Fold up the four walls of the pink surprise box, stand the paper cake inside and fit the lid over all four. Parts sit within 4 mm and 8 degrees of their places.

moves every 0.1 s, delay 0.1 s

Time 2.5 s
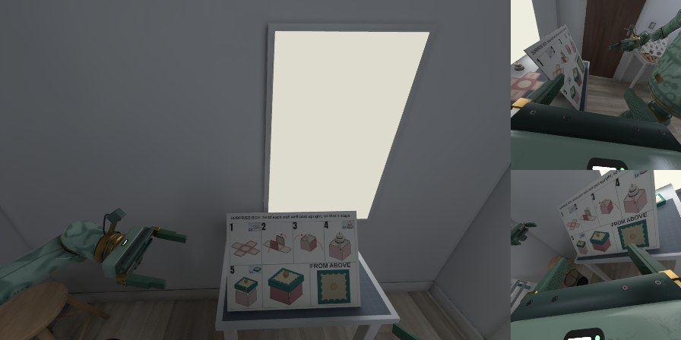C527 R554605296452532582587531538110e624576195 L451592329597522497496502400110e371574263

hold
B500499501
B500496503
B500493505
B500489508
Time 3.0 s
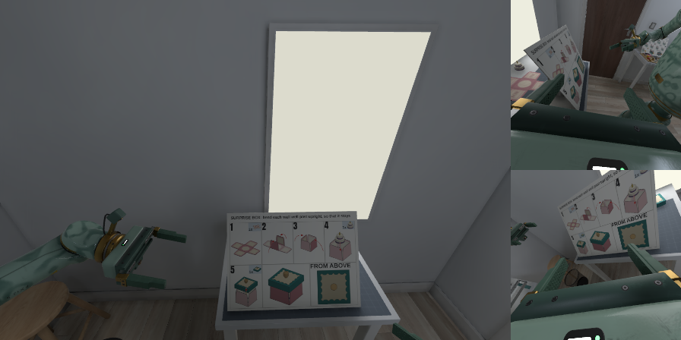C527 R554605296453532582587531538110e624576195 L451592329597522497496502400110e372574263

B500485512
B500482514
B500478517
B499475519
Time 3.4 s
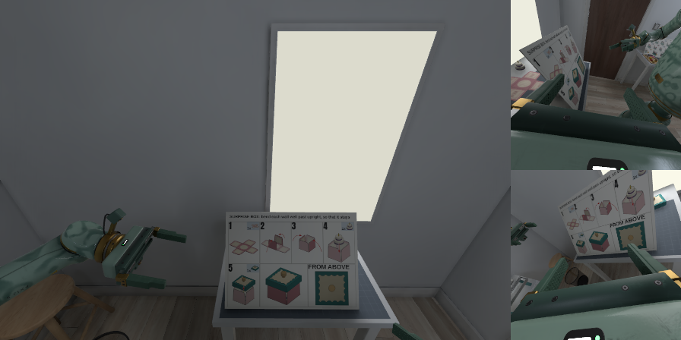C527 R554605296453532582587531538110e624576195 L451592329597522497496502400110e372574263

B499472522
B500468525
B500465527
B500463528
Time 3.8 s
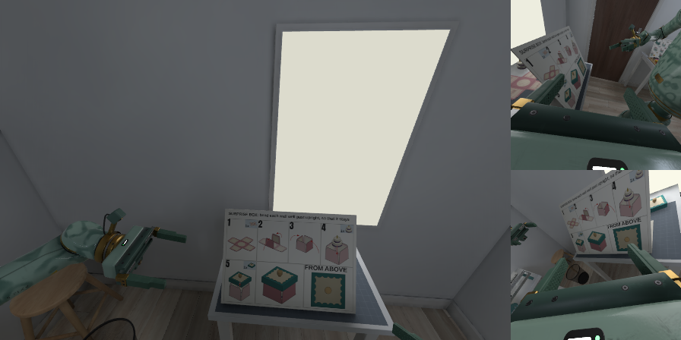C527 R554605296453532582587531538110e624576195 L451592329597522497496502400110e371574263

B501460531
B501457534
R501500500 B500454536
B500451537
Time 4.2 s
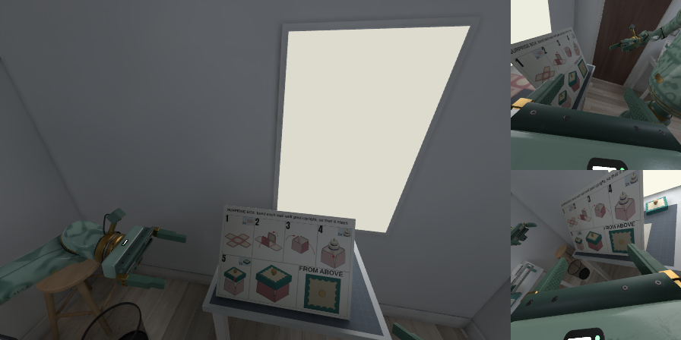C527 R554605296453532582587531538110e624576195 L451592329597522497496502400110e372574263

L501499499 B501450538
B501449540
B501447542
B501445542
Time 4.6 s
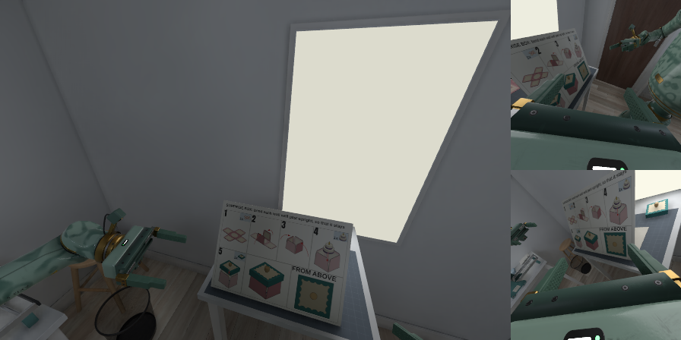C527 R554605296453532582587531538110e624576195 L451592329597522497496502400110e372574263

B500444543
B500444543
B501442544
B501442545
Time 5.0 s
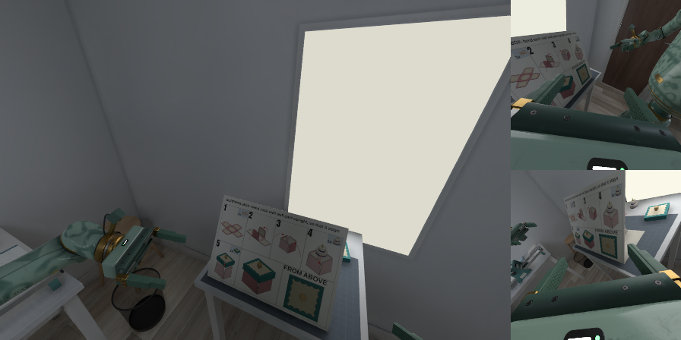C527 R554605297453532582587531538110e624576195 L451592329597522497496502400110e372574263

B501441546
B501442545
B501442545
B501441545
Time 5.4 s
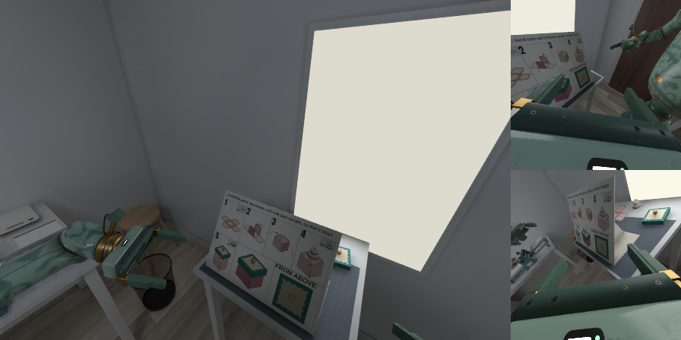C527 R554605296453532582587531538110e624576195 L451592329597522497496502400110e372574263

B501443544
B501443545
B501445543
B501446542
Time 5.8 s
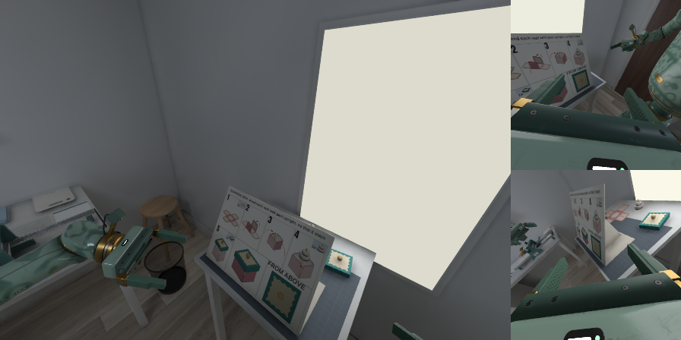C527 R554605297452532582587531538110e624576195 L451592329597522497496502400110e371574263

B501447541
B501449539
B500450538
B500453536
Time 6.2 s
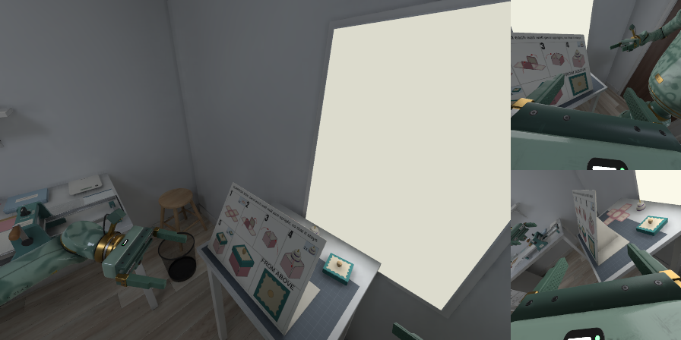C527 R554605296452532582587531538110e624576195 L451592329597522497496502400110e371574263

B501456534
B501457533
B500460531
B500463528
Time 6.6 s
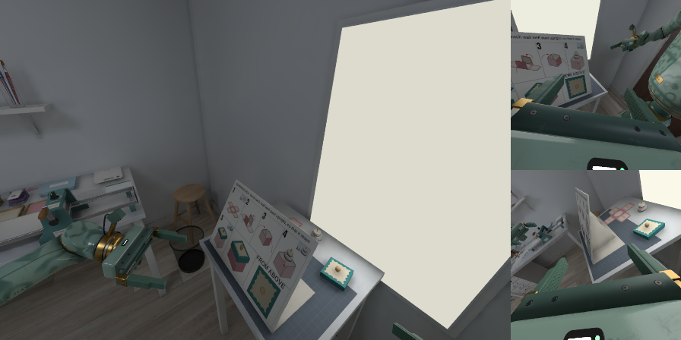C527 R554605296452532582587531538110e624576195 L451592329597522497496502400110e371574263

B500467526
B500470524
B500473521
B500475519
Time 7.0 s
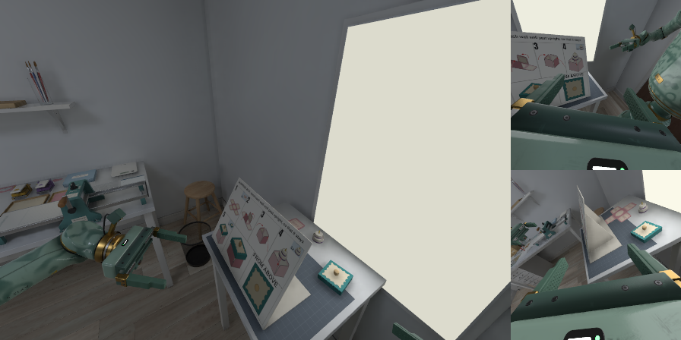C527 R554605296452532582587531538110e624576195 L451592329597522497496502400110e371574263

B499479516
B499483513
B500486511
B500490508
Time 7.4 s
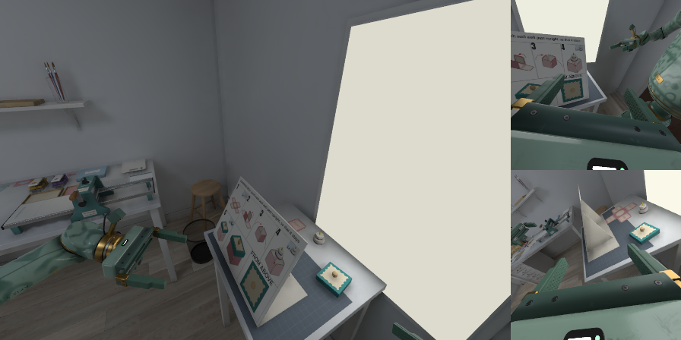C527 R554605297452532582587531538110e624576195 L451592329597522497496502400110e371574263

B500494504
hold
hold
hold
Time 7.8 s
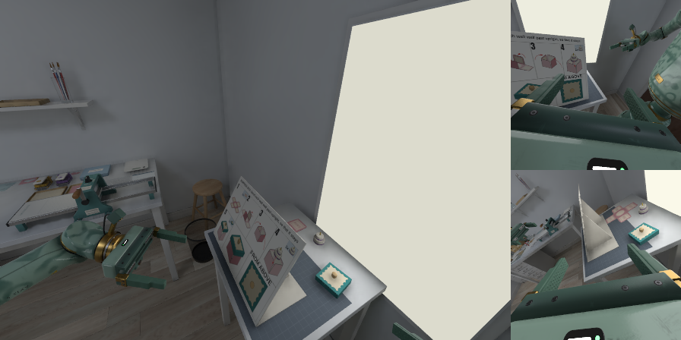C527 R554605296452532582587531538110e624576195 L451592329597522497496502400110e371574263

hold
hold
R512494524508503502496 L514479515506494491492
R522489547516506504492 L527459531512487482483
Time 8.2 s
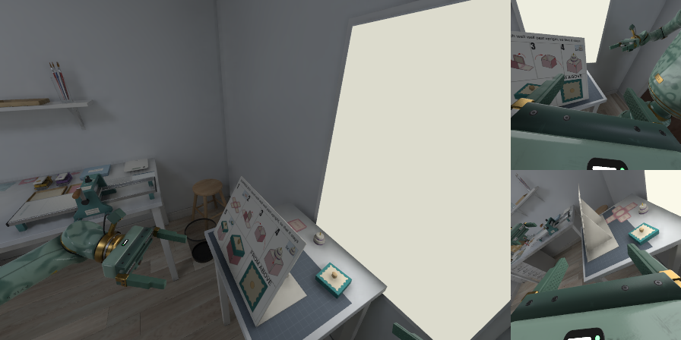C526 R556604301454527584587530538106e623578196 L453589331599517501500506400108e373576264

R522488554518504505500 L530451538512483479500
R517488551517501504495 L526447539510481479490
R509490548513498502500 L519446538507480480500
R503493546510495500496 L515447538504479480489
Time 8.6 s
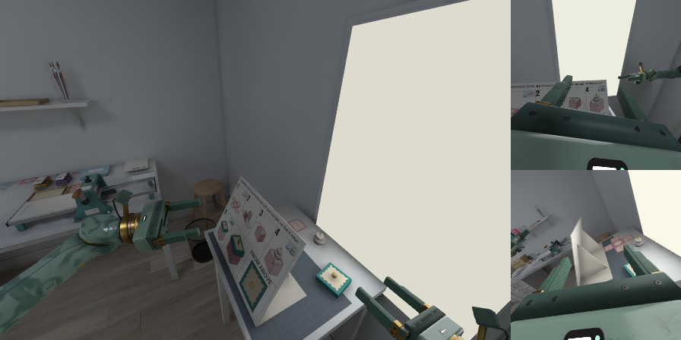C527 R563600323454504589586526543097e617591209 L464567348595486527529516406083e383588268

R498498546506493499500 L513451538500478480500
R493502546503493497496 L511459536495479483490
R490504547499493495500 L511467532491481487500
R488506548495493493496 L513474527488483489489
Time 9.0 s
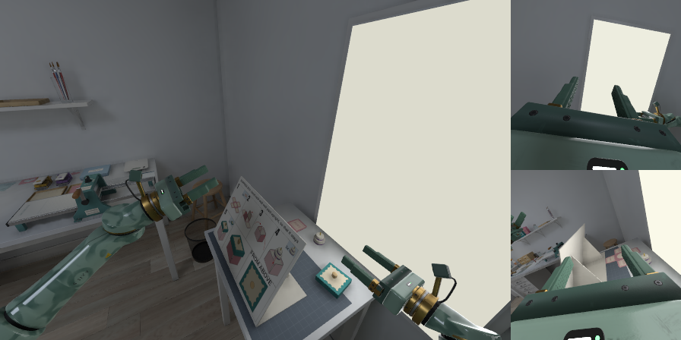C527 R560600344445501583582520554089e618589232 L470549363577467555558500418062e391591276

R489508549492494491500 L518484520485487493500e481448530
R491508548489496489496 L521494513483491497489
R494506549487499487500 L525504507481493503500
R499505549485502486495 L529511499480497507490
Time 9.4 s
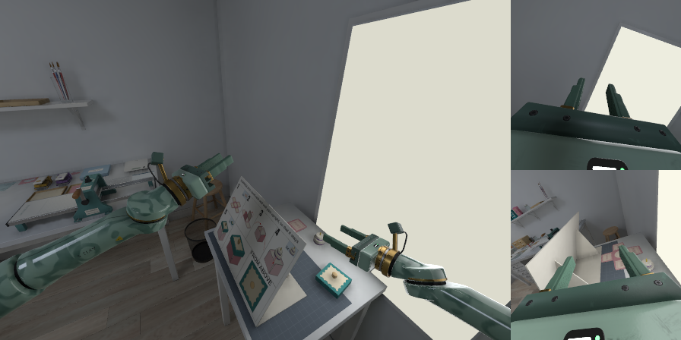C527 R555604366441521578581516557081e616572260 L480545370566479572569478431040e386568289

R506499549484506485500 L533515489480501512500
R514492548485511484496 L537517479482505516489
R521484543487515484500 L536518470485509519500
R526478538488517484500 L533518465487512520491
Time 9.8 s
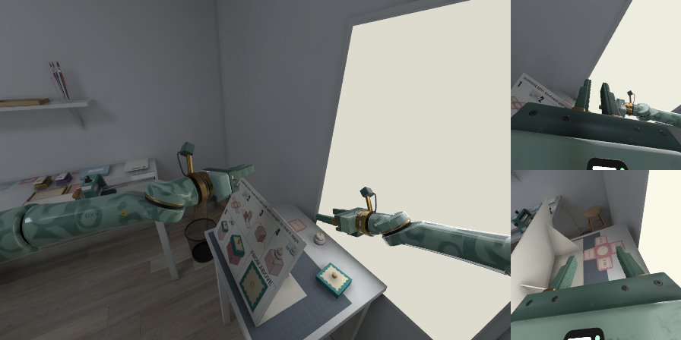C527 R559603387459549577590508543072e602542283 L496553362571513569570475433019e389546298

R521478527493514488500 L531517457490515522500
R510486512498507494500 L528517451492517525490
R503498501 L524516448496519526500
L517514449499521526500
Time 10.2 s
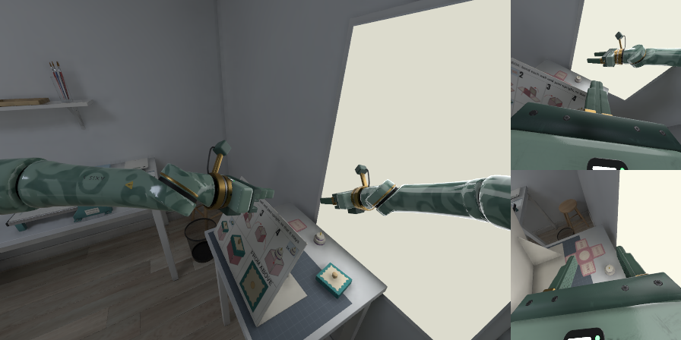C527 R565597394474558577595501531072e589530289 L508561342575546548558491419000e398523301

L508509464500515518500e518459495
L502502486500506507500e509485498
hold
hold
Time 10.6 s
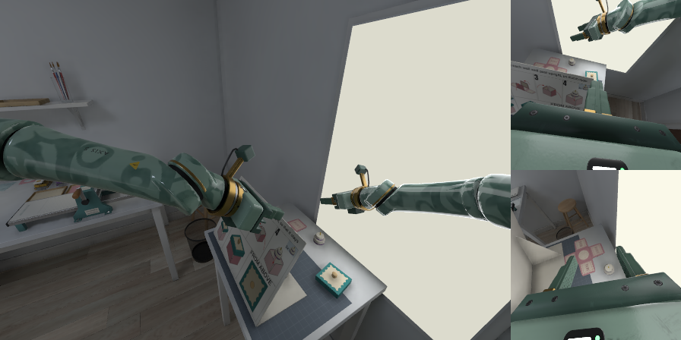C527 R565597394475558577595500531072e589529289 L510563333572558538547499412000e402512300

hold
hold
R500499499 L500499499
R500499499 L500498498
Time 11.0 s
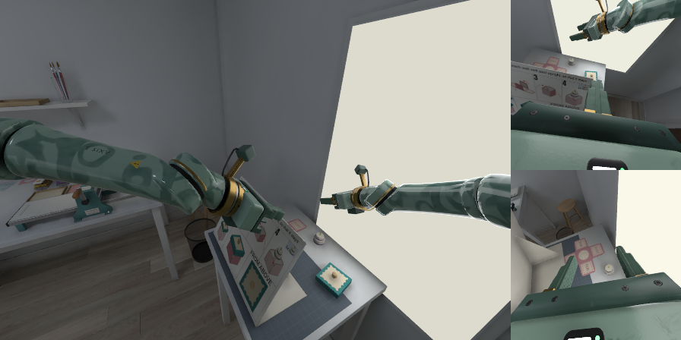C527 R565598394475558577595500531072e589529289 L510563333572558538547499412000e402512300

hold
R500499499
hold
hold
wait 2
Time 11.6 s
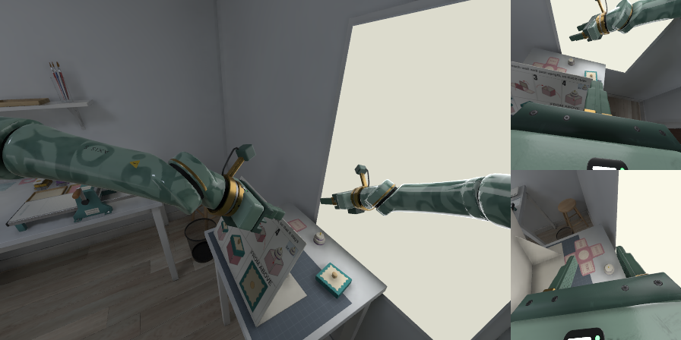C527 R565597394475558577595500531072e589529289 L510562333572558538547499412000e402512300

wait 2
Re502502499
hold
Re504504499
hold
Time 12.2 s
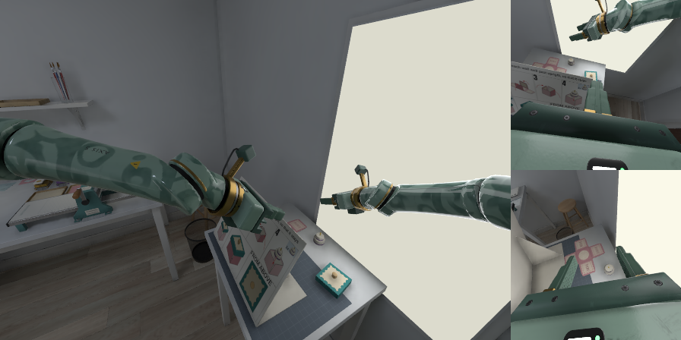C527 R565597394475558577595500531072e590530289 L510563333572558538547499412000e402512300

Re504504499
hold
Re505505498
R500499499
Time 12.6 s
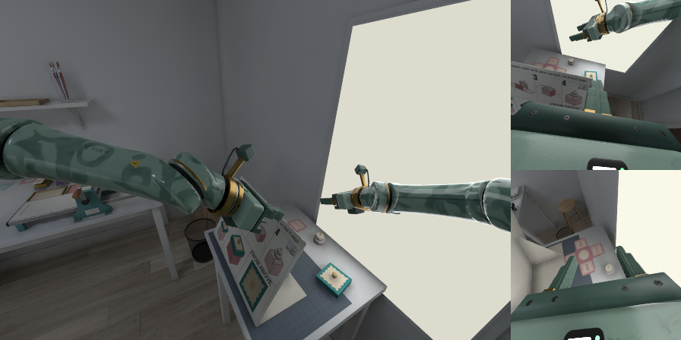C527 R565597394475558577595500531072e592532288 L511562333572558538547499412000e402512300

Re506506498
hold
R500500499e510513496
Re512517495
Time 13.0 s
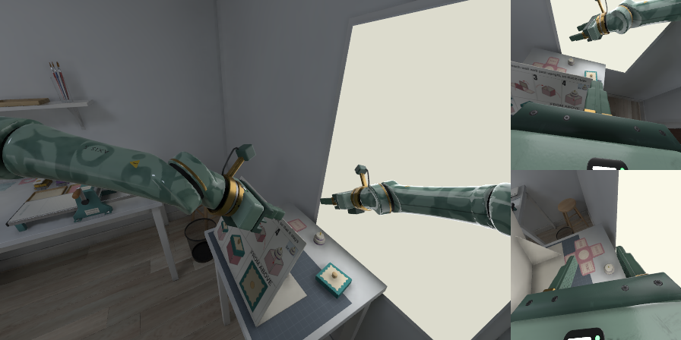C527 R564597393475558577595500531072e595535287 L511562333572558538547499412000e402512300

R501500499500500500500e511520495
R500500499e510522495
Re509525495
Re507525494
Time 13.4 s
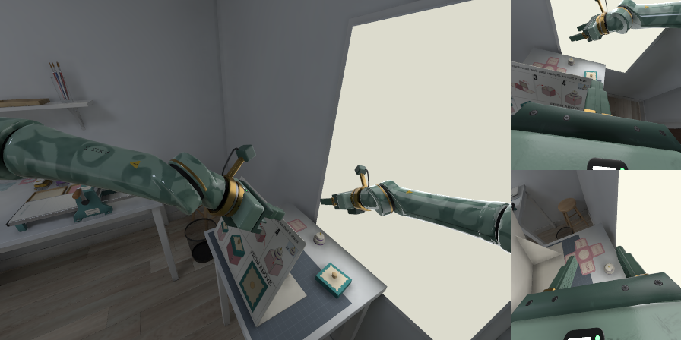C527 R564597394475558577595500531072e599545285 L510562333572558538547499412000e402512300

R501500500500500500500e504522495
Re501513498
hold
hold
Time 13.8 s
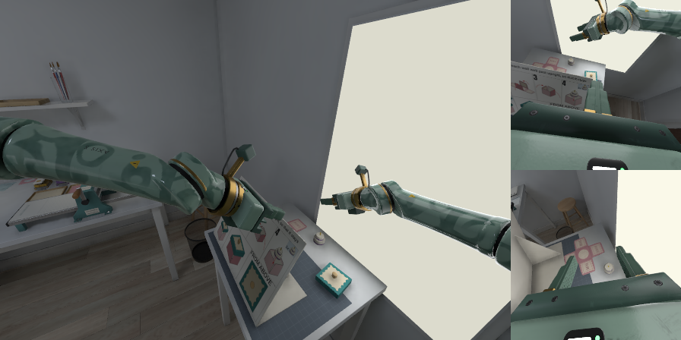C527 R565597394475558577595500531072e600551283 L510562333572558538547499412000e402512300

hold
R499502499 L500502500
R499507499e501510500 L500507500e501507502
R500513500e503519500 L500512500e500513503
R501519500499500500500e504524501 L500517500499500500500e499519504
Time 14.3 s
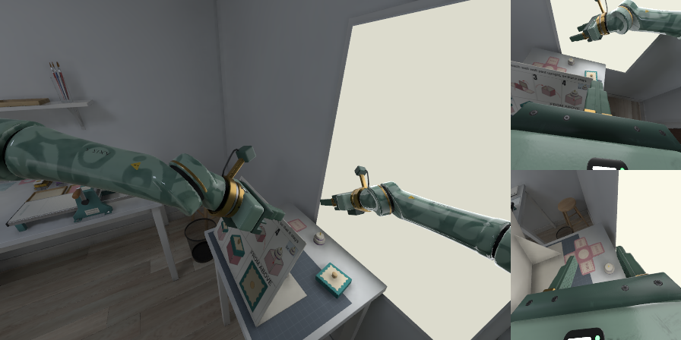C527 R564598393475558577595500531072e601554283 L510563333572558538547499412000e402514301

R500523500e504527501 L500522500e499524506
R500523500e504527501 L500523500e499525507
R499520500e505524501 L500521500e500523506
R500520500e505524502 L500520500e499522506
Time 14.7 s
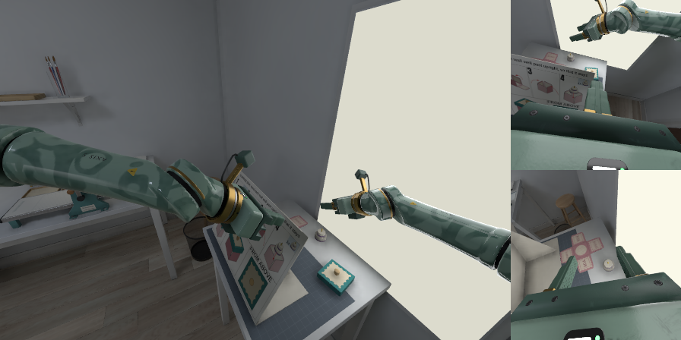C527 R564600390475559577595501531072e602557281 L510565330572558538547498412000e401516300

R500519500e506524501 L500518500e499521505
R500519500e506524502 L500518500e499522506
R500520499e506525502 L500520499e499523506
R500521499e506526501 L500521499e499524507
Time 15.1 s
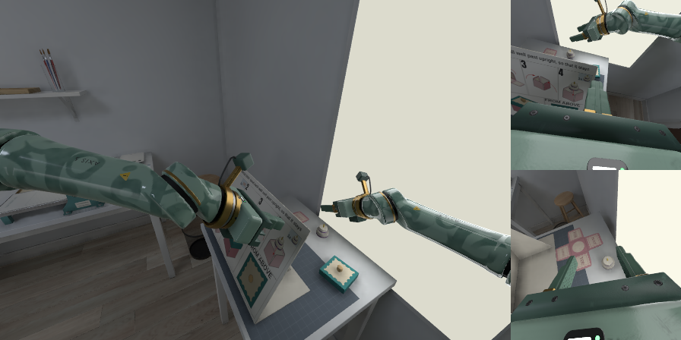C527 R564600387475559577595501531072e604559278 L510565327572558538547499412000e400517299

R499520500e505526502 L500520500e499523507
R499519500e505525502 L500519500e499522506
R500519500e506525502 L500518499e499522507
R500520499e506527502 L500520499e499524507
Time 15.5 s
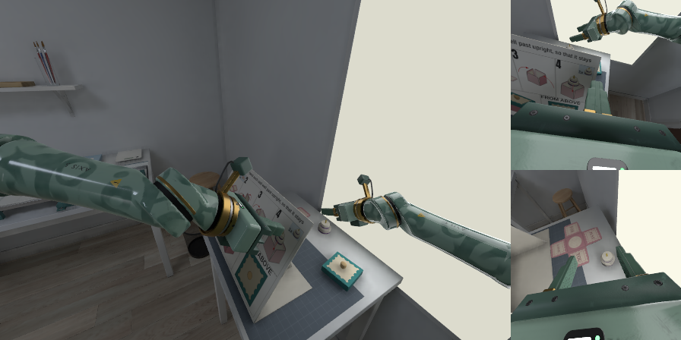C527 R563600383475559577595501531072e606561275 L509565323572558538547499412000e399518298

R500519499e506527502 L500519499e499523507
R500520500e505528502 L500520499e499524508
R500519500e505528502 L500519500e499524508
R500519499e505530502 L500519499e499525508
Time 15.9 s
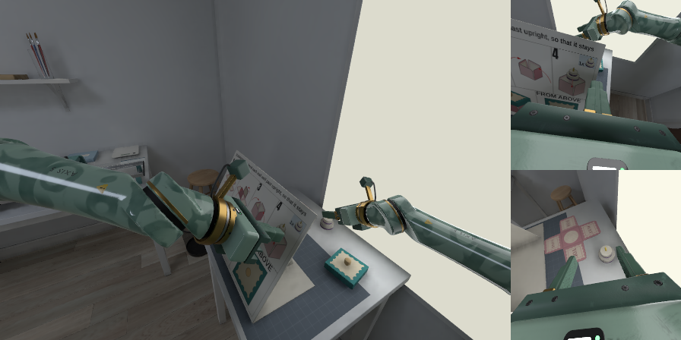C527 R562600379475559577595501531072e608564271 L508564318572558538547499412000e398519297

R500516499e505529501 L500517499e499523508
R499510499e505525502 L500512498e499519506
R499504499e503517501 L500505498e499513504
R500500499e501509500 Le499507502
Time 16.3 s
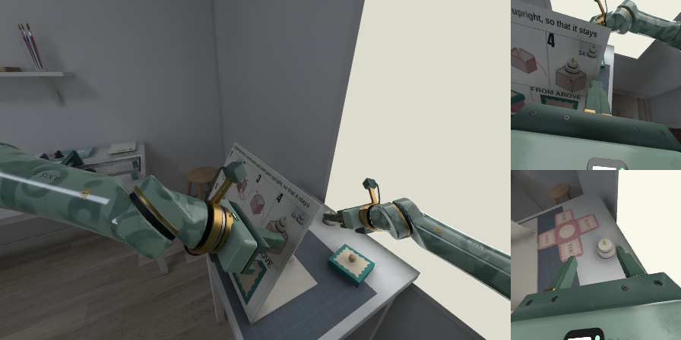C527 R562597374475559577595501531072e609565267 L508562313572558537547499412000e397519295

L500499498501500500500
hold
hold
hold
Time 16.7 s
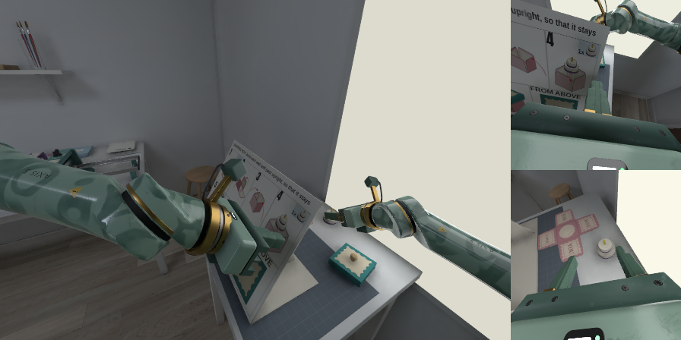C527 R562596374475558577595500531072e609565267 L508561313572558538547499412000e397518295

R502498515501500500500
R504496531
R504496536501499500500
R504496532
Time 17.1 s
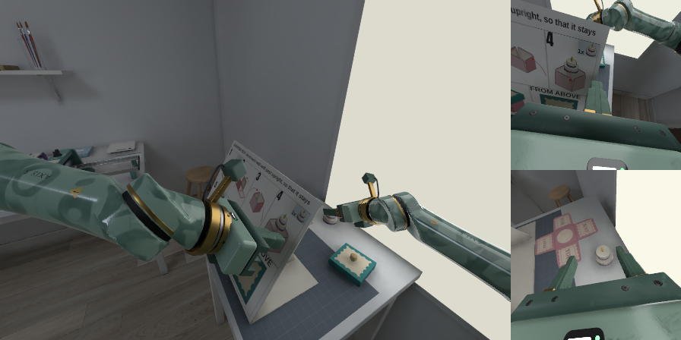C527 R563595382474558577595500531072e602564274 L508561313572558538547499412000e397518295

R503496519
R501497507
hold
hold
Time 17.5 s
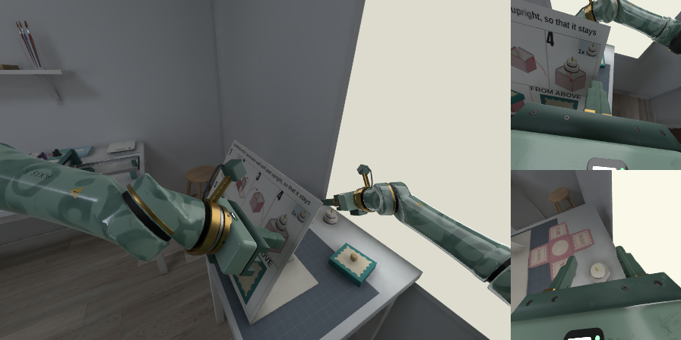C527 R563594390474558577595500532072e597563277 L508561313572558538547499412000e397518295

R500500500
hold
R499501499
R498512496
R497523494
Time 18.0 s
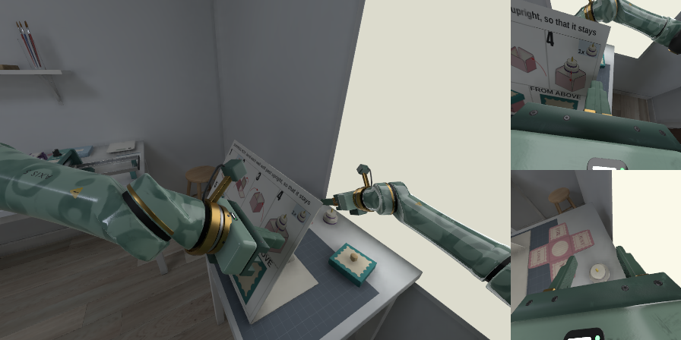C527 R563595390474557578595500532072e597564277 L508561313572558538547499412000e397518295

R497524495
R498520498
R499518499
R500516499
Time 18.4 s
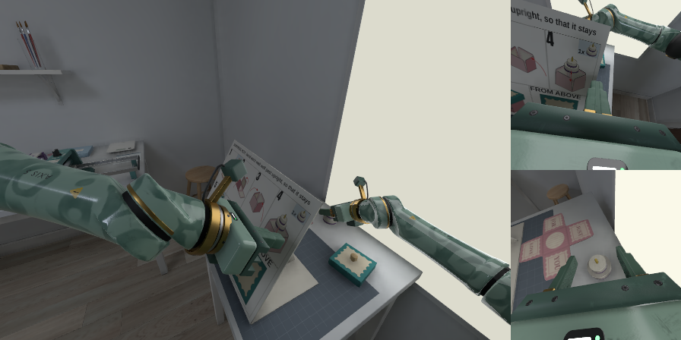C527 R562605388474557578595500532072e596569276 L508561313572558538547499412000e397518295

R500510499
R500504500
hold
hold
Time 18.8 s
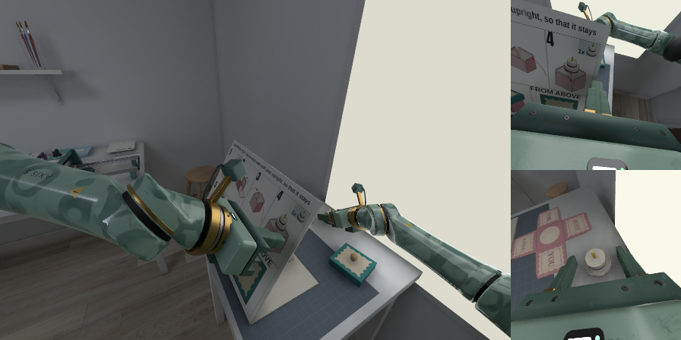C527 R562609388474557578595500532072e595570276 L508561313572558538547499412000e397519295

R500499499
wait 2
R501498498
R501497496500500500497
hold
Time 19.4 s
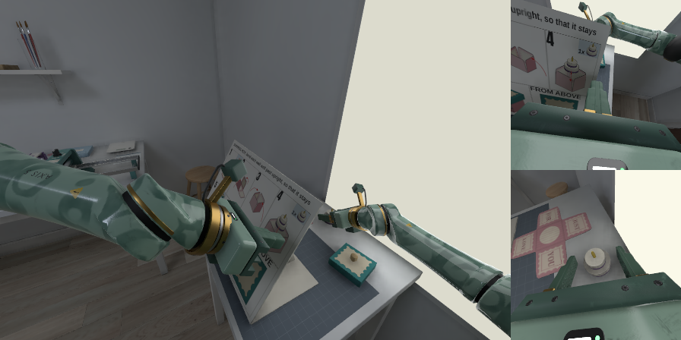C527 R563609387474557578595500531069e596570275 L508561313572558538547499412000e397519295

R500499499500500500497
hold
R500499500500500500497
hold
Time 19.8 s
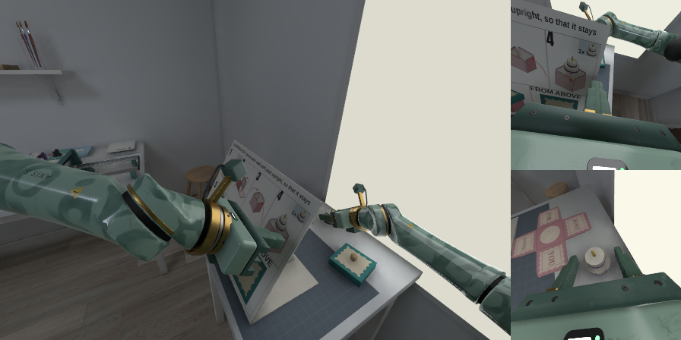C527 R563609387474558578595500531063e596570275 L508561313572558538547499412000e397519295

R499499499500500500497
hold
R500500499500500500497
hold
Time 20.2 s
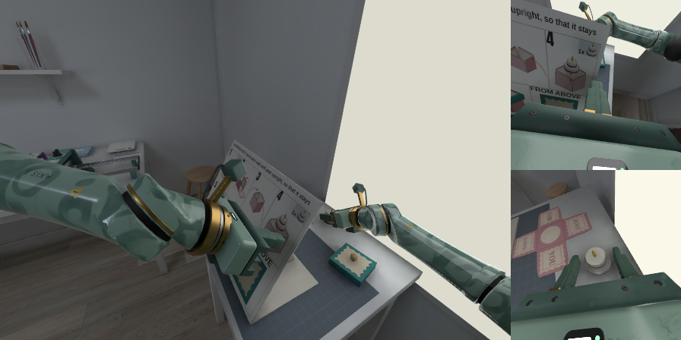C527 R562609387474558578595500531057e596570275 L508561313572558538547499412000e397519295

R501500500501500500497
R500499500
R500499499500500500497
hold
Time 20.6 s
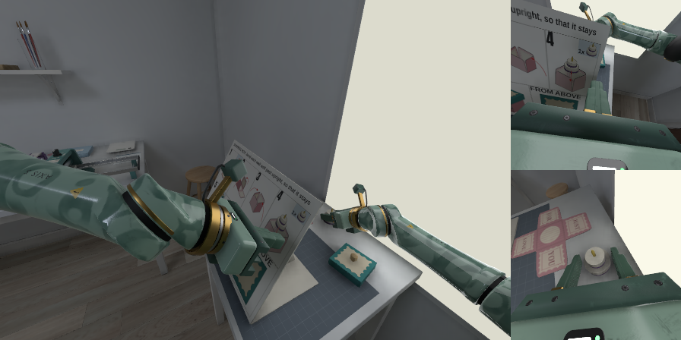C527 R563609387474557578595500531051e596570275 L508561313572558538547499412000e397519295

R500499499500500500497
hold
R500499500500500500497
hold
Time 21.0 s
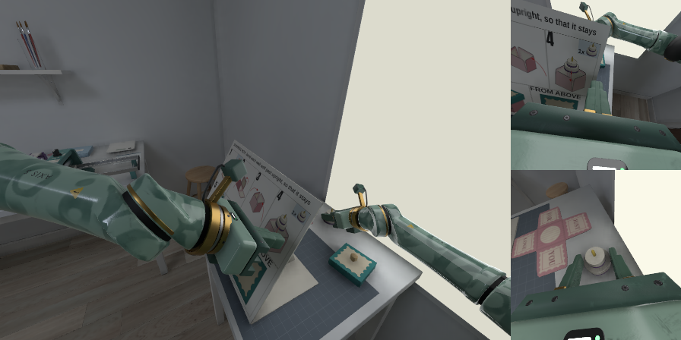C527 R563609387474557578595500531046e596570275 L508561313572558538547499412000e397519295

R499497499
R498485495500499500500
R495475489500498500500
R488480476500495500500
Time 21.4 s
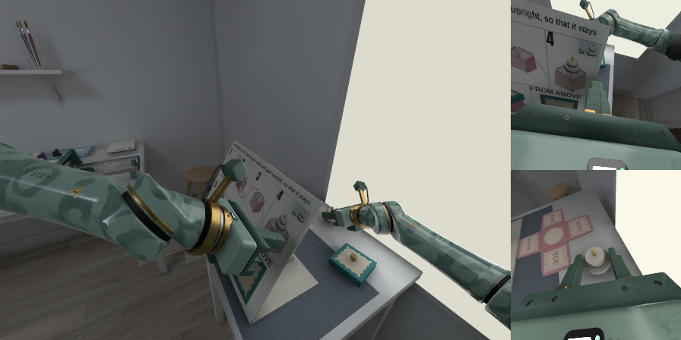C527 R562603385473557577594500533047e599568274 L508561313572558538547499412000e397519295

R482493462500492500500
R479500456500491500500
R478500455500490500500
R477500454499490500500
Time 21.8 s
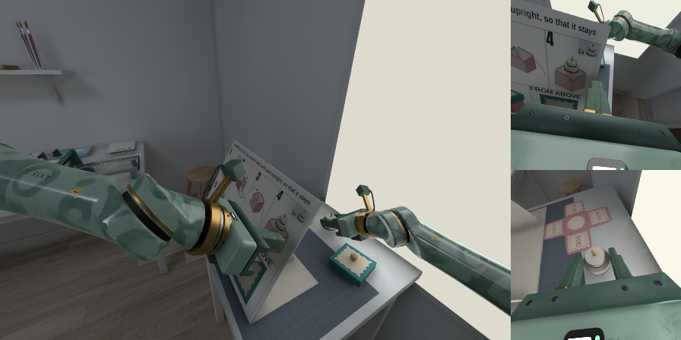C527 R553601367464557574590499544046e610569264 L508561313572558538547499412000e397519295

R477500454499490500500
R477501454500490501500e516499480
R478500455500490501500
R477501453499490500500
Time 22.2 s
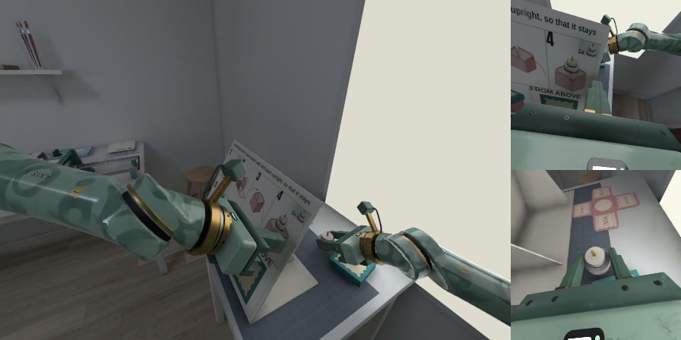C527 R544601347454557568582500557046e617570255 L508561313572558538547499412000e397519295

R477501453499490500500
R475501456499490500500
R472501456500488500500
R469502458500487501500e502501494
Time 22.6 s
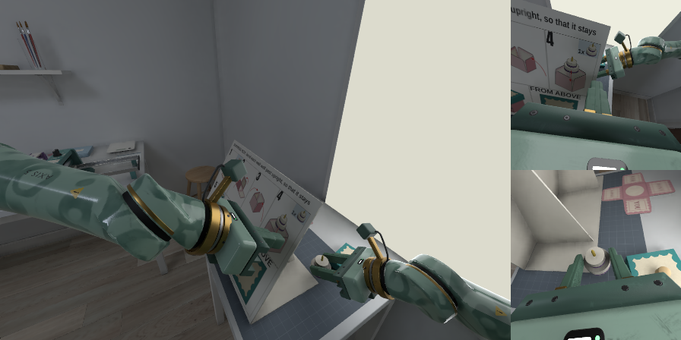C527 R533601327444557560573499569046e620571249 L508561313572558538547499412000e397519295

R466502459500487501500e499501500
R464502462500486500500e496504504
R462502462499485500500
R462502463499486500500
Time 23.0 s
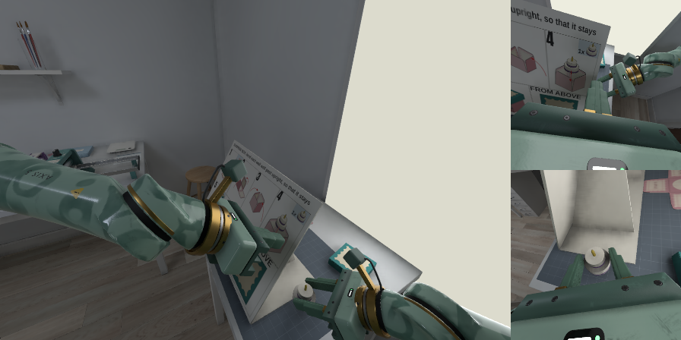C527 R518603310433557547557500582046e619573250 L508561313572558538547499412000e397519295

R463503463500486500500
R463502463500486500500
R466502466499487500500
R480501479500492500500
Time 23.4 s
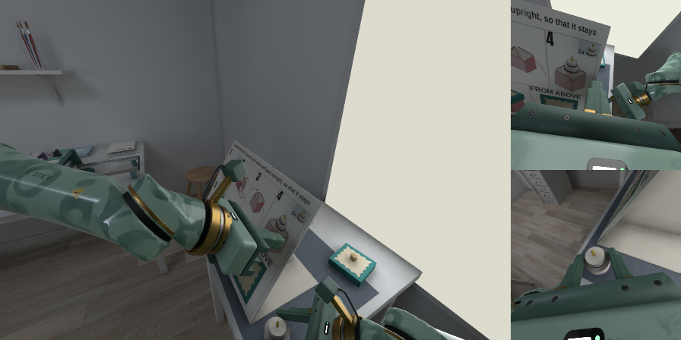C527 R502604294425557532540500592046e612578255 L508561313572558538547499412000e397519295

R493499493500497500500
R499499498
hold
R500501500e501497501
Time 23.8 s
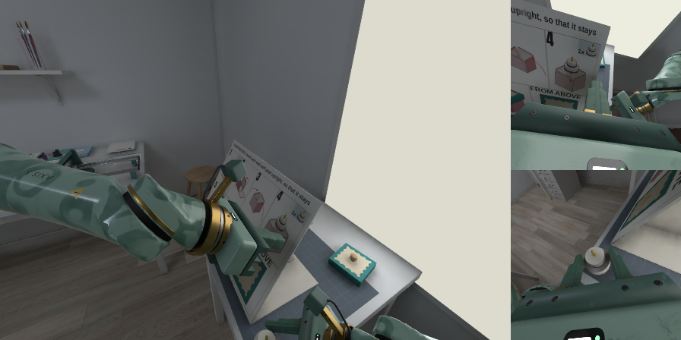C527 R500604292424557530537500593046e612578256 L508561313572558538547499412000e397519295

R500507500
R501513500
R501513500
R500509499
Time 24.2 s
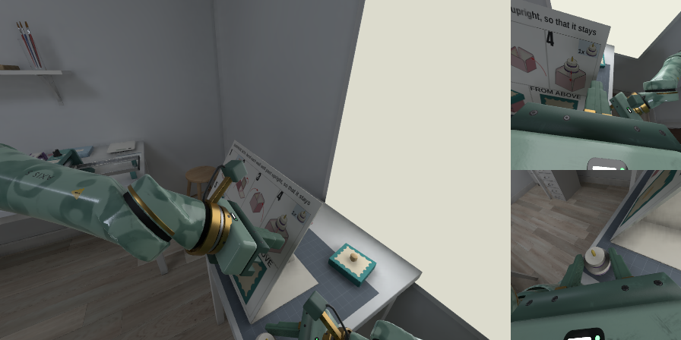C527 R501608293424557530537500593046e612579255 L508561313572558538547499412000e397519295

R500505499
hold
hold
R500502499
R500501500499500500526
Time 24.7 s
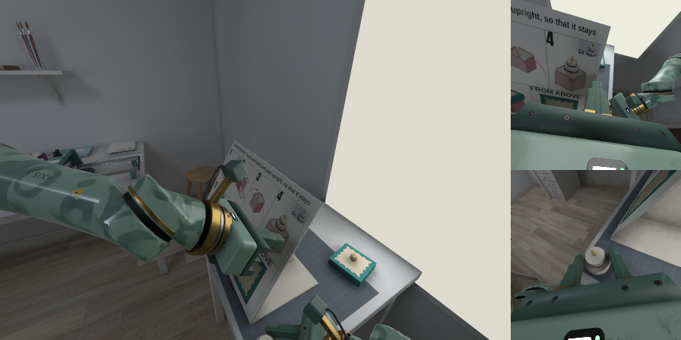C527 R500609293424557531537500593046e612580254 L508561313572558538547499412000e397519296

hold
hold
R500499499
R500497499
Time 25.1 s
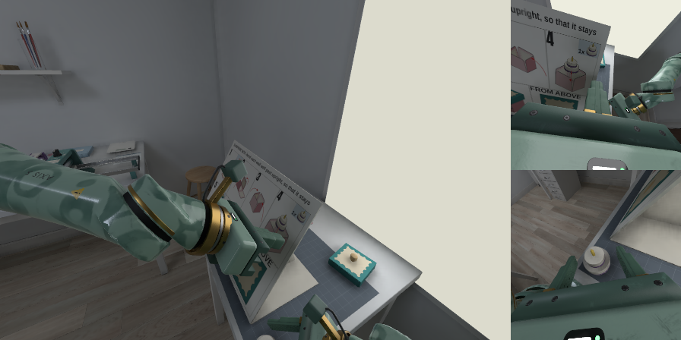C527 R500609293424557530537500593072e612580254 L508561313572558538547499412000e397519295

R500485499
R500471500
R500466500
R503468500500500499497
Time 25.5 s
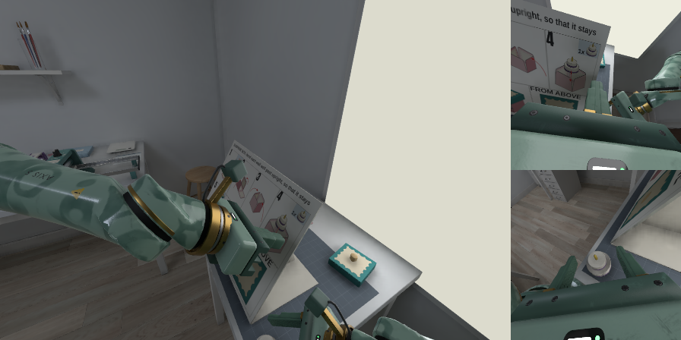C527 R501601293424557530537500593072e612576257 L508561313572558538547499412000e397519295

R522479506500500498496e517474496
R543491511499500497497
R553496513498500496500
R552497514498500496497
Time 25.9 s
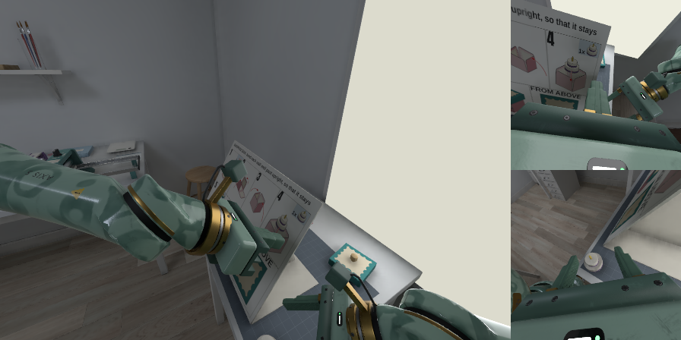C527 R513593296426560530537500593066e622563250 L508561313572558538547499412000e397519295

R551497517498500495500
R550498521498500495497
R547499528499500496500
R542499535499500496497
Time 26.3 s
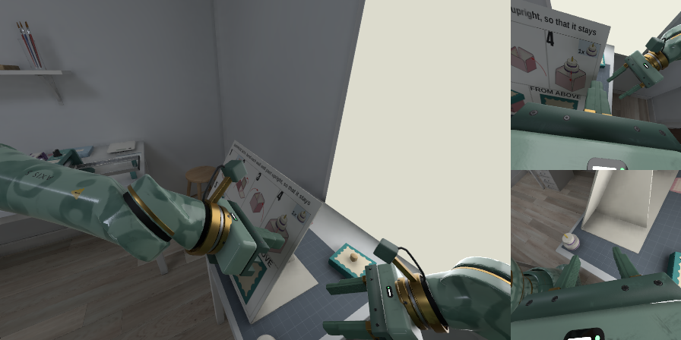C527 R535593304430566528537500593060e629556241 L508561313572558538547499412000e397519296

R537500539498500496500
R534500541498500496497
R533501542499500496500
R533501542499500496497
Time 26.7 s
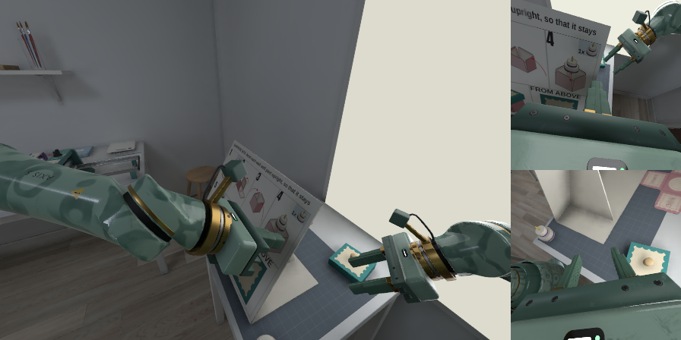C527 R552592322434571526537501593054e626555248 L508561313572558538547499412000e397519295

R533501541499500496500
R530500538
R518500523500501497500
R507501509
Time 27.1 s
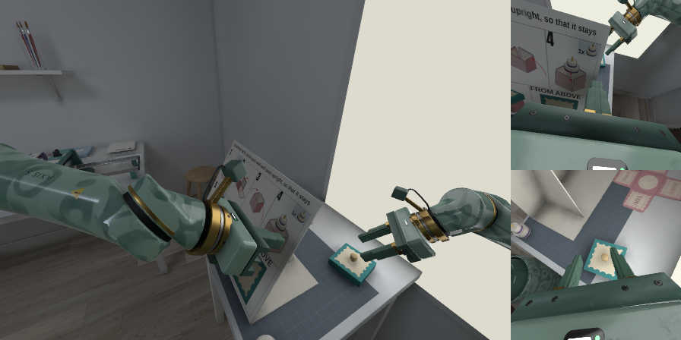C527 R565593339436573524536501593051e621554257 L508561313572558538547499412000e397519295

R502500502
hold
hold
hold
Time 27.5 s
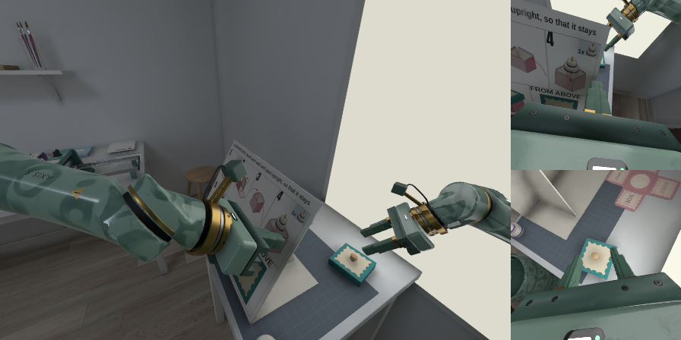C527 R566593340438574525537500593051e621553257 L508561313572558538547499412000e397519295

R495512498
R491523497
R491523499
R494519500
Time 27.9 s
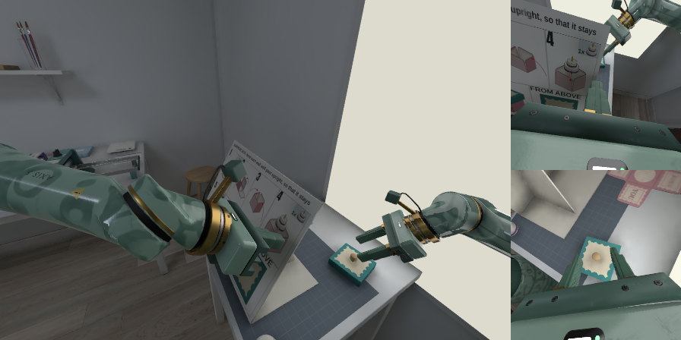C527 R563600340438574525537500593051e620557257 L508561313572558538547499412000e397519295

R495516500
R495514501e497503503
R497509501
R499504500
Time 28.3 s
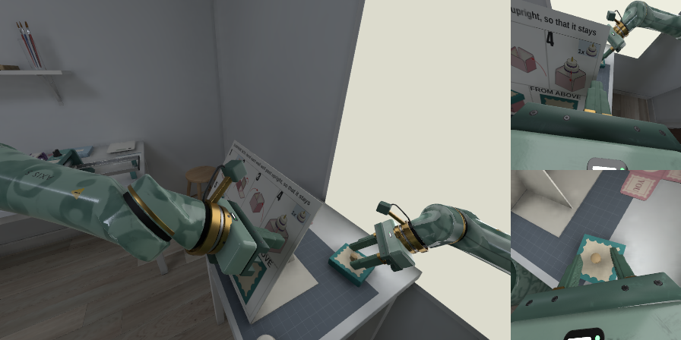C527 R561607340438574525537500593051e619559258 L508561313572558538547499412000e397519295

hold
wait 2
R500498499
R501497498500500500497
R501497499
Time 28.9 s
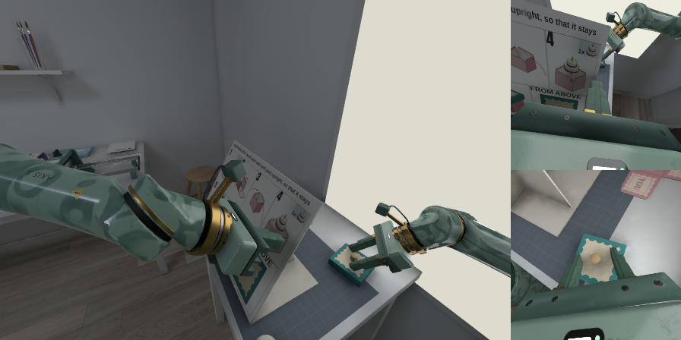C527 R561607340438574525537500593050e619559258 L508561313572558538547499412000e397519295

R500498500500500500497
hold
R500500499500500500497
hold
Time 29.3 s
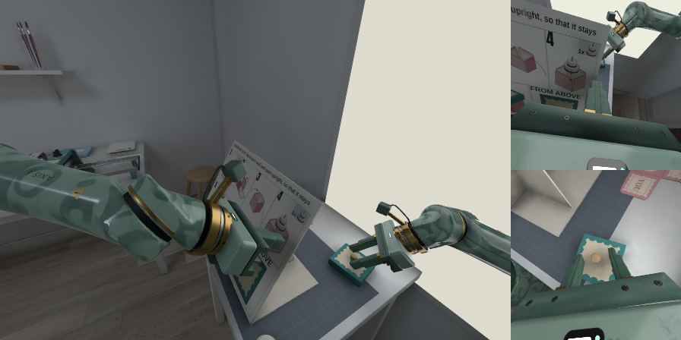C527 R561606340438574525537500593042e619559258 L508561313572558538547499412000e397519295

R500499499500500500497
hold
R500499500500500500497
hold
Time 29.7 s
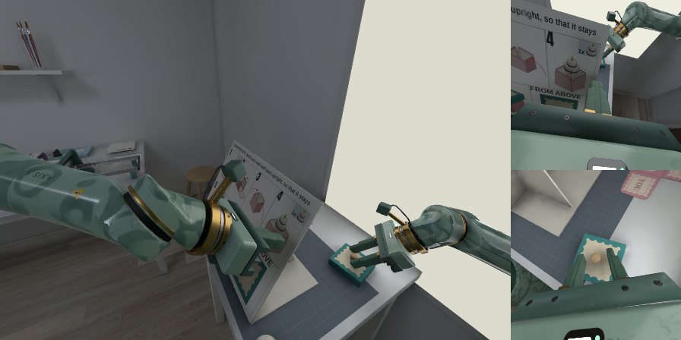C527 R561606340438574525537500593036e619559258 L508561313572558538547499412000e397519295

R500500499500500500497
hold
R500499500500500500497
hold
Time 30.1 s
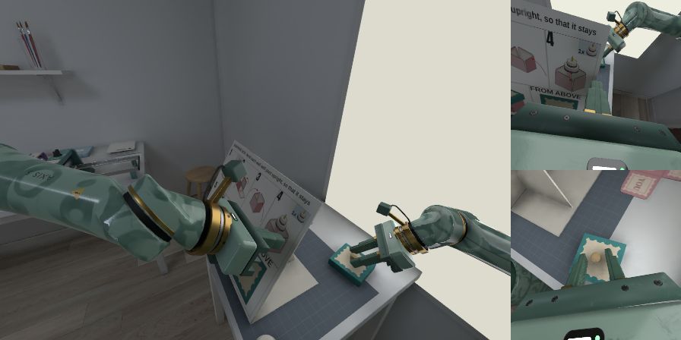C527 R561606340438574525537500593030e619559258 L508561313572558538547499412000e397519295

R499499499500500500497
hold
R500500499500500500497
hold
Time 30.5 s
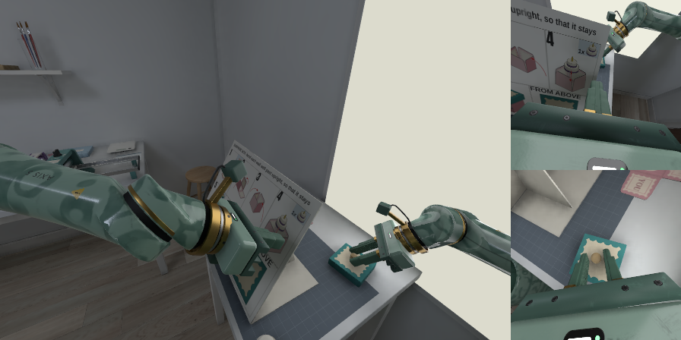C527 R561606340438574525537500593024e619559258 L508561313572558538547499412000e397519295

R500499500500500500497
hold
R500499500500500500497
hold
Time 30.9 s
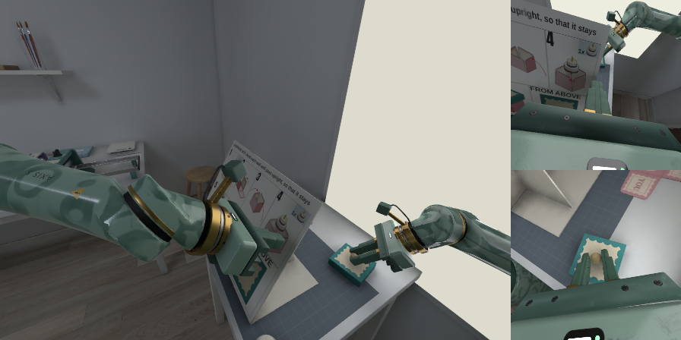C527 R561606340438574524537500593018e619559258 L508561313572558538547499412000e397519295

R500500499500500500497
hold
R499497499
R496486497
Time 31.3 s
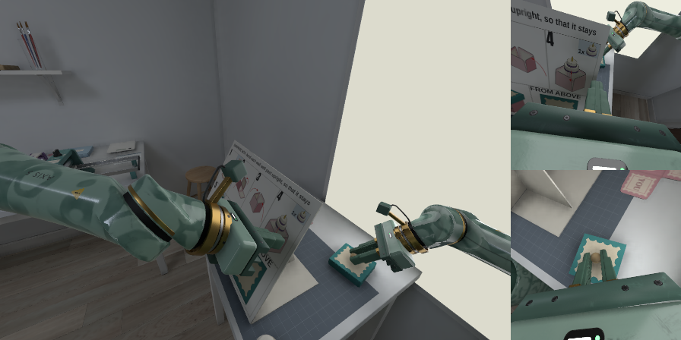C527 R561606340438574524537500593017e619559258 L508561313572558538547499412000e397519295

R492475493501501500500
R481481482501502500500
R469494473500504500500
R464500470500504500500
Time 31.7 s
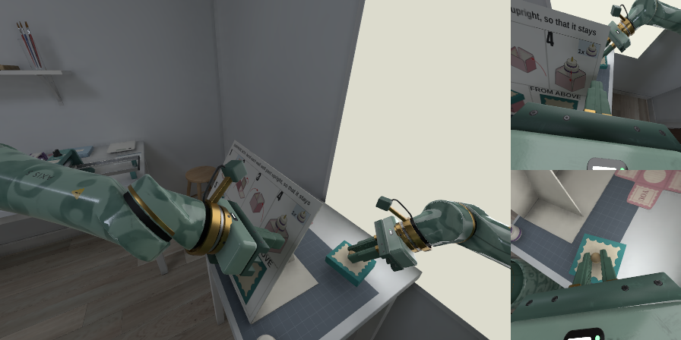C527 R553599333439574527540500592017e622556255 L508561313572558538547499412000e397519296

R463501468500504500500
R464502468499504501500
R464502468499504501500
R464501468500504500500
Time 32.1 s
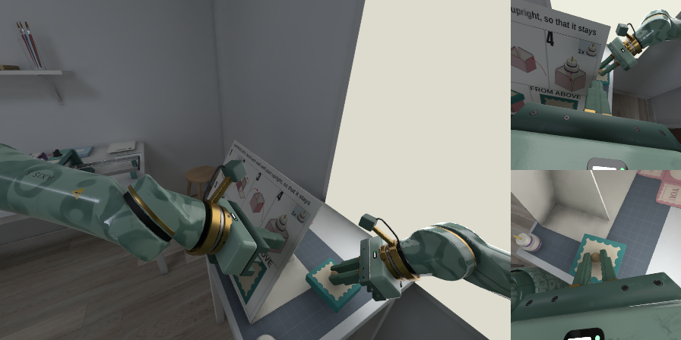C527 R537600319441574531546500589017e623558252 L508561313572558538547499412000e397519295

R463501468500504500500
R463502468499504501500
R467501471499504501500
R480500482
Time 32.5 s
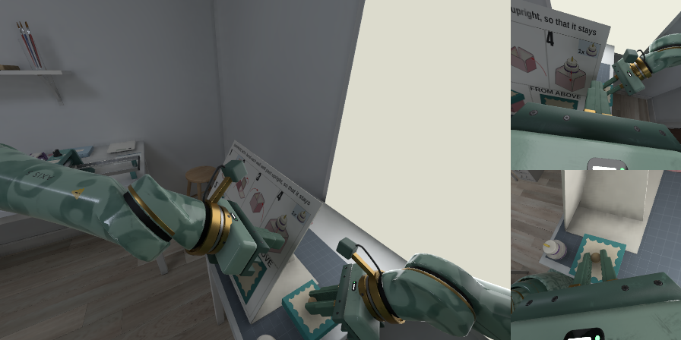C527 R522601305442574534552500586017e619562256 L508561313572558538547499412000e397519295

R493500494500501500500
hold
hold
hold
hold
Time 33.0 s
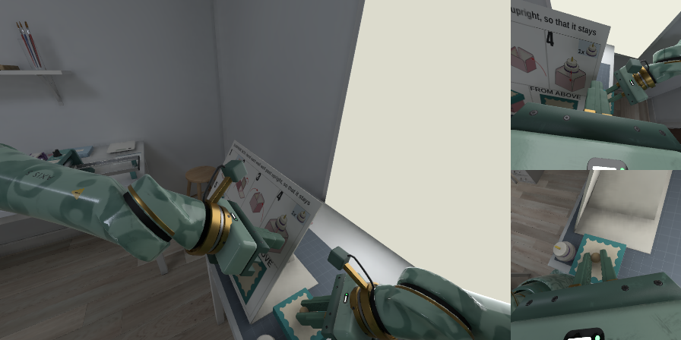C527 R520601304443574535552500585017e618562257 L508561313572558538547499412000e397519295

R500507500
R500514499
R500513499
R501509500
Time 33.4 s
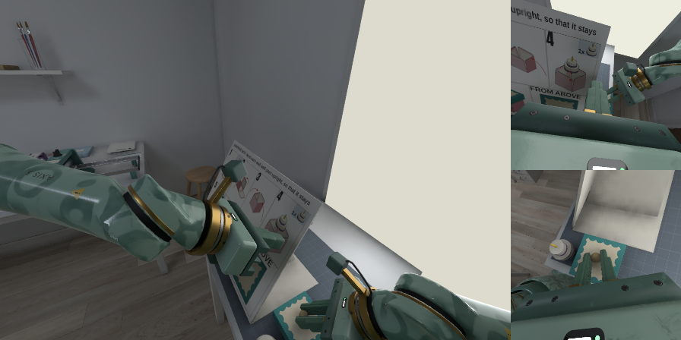C527 R520605304443574535552500585017e618565256 L508561313572558538547499412000e397519295

R500505499
R500502499
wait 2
R500501499
R500501499500500499533
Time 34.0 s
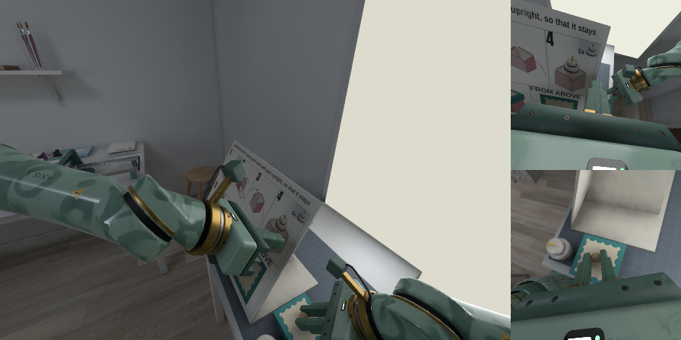C527 R520606304442574535552500585017e618565256 L508562313572558538547499412000e397519296

hold
hold
hold
R500496500
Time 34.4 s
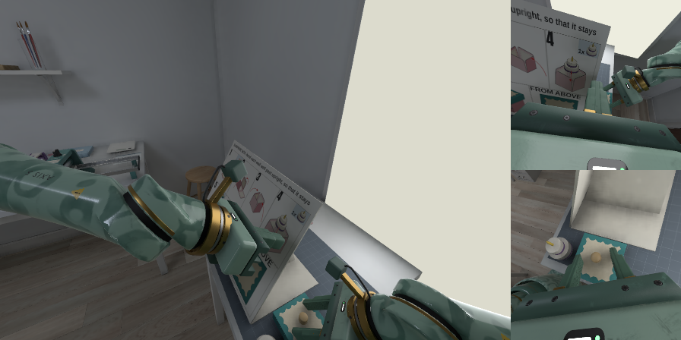C527 R520607304443574535552500585050e618565256 L508561313572558538547499412000e397519295

R500484500
R500472499e502483506
R500467499e502480507
R501468503500501500508e501483506
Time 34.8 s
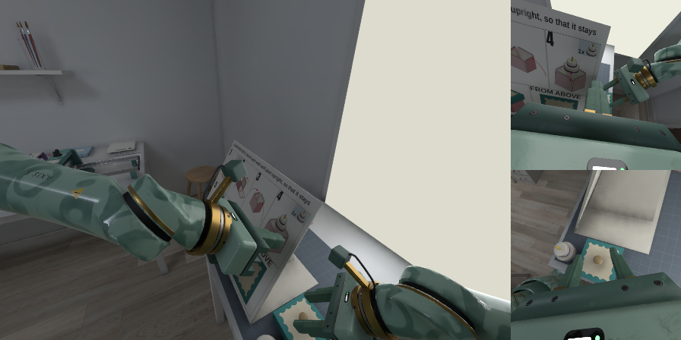C527 R520596303443574535552499585050e619559258 L508561313572558538547499412000e397519295

R508480522500507501500e500490504
R516493542501512502508
R520499551502514502500
R520501552503514502506
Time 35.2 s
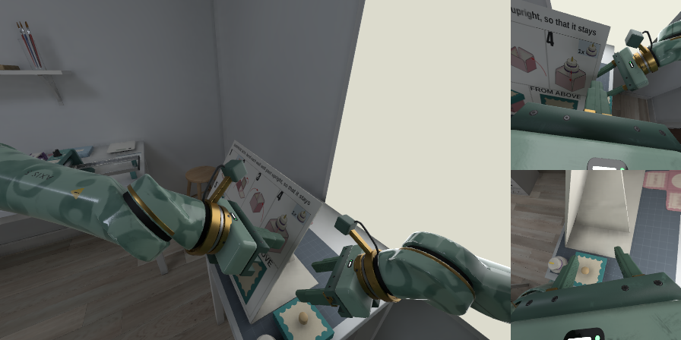C527 R526591319448573544565500576066e618557260 L508561313572558538547499412000e397519295

R516502552503512502500
R513503552502511502504
R509506552502510501500
R507508553502509501504e480503521
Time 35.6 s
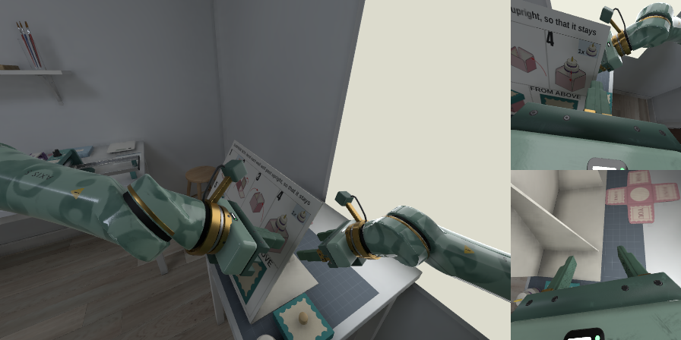C527 R531593343454570555576500564076e612560266 L508561313572558538547499412000e397519295

R506508553502508501500
R506508552502508500504
R505507552502508500500
R505507552502508501504
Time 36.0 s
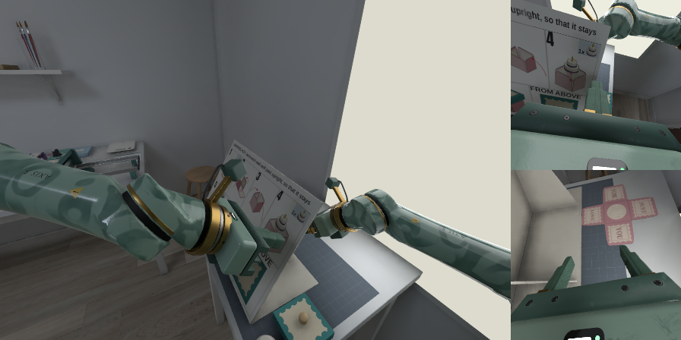C527 R534596366460569561583500555084e601561276 L508561313572558538547499412000e397518295

R505508552502507501500
R505507547502507500500
R503504529502505500500
R502501511
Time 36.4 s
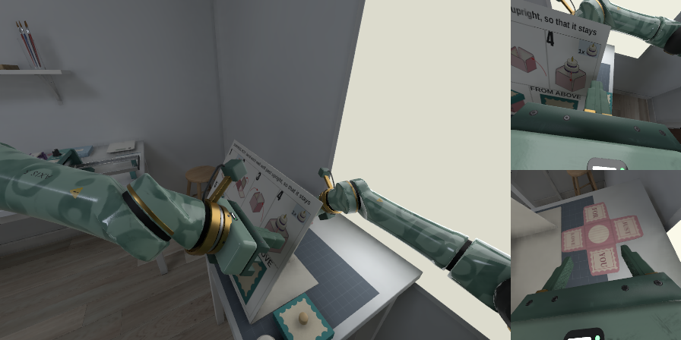C527 R535599385464567565588501548088e586561284 L508561313572558538547499412000e397518295

L500499499
R500500500
hold
hold
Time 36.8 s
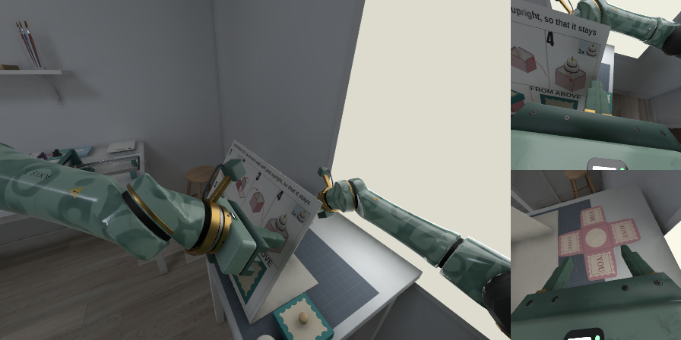C527 R536599386465567566588500547088e586561284 L508561313572558538547499412000e397518295

R500519499
R500536499
R500533500
R500519500
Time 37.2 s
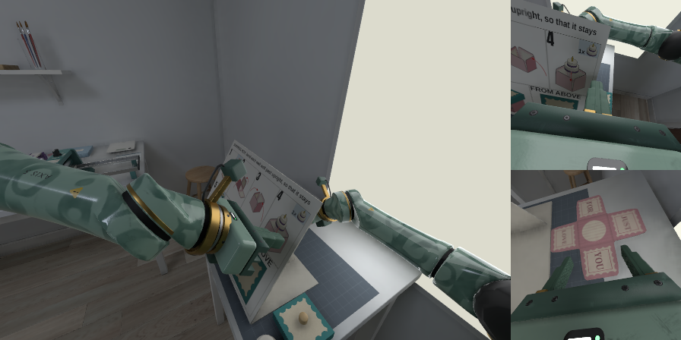C527 R536610386465567565588500547088e583566283 L507561313572558538547499412000e397518295

R500509499
hold
hold
hold
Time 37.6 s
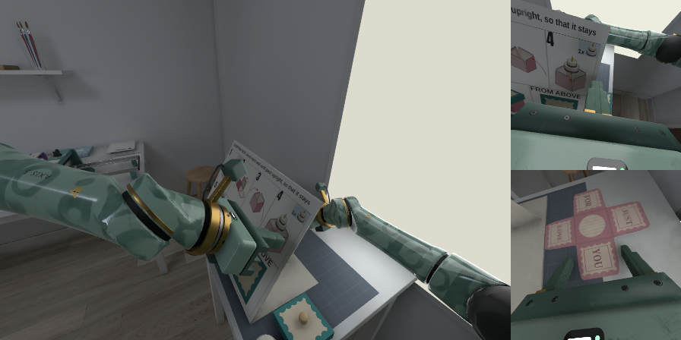C527 R536612386465566566588500547088e582568283 L508561313572558538547499412000e397519295

R500504499
R500505498499500500481
R500506498
hold
R500506498499500499500
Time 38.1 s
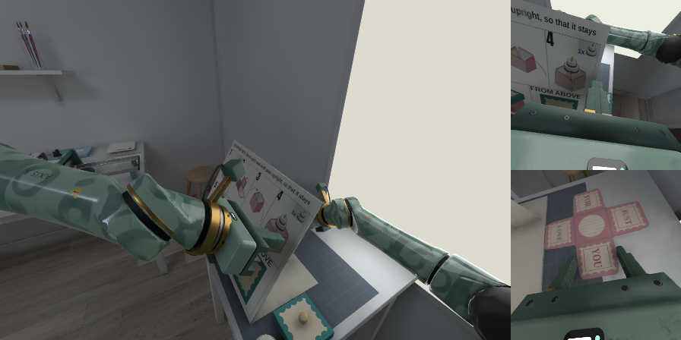C527 R536612386465566566588500547073e583568283 L508561313572558538547499412000e397519296

R500504498
R500497499
R500490498
R504488493
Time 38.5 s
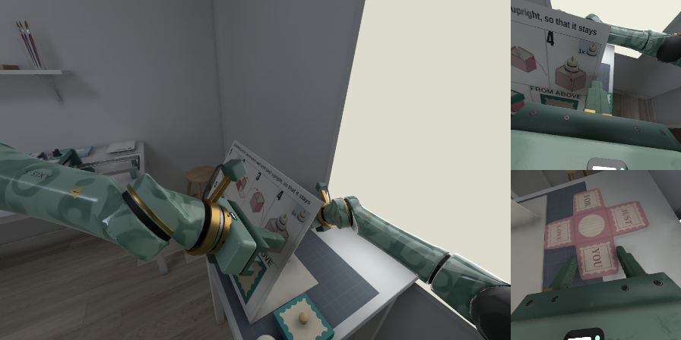C527 R536610385465567566588500547073e584567283 L507561313572558538547499412000e397518295

R509494485
R512499481
R514500479
R516499476
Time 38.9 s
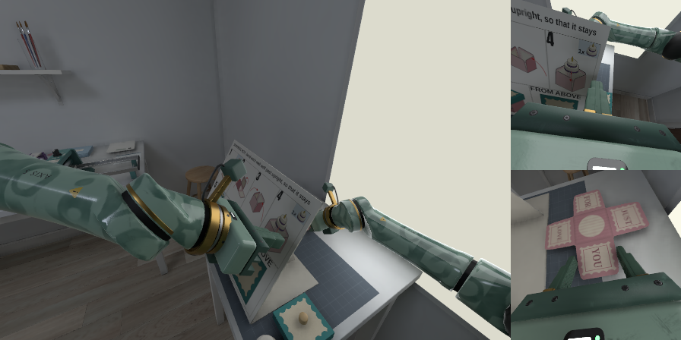C527 R541609378465567566588499547073e594567278 L507561313572558538547499412000e397518295

R517500474
R518500473
R520499470
R521500468
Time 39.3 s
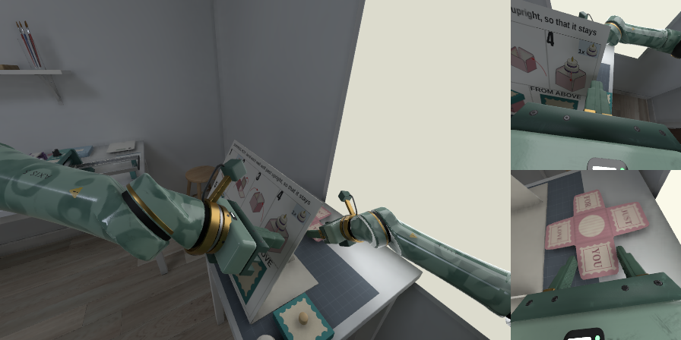C527 R549609366466567566588499547073e607568268 L508561313572558538547499412000e397519295

R522500467
R523500467
R523499466
R523499465
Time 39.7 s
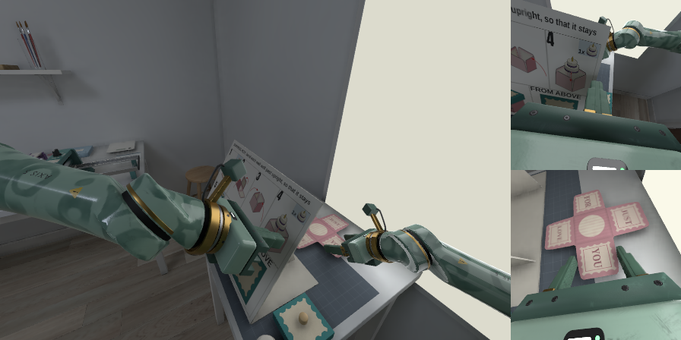C527 R559609351466567566588499547073e618567255 L507561313572558538547499412000e397519295

R523500465
R523500467
R523500467
R522499468
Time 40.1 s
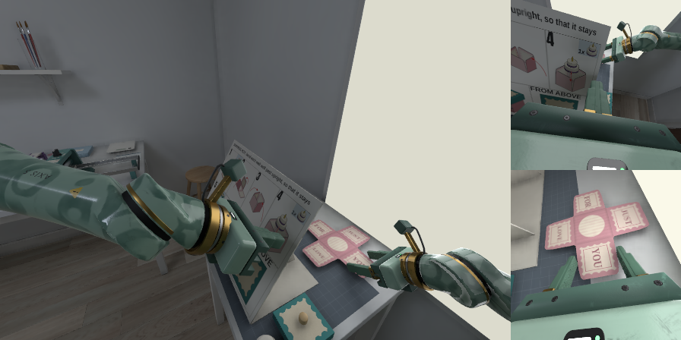C527 R570609336465567566588500547073e627563239 L508561313572558538547499412000e397519295

R520499470
R519500472
R518500473
R516499476
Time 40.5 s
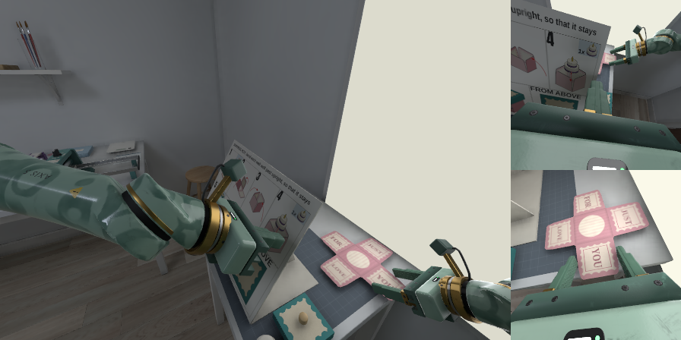C527 R578609323465567566588500547073e632557226 L507561313572558538547499412000e397519295

R515499479
R513500481
R511501484
R506505490
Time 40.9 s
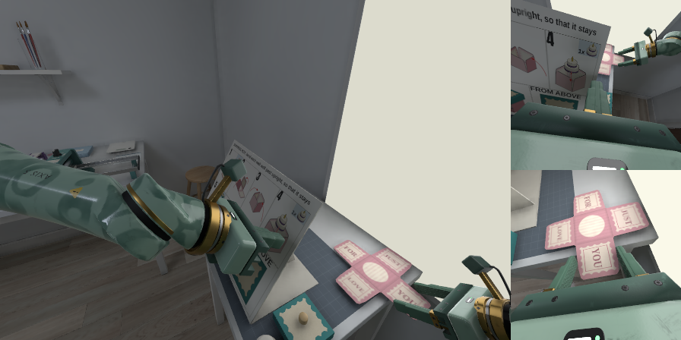C527 R584609315465567566588500547073e634551217 L507561313572558538547499412000e397519295

R502510496500499500516
R500507500
R499502500
hold
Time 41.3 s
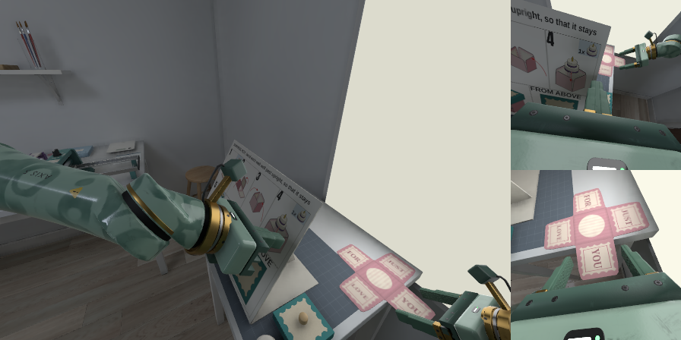C527 R584612314464567565588500548089e634552217 L507561313572558538547499412000e397519295

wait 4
R500500500
hold
R500499500
R500499500
hold
R500498500
R500489500
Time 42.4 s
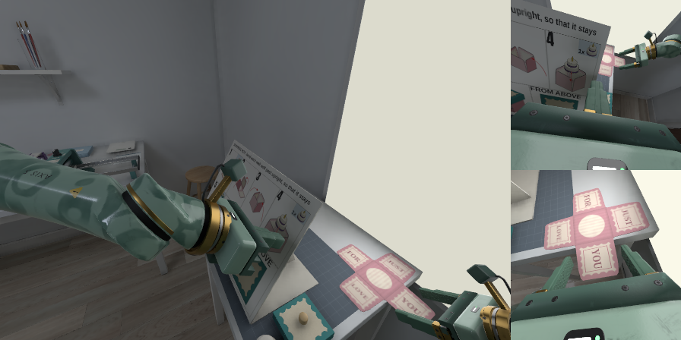C527 R584612315465567565588500548089e634552217 L508561313572558538547499412000e397519295

R500479499
R500476499
R500479499499499500470 L503500499500499500500
R503487493496493497500 L522501495500492500500
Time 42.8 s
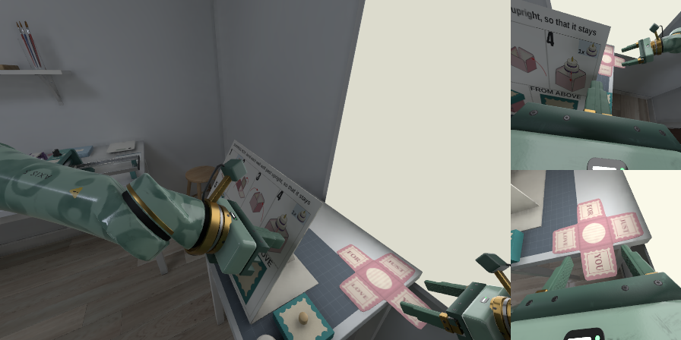C527 R585603314464567565588500548077e635549215 L508561313572558538548499412000e398518296

R506496486494485494460 L542502491500485500500
R508500483493481494471 L551510494500484500500
R508500482492481494470 L550519500500486500500
R506498483492482494500 L544528506501489499500
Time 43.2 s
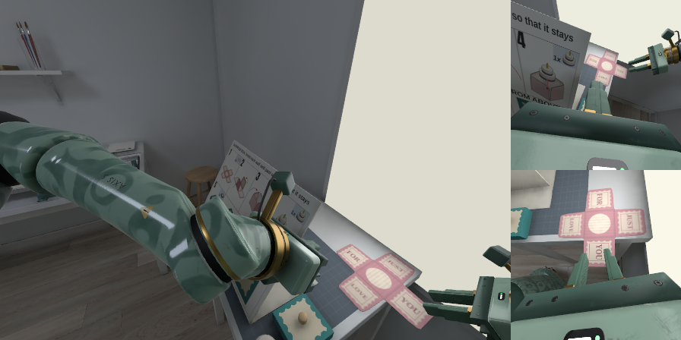C527 R588602307457577547573499569003e634546214 L528566312562559553565499424000e428516306

R506499484493483494495 L540534510501492499500
R505500490495489496500 L538537512500493500500
R502500496497496498500 L538537513500493500500
R500500498499499499500 L538537513500494499500
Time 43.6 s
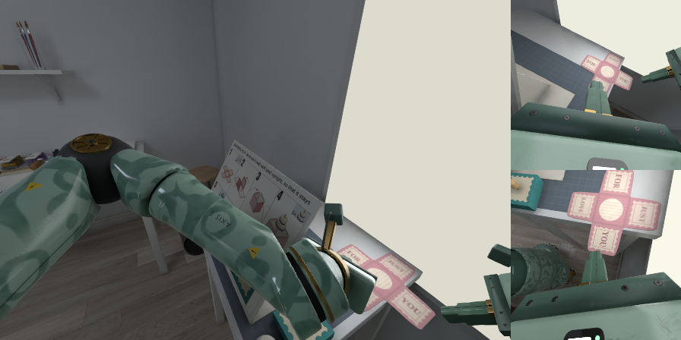C527 R590602303455583534560500580000e635547215 L545582317555558560574500433000e451527308

L537537513501494499500
L537537513501494500500
L533533512500495500500
R500499500 L520520507
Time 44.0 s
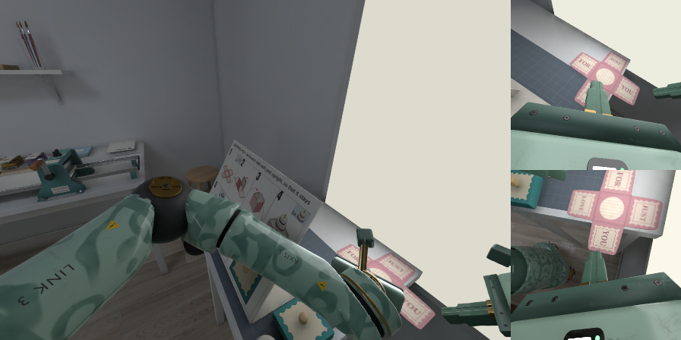C527 R590602303455583534560500580000e634547215 L561598324549558565580500439000e468541304

L507508502
hold
L500500499500499500500
hold
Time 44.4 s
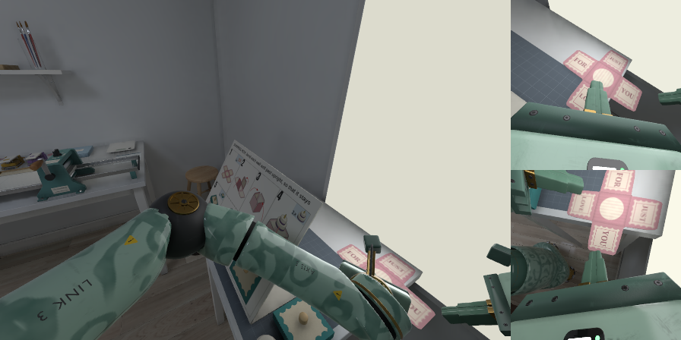C527 R590602303455583534560500580000e635547215 L563600324549558565580500440000e471543303

hold
hold
hold
L499500500
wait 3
R500516498500499500500 L500514503500501500500
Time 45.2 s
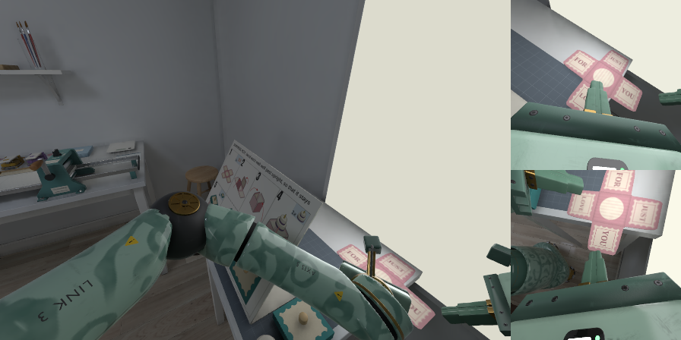C527 R590602303455583534560500580000e635547215 L563600324549558565580500440000e470543303

R500533497 L500528505
R500534499 L501524503
R500527499 L500514500
R500520498e499503505 L499510499
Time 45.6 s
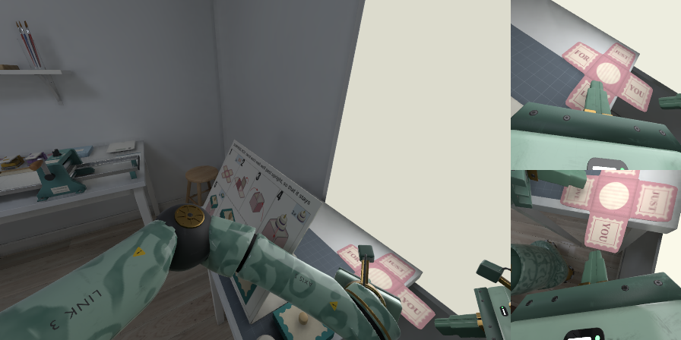C527 R590614302454583533559501581000e634550217 L563609326549558565580500440000e471549302

R500514499 L499509499
R500506500 L500505500
L500505499500500500500
hold
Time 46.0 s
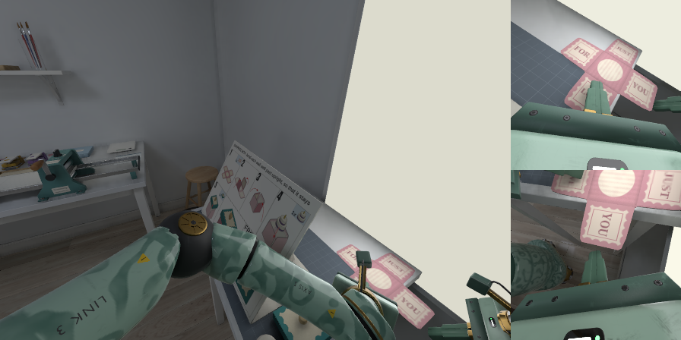C527 R590620303455583533559500580000e634551219 L563612327550557566580500440000e472551302

hold
R496497513 L499505500
R492495524500499500500
R494489516
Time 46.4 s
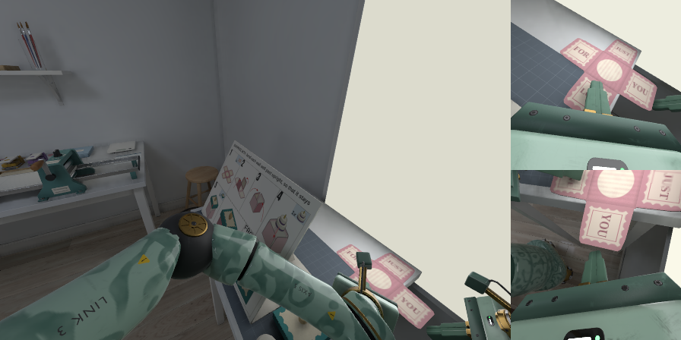C526 R589619306455583533559500581000e633553223 L563612327550556566580500440000e471551302

R497482503
R498478501
R498479505
R496479509
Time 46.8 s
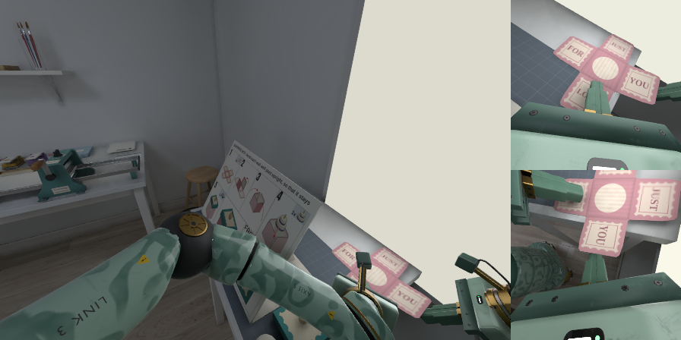C527 R588611309455583533559500581000e634552224 L563612327550556566580500440000e472551302

R492479513
R489482519
R488489523
R486495525
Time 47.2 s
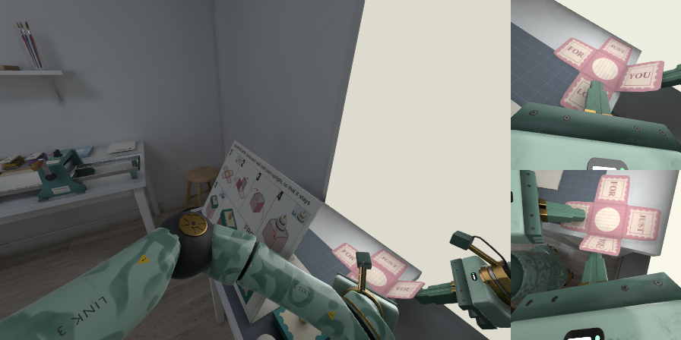C527 R584603316455583533559500581000e632553231 L563612327550556566580500440000e472551302

R486499526
R486503526
R487507525
R489512520e491505520
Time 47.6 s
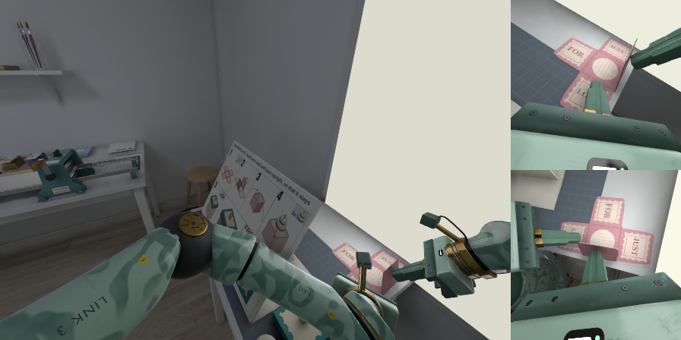C527 R578603327454583532559501581000e628557243 L563612326550556566580500440000e472551302

R491514515
R495513510
R497513506
R498510504
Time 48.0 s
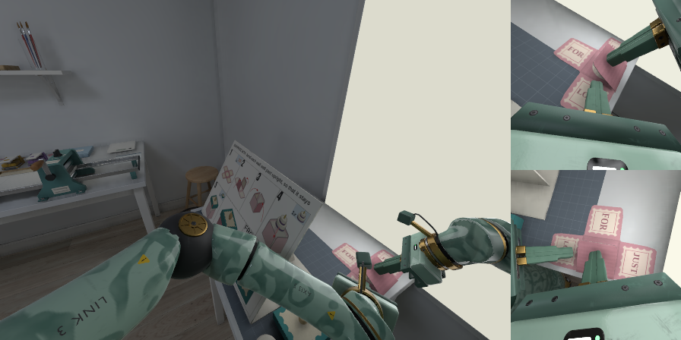C527 R574609333454583533559500581000e625559248 L563612327550556566580500440000e472551302

R500507502
R500504501
hold
hold
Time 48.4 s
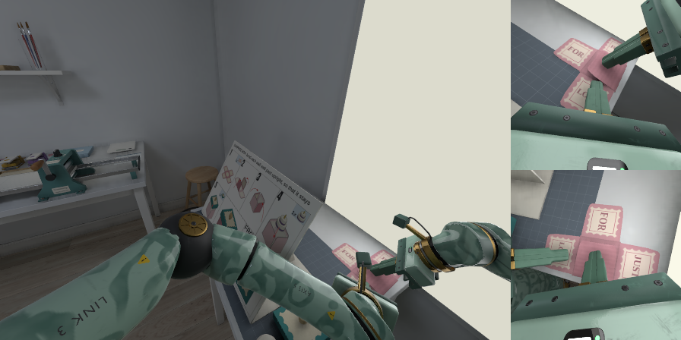C526 R574611334454583533559500581000e625560248 L563612327550556566580500440000e472551302

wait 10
R501492498500496500500
R503481494500493500500
R507474487
R512473479
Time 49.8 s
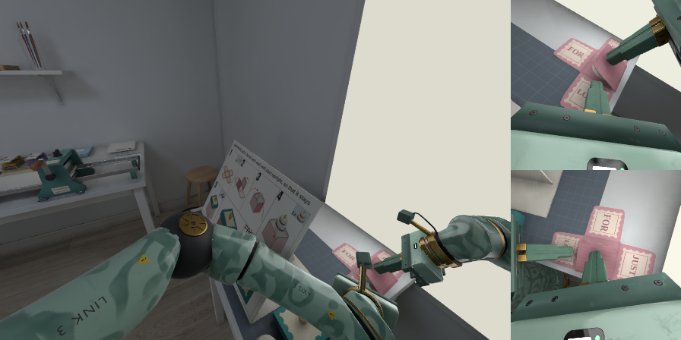C527 R575604331453583530554500584000e627557246 L563612326550556566580500440000e472551302

R515476474
R515479473499502500510 L498503499
R509479485497512499507 L494492496
R503477499495523498505 L489480491
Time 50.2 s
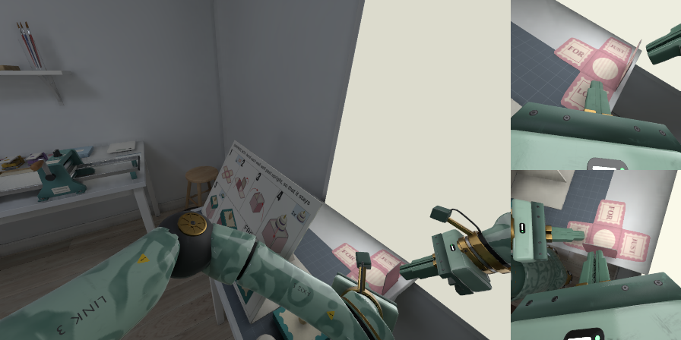C527 R581595321456584533560501580005e631551235 L562610325550557565580500439000e470550303

R500475505494528498500 L479475483e486479508
R500475504494528498504 L473480477
R501476504495528498500 L481488484500499500500
R501478505495529498503 L492495494
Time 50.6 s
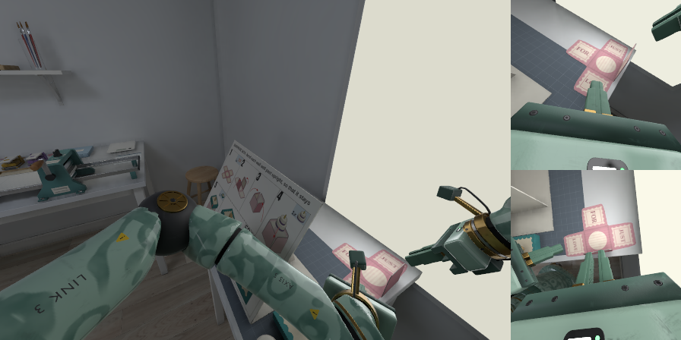C527 R582584323475588541588503547010e631547239 L553602318550557565580500440000e464543306

R500482505494529498500
R500486504494528497503
R500489503494528497500
R501493502494529497504
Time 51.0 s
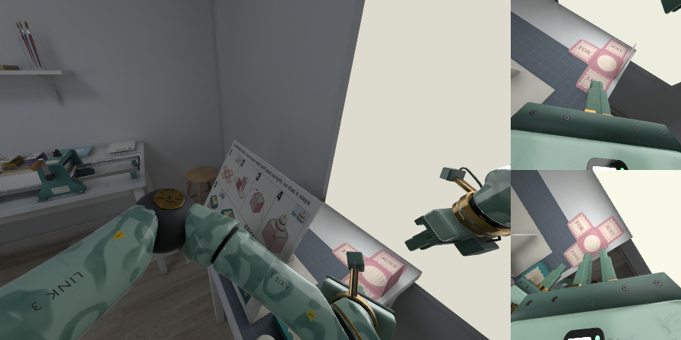C527 R582577325496592539600502503016e627543248 L553602317549557566580500440000e464543306

R501498502495529497500
R500502502495529497503
R499505502494529497500
R500508501494528498503
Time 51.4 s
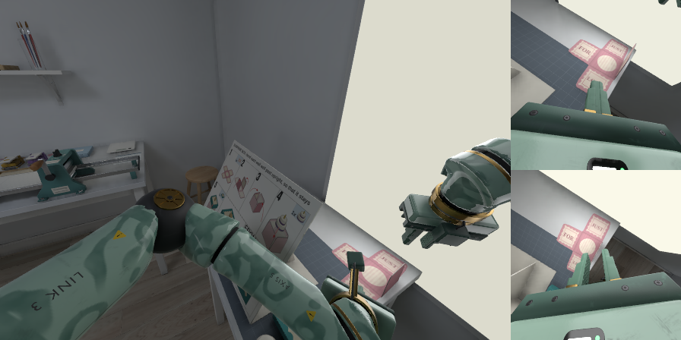C527 R582578326516595528591497459023e621540258 L553602318549557566580500440000e464543306

R500511501495528498500e485491520
R499512501495528497504e484488520
R498511500494528497500e483488519
R498510500495526498500e484488516
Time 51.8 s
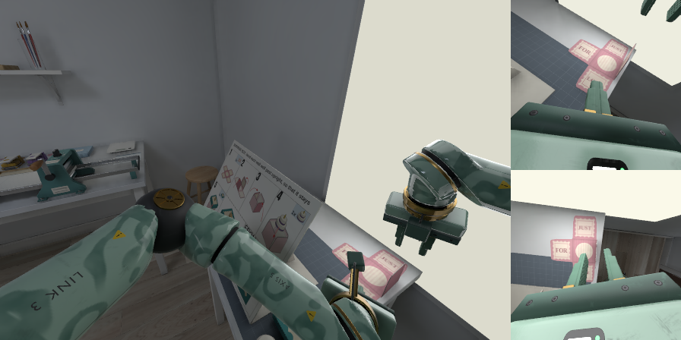C527 R582583327528595510565489425030e614536266 L553602317549557566580500440000e464543306

R499506500497516499500e490491509
R500502499e496496504
R500500499500501500500
hold
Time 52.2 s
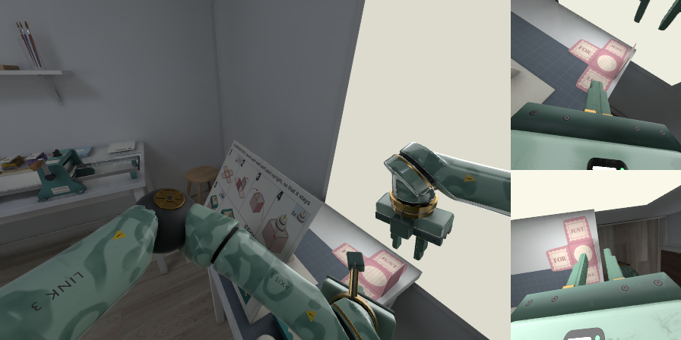C527 R582584327530595503553486416030e612533269 L553602317549557566580500440000e464543306

hold
hold
R500516500
R499531500500501500500
R499532499
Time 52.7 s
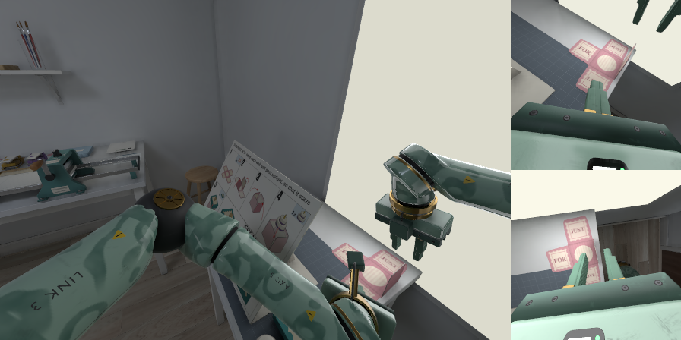C527 R582589327530595503553486416030e612537269 L553602317549557566580500440000e464543306

R499526499
R500518499
R500511499
R500505500
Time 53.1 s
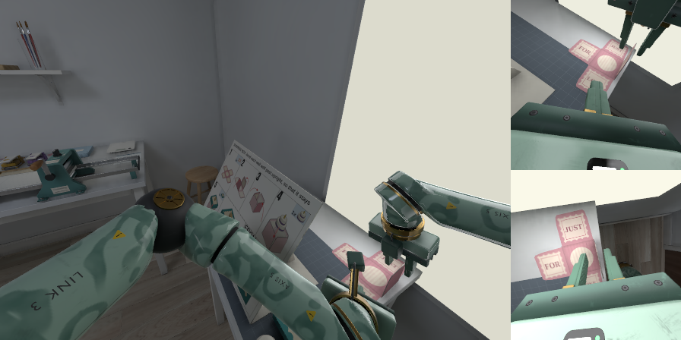C527 R582600327530595503552486416030e612542270 L553602317549557566580500440000e464543306

R500501500500500500470
hold
R499499499
hold
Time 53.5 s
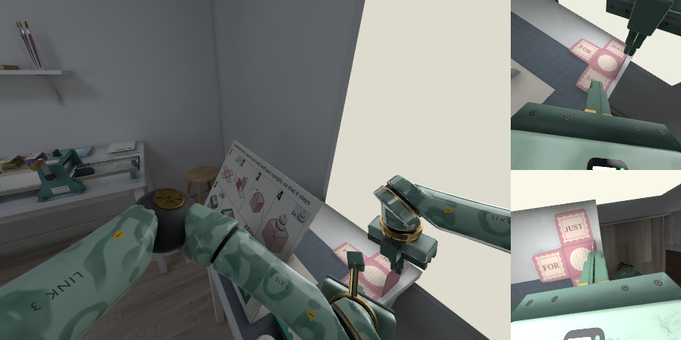C527 R582601327530595503552486416000e612543270 L553602317549557566580500440000e464543306

hold
R500498499
R500497500500499500500
R501497501500494500500
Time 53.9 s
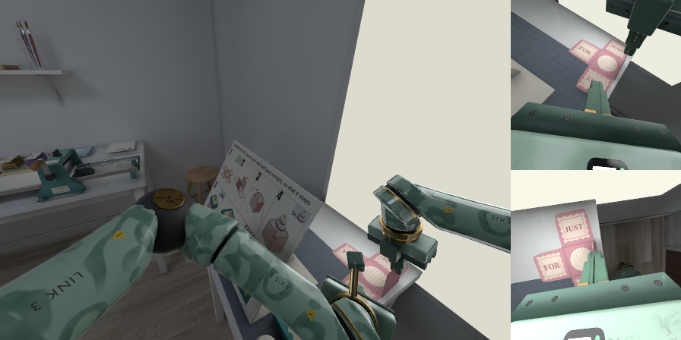C527 R582600327530595503553486416000e612542270 L553602317549557566580500440000e464543306

R502498502500488500500
R503499503500484500500
R504500504500481500500
R504500505501479500500
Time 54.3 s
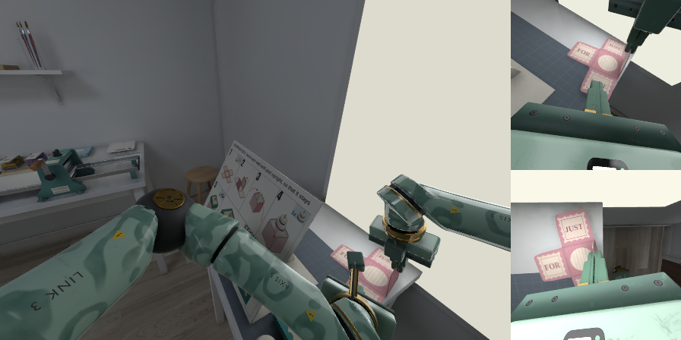C527 R583600328529595509568486428000e614542267 L553602317549557566580500440000e464543306

R503499506501478500500
R503499506500475500500
R502499507500474500500
R501499507501473500500
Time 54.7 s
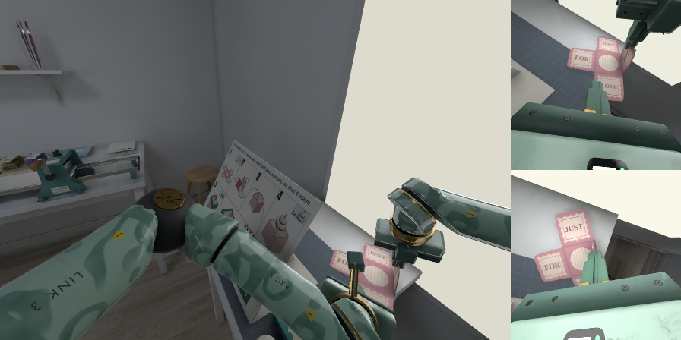C527 R584600331524595519589486457000e617542264 L553602317549557566580500440000e464543306

R500499507501473500500
R499499507500473500500
R498500507500474500500
R498500506500475500500
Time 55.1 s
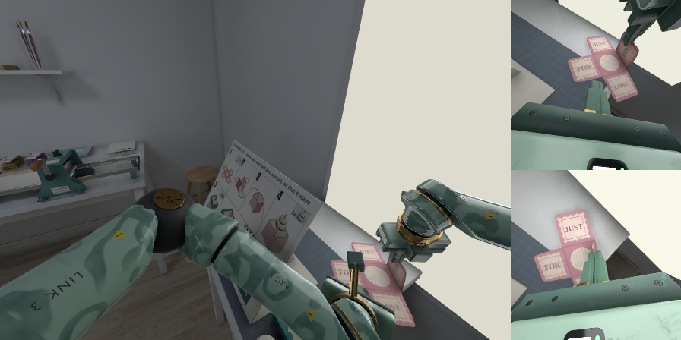C527 R584600334514595527599486497000e619542261 L553602317549557566580500440000e464543306

R498499505500476500500
R497499504501478500500
R496499504501480500500
R497499503500483500500
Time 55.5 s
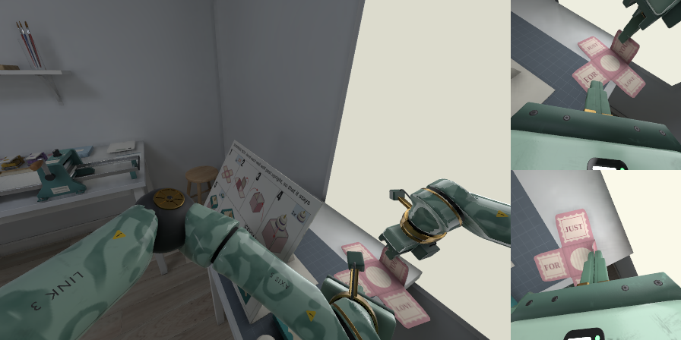C527 R583600337504595530594486532000e620543259 L553602317549557566580500440000e464543306

R498499502500487501500
R498500501500493501500
R499502500500498500526
hold
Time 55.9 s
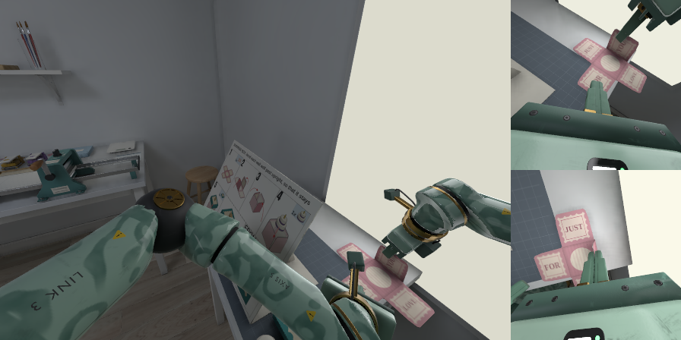C527 R582600338498595530587487547000e620543259 L553602317549557566580500440000e464543306

hold
hold
hold
hold
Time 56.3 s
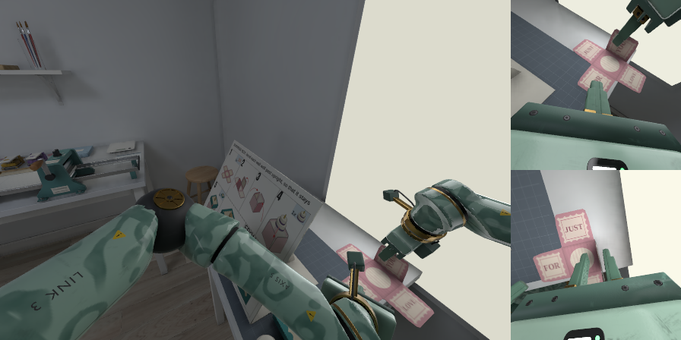C527 R582600338499595531587486547026e620543259 L553602317549557566580500440000e464543306

hold
R500489499
R500478499
R500475499
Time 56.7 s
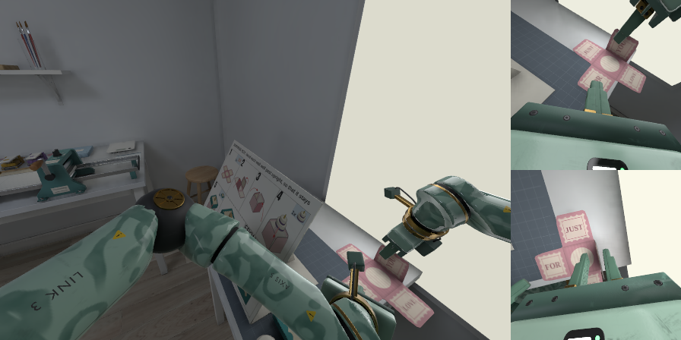C527 R582596338499595531587486546026e621541259 L553602317549557566580500440000e464543306

R499478496500499501495 L502500501
R499487477501495503500 L515504513
R500496457503491506492 L528509523500501500500
R501500448504489508500 L525515519
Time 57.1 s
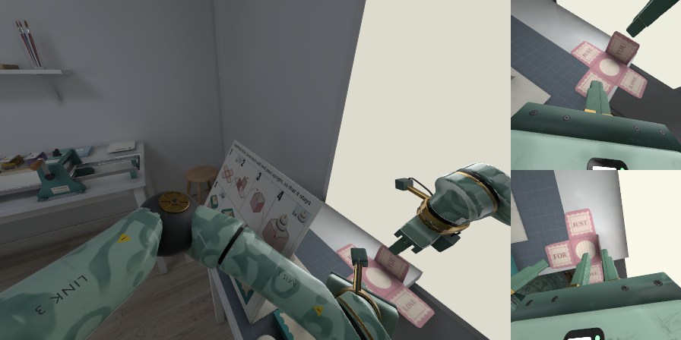C527 R582590328492594533585489552016e626540250 L559604323549557565580500440000e468545304

R501503447504488508493 L515520512500501500500
R504513453504486509500 L505517505
R509524459504484511492 L501513501
R515535472505483512500 L501507499
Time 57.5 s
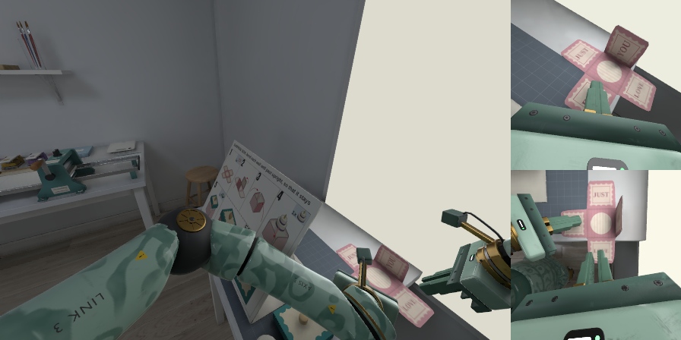C527 R584595308472589535573496568000e634543225 L563611327550557565579500439000e471550302

R518543484505484511500
R514543493503489507500
R509538497502494504500 L499502500
R504530498501498502500
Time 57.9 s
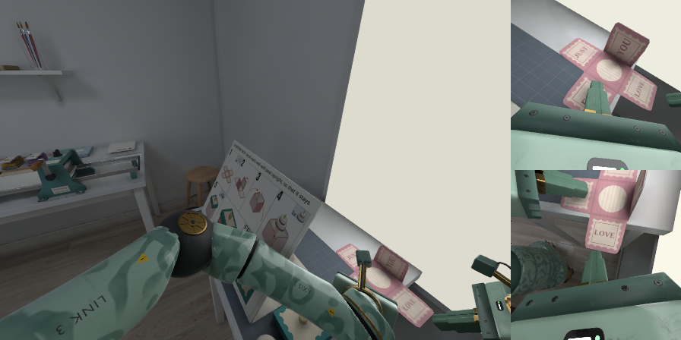C527 R590614303456583533560500580000e635547219 L563611327550557565579500439000e471551302

R501520499
R500511499
hold
hold
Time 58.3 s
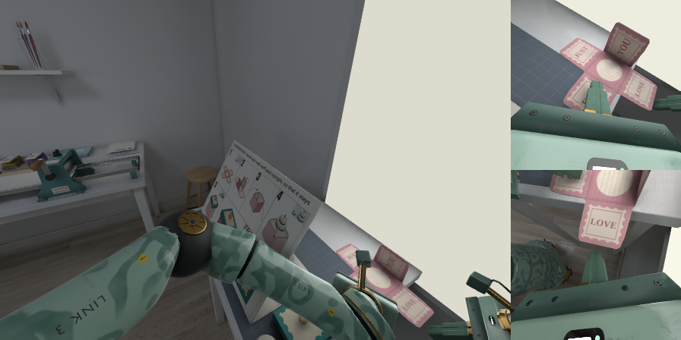C527 R590619303455583533560500580000e634548220 L563611327550557565579500439000e471551302

hold
R494498513500499500500e499500513 L500503500
R490495523e497502524 L500504500
R493489516
R498482504
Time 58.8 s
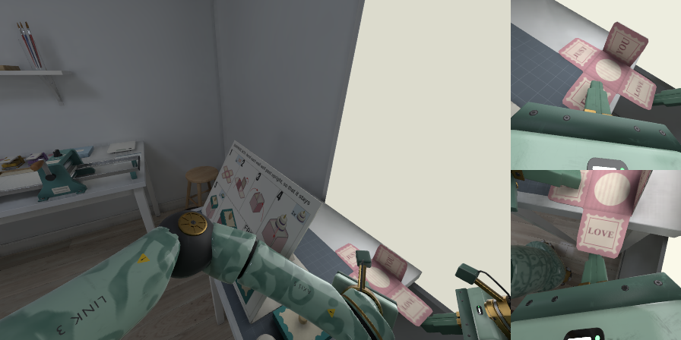C527 R588618309455583533559500581000e634549225 L564612327550557565579500439000e471551302

R499478501
R498479504 L499504499
R495479509
R492479514
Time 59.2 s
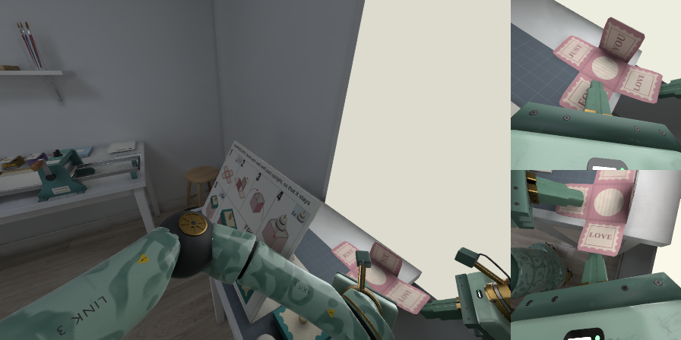C527 R587609310455583533559500581000e634547226 L563612327550556566579500439000e471551302

R489483519
R488488523
R486494525
R486499526
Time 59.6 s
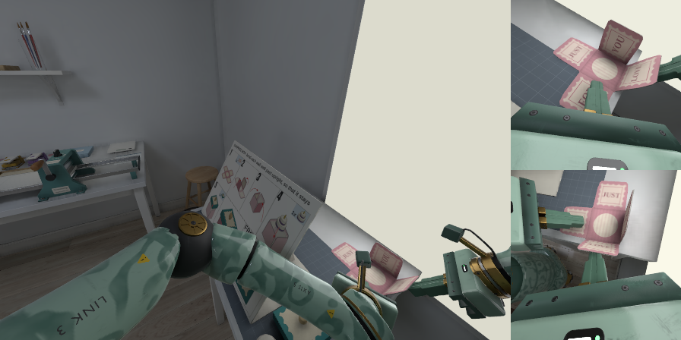C527 R582603319455583533559500581000e632547235 L563612327550556566579500439000e471551302

R486504526
R487507524e490502527
R489511520
R491513516
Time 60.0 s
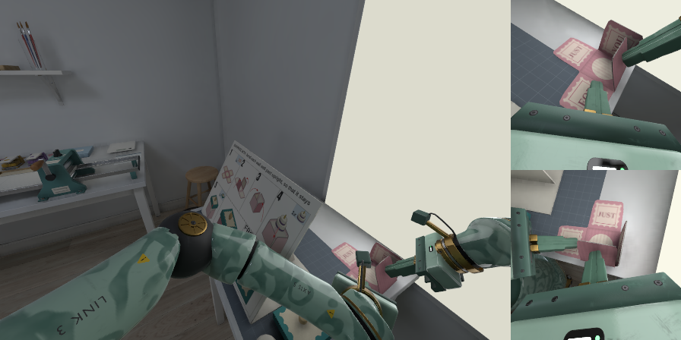C527 R576605330455583533559500581000e627548247 L563611327550556566579500439000e471551302

R494514510
R497512505
R499510503
R499507502
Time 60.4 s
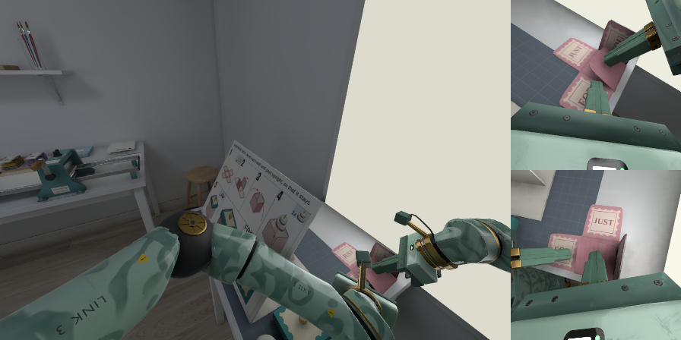C527 R574610334455583533559500581000e625551250 L563611327550557566579500439000e471551302

R500503501
R500502500
hold
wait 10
R500492498500497500500
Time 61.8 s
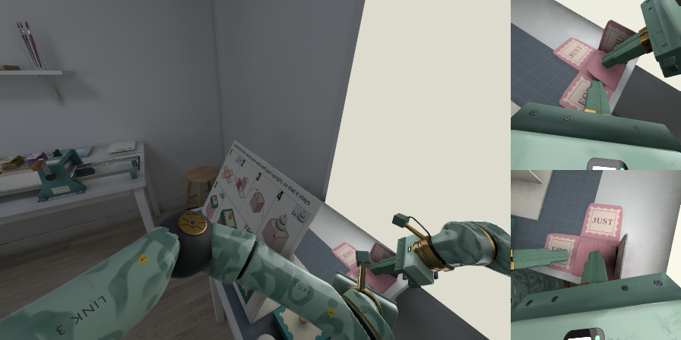C527 R574611334455583533559500581000e625551250 L563611327550557565579500439000e471551302

R502481494500494500500
R507473487
R512473479
R515477473
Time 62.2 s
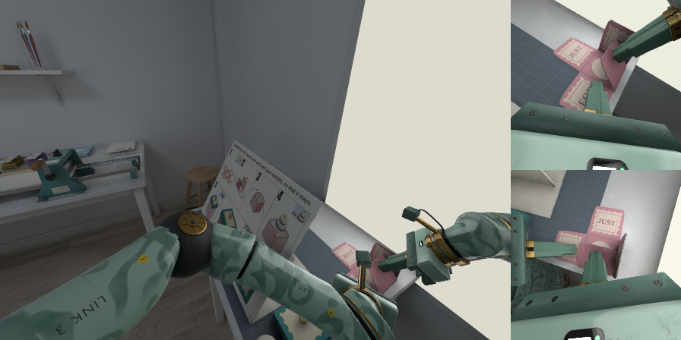C527 R577601328453583531555499584000e629547244 L563611327550557565579500439000e471551302

R514480472499501500510 L499502499
R509484485497511500507 L494491495
R503487499495523499500 L488480490
R500487505494528498505 L479475482
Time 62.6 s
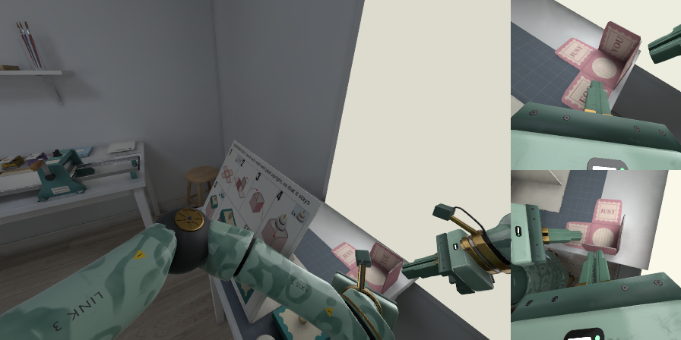C527 R581594322460584536569502573004e631544236 L561607324550557565579500439000e469548303

R500487505494529497506 L474480476500499500500
R500488505494529497500 L481488483e491489504
R501489504495529498503 L492496493
R501489504495529498500e494489516 L498499498
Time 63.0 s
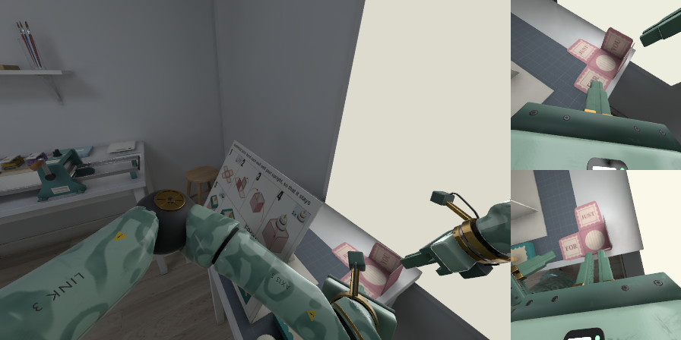C527 R581589324481589541593503536013e630541240 L553602317550557565580500440000e464543306

R501490504494529498504
R500491503494529498500
R501493502494529497503
R501495502494529497500
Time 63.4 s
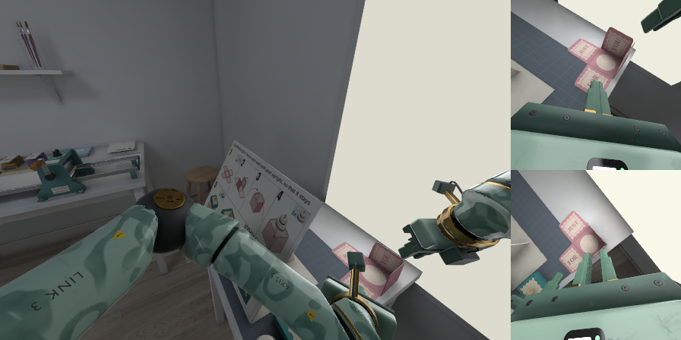C527 R582585326502593537600501491020e626536249 L553602317549557565580500440000e464543306

R500496502495529497503
R499497502495529497500
R500499501494528498504
R500500500494528498500
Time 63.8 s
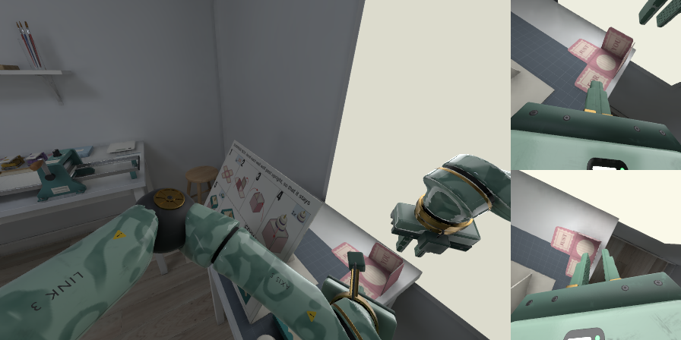C527 R582584327519595524586495449027e620533259 L553602317549557565580500440000e464543306

R499500500494529497503
R498501500494528497500
R498501501495525498500
R499500500497516499500
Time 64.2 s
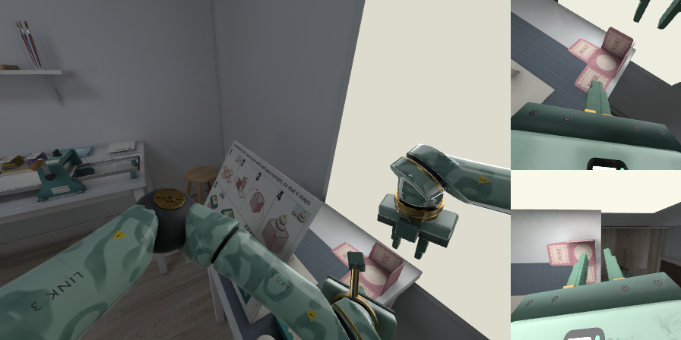C527 R582584327529595506557487419030e612531268 L553602317549557565580500440000e464543306

R500500499499506499500
hold
hold
hold
R500515499500501500500
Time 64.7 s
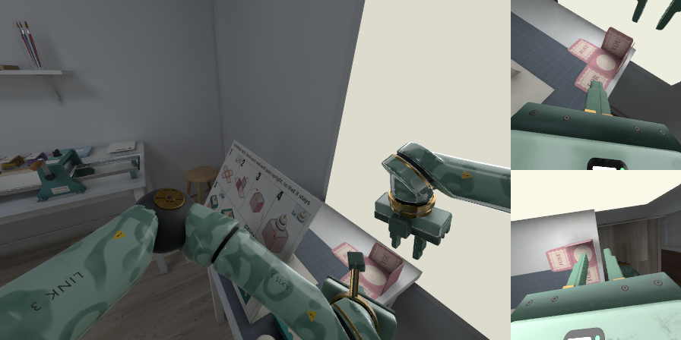C527 R582585327530595503552486416030e611530269 L553602317549557565580500440000e464543306

R500530498500502500500
R500532498500502500500
R500525499
R500517499
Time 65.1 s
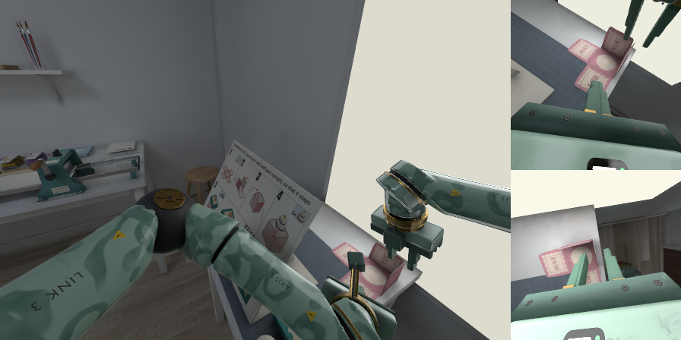C527 R582596327531595502550486415030e611538270 L553602317549557565580500440000e464543305

R500511499
R500505500
R500501500500500500470
hold
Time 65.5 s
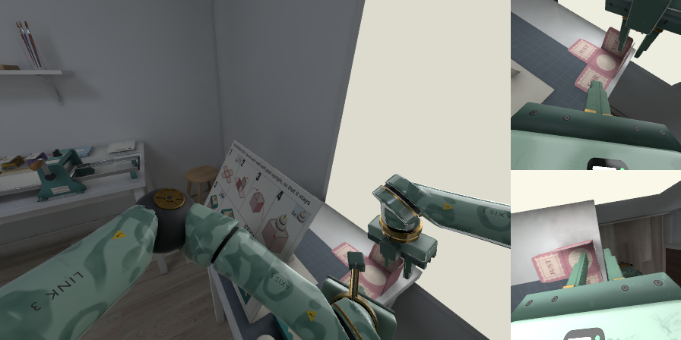C527 R582600327531595502550486415029e611539270 L553602317549557565580500440000e464543306

hold
hold
hold
R500498499
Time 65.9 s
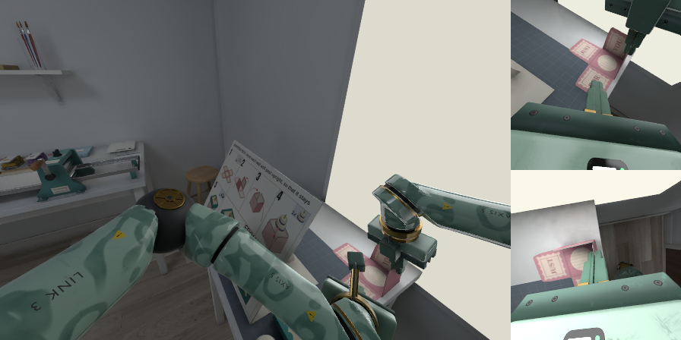C527 R582600327531595502550486415000e611539270 L553602317549557565580500440000e464543306

R500497499500499500500
R501497501500494500500
R502498502500488500500
R503499503500484500500
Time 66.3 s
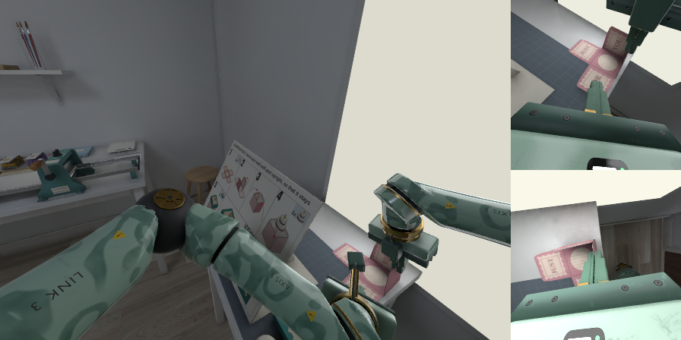C527 R582600327530595505558486420000e612539269 L553602317549557565580500440000e464543306

R503500504501481500500
R503499505501479500500
R503499506500477500500
R503499507500475500500
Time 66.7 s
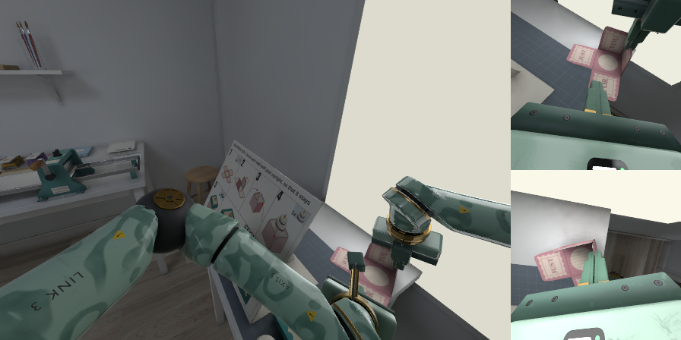C527 R584600330527595514580486442000e615539266 L553602317549557565580500440000e464543306

R502499507500473500500
R501499507500472500500
R500499507501473500500
R499500507501473500500
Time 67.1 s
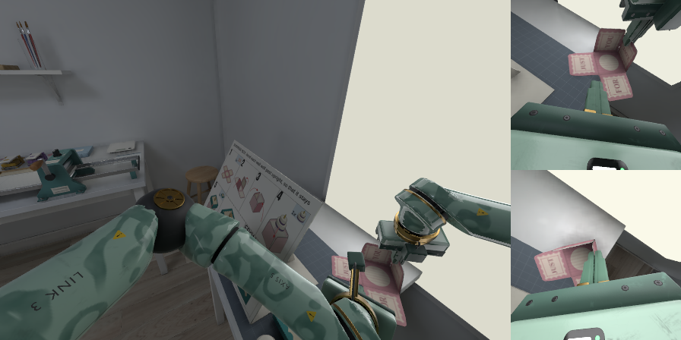C527 R584600333519595524597486480000e618539263 L553602317549557565580500440000e464543306

R498500507500473500500
R497499506500474501500
R497499506500475501500e503498496
R497499504500478500500
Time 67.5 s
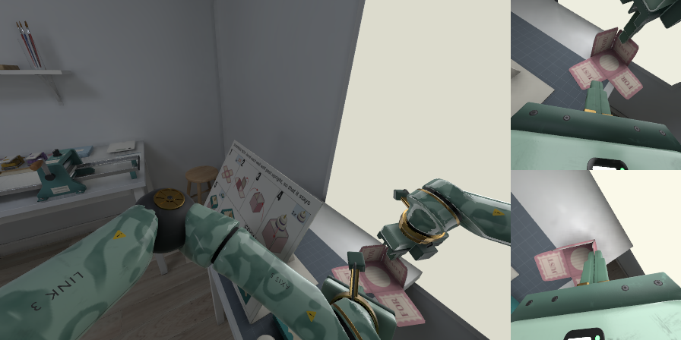C527 R583600336507595529597486520000e619539260 L553602317549557565580500440000e464543306

R497499504501481500500
R497499503501483500500
R497500502500486500500
R498501501500492500500
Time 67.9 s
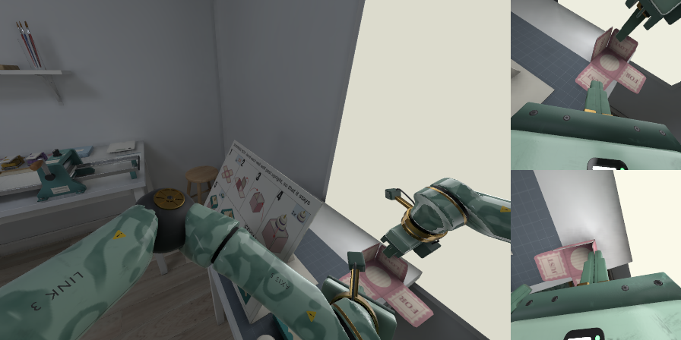C527 R582600338499595531588486545000e620539260 L553602317549557565580500440000e464543306

R499501500500498500526
hold
R500500499
hold
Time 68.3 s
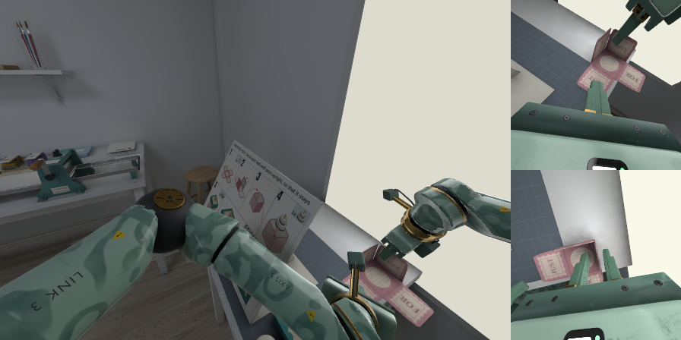C527 R582600338499595530587486547026e620539260 L553602317549557565580500440000e464543306

hold
hold
hold
R500489500
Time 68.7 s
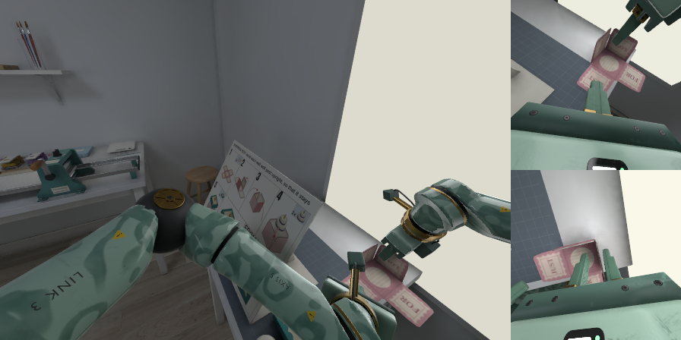C527 R582600338499595531587486547026e620539260 L553602317549557565580500440000e464543306

R500478500
R499475499
R499478495500499501495 L502500502
R500486477501495503500 L515504514
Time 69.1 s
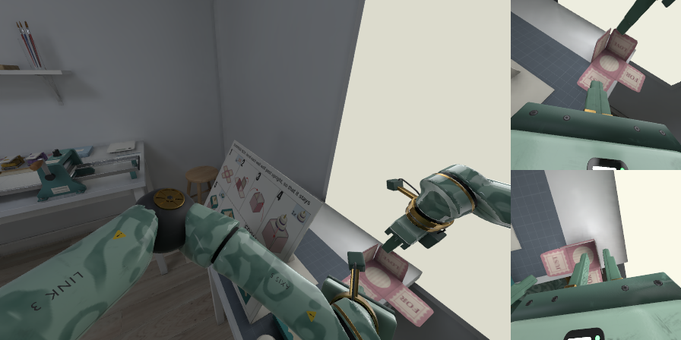C527 R582591337498595531587486547022e621535258 L554602318549557565580500440000e464543305

R500495457503491506494 L527509524
R501500448504489508500 L525515520500501500500
R501503447504488509493 L515519512
R504513452504486510500 L506517505
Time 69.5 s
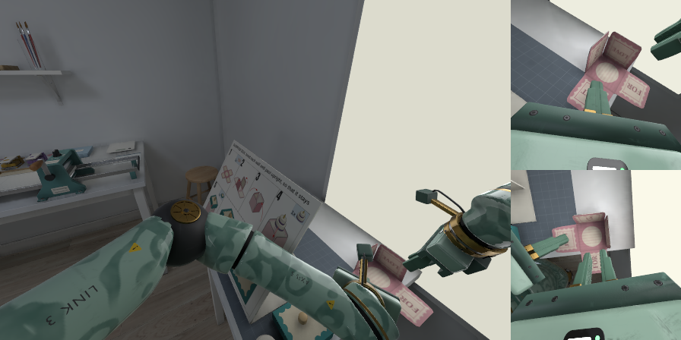C527 R582590317483592535580492560008e631539237 L563608326549558565580500440000e471548303

R509525460504484511492 L501513501
R515536473505483511500 L500507499
R518543485505484511500
R514542493503489508500 L500502500
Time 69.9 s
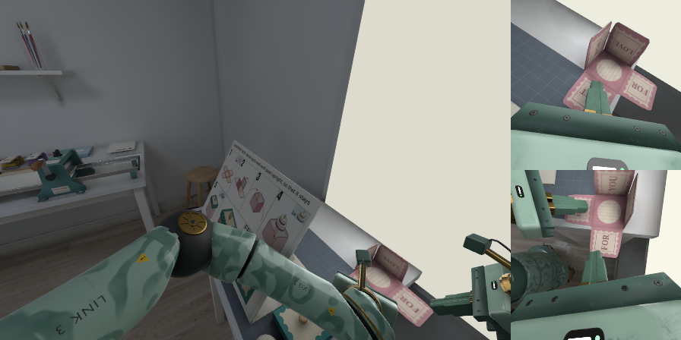C527 R588605305460585534564499577000e635544219 L563611327550557565579500439000e471551302

R509538496502494504500
R504530498
R501521499
R500511499
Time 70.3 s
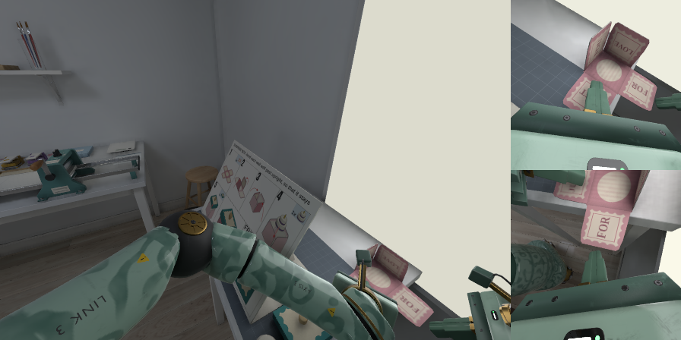C527 R590618303455583533559500580000e634547220 L564611327550557565579500439000e471551302

hold
hold
hold
R494498513500499500500e499498514 L499503499
R490495523 L499504499
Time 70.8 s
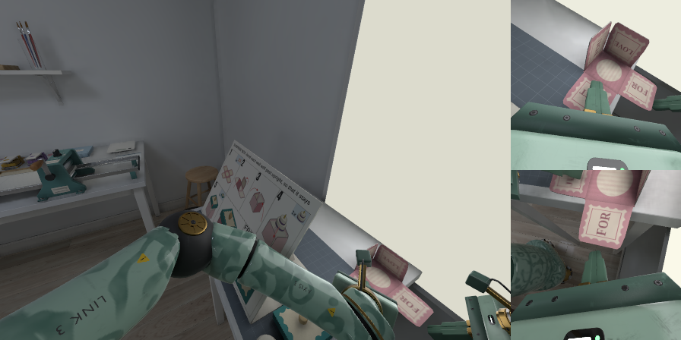C527 R590619304455583533560500580000e634547223 L564611327550557565580500439000e471551302

R493488516
R498482504 L500504500
R499478501
R497478504
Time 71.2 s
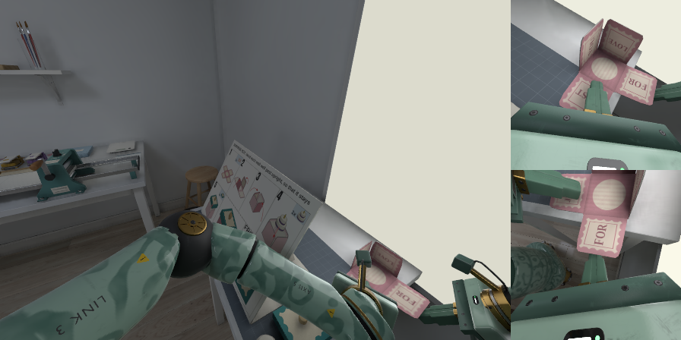C527 R588613309455583533559500581000e634545226 L564611327550556566579500439000e471551302

R495479509
R493479513
R490484518
R488489523
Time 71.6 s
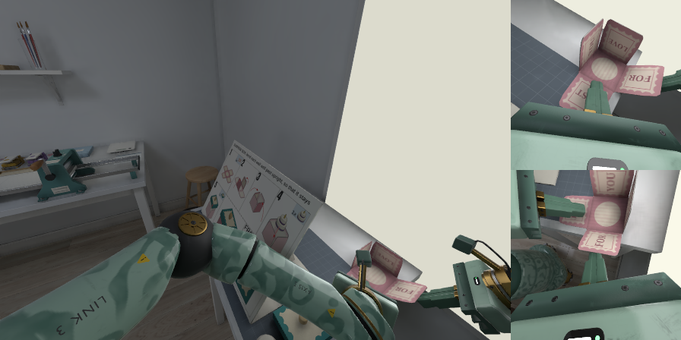C527 R585604314455583533559500581000e633544230 L564611327550556566579500439000e471551302

R486494526
R486498526
R486503525
R486508525
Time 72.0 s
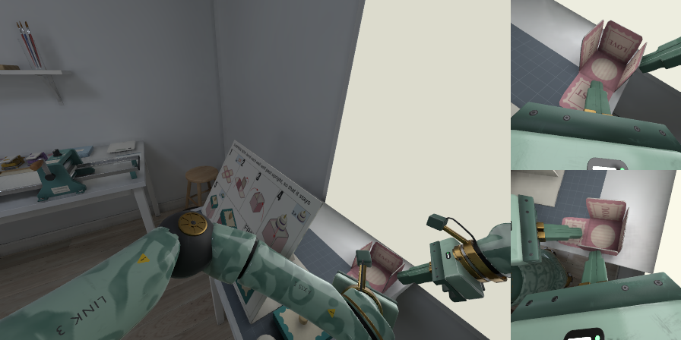C527 R579602325455583532559500581000e630545242 L564611327550556566579500439000e471551302

R489511520
R492513515
R495514510
R497513506
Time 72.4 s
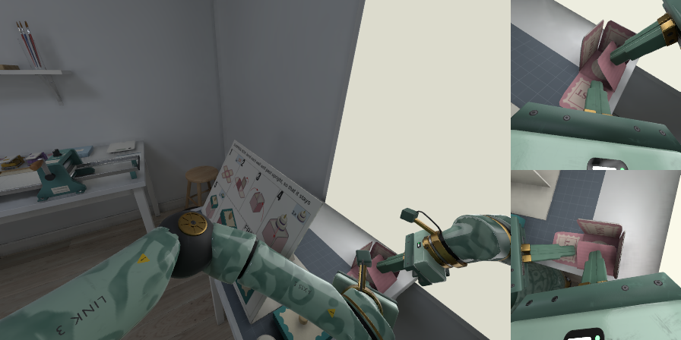C527 R574607333455583533559500581000e626547250 L564611327550556566579500439000e471551302

R498510503
R499506502
R500503501
hold
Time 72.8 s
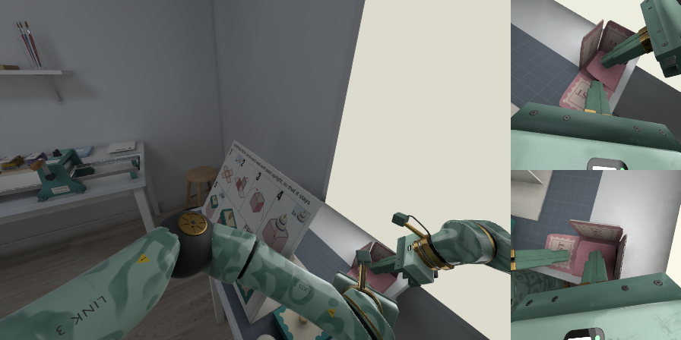C527 R574611334455583533559500581000e625549251 L564611327550556566579500439000e471551302

hold
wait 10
R500491498500497500500
R502480494500494500500e503489496
R507474487e507486487
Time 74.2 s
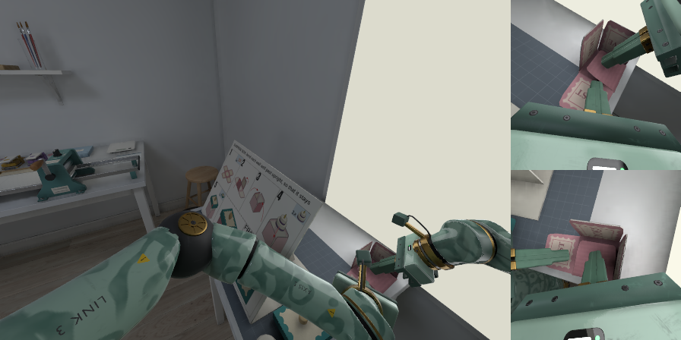C527 R574608334454583531556500583000e626546250 L564611327550556566579500439000e471551302

R512474479500498500500e511488477
R515476473
R514480472499502500510 L499502499
R509487485497512500507 L495491497
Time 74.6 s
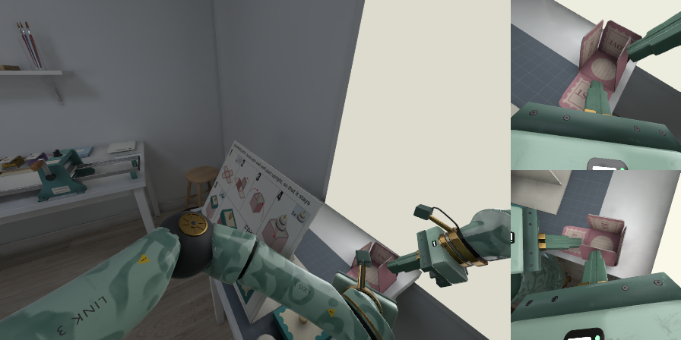C527 R579598324453583531554500584000e631542239 L564612327550557565579500439000e471551302

R503492499495523499500 L490478493499499501500
R500493505494528498504 L481471487500497500500
R500494505495529497506 L473472480500496500500
R501494504495529497500 L470472478500496500500
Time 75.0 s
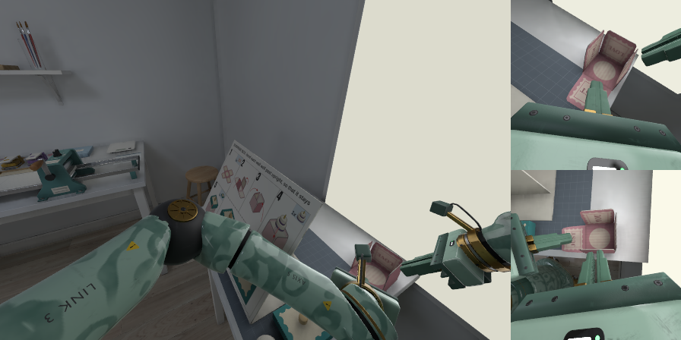C527 R581594323467586538580503560010e631540238 L557602322548557566581500441000e466544305

R501494504494529498503 L469473477500496500500e486478505
R500494504494529498500 L469473477500495501500
R501494504494529497504 L469473477500494501500
R501494503495529497500e491488520 L472479478500490500500
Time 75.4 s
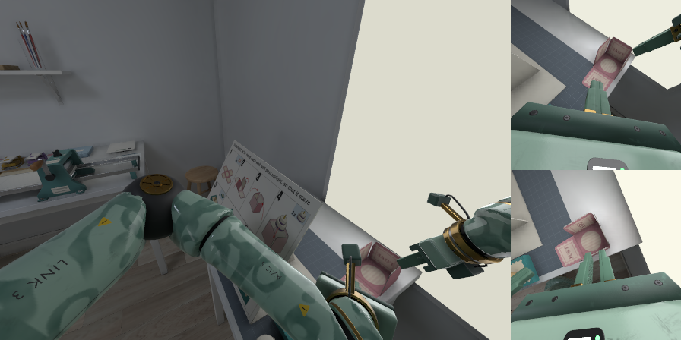C527 R581592325489591541598503520017e628537245 L544590312544557569584500446000e460534307

R500494502495529498503 L477484480500487500500
R501494502494529498500 L487491487500490501500
R501494502494529497503 L494496494500495501500
R499494502494528497500
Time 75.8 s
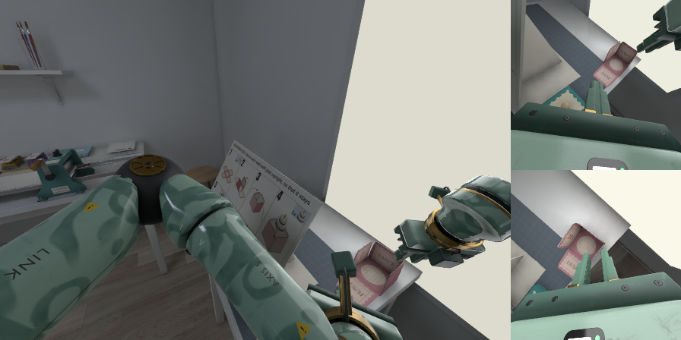C527 R582589327509594533597500475023e623532255 L536584305534557575591500459000e463529305

R499494501494528497504
R500494501495529497500
R499493501495528498503
R498493500494528498500
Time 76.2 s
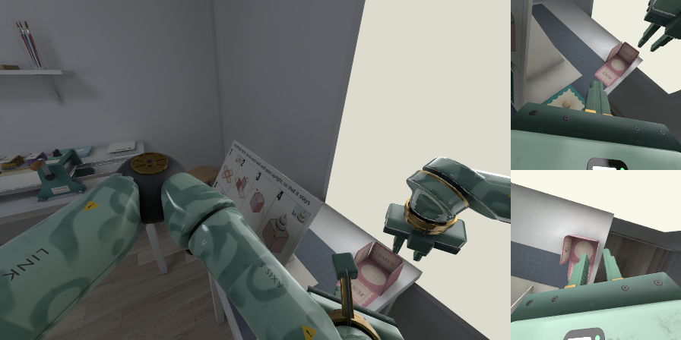C527 R582586327525595518576492436030e615528264 L536584305533557575591500459000e463529305

R499494500495526498500
R499496500497516498500
R499498500499505499500
R500499499
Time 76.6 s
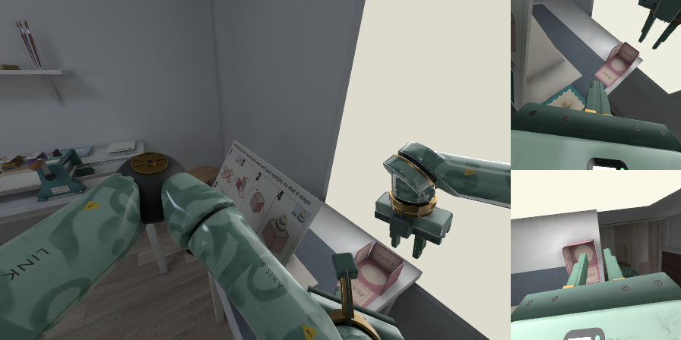C527 R582584327530595503553486416030e610526269 L536584305533557575591500459000e464529305

R500500499500500500500
hold
hold
R500499500
Le496518504
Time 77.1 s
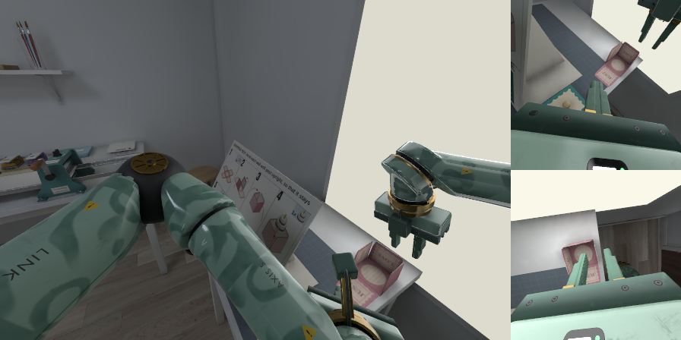C527 R582584327530595503553486416030e610526269 L536584305533557575591500459000e463529305

Le492540507
Le491550505
Le493552500
L500499499e494553496
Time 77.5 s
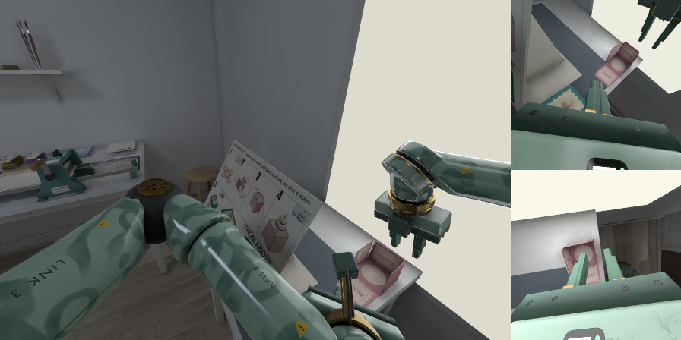C527 R582584327530595503553486416030e610526269 L536584305533558574591500459000e460548307

L500499500500499499500e496553491
Le498552486
L499500500e500551482
Le502549478
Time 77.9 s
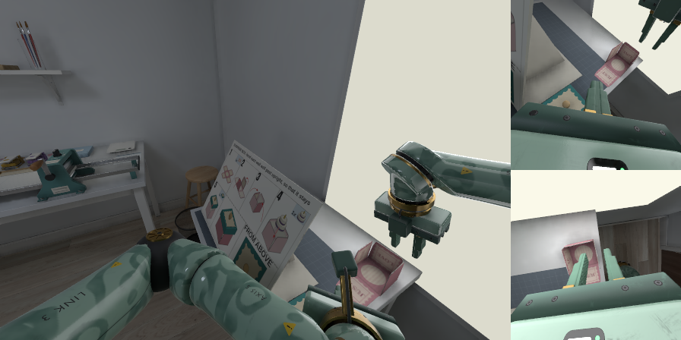C527 R582585328530595503553486416030e610527269 L536584305533558574591499459000e459571301

Le504544475
Le505540473
L499499499e506535472
L499499500501499500500e505524478
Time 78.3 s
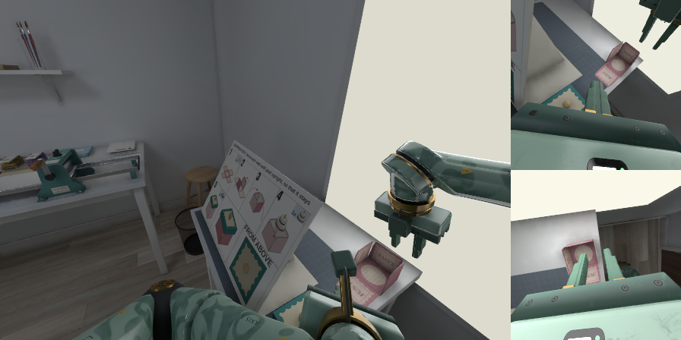C527 R582584328530595503553486416030e610526269 L536584305533558574591499459000e461589290

Le503510489
hold
hold
R500515499
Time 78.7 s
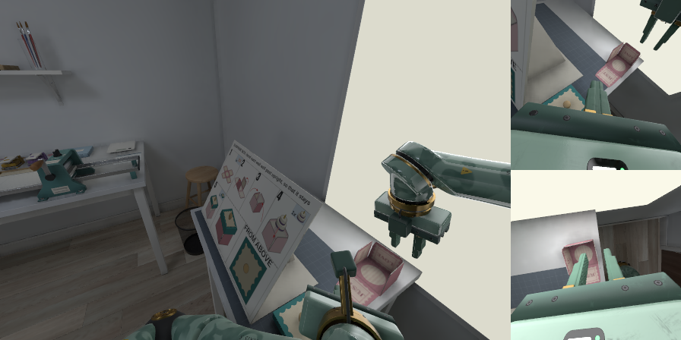C527 R582585328530595503553486416030e610526269 L536584305533558575592500460000e461592287

R500530499
R500532499500501500500
R500525499
R499518499
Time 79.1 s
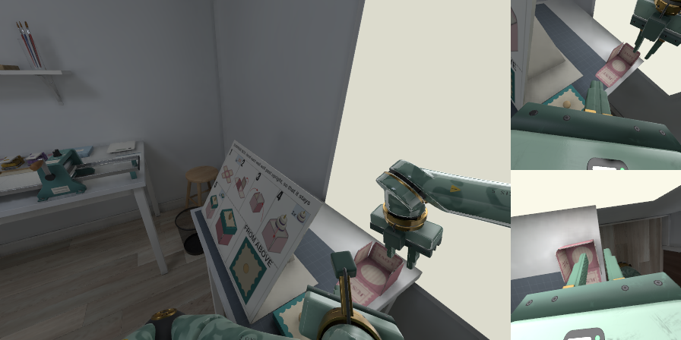C527 R582596327530595503552486416030e610534270 L536584305533558575592500460000e461591287

R500511499
R500505500
R500501499500500500470
hold
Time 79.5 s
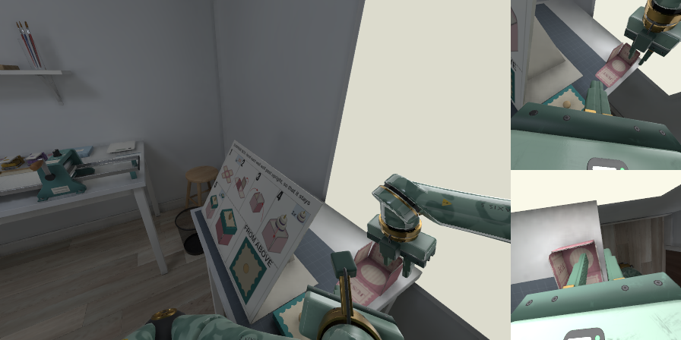C527 R582601327530595503552486416030e610536271 L536584305533558575592500460000e461591287

hold
hold
hold
R500498500
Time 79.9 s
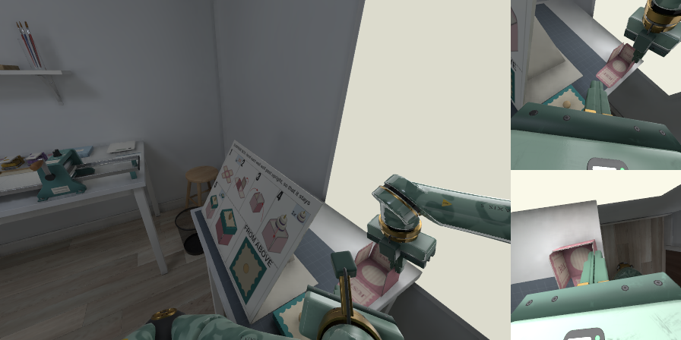C527 R582600327530595503552486416000e610536271 L536584305533558575592500460000e461591287

R500497500500499500500
R500497501500494500500
R502498502500488500500
R503499503500484500500
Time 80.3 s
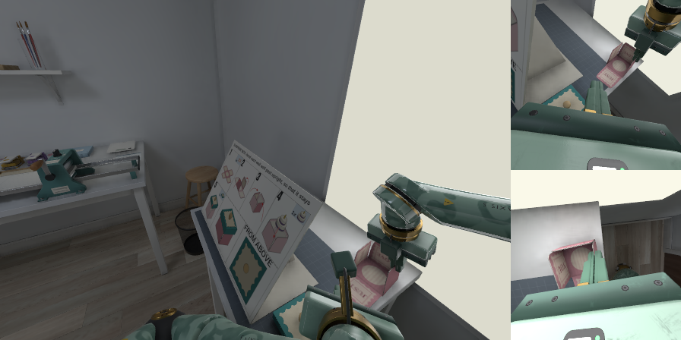C527 R582600328530595506560486421000e611535270 L536584305533558575592500460000e461591287

R504500504500482500500
R503499505501479500500
R503499505501477500500
R503499506500475500500
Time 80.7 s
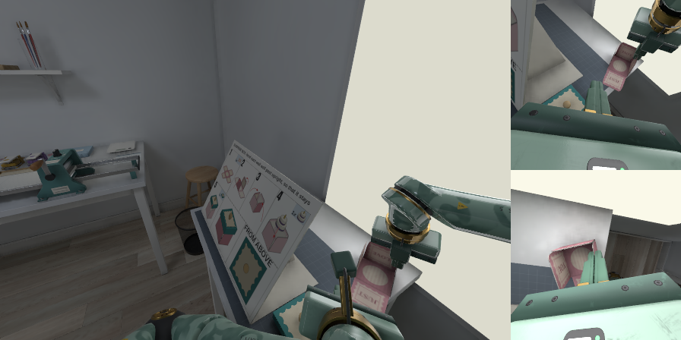C527 R584600330527595515582486444000e614535267 L536584305533558575592500460000e461591287

R502499507500474500500
R501499507500473500500
R500500506500473500500
R499500506501473500500
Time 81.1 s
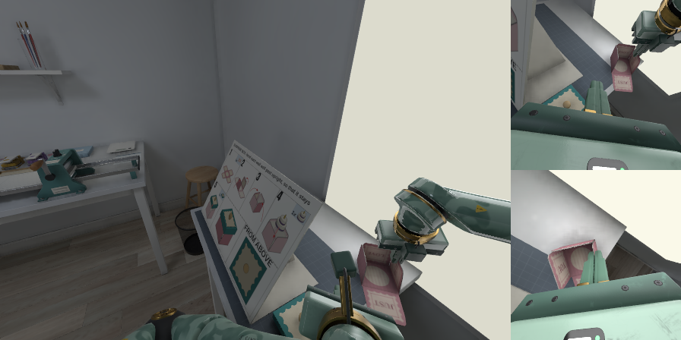C527 R584600333519595524597486482000e617535263 L536584305533558575592500460000e461591287

R498499506501474500500e506498492
R498499506500475500500
R497499506500476500500
R497500505500478501500
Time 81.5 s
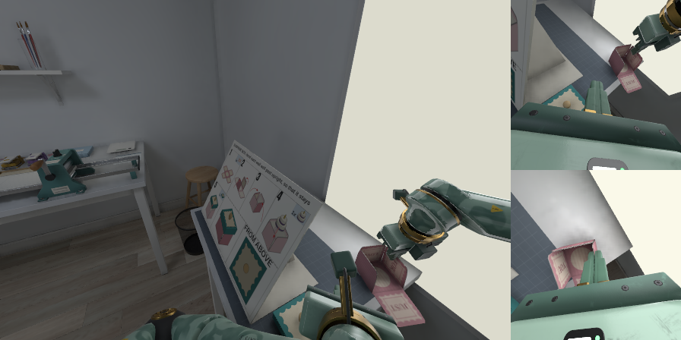C527 R583600336508595529597486520000e619535261 L536584305533558575592500460000e461591287

R497499503500481501500
R497499502501484500500
R497499502501486500500
R498501501500492500500
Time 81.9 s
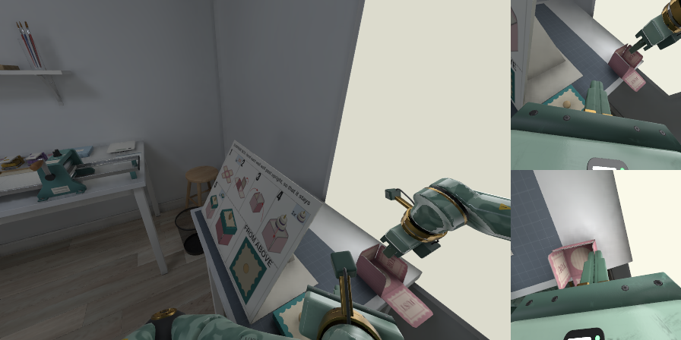C527 R582600338499595531588486545000e620536260 L536584305533558575592500460000e461591287

R500502500500498500526
hold
R500499500500500500500
hold
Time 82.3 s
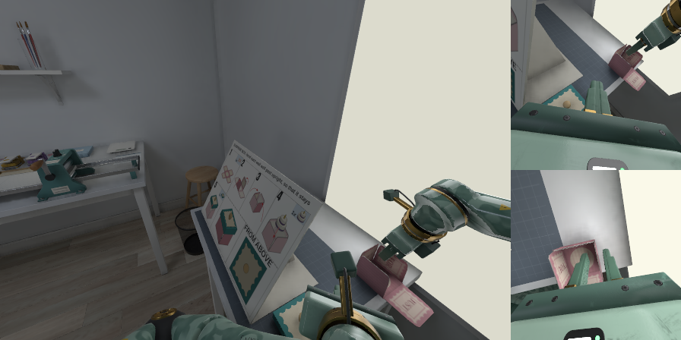C527 R582600338499595531587486547026e620536260 L536584305533558575592500460000e461591287

hold
hold
R500498499
R499489499
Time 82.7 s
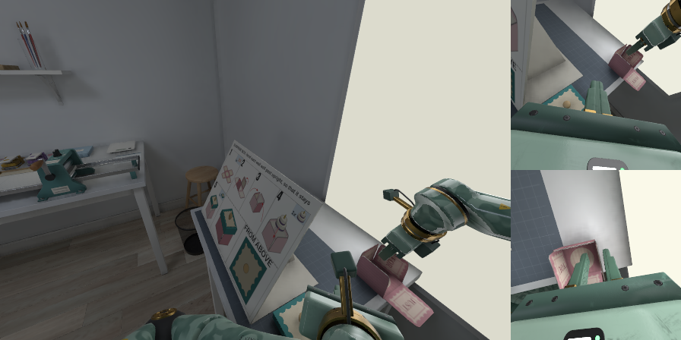C527 R582600338499595531587486547026e620536260 L536584305533558575592500460000e461591287

R499480499
R500476499
R501478497500499501493 L502500501
R504485482502493505500 L515499511500501500500
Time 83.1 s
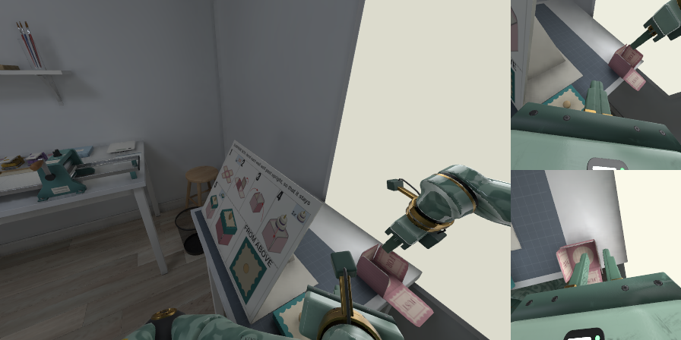C527 R582591337498595531587487547019e620532259 L536585305533558575592500460000e462591287

R508493465504486509493 L530498521
R512500457505483511500 L537497525500502500500
R511505457506483511496 L537497526500502500500
R509513460505484511500 L535498526500502500500
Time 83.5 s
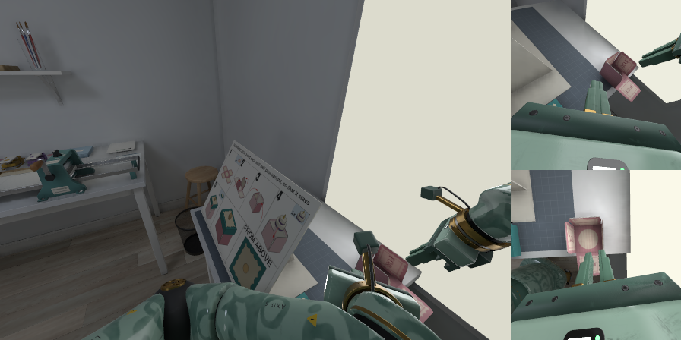C527 R586590321477591535575494565006e631537237 L550584316533558574591500459000e467578295

R509520462504485510494 L535498525
R509524464504487509500 L535497525500502499500
R508524468503488508500 L533497523
R504516480502492505500 L520497514501502499500
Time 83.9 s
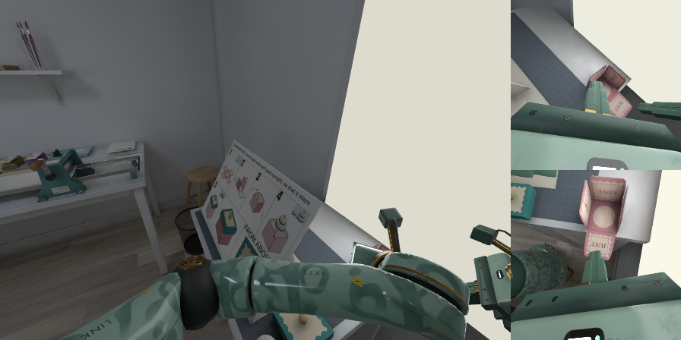C527 R590600305458584533561499579000e635542219 L566583328534558574591500458000e476567295

R501506492 L508498505
R500501498500500501500
hold
hold
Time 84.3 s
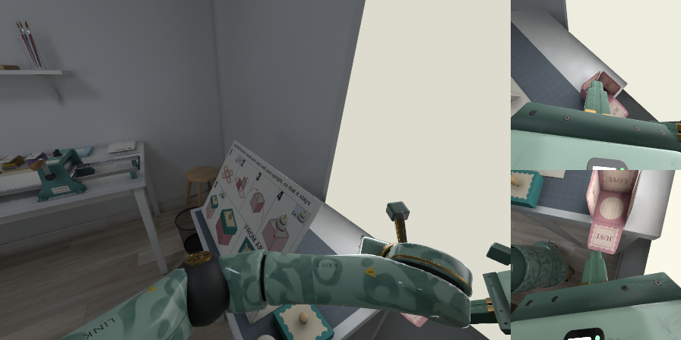C527 R591602304455583533559500581000e635543217 L568583329536557574590500456000e478566295

hold
R498516499 L499514500
R498533499 L499527501500499500500
R499534499500501500500 L500524501
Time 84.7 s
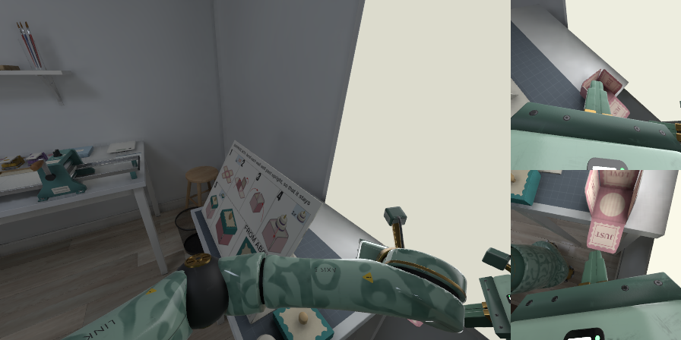C527 R590609303455583533559500581000e635544218 L568589329535557574590500457000e477568294

R500528499 L500514500
R500519499 L499509499
R500513499 L500508499
R500507499 L500505499
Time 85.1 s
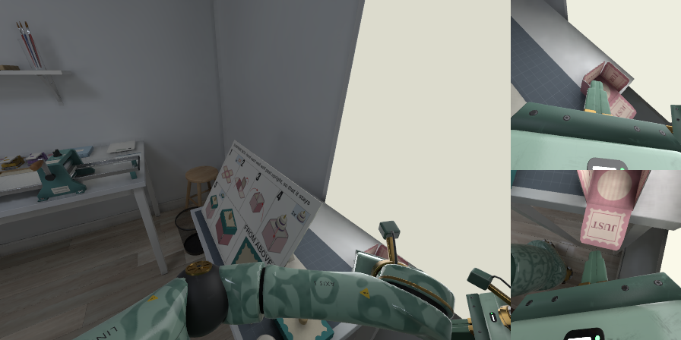C527 R590619303455583533560500580000e634546220 L568594329535557574590500457000e477570293

hold
hold
hold
R494498513e499497514 L498503500
R489495523 L497504499
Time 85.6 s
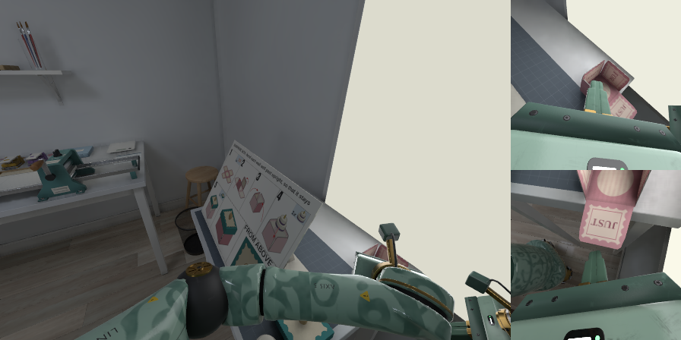C527 R590619304455583533560500580000e634546223 L568594329535557574590500457000e476570294

R493488516 L497504500
R498482503
R499479501
R498478504
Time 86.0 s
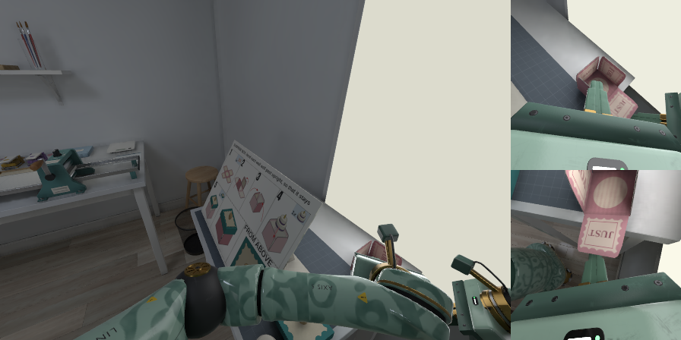C527 R587613309455583533560500580000e634544226 L567594329535557574590500457000e476571294

R495479508
R493479513
R490484518
R488488522
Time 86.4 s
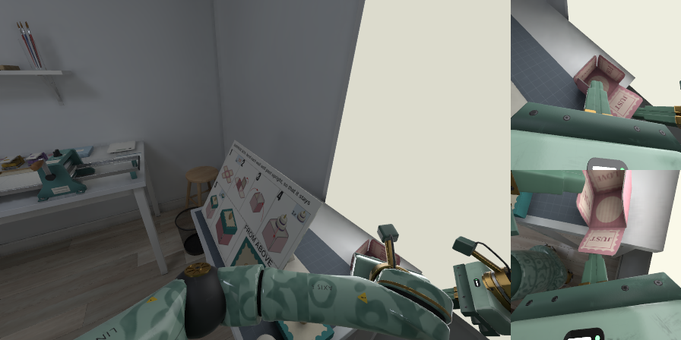C527 R585604313455583533560500580000e633543230 L567594329535557574590500457000e476571294

R487494524
R487499524
R487503523
R488507522
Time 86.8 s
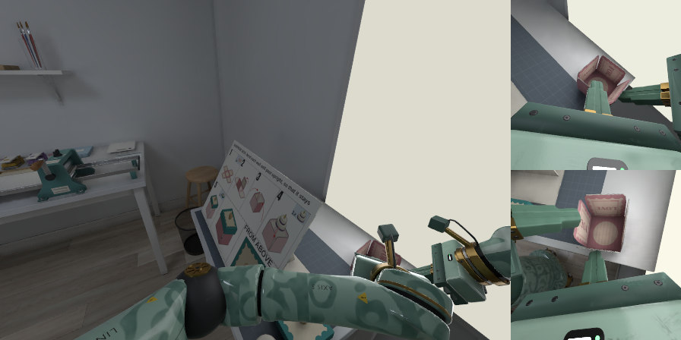C527 R579602324455583533559500580000e630543241 L567594329535557575590500457000e476571294

R490511518
R492514515
R495514510
R498512506
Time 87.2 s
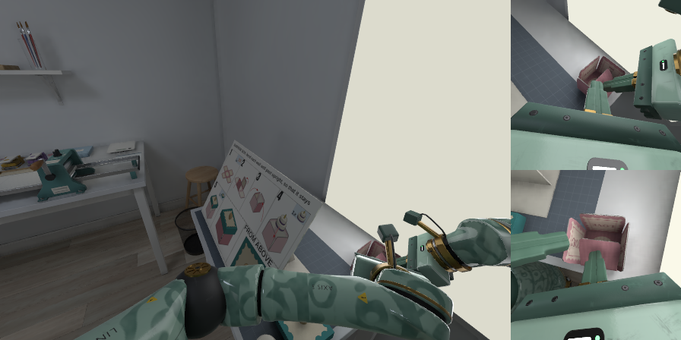C527 R575608331455583533560500580000e627545249 L567594329535557574590500457000e476571294

R499510503
R499507501
R500504500
R500501500
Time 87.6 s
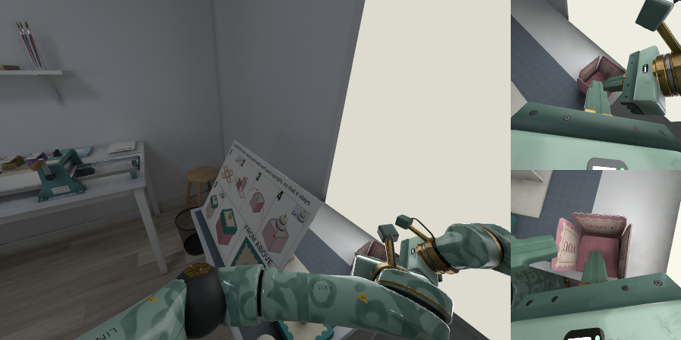C527 R574612333455583533560500580000e626547250 L567594329535557574590500457000e476571294

R500500500
hold
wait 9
R499490505500494500500e497493507
R498479507500490500500
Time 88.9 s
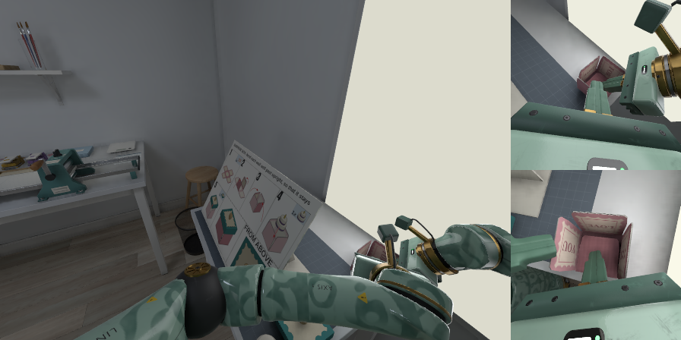C527 R574610333454583532557500582000e626545251 L567594329535557575590500457000e476571294

R504473496500493500500
R512473482
R516476474 L504503502
R515481473 L507503505
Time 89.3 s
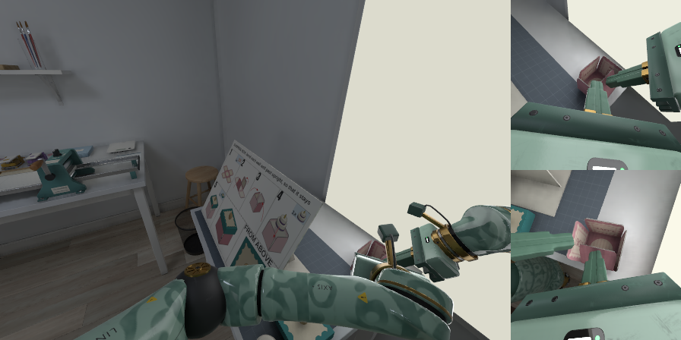C527 R578599327452583529552500586000e629541244 L568594329535557574590500457000e477570294

R509490483 L505503504
R503497494 L502500501
L499485501
L497466501
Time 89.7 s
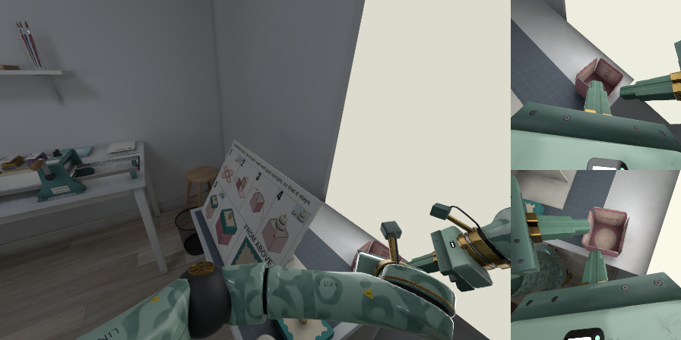C527 R581596323452583529552500586000e631540239 L569592330535557574590500457000e478568293

L495452500500501500500
L494448500
L493447501500501500500
L493445501
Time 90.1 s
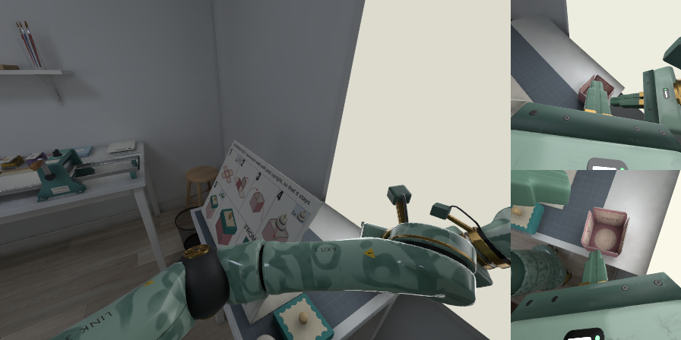C527 R581596323452583529552500586000e631540239 L566569330537557573590500456000e478560296

L492447501500501500500e501471506
R496498498500500500510 L492446501e497461508
R479494491499499499509 L491446501501501500500e496459507
R460490484499498499505 L489448501501502500500e491459507
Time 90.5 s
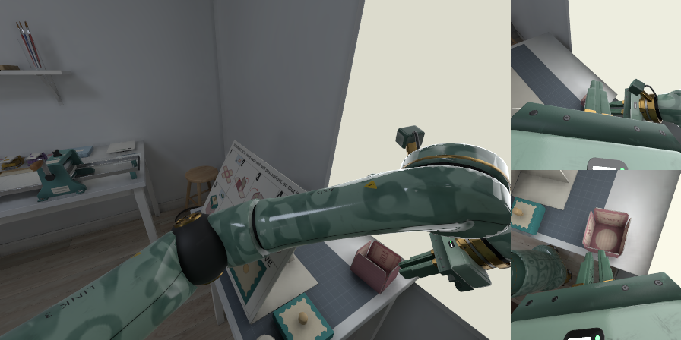C527 R577595321452583528551500586009e630540239 L563546331538557573589500454000e477545299

R450491481499498498500 L478455502500504499500e481469511
R448496481499498498508 L465465504500505499500e469485515
R447499481 L455480505501507499500
R447499480499498499508 L450492505502508499500
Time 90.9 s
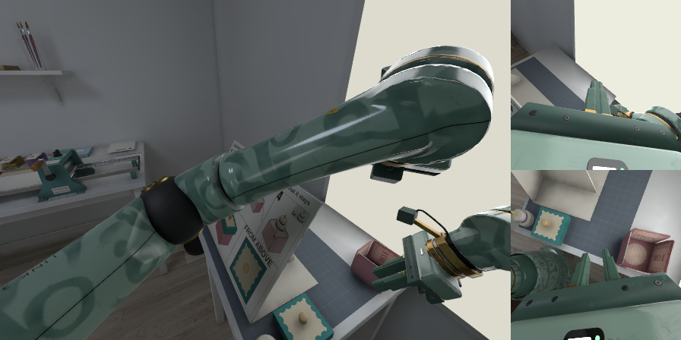C527 R554593313454585526549500587024e628538245 L549530332544556570585499447000e464538306

R448500480499498498500 L448499505501508499500
R449500481499498498508 L447500506501508499500
R449500480 L447501505501509499500e448521506
R449500480499499499508e473493537 L447501505501509500500e449522501
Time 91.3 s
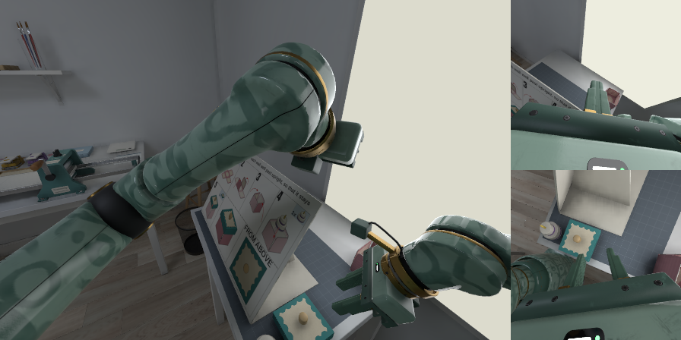C527 R532593304456586524547500588040e620536259 L526529334555553565577499436000e440545310

R448499480499498499500 L446502505501508500500e448521496
R448499480499498499507 L446502505500508499500e449521491
R450500480499498499500 L449507504500508499500e451525487
R454500482499498499500 L451515505501508500500e453530482
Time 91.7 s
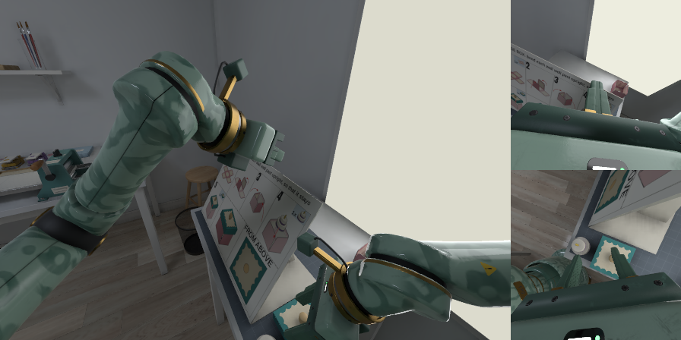C527 R509593295457588521544500590055e604533276 L503531336563551558568499427000e418555307

R471500489499499499500 L457527504501507500500e460536478
R489499495 L467534502500505500500e469539476
R499499498 L482524501500503500500e482526483
L494511501e492511492
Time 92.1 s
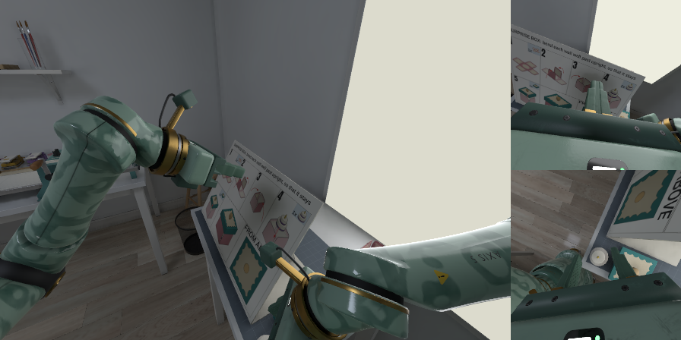C527 R501593292458588520544500590055e596532281 L488541337568550553562500421000e404569298

R500500500 L499503500
hold
hold
hold
R500511500
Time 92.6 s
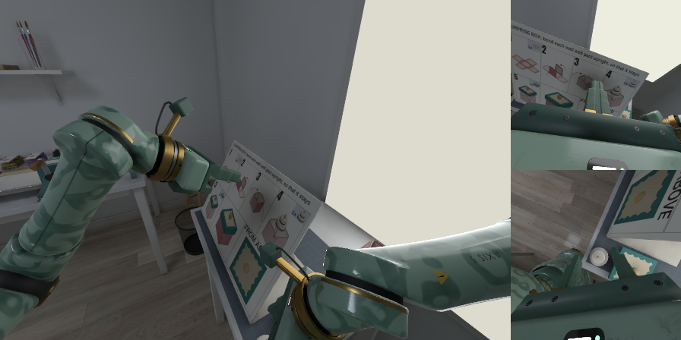C527 R501593292458588520543500590055e596533281 L488542337568550553562500421000e404569297

R500522500
R500522500
R500519500
R501516499
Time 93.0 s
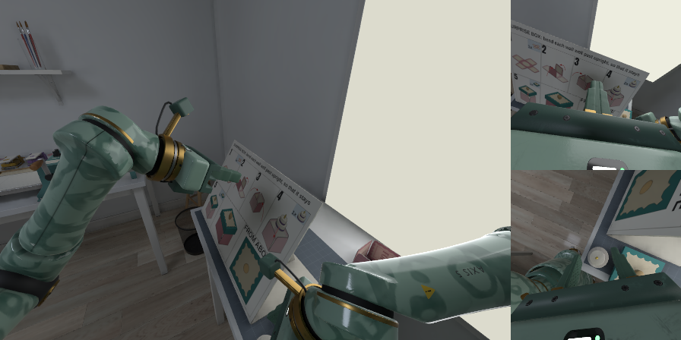C527 R501601292458588520543500590055e595539282 L488542337568550553562500421000e404569297

R501513499
R500509500
R500504500
hold
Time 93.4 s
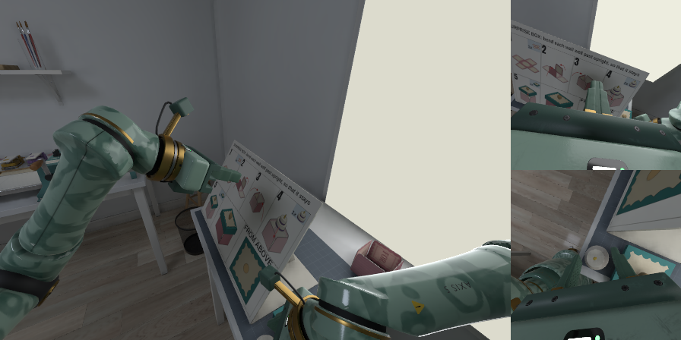C527 R501607293458588520543500590055e595542282 L488542337568550553562500421000e404569297

R500500499
hold
hold
R500498499
R500497498500500500497
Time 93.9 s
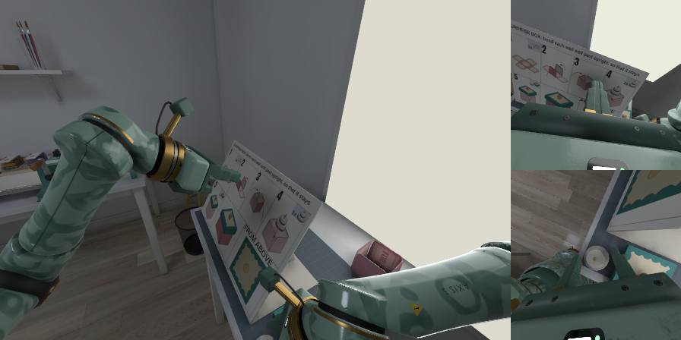C527 R501607292458588520543500590055e595542282 L488542337568550553562500421000e404569297

hold
R500499499500500500497
hold
R500499500500500500497
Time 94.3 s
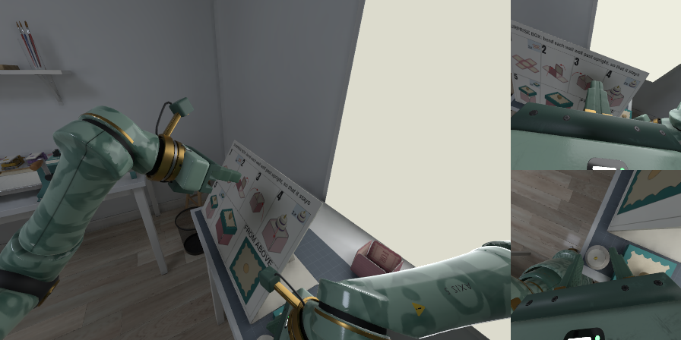C527 R501606292458588520543500590049e595542282 L488542337568550553562500421000e404569297

hold
R500500499500500500497
R500500499
R500500499500500500497
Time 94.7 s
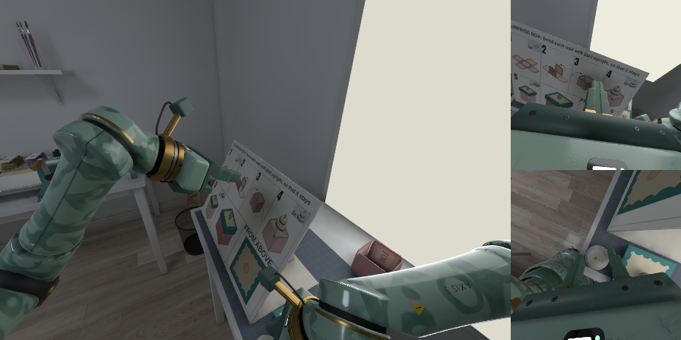C527 R501606292458588520543500590043e595542282 L488542337568550553562500421000e404569297

hold
R500499500500500500497
hold
R500500500500500500497
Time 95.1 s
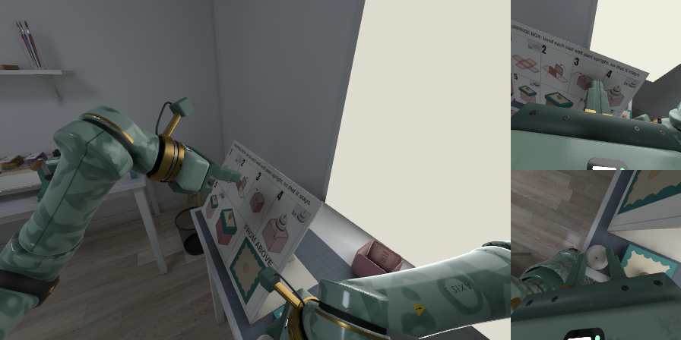C527 R501606292458588520543501590037e595542282 L488542337568550553562500421000e404569297

R500500499
R500500499500500500497
hold
R500499500501500500497
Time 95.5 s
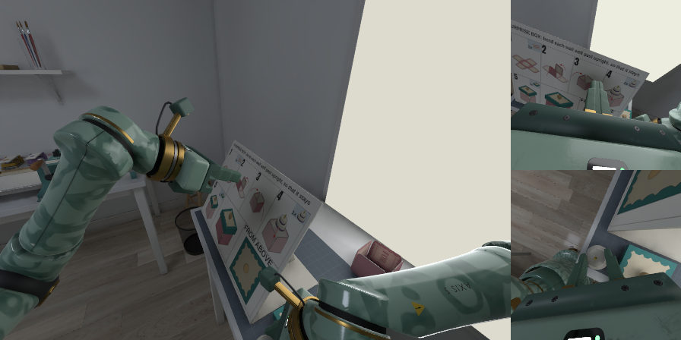C527 R501606292458588520543501590031e595542282 L488542337568550553562500421000e404569297

hold
R500497499
R502485500500501500500
R507473502500502500500
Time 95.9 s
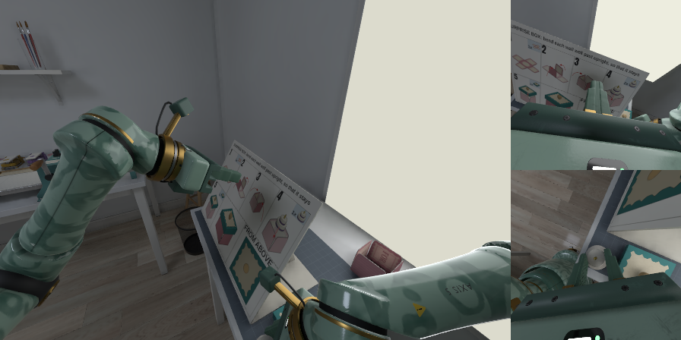C527 R501605292458588521544500590030e596540282 L488542337568550553562500421000e404569297

R521473508500504500500
R534478513499507500500e529483478 L500500499
R540481516500509500500
R541482516500509500500
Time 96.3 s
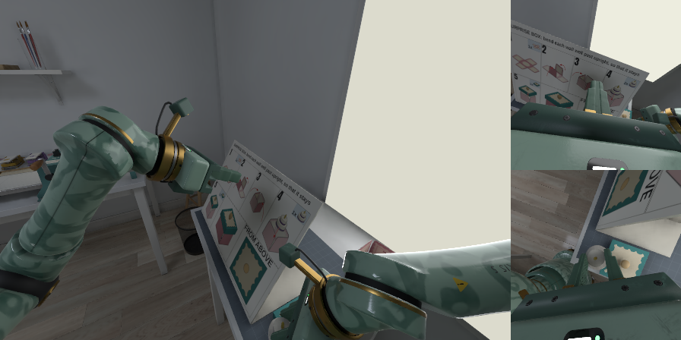C527 R512594297459588524551500586030e607533273 L488542337568550553562500421000e404569297

R542483516500509500500
R543484516500510499500
R543486516500510499500
R542488517500509500500
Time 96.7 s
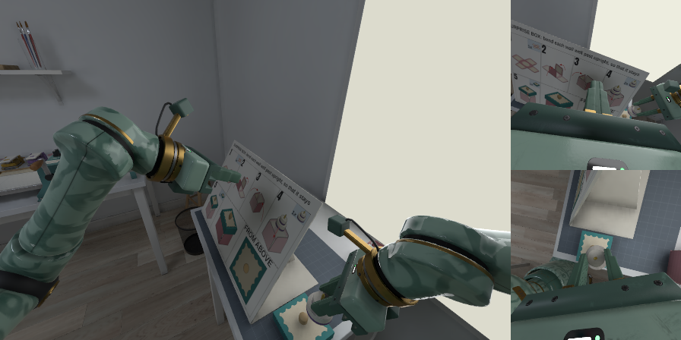C527 R531587304463588530563500578030e619531259 L488542337568550553562500421000e404569297

R543492517500509500500
R544495517500510499500e514500476
R545498517500510499500e512499477
R545501517500510500500
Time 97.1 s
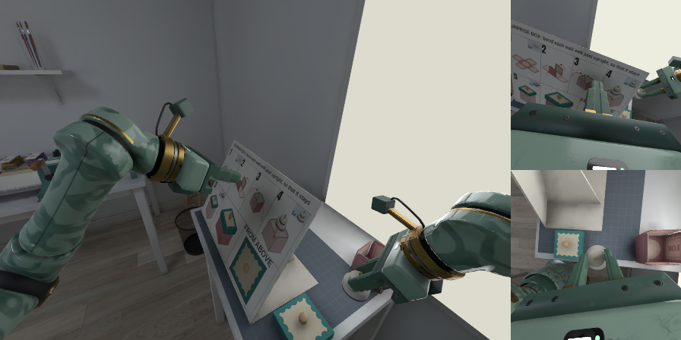C527 R551584312468588534573500568030e626531248 L488542337568550553562500421000e404569297

R544501516500510500500
R540502514500509499500
R525501509500506499500
R510500504
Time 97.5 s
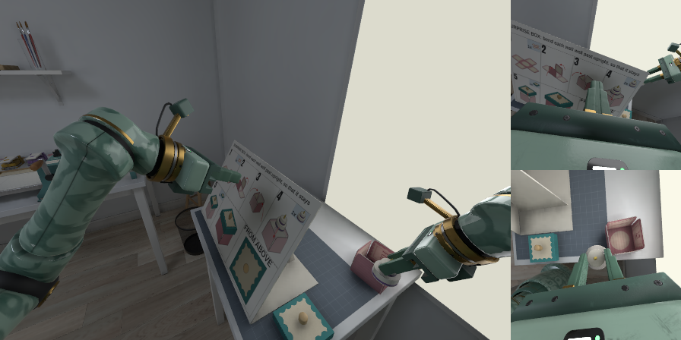C527 R569585319473588538582500557030e629533242 L488542337568550553562500421000e404569297

hold
hold
hold
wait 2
R504500513
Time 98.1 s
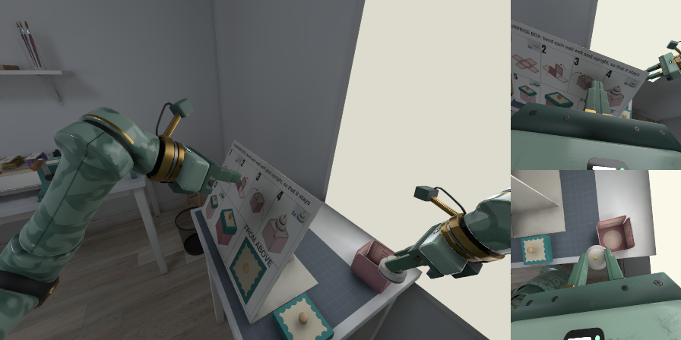C527 R570585320474588539583500556030e629533242 L488542337568550553562500421000e404569297

R508500528
R509503533500501500500
R508505530
R505513519
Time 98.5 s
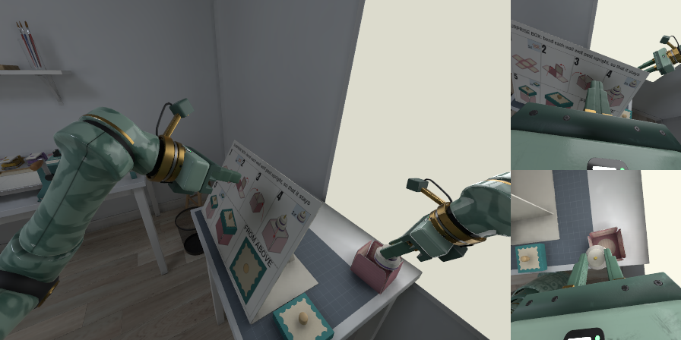C527 R573586331474589538583501556030e626534250 L488542337568550553562500421000e404569297

R502522508e498505505
R501527502
R500527500
R500528499
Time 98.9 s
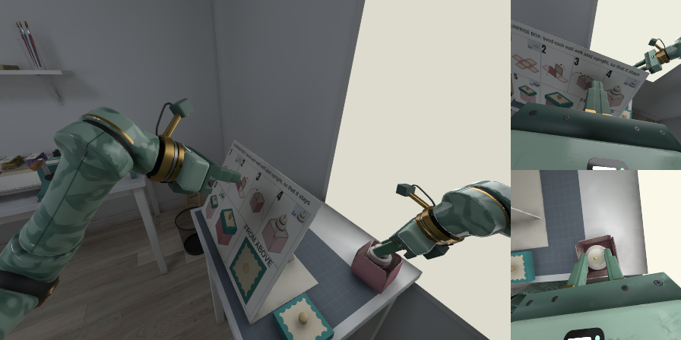C527 R574596335474589538583500555030e625537252 L488542337568550553562500421000e404569297

R500526499
R501519499
R500511499
R500505499
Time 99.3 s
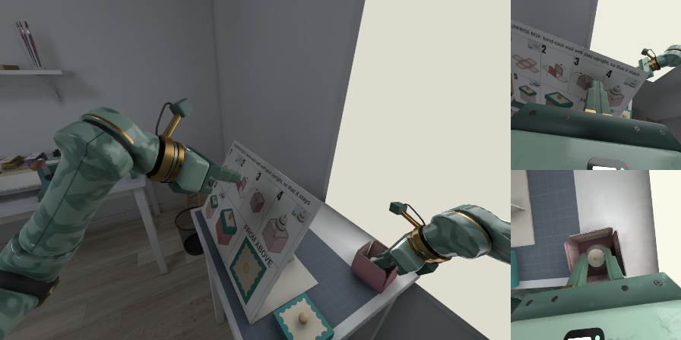C527 R574606335474588539583500556030e625541253 L488542337568550553562500421000e404569297

hold
hold
R500501499
R500500499500500500506
hold
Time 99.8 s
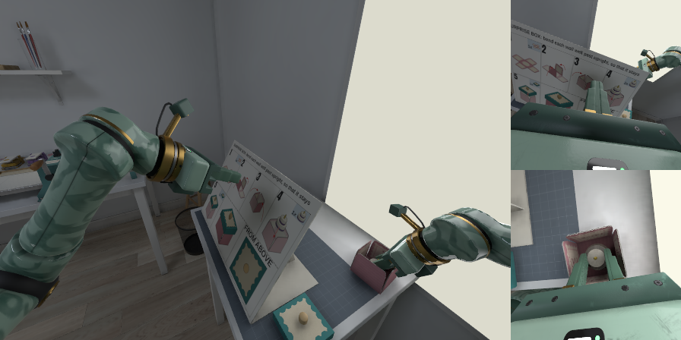C527 R574606335474588539583500555030e625541253 L488542337568550553562500421000e404569297

hold
hold
R500498500
R500494500
R500489500
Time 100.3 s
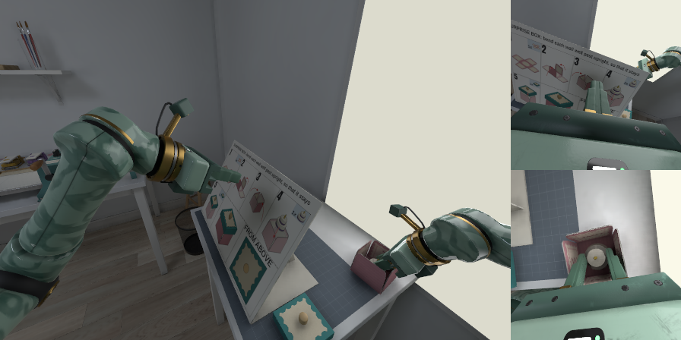C527 R574606335474588539583500555036e625541253 L488542337568550553562500421000e404569297

R500480499
R499471499
R499466499
R496467498500499500503
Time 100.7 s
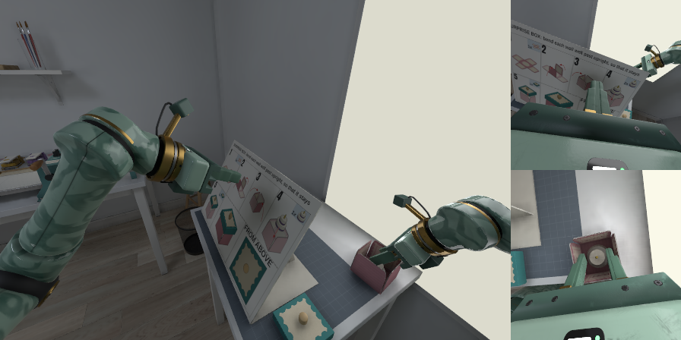C527 R574596335474588539583500555036e625537251 L488542337568550553562500421000e404569297

R480481487502497502500
R463496476504495503500
R455502471504494504500e503501495
R453503470504493504505e501500499
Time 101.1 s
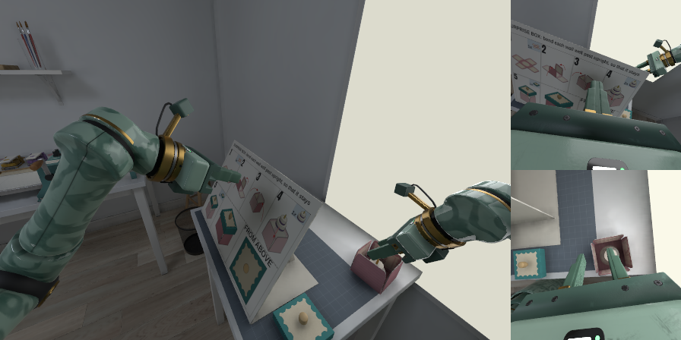C527 R563590328469586541580500560039e626536249 L488542337568550553562500421000e404569297

R453503469505492504500
R453504469505493505503
R454504470504493505500
R454503469504493504500
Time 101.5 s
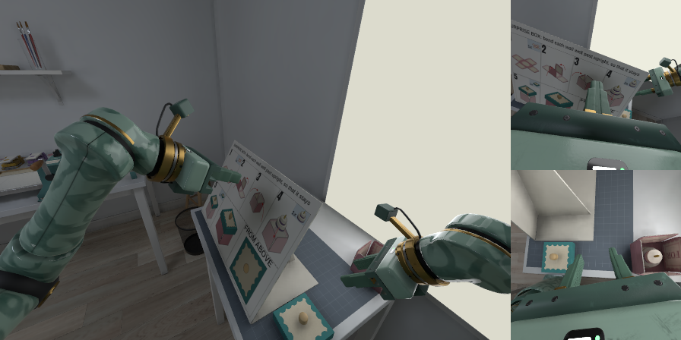C527 R542591314459580544574500568047e625538252 L488542337568550553562500421000e404569297

R454503470505493504500
R459503473504494504500
R475501482502496503500
R491500493501498502503
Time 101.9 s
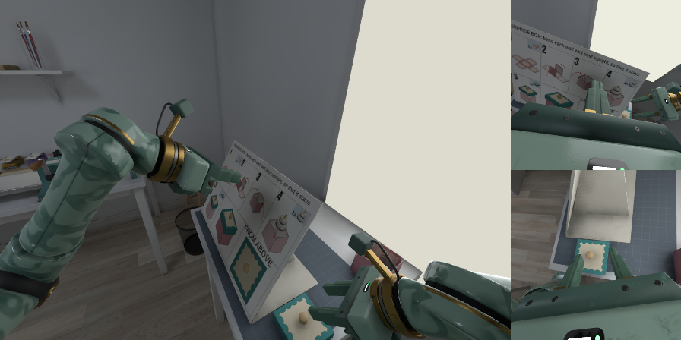C527 R524593302451575544567500574047e620542259 L488542337568550553562500421000e404569297

hold
R500500499
hold
hold
hold
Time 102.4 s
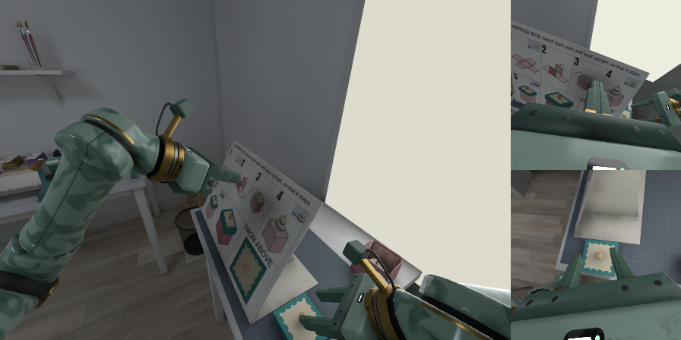C527 R523593301450574544566500575050e620543259 L488542337568550553562500421000e404569297

hold
R498511502e497503504
R495522505
R495522505
R496518504
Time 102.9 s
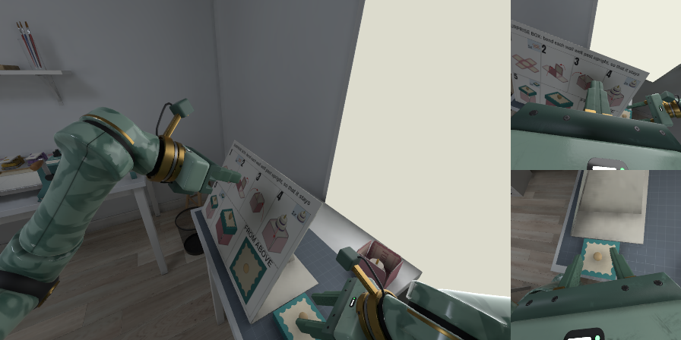C527 R521600303450574544566501575050e619547261 L488542337568550553562500421000e404569297

R497516503
R497513502
R498509501
R499504500
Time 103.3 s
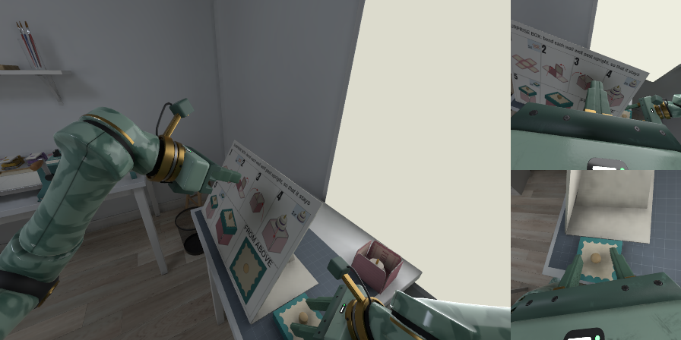C527 R520606304450574544566500575050e617551263 L488542337568550553562500421000e404569297

hold
hold
R499502500
R498504500500500500460
R499503500500500500460
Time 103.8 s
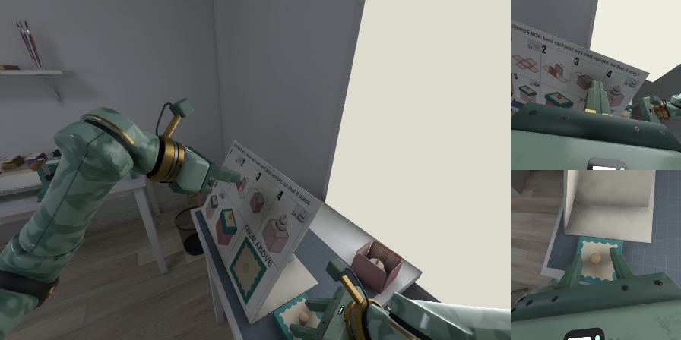C527 R520607304450574544566500575048e616552263 L488542337568550553562500421000e404569297

R500502499500500499467
hold
R500499500
R502487500
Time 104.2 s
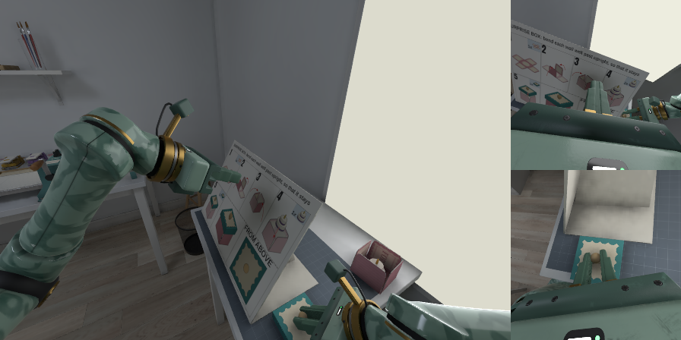C527 R520607304450574544566500575016e616552264 L488542337568550553562500421000e404569297

R507474501500499500500e507478495
R521473503
R535478506500498500500
R542481507500497500500
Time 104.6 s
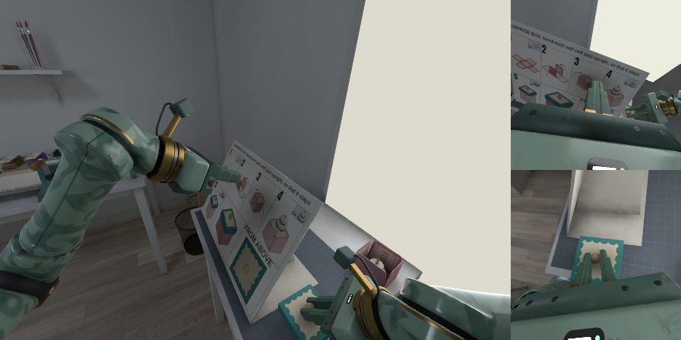C527 R526598305449575544565500576016e623543256 L488542337568550553562500421000e404569297

R544482508500497500500
R543482508500497500500
R542483508500497500500
R541483508500497500500
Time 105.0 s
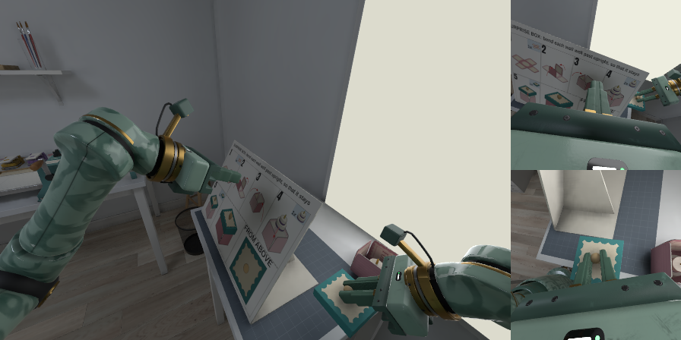C527 R545590309447574541561500579016e631539240 L488542337568550553562500421000e404569297

R538485507500498500500
R524491504500499500500
R509496501
hold
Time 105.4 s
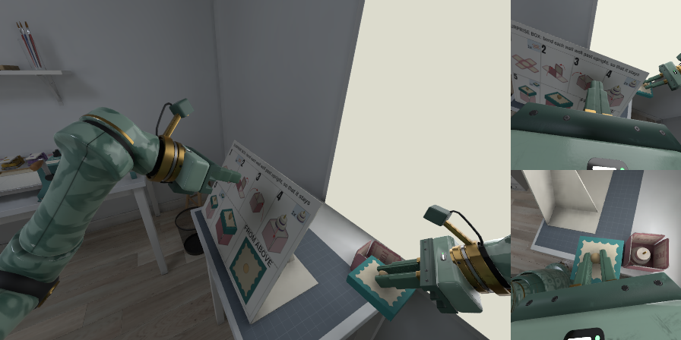C527 R558585312446574540559500581016e632538233 L488542337568550553562500421000e404569297

hold
hold
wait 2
R507500511
R514501523e496496513
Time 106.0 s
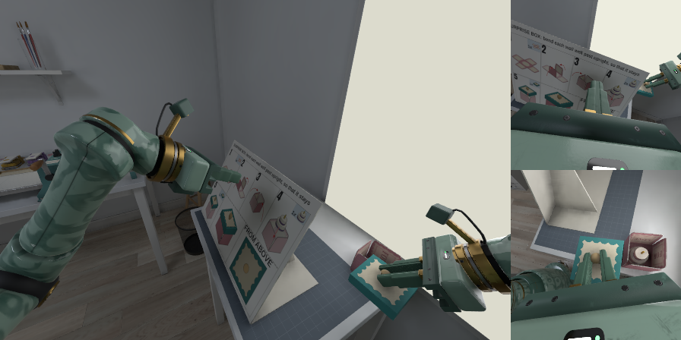C527 R559585312446574540559500581016e632538234 L488542337568550553562500421000e404569297

R517502528
R517501527
R518501527
R517501527
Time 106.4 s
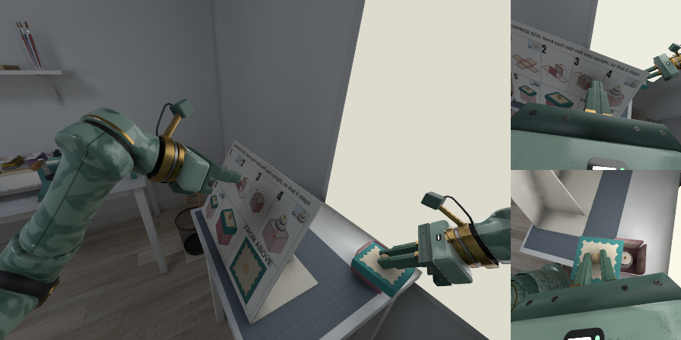C527 R566586325446574539559500581016e630538241 L488543337568550553562500421000e404569297

R515502524
R513503520
R508506512
R503507503
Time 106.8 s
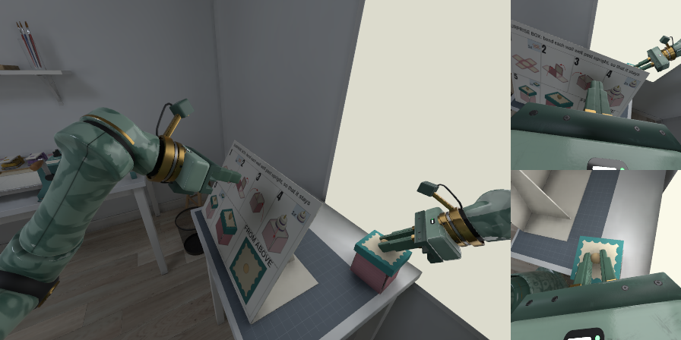C527 R573587335446574539559500581016e628539246 L488543337568550553562500421000e404569297

R500507499
R500506499500499500500
R500505500
R500505500
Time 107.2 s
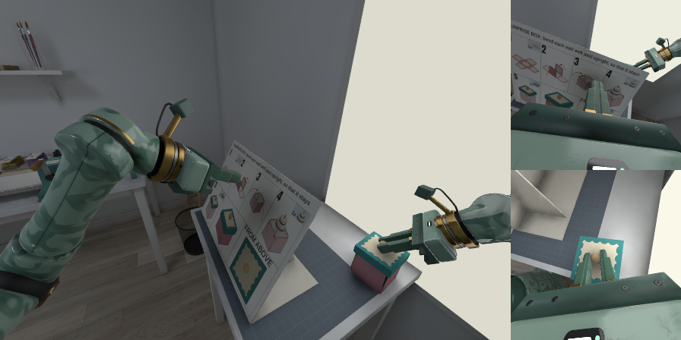C527 R573591335446574539558500581016e628540246 L488542337568550553562500421000e404569297

R501505499
R502506499
R501506499
R500506499
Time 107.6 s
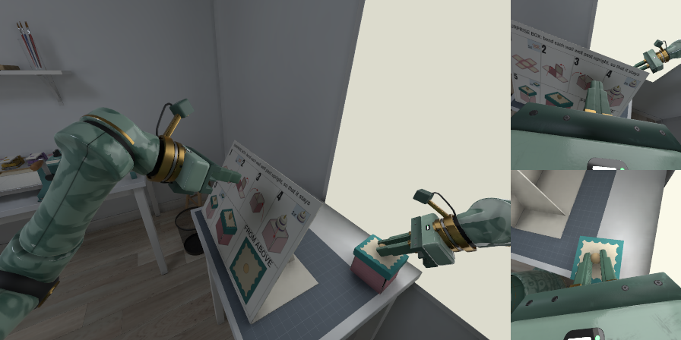C527 R573593335445574539558500581016e628541246 L488542337568550553562500421000e404569297

R500504500
R500501500
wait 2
R500501499
R500502499
R500503499
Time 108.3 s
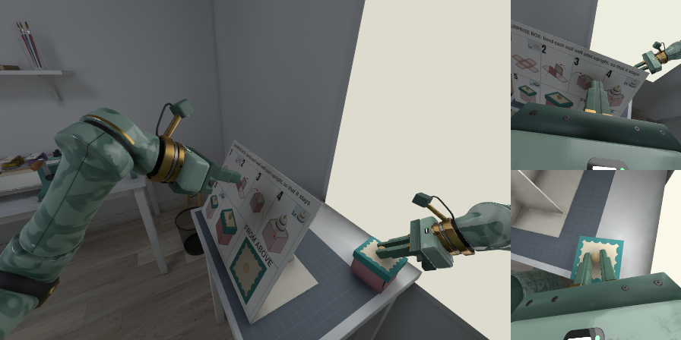C527 R573595335446574539558500581016e628542246 L488543337568550553562500421000e404569297

hold
hold
R500502500
R500501500500500500529
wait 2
R499500499
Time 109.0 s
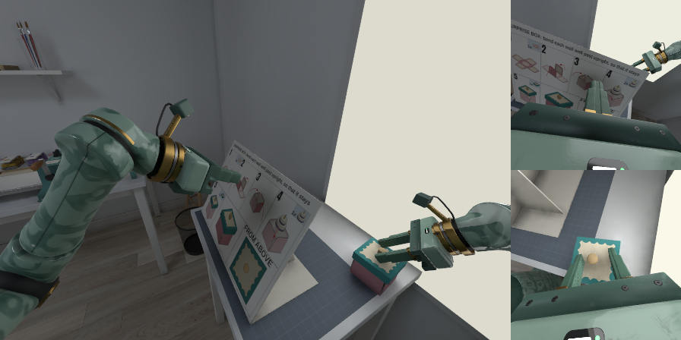C527 R573595335445574539558500581045e628542246 L488543337568550553562500421000e404569297

R500499498
R506491494
R513481490500500500515
R517476487
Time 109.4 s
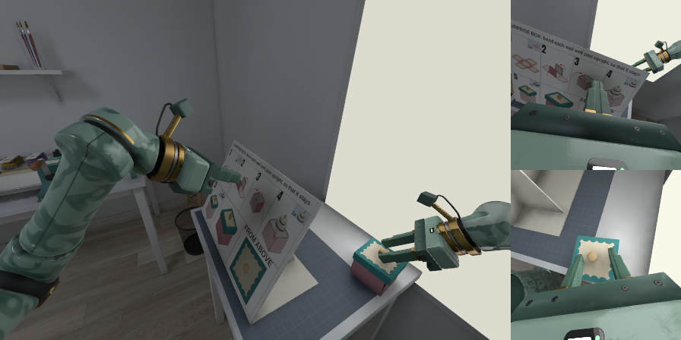C527 R576591333446574539559500581059e629541243 L488542337568550553562500421000e404569297

R520476485500500500529
R522478483
R522480483
R514487488
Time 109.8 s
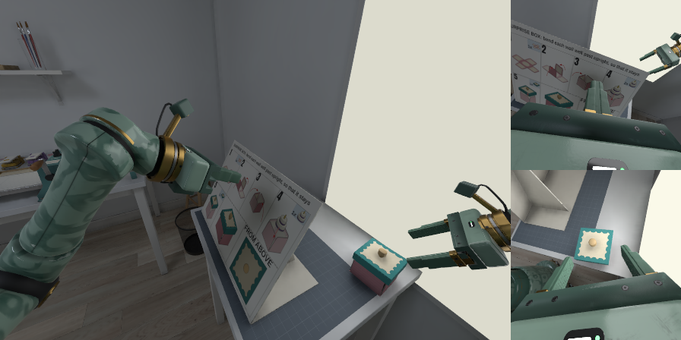C527 R585582326446574539558500581088e633539234 L488543337568550553562500421000e404569297

R511492496
hold
R508498502500501500503
hold
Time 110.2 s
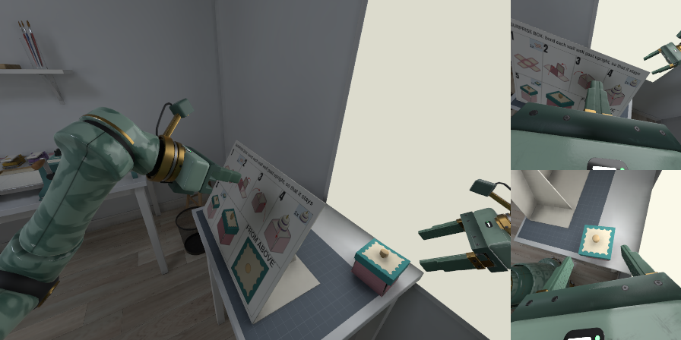C527 R586580324446575538558501582091e634538233 L488542337568550553562500421000e405569297

hold
hold
L504500500500500500540
L504500501500500500540
L503500501500500501540
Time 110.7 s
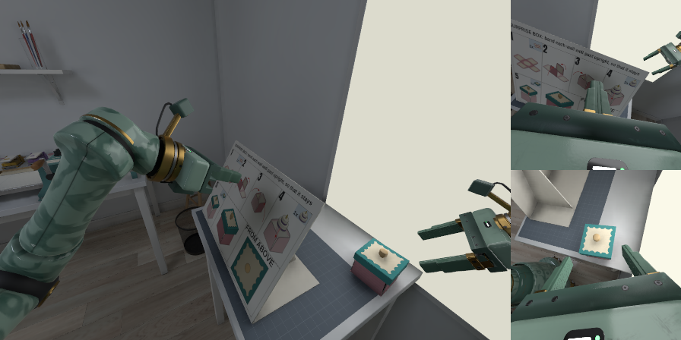C527 R586580324446575537557501582091e634538233 L488542337568550553562500421028e405570298

L503501500500500501540
L504501500500500500537
hold
hold
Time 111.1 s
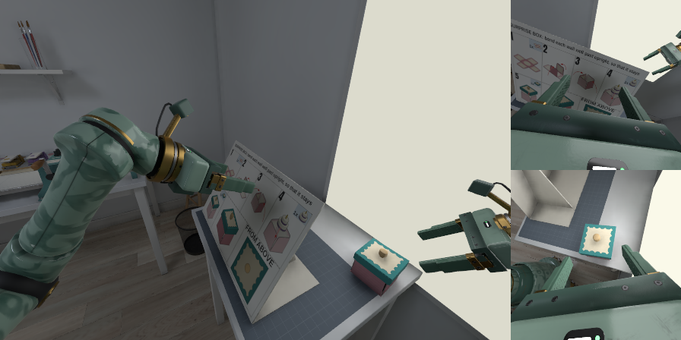C527 R586580324446575537557501582091e634538233 L488542337568550554562500421090e405570297

hold
R503502500500500500500
hold
hold
hold
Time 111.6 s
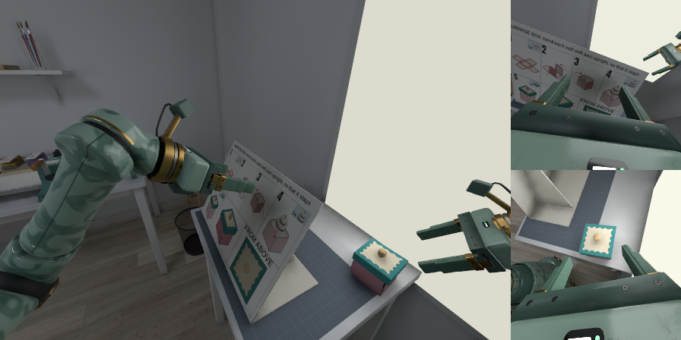C527 R585581324445575537557501582091e633539233 L488543337568550554562500421090e404570297

R504501501
R499501499500500500500
R496501497
R493499496
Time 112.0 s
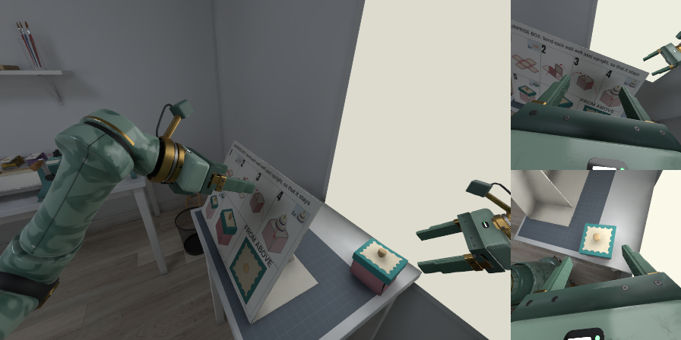C527 R584581323445575537557501582091e632538232 L488543337568550553562500421090e403570297

R493497496
hold
hold
hold
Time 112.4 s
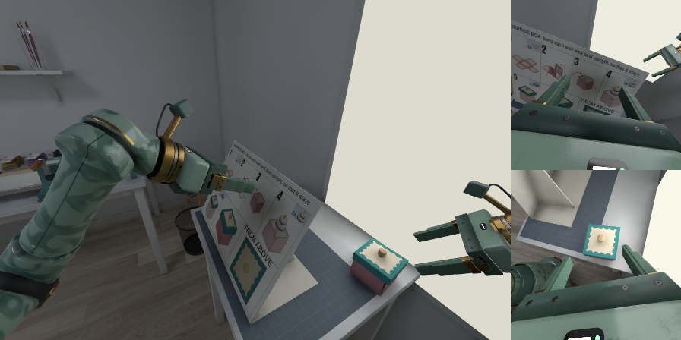C527 R583581322446575537557501582091e633538232 L488543337568550553562500421090e404570297

hold
hold
hold
hold
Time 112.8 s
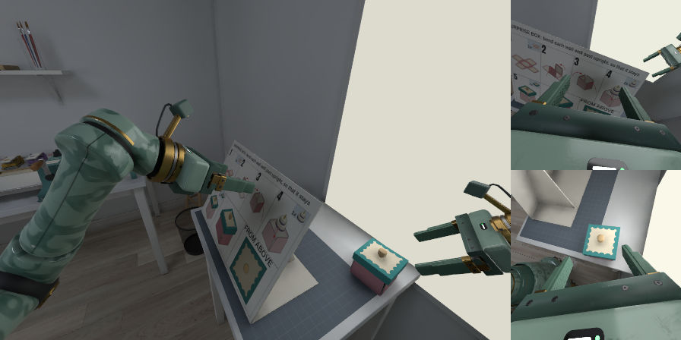C527 R583581322446575537557501582091e633538232 L488543337568550553562500421090e404570297

hold
hold
hold
hold
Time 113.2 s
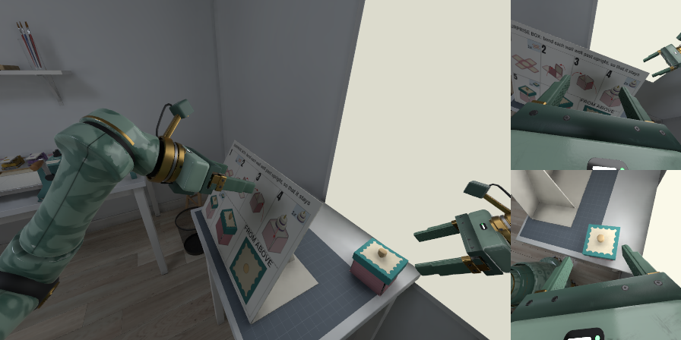C527 R583581322446575537557501582091e633538232 L488543337568550553562500421090e404570297

done
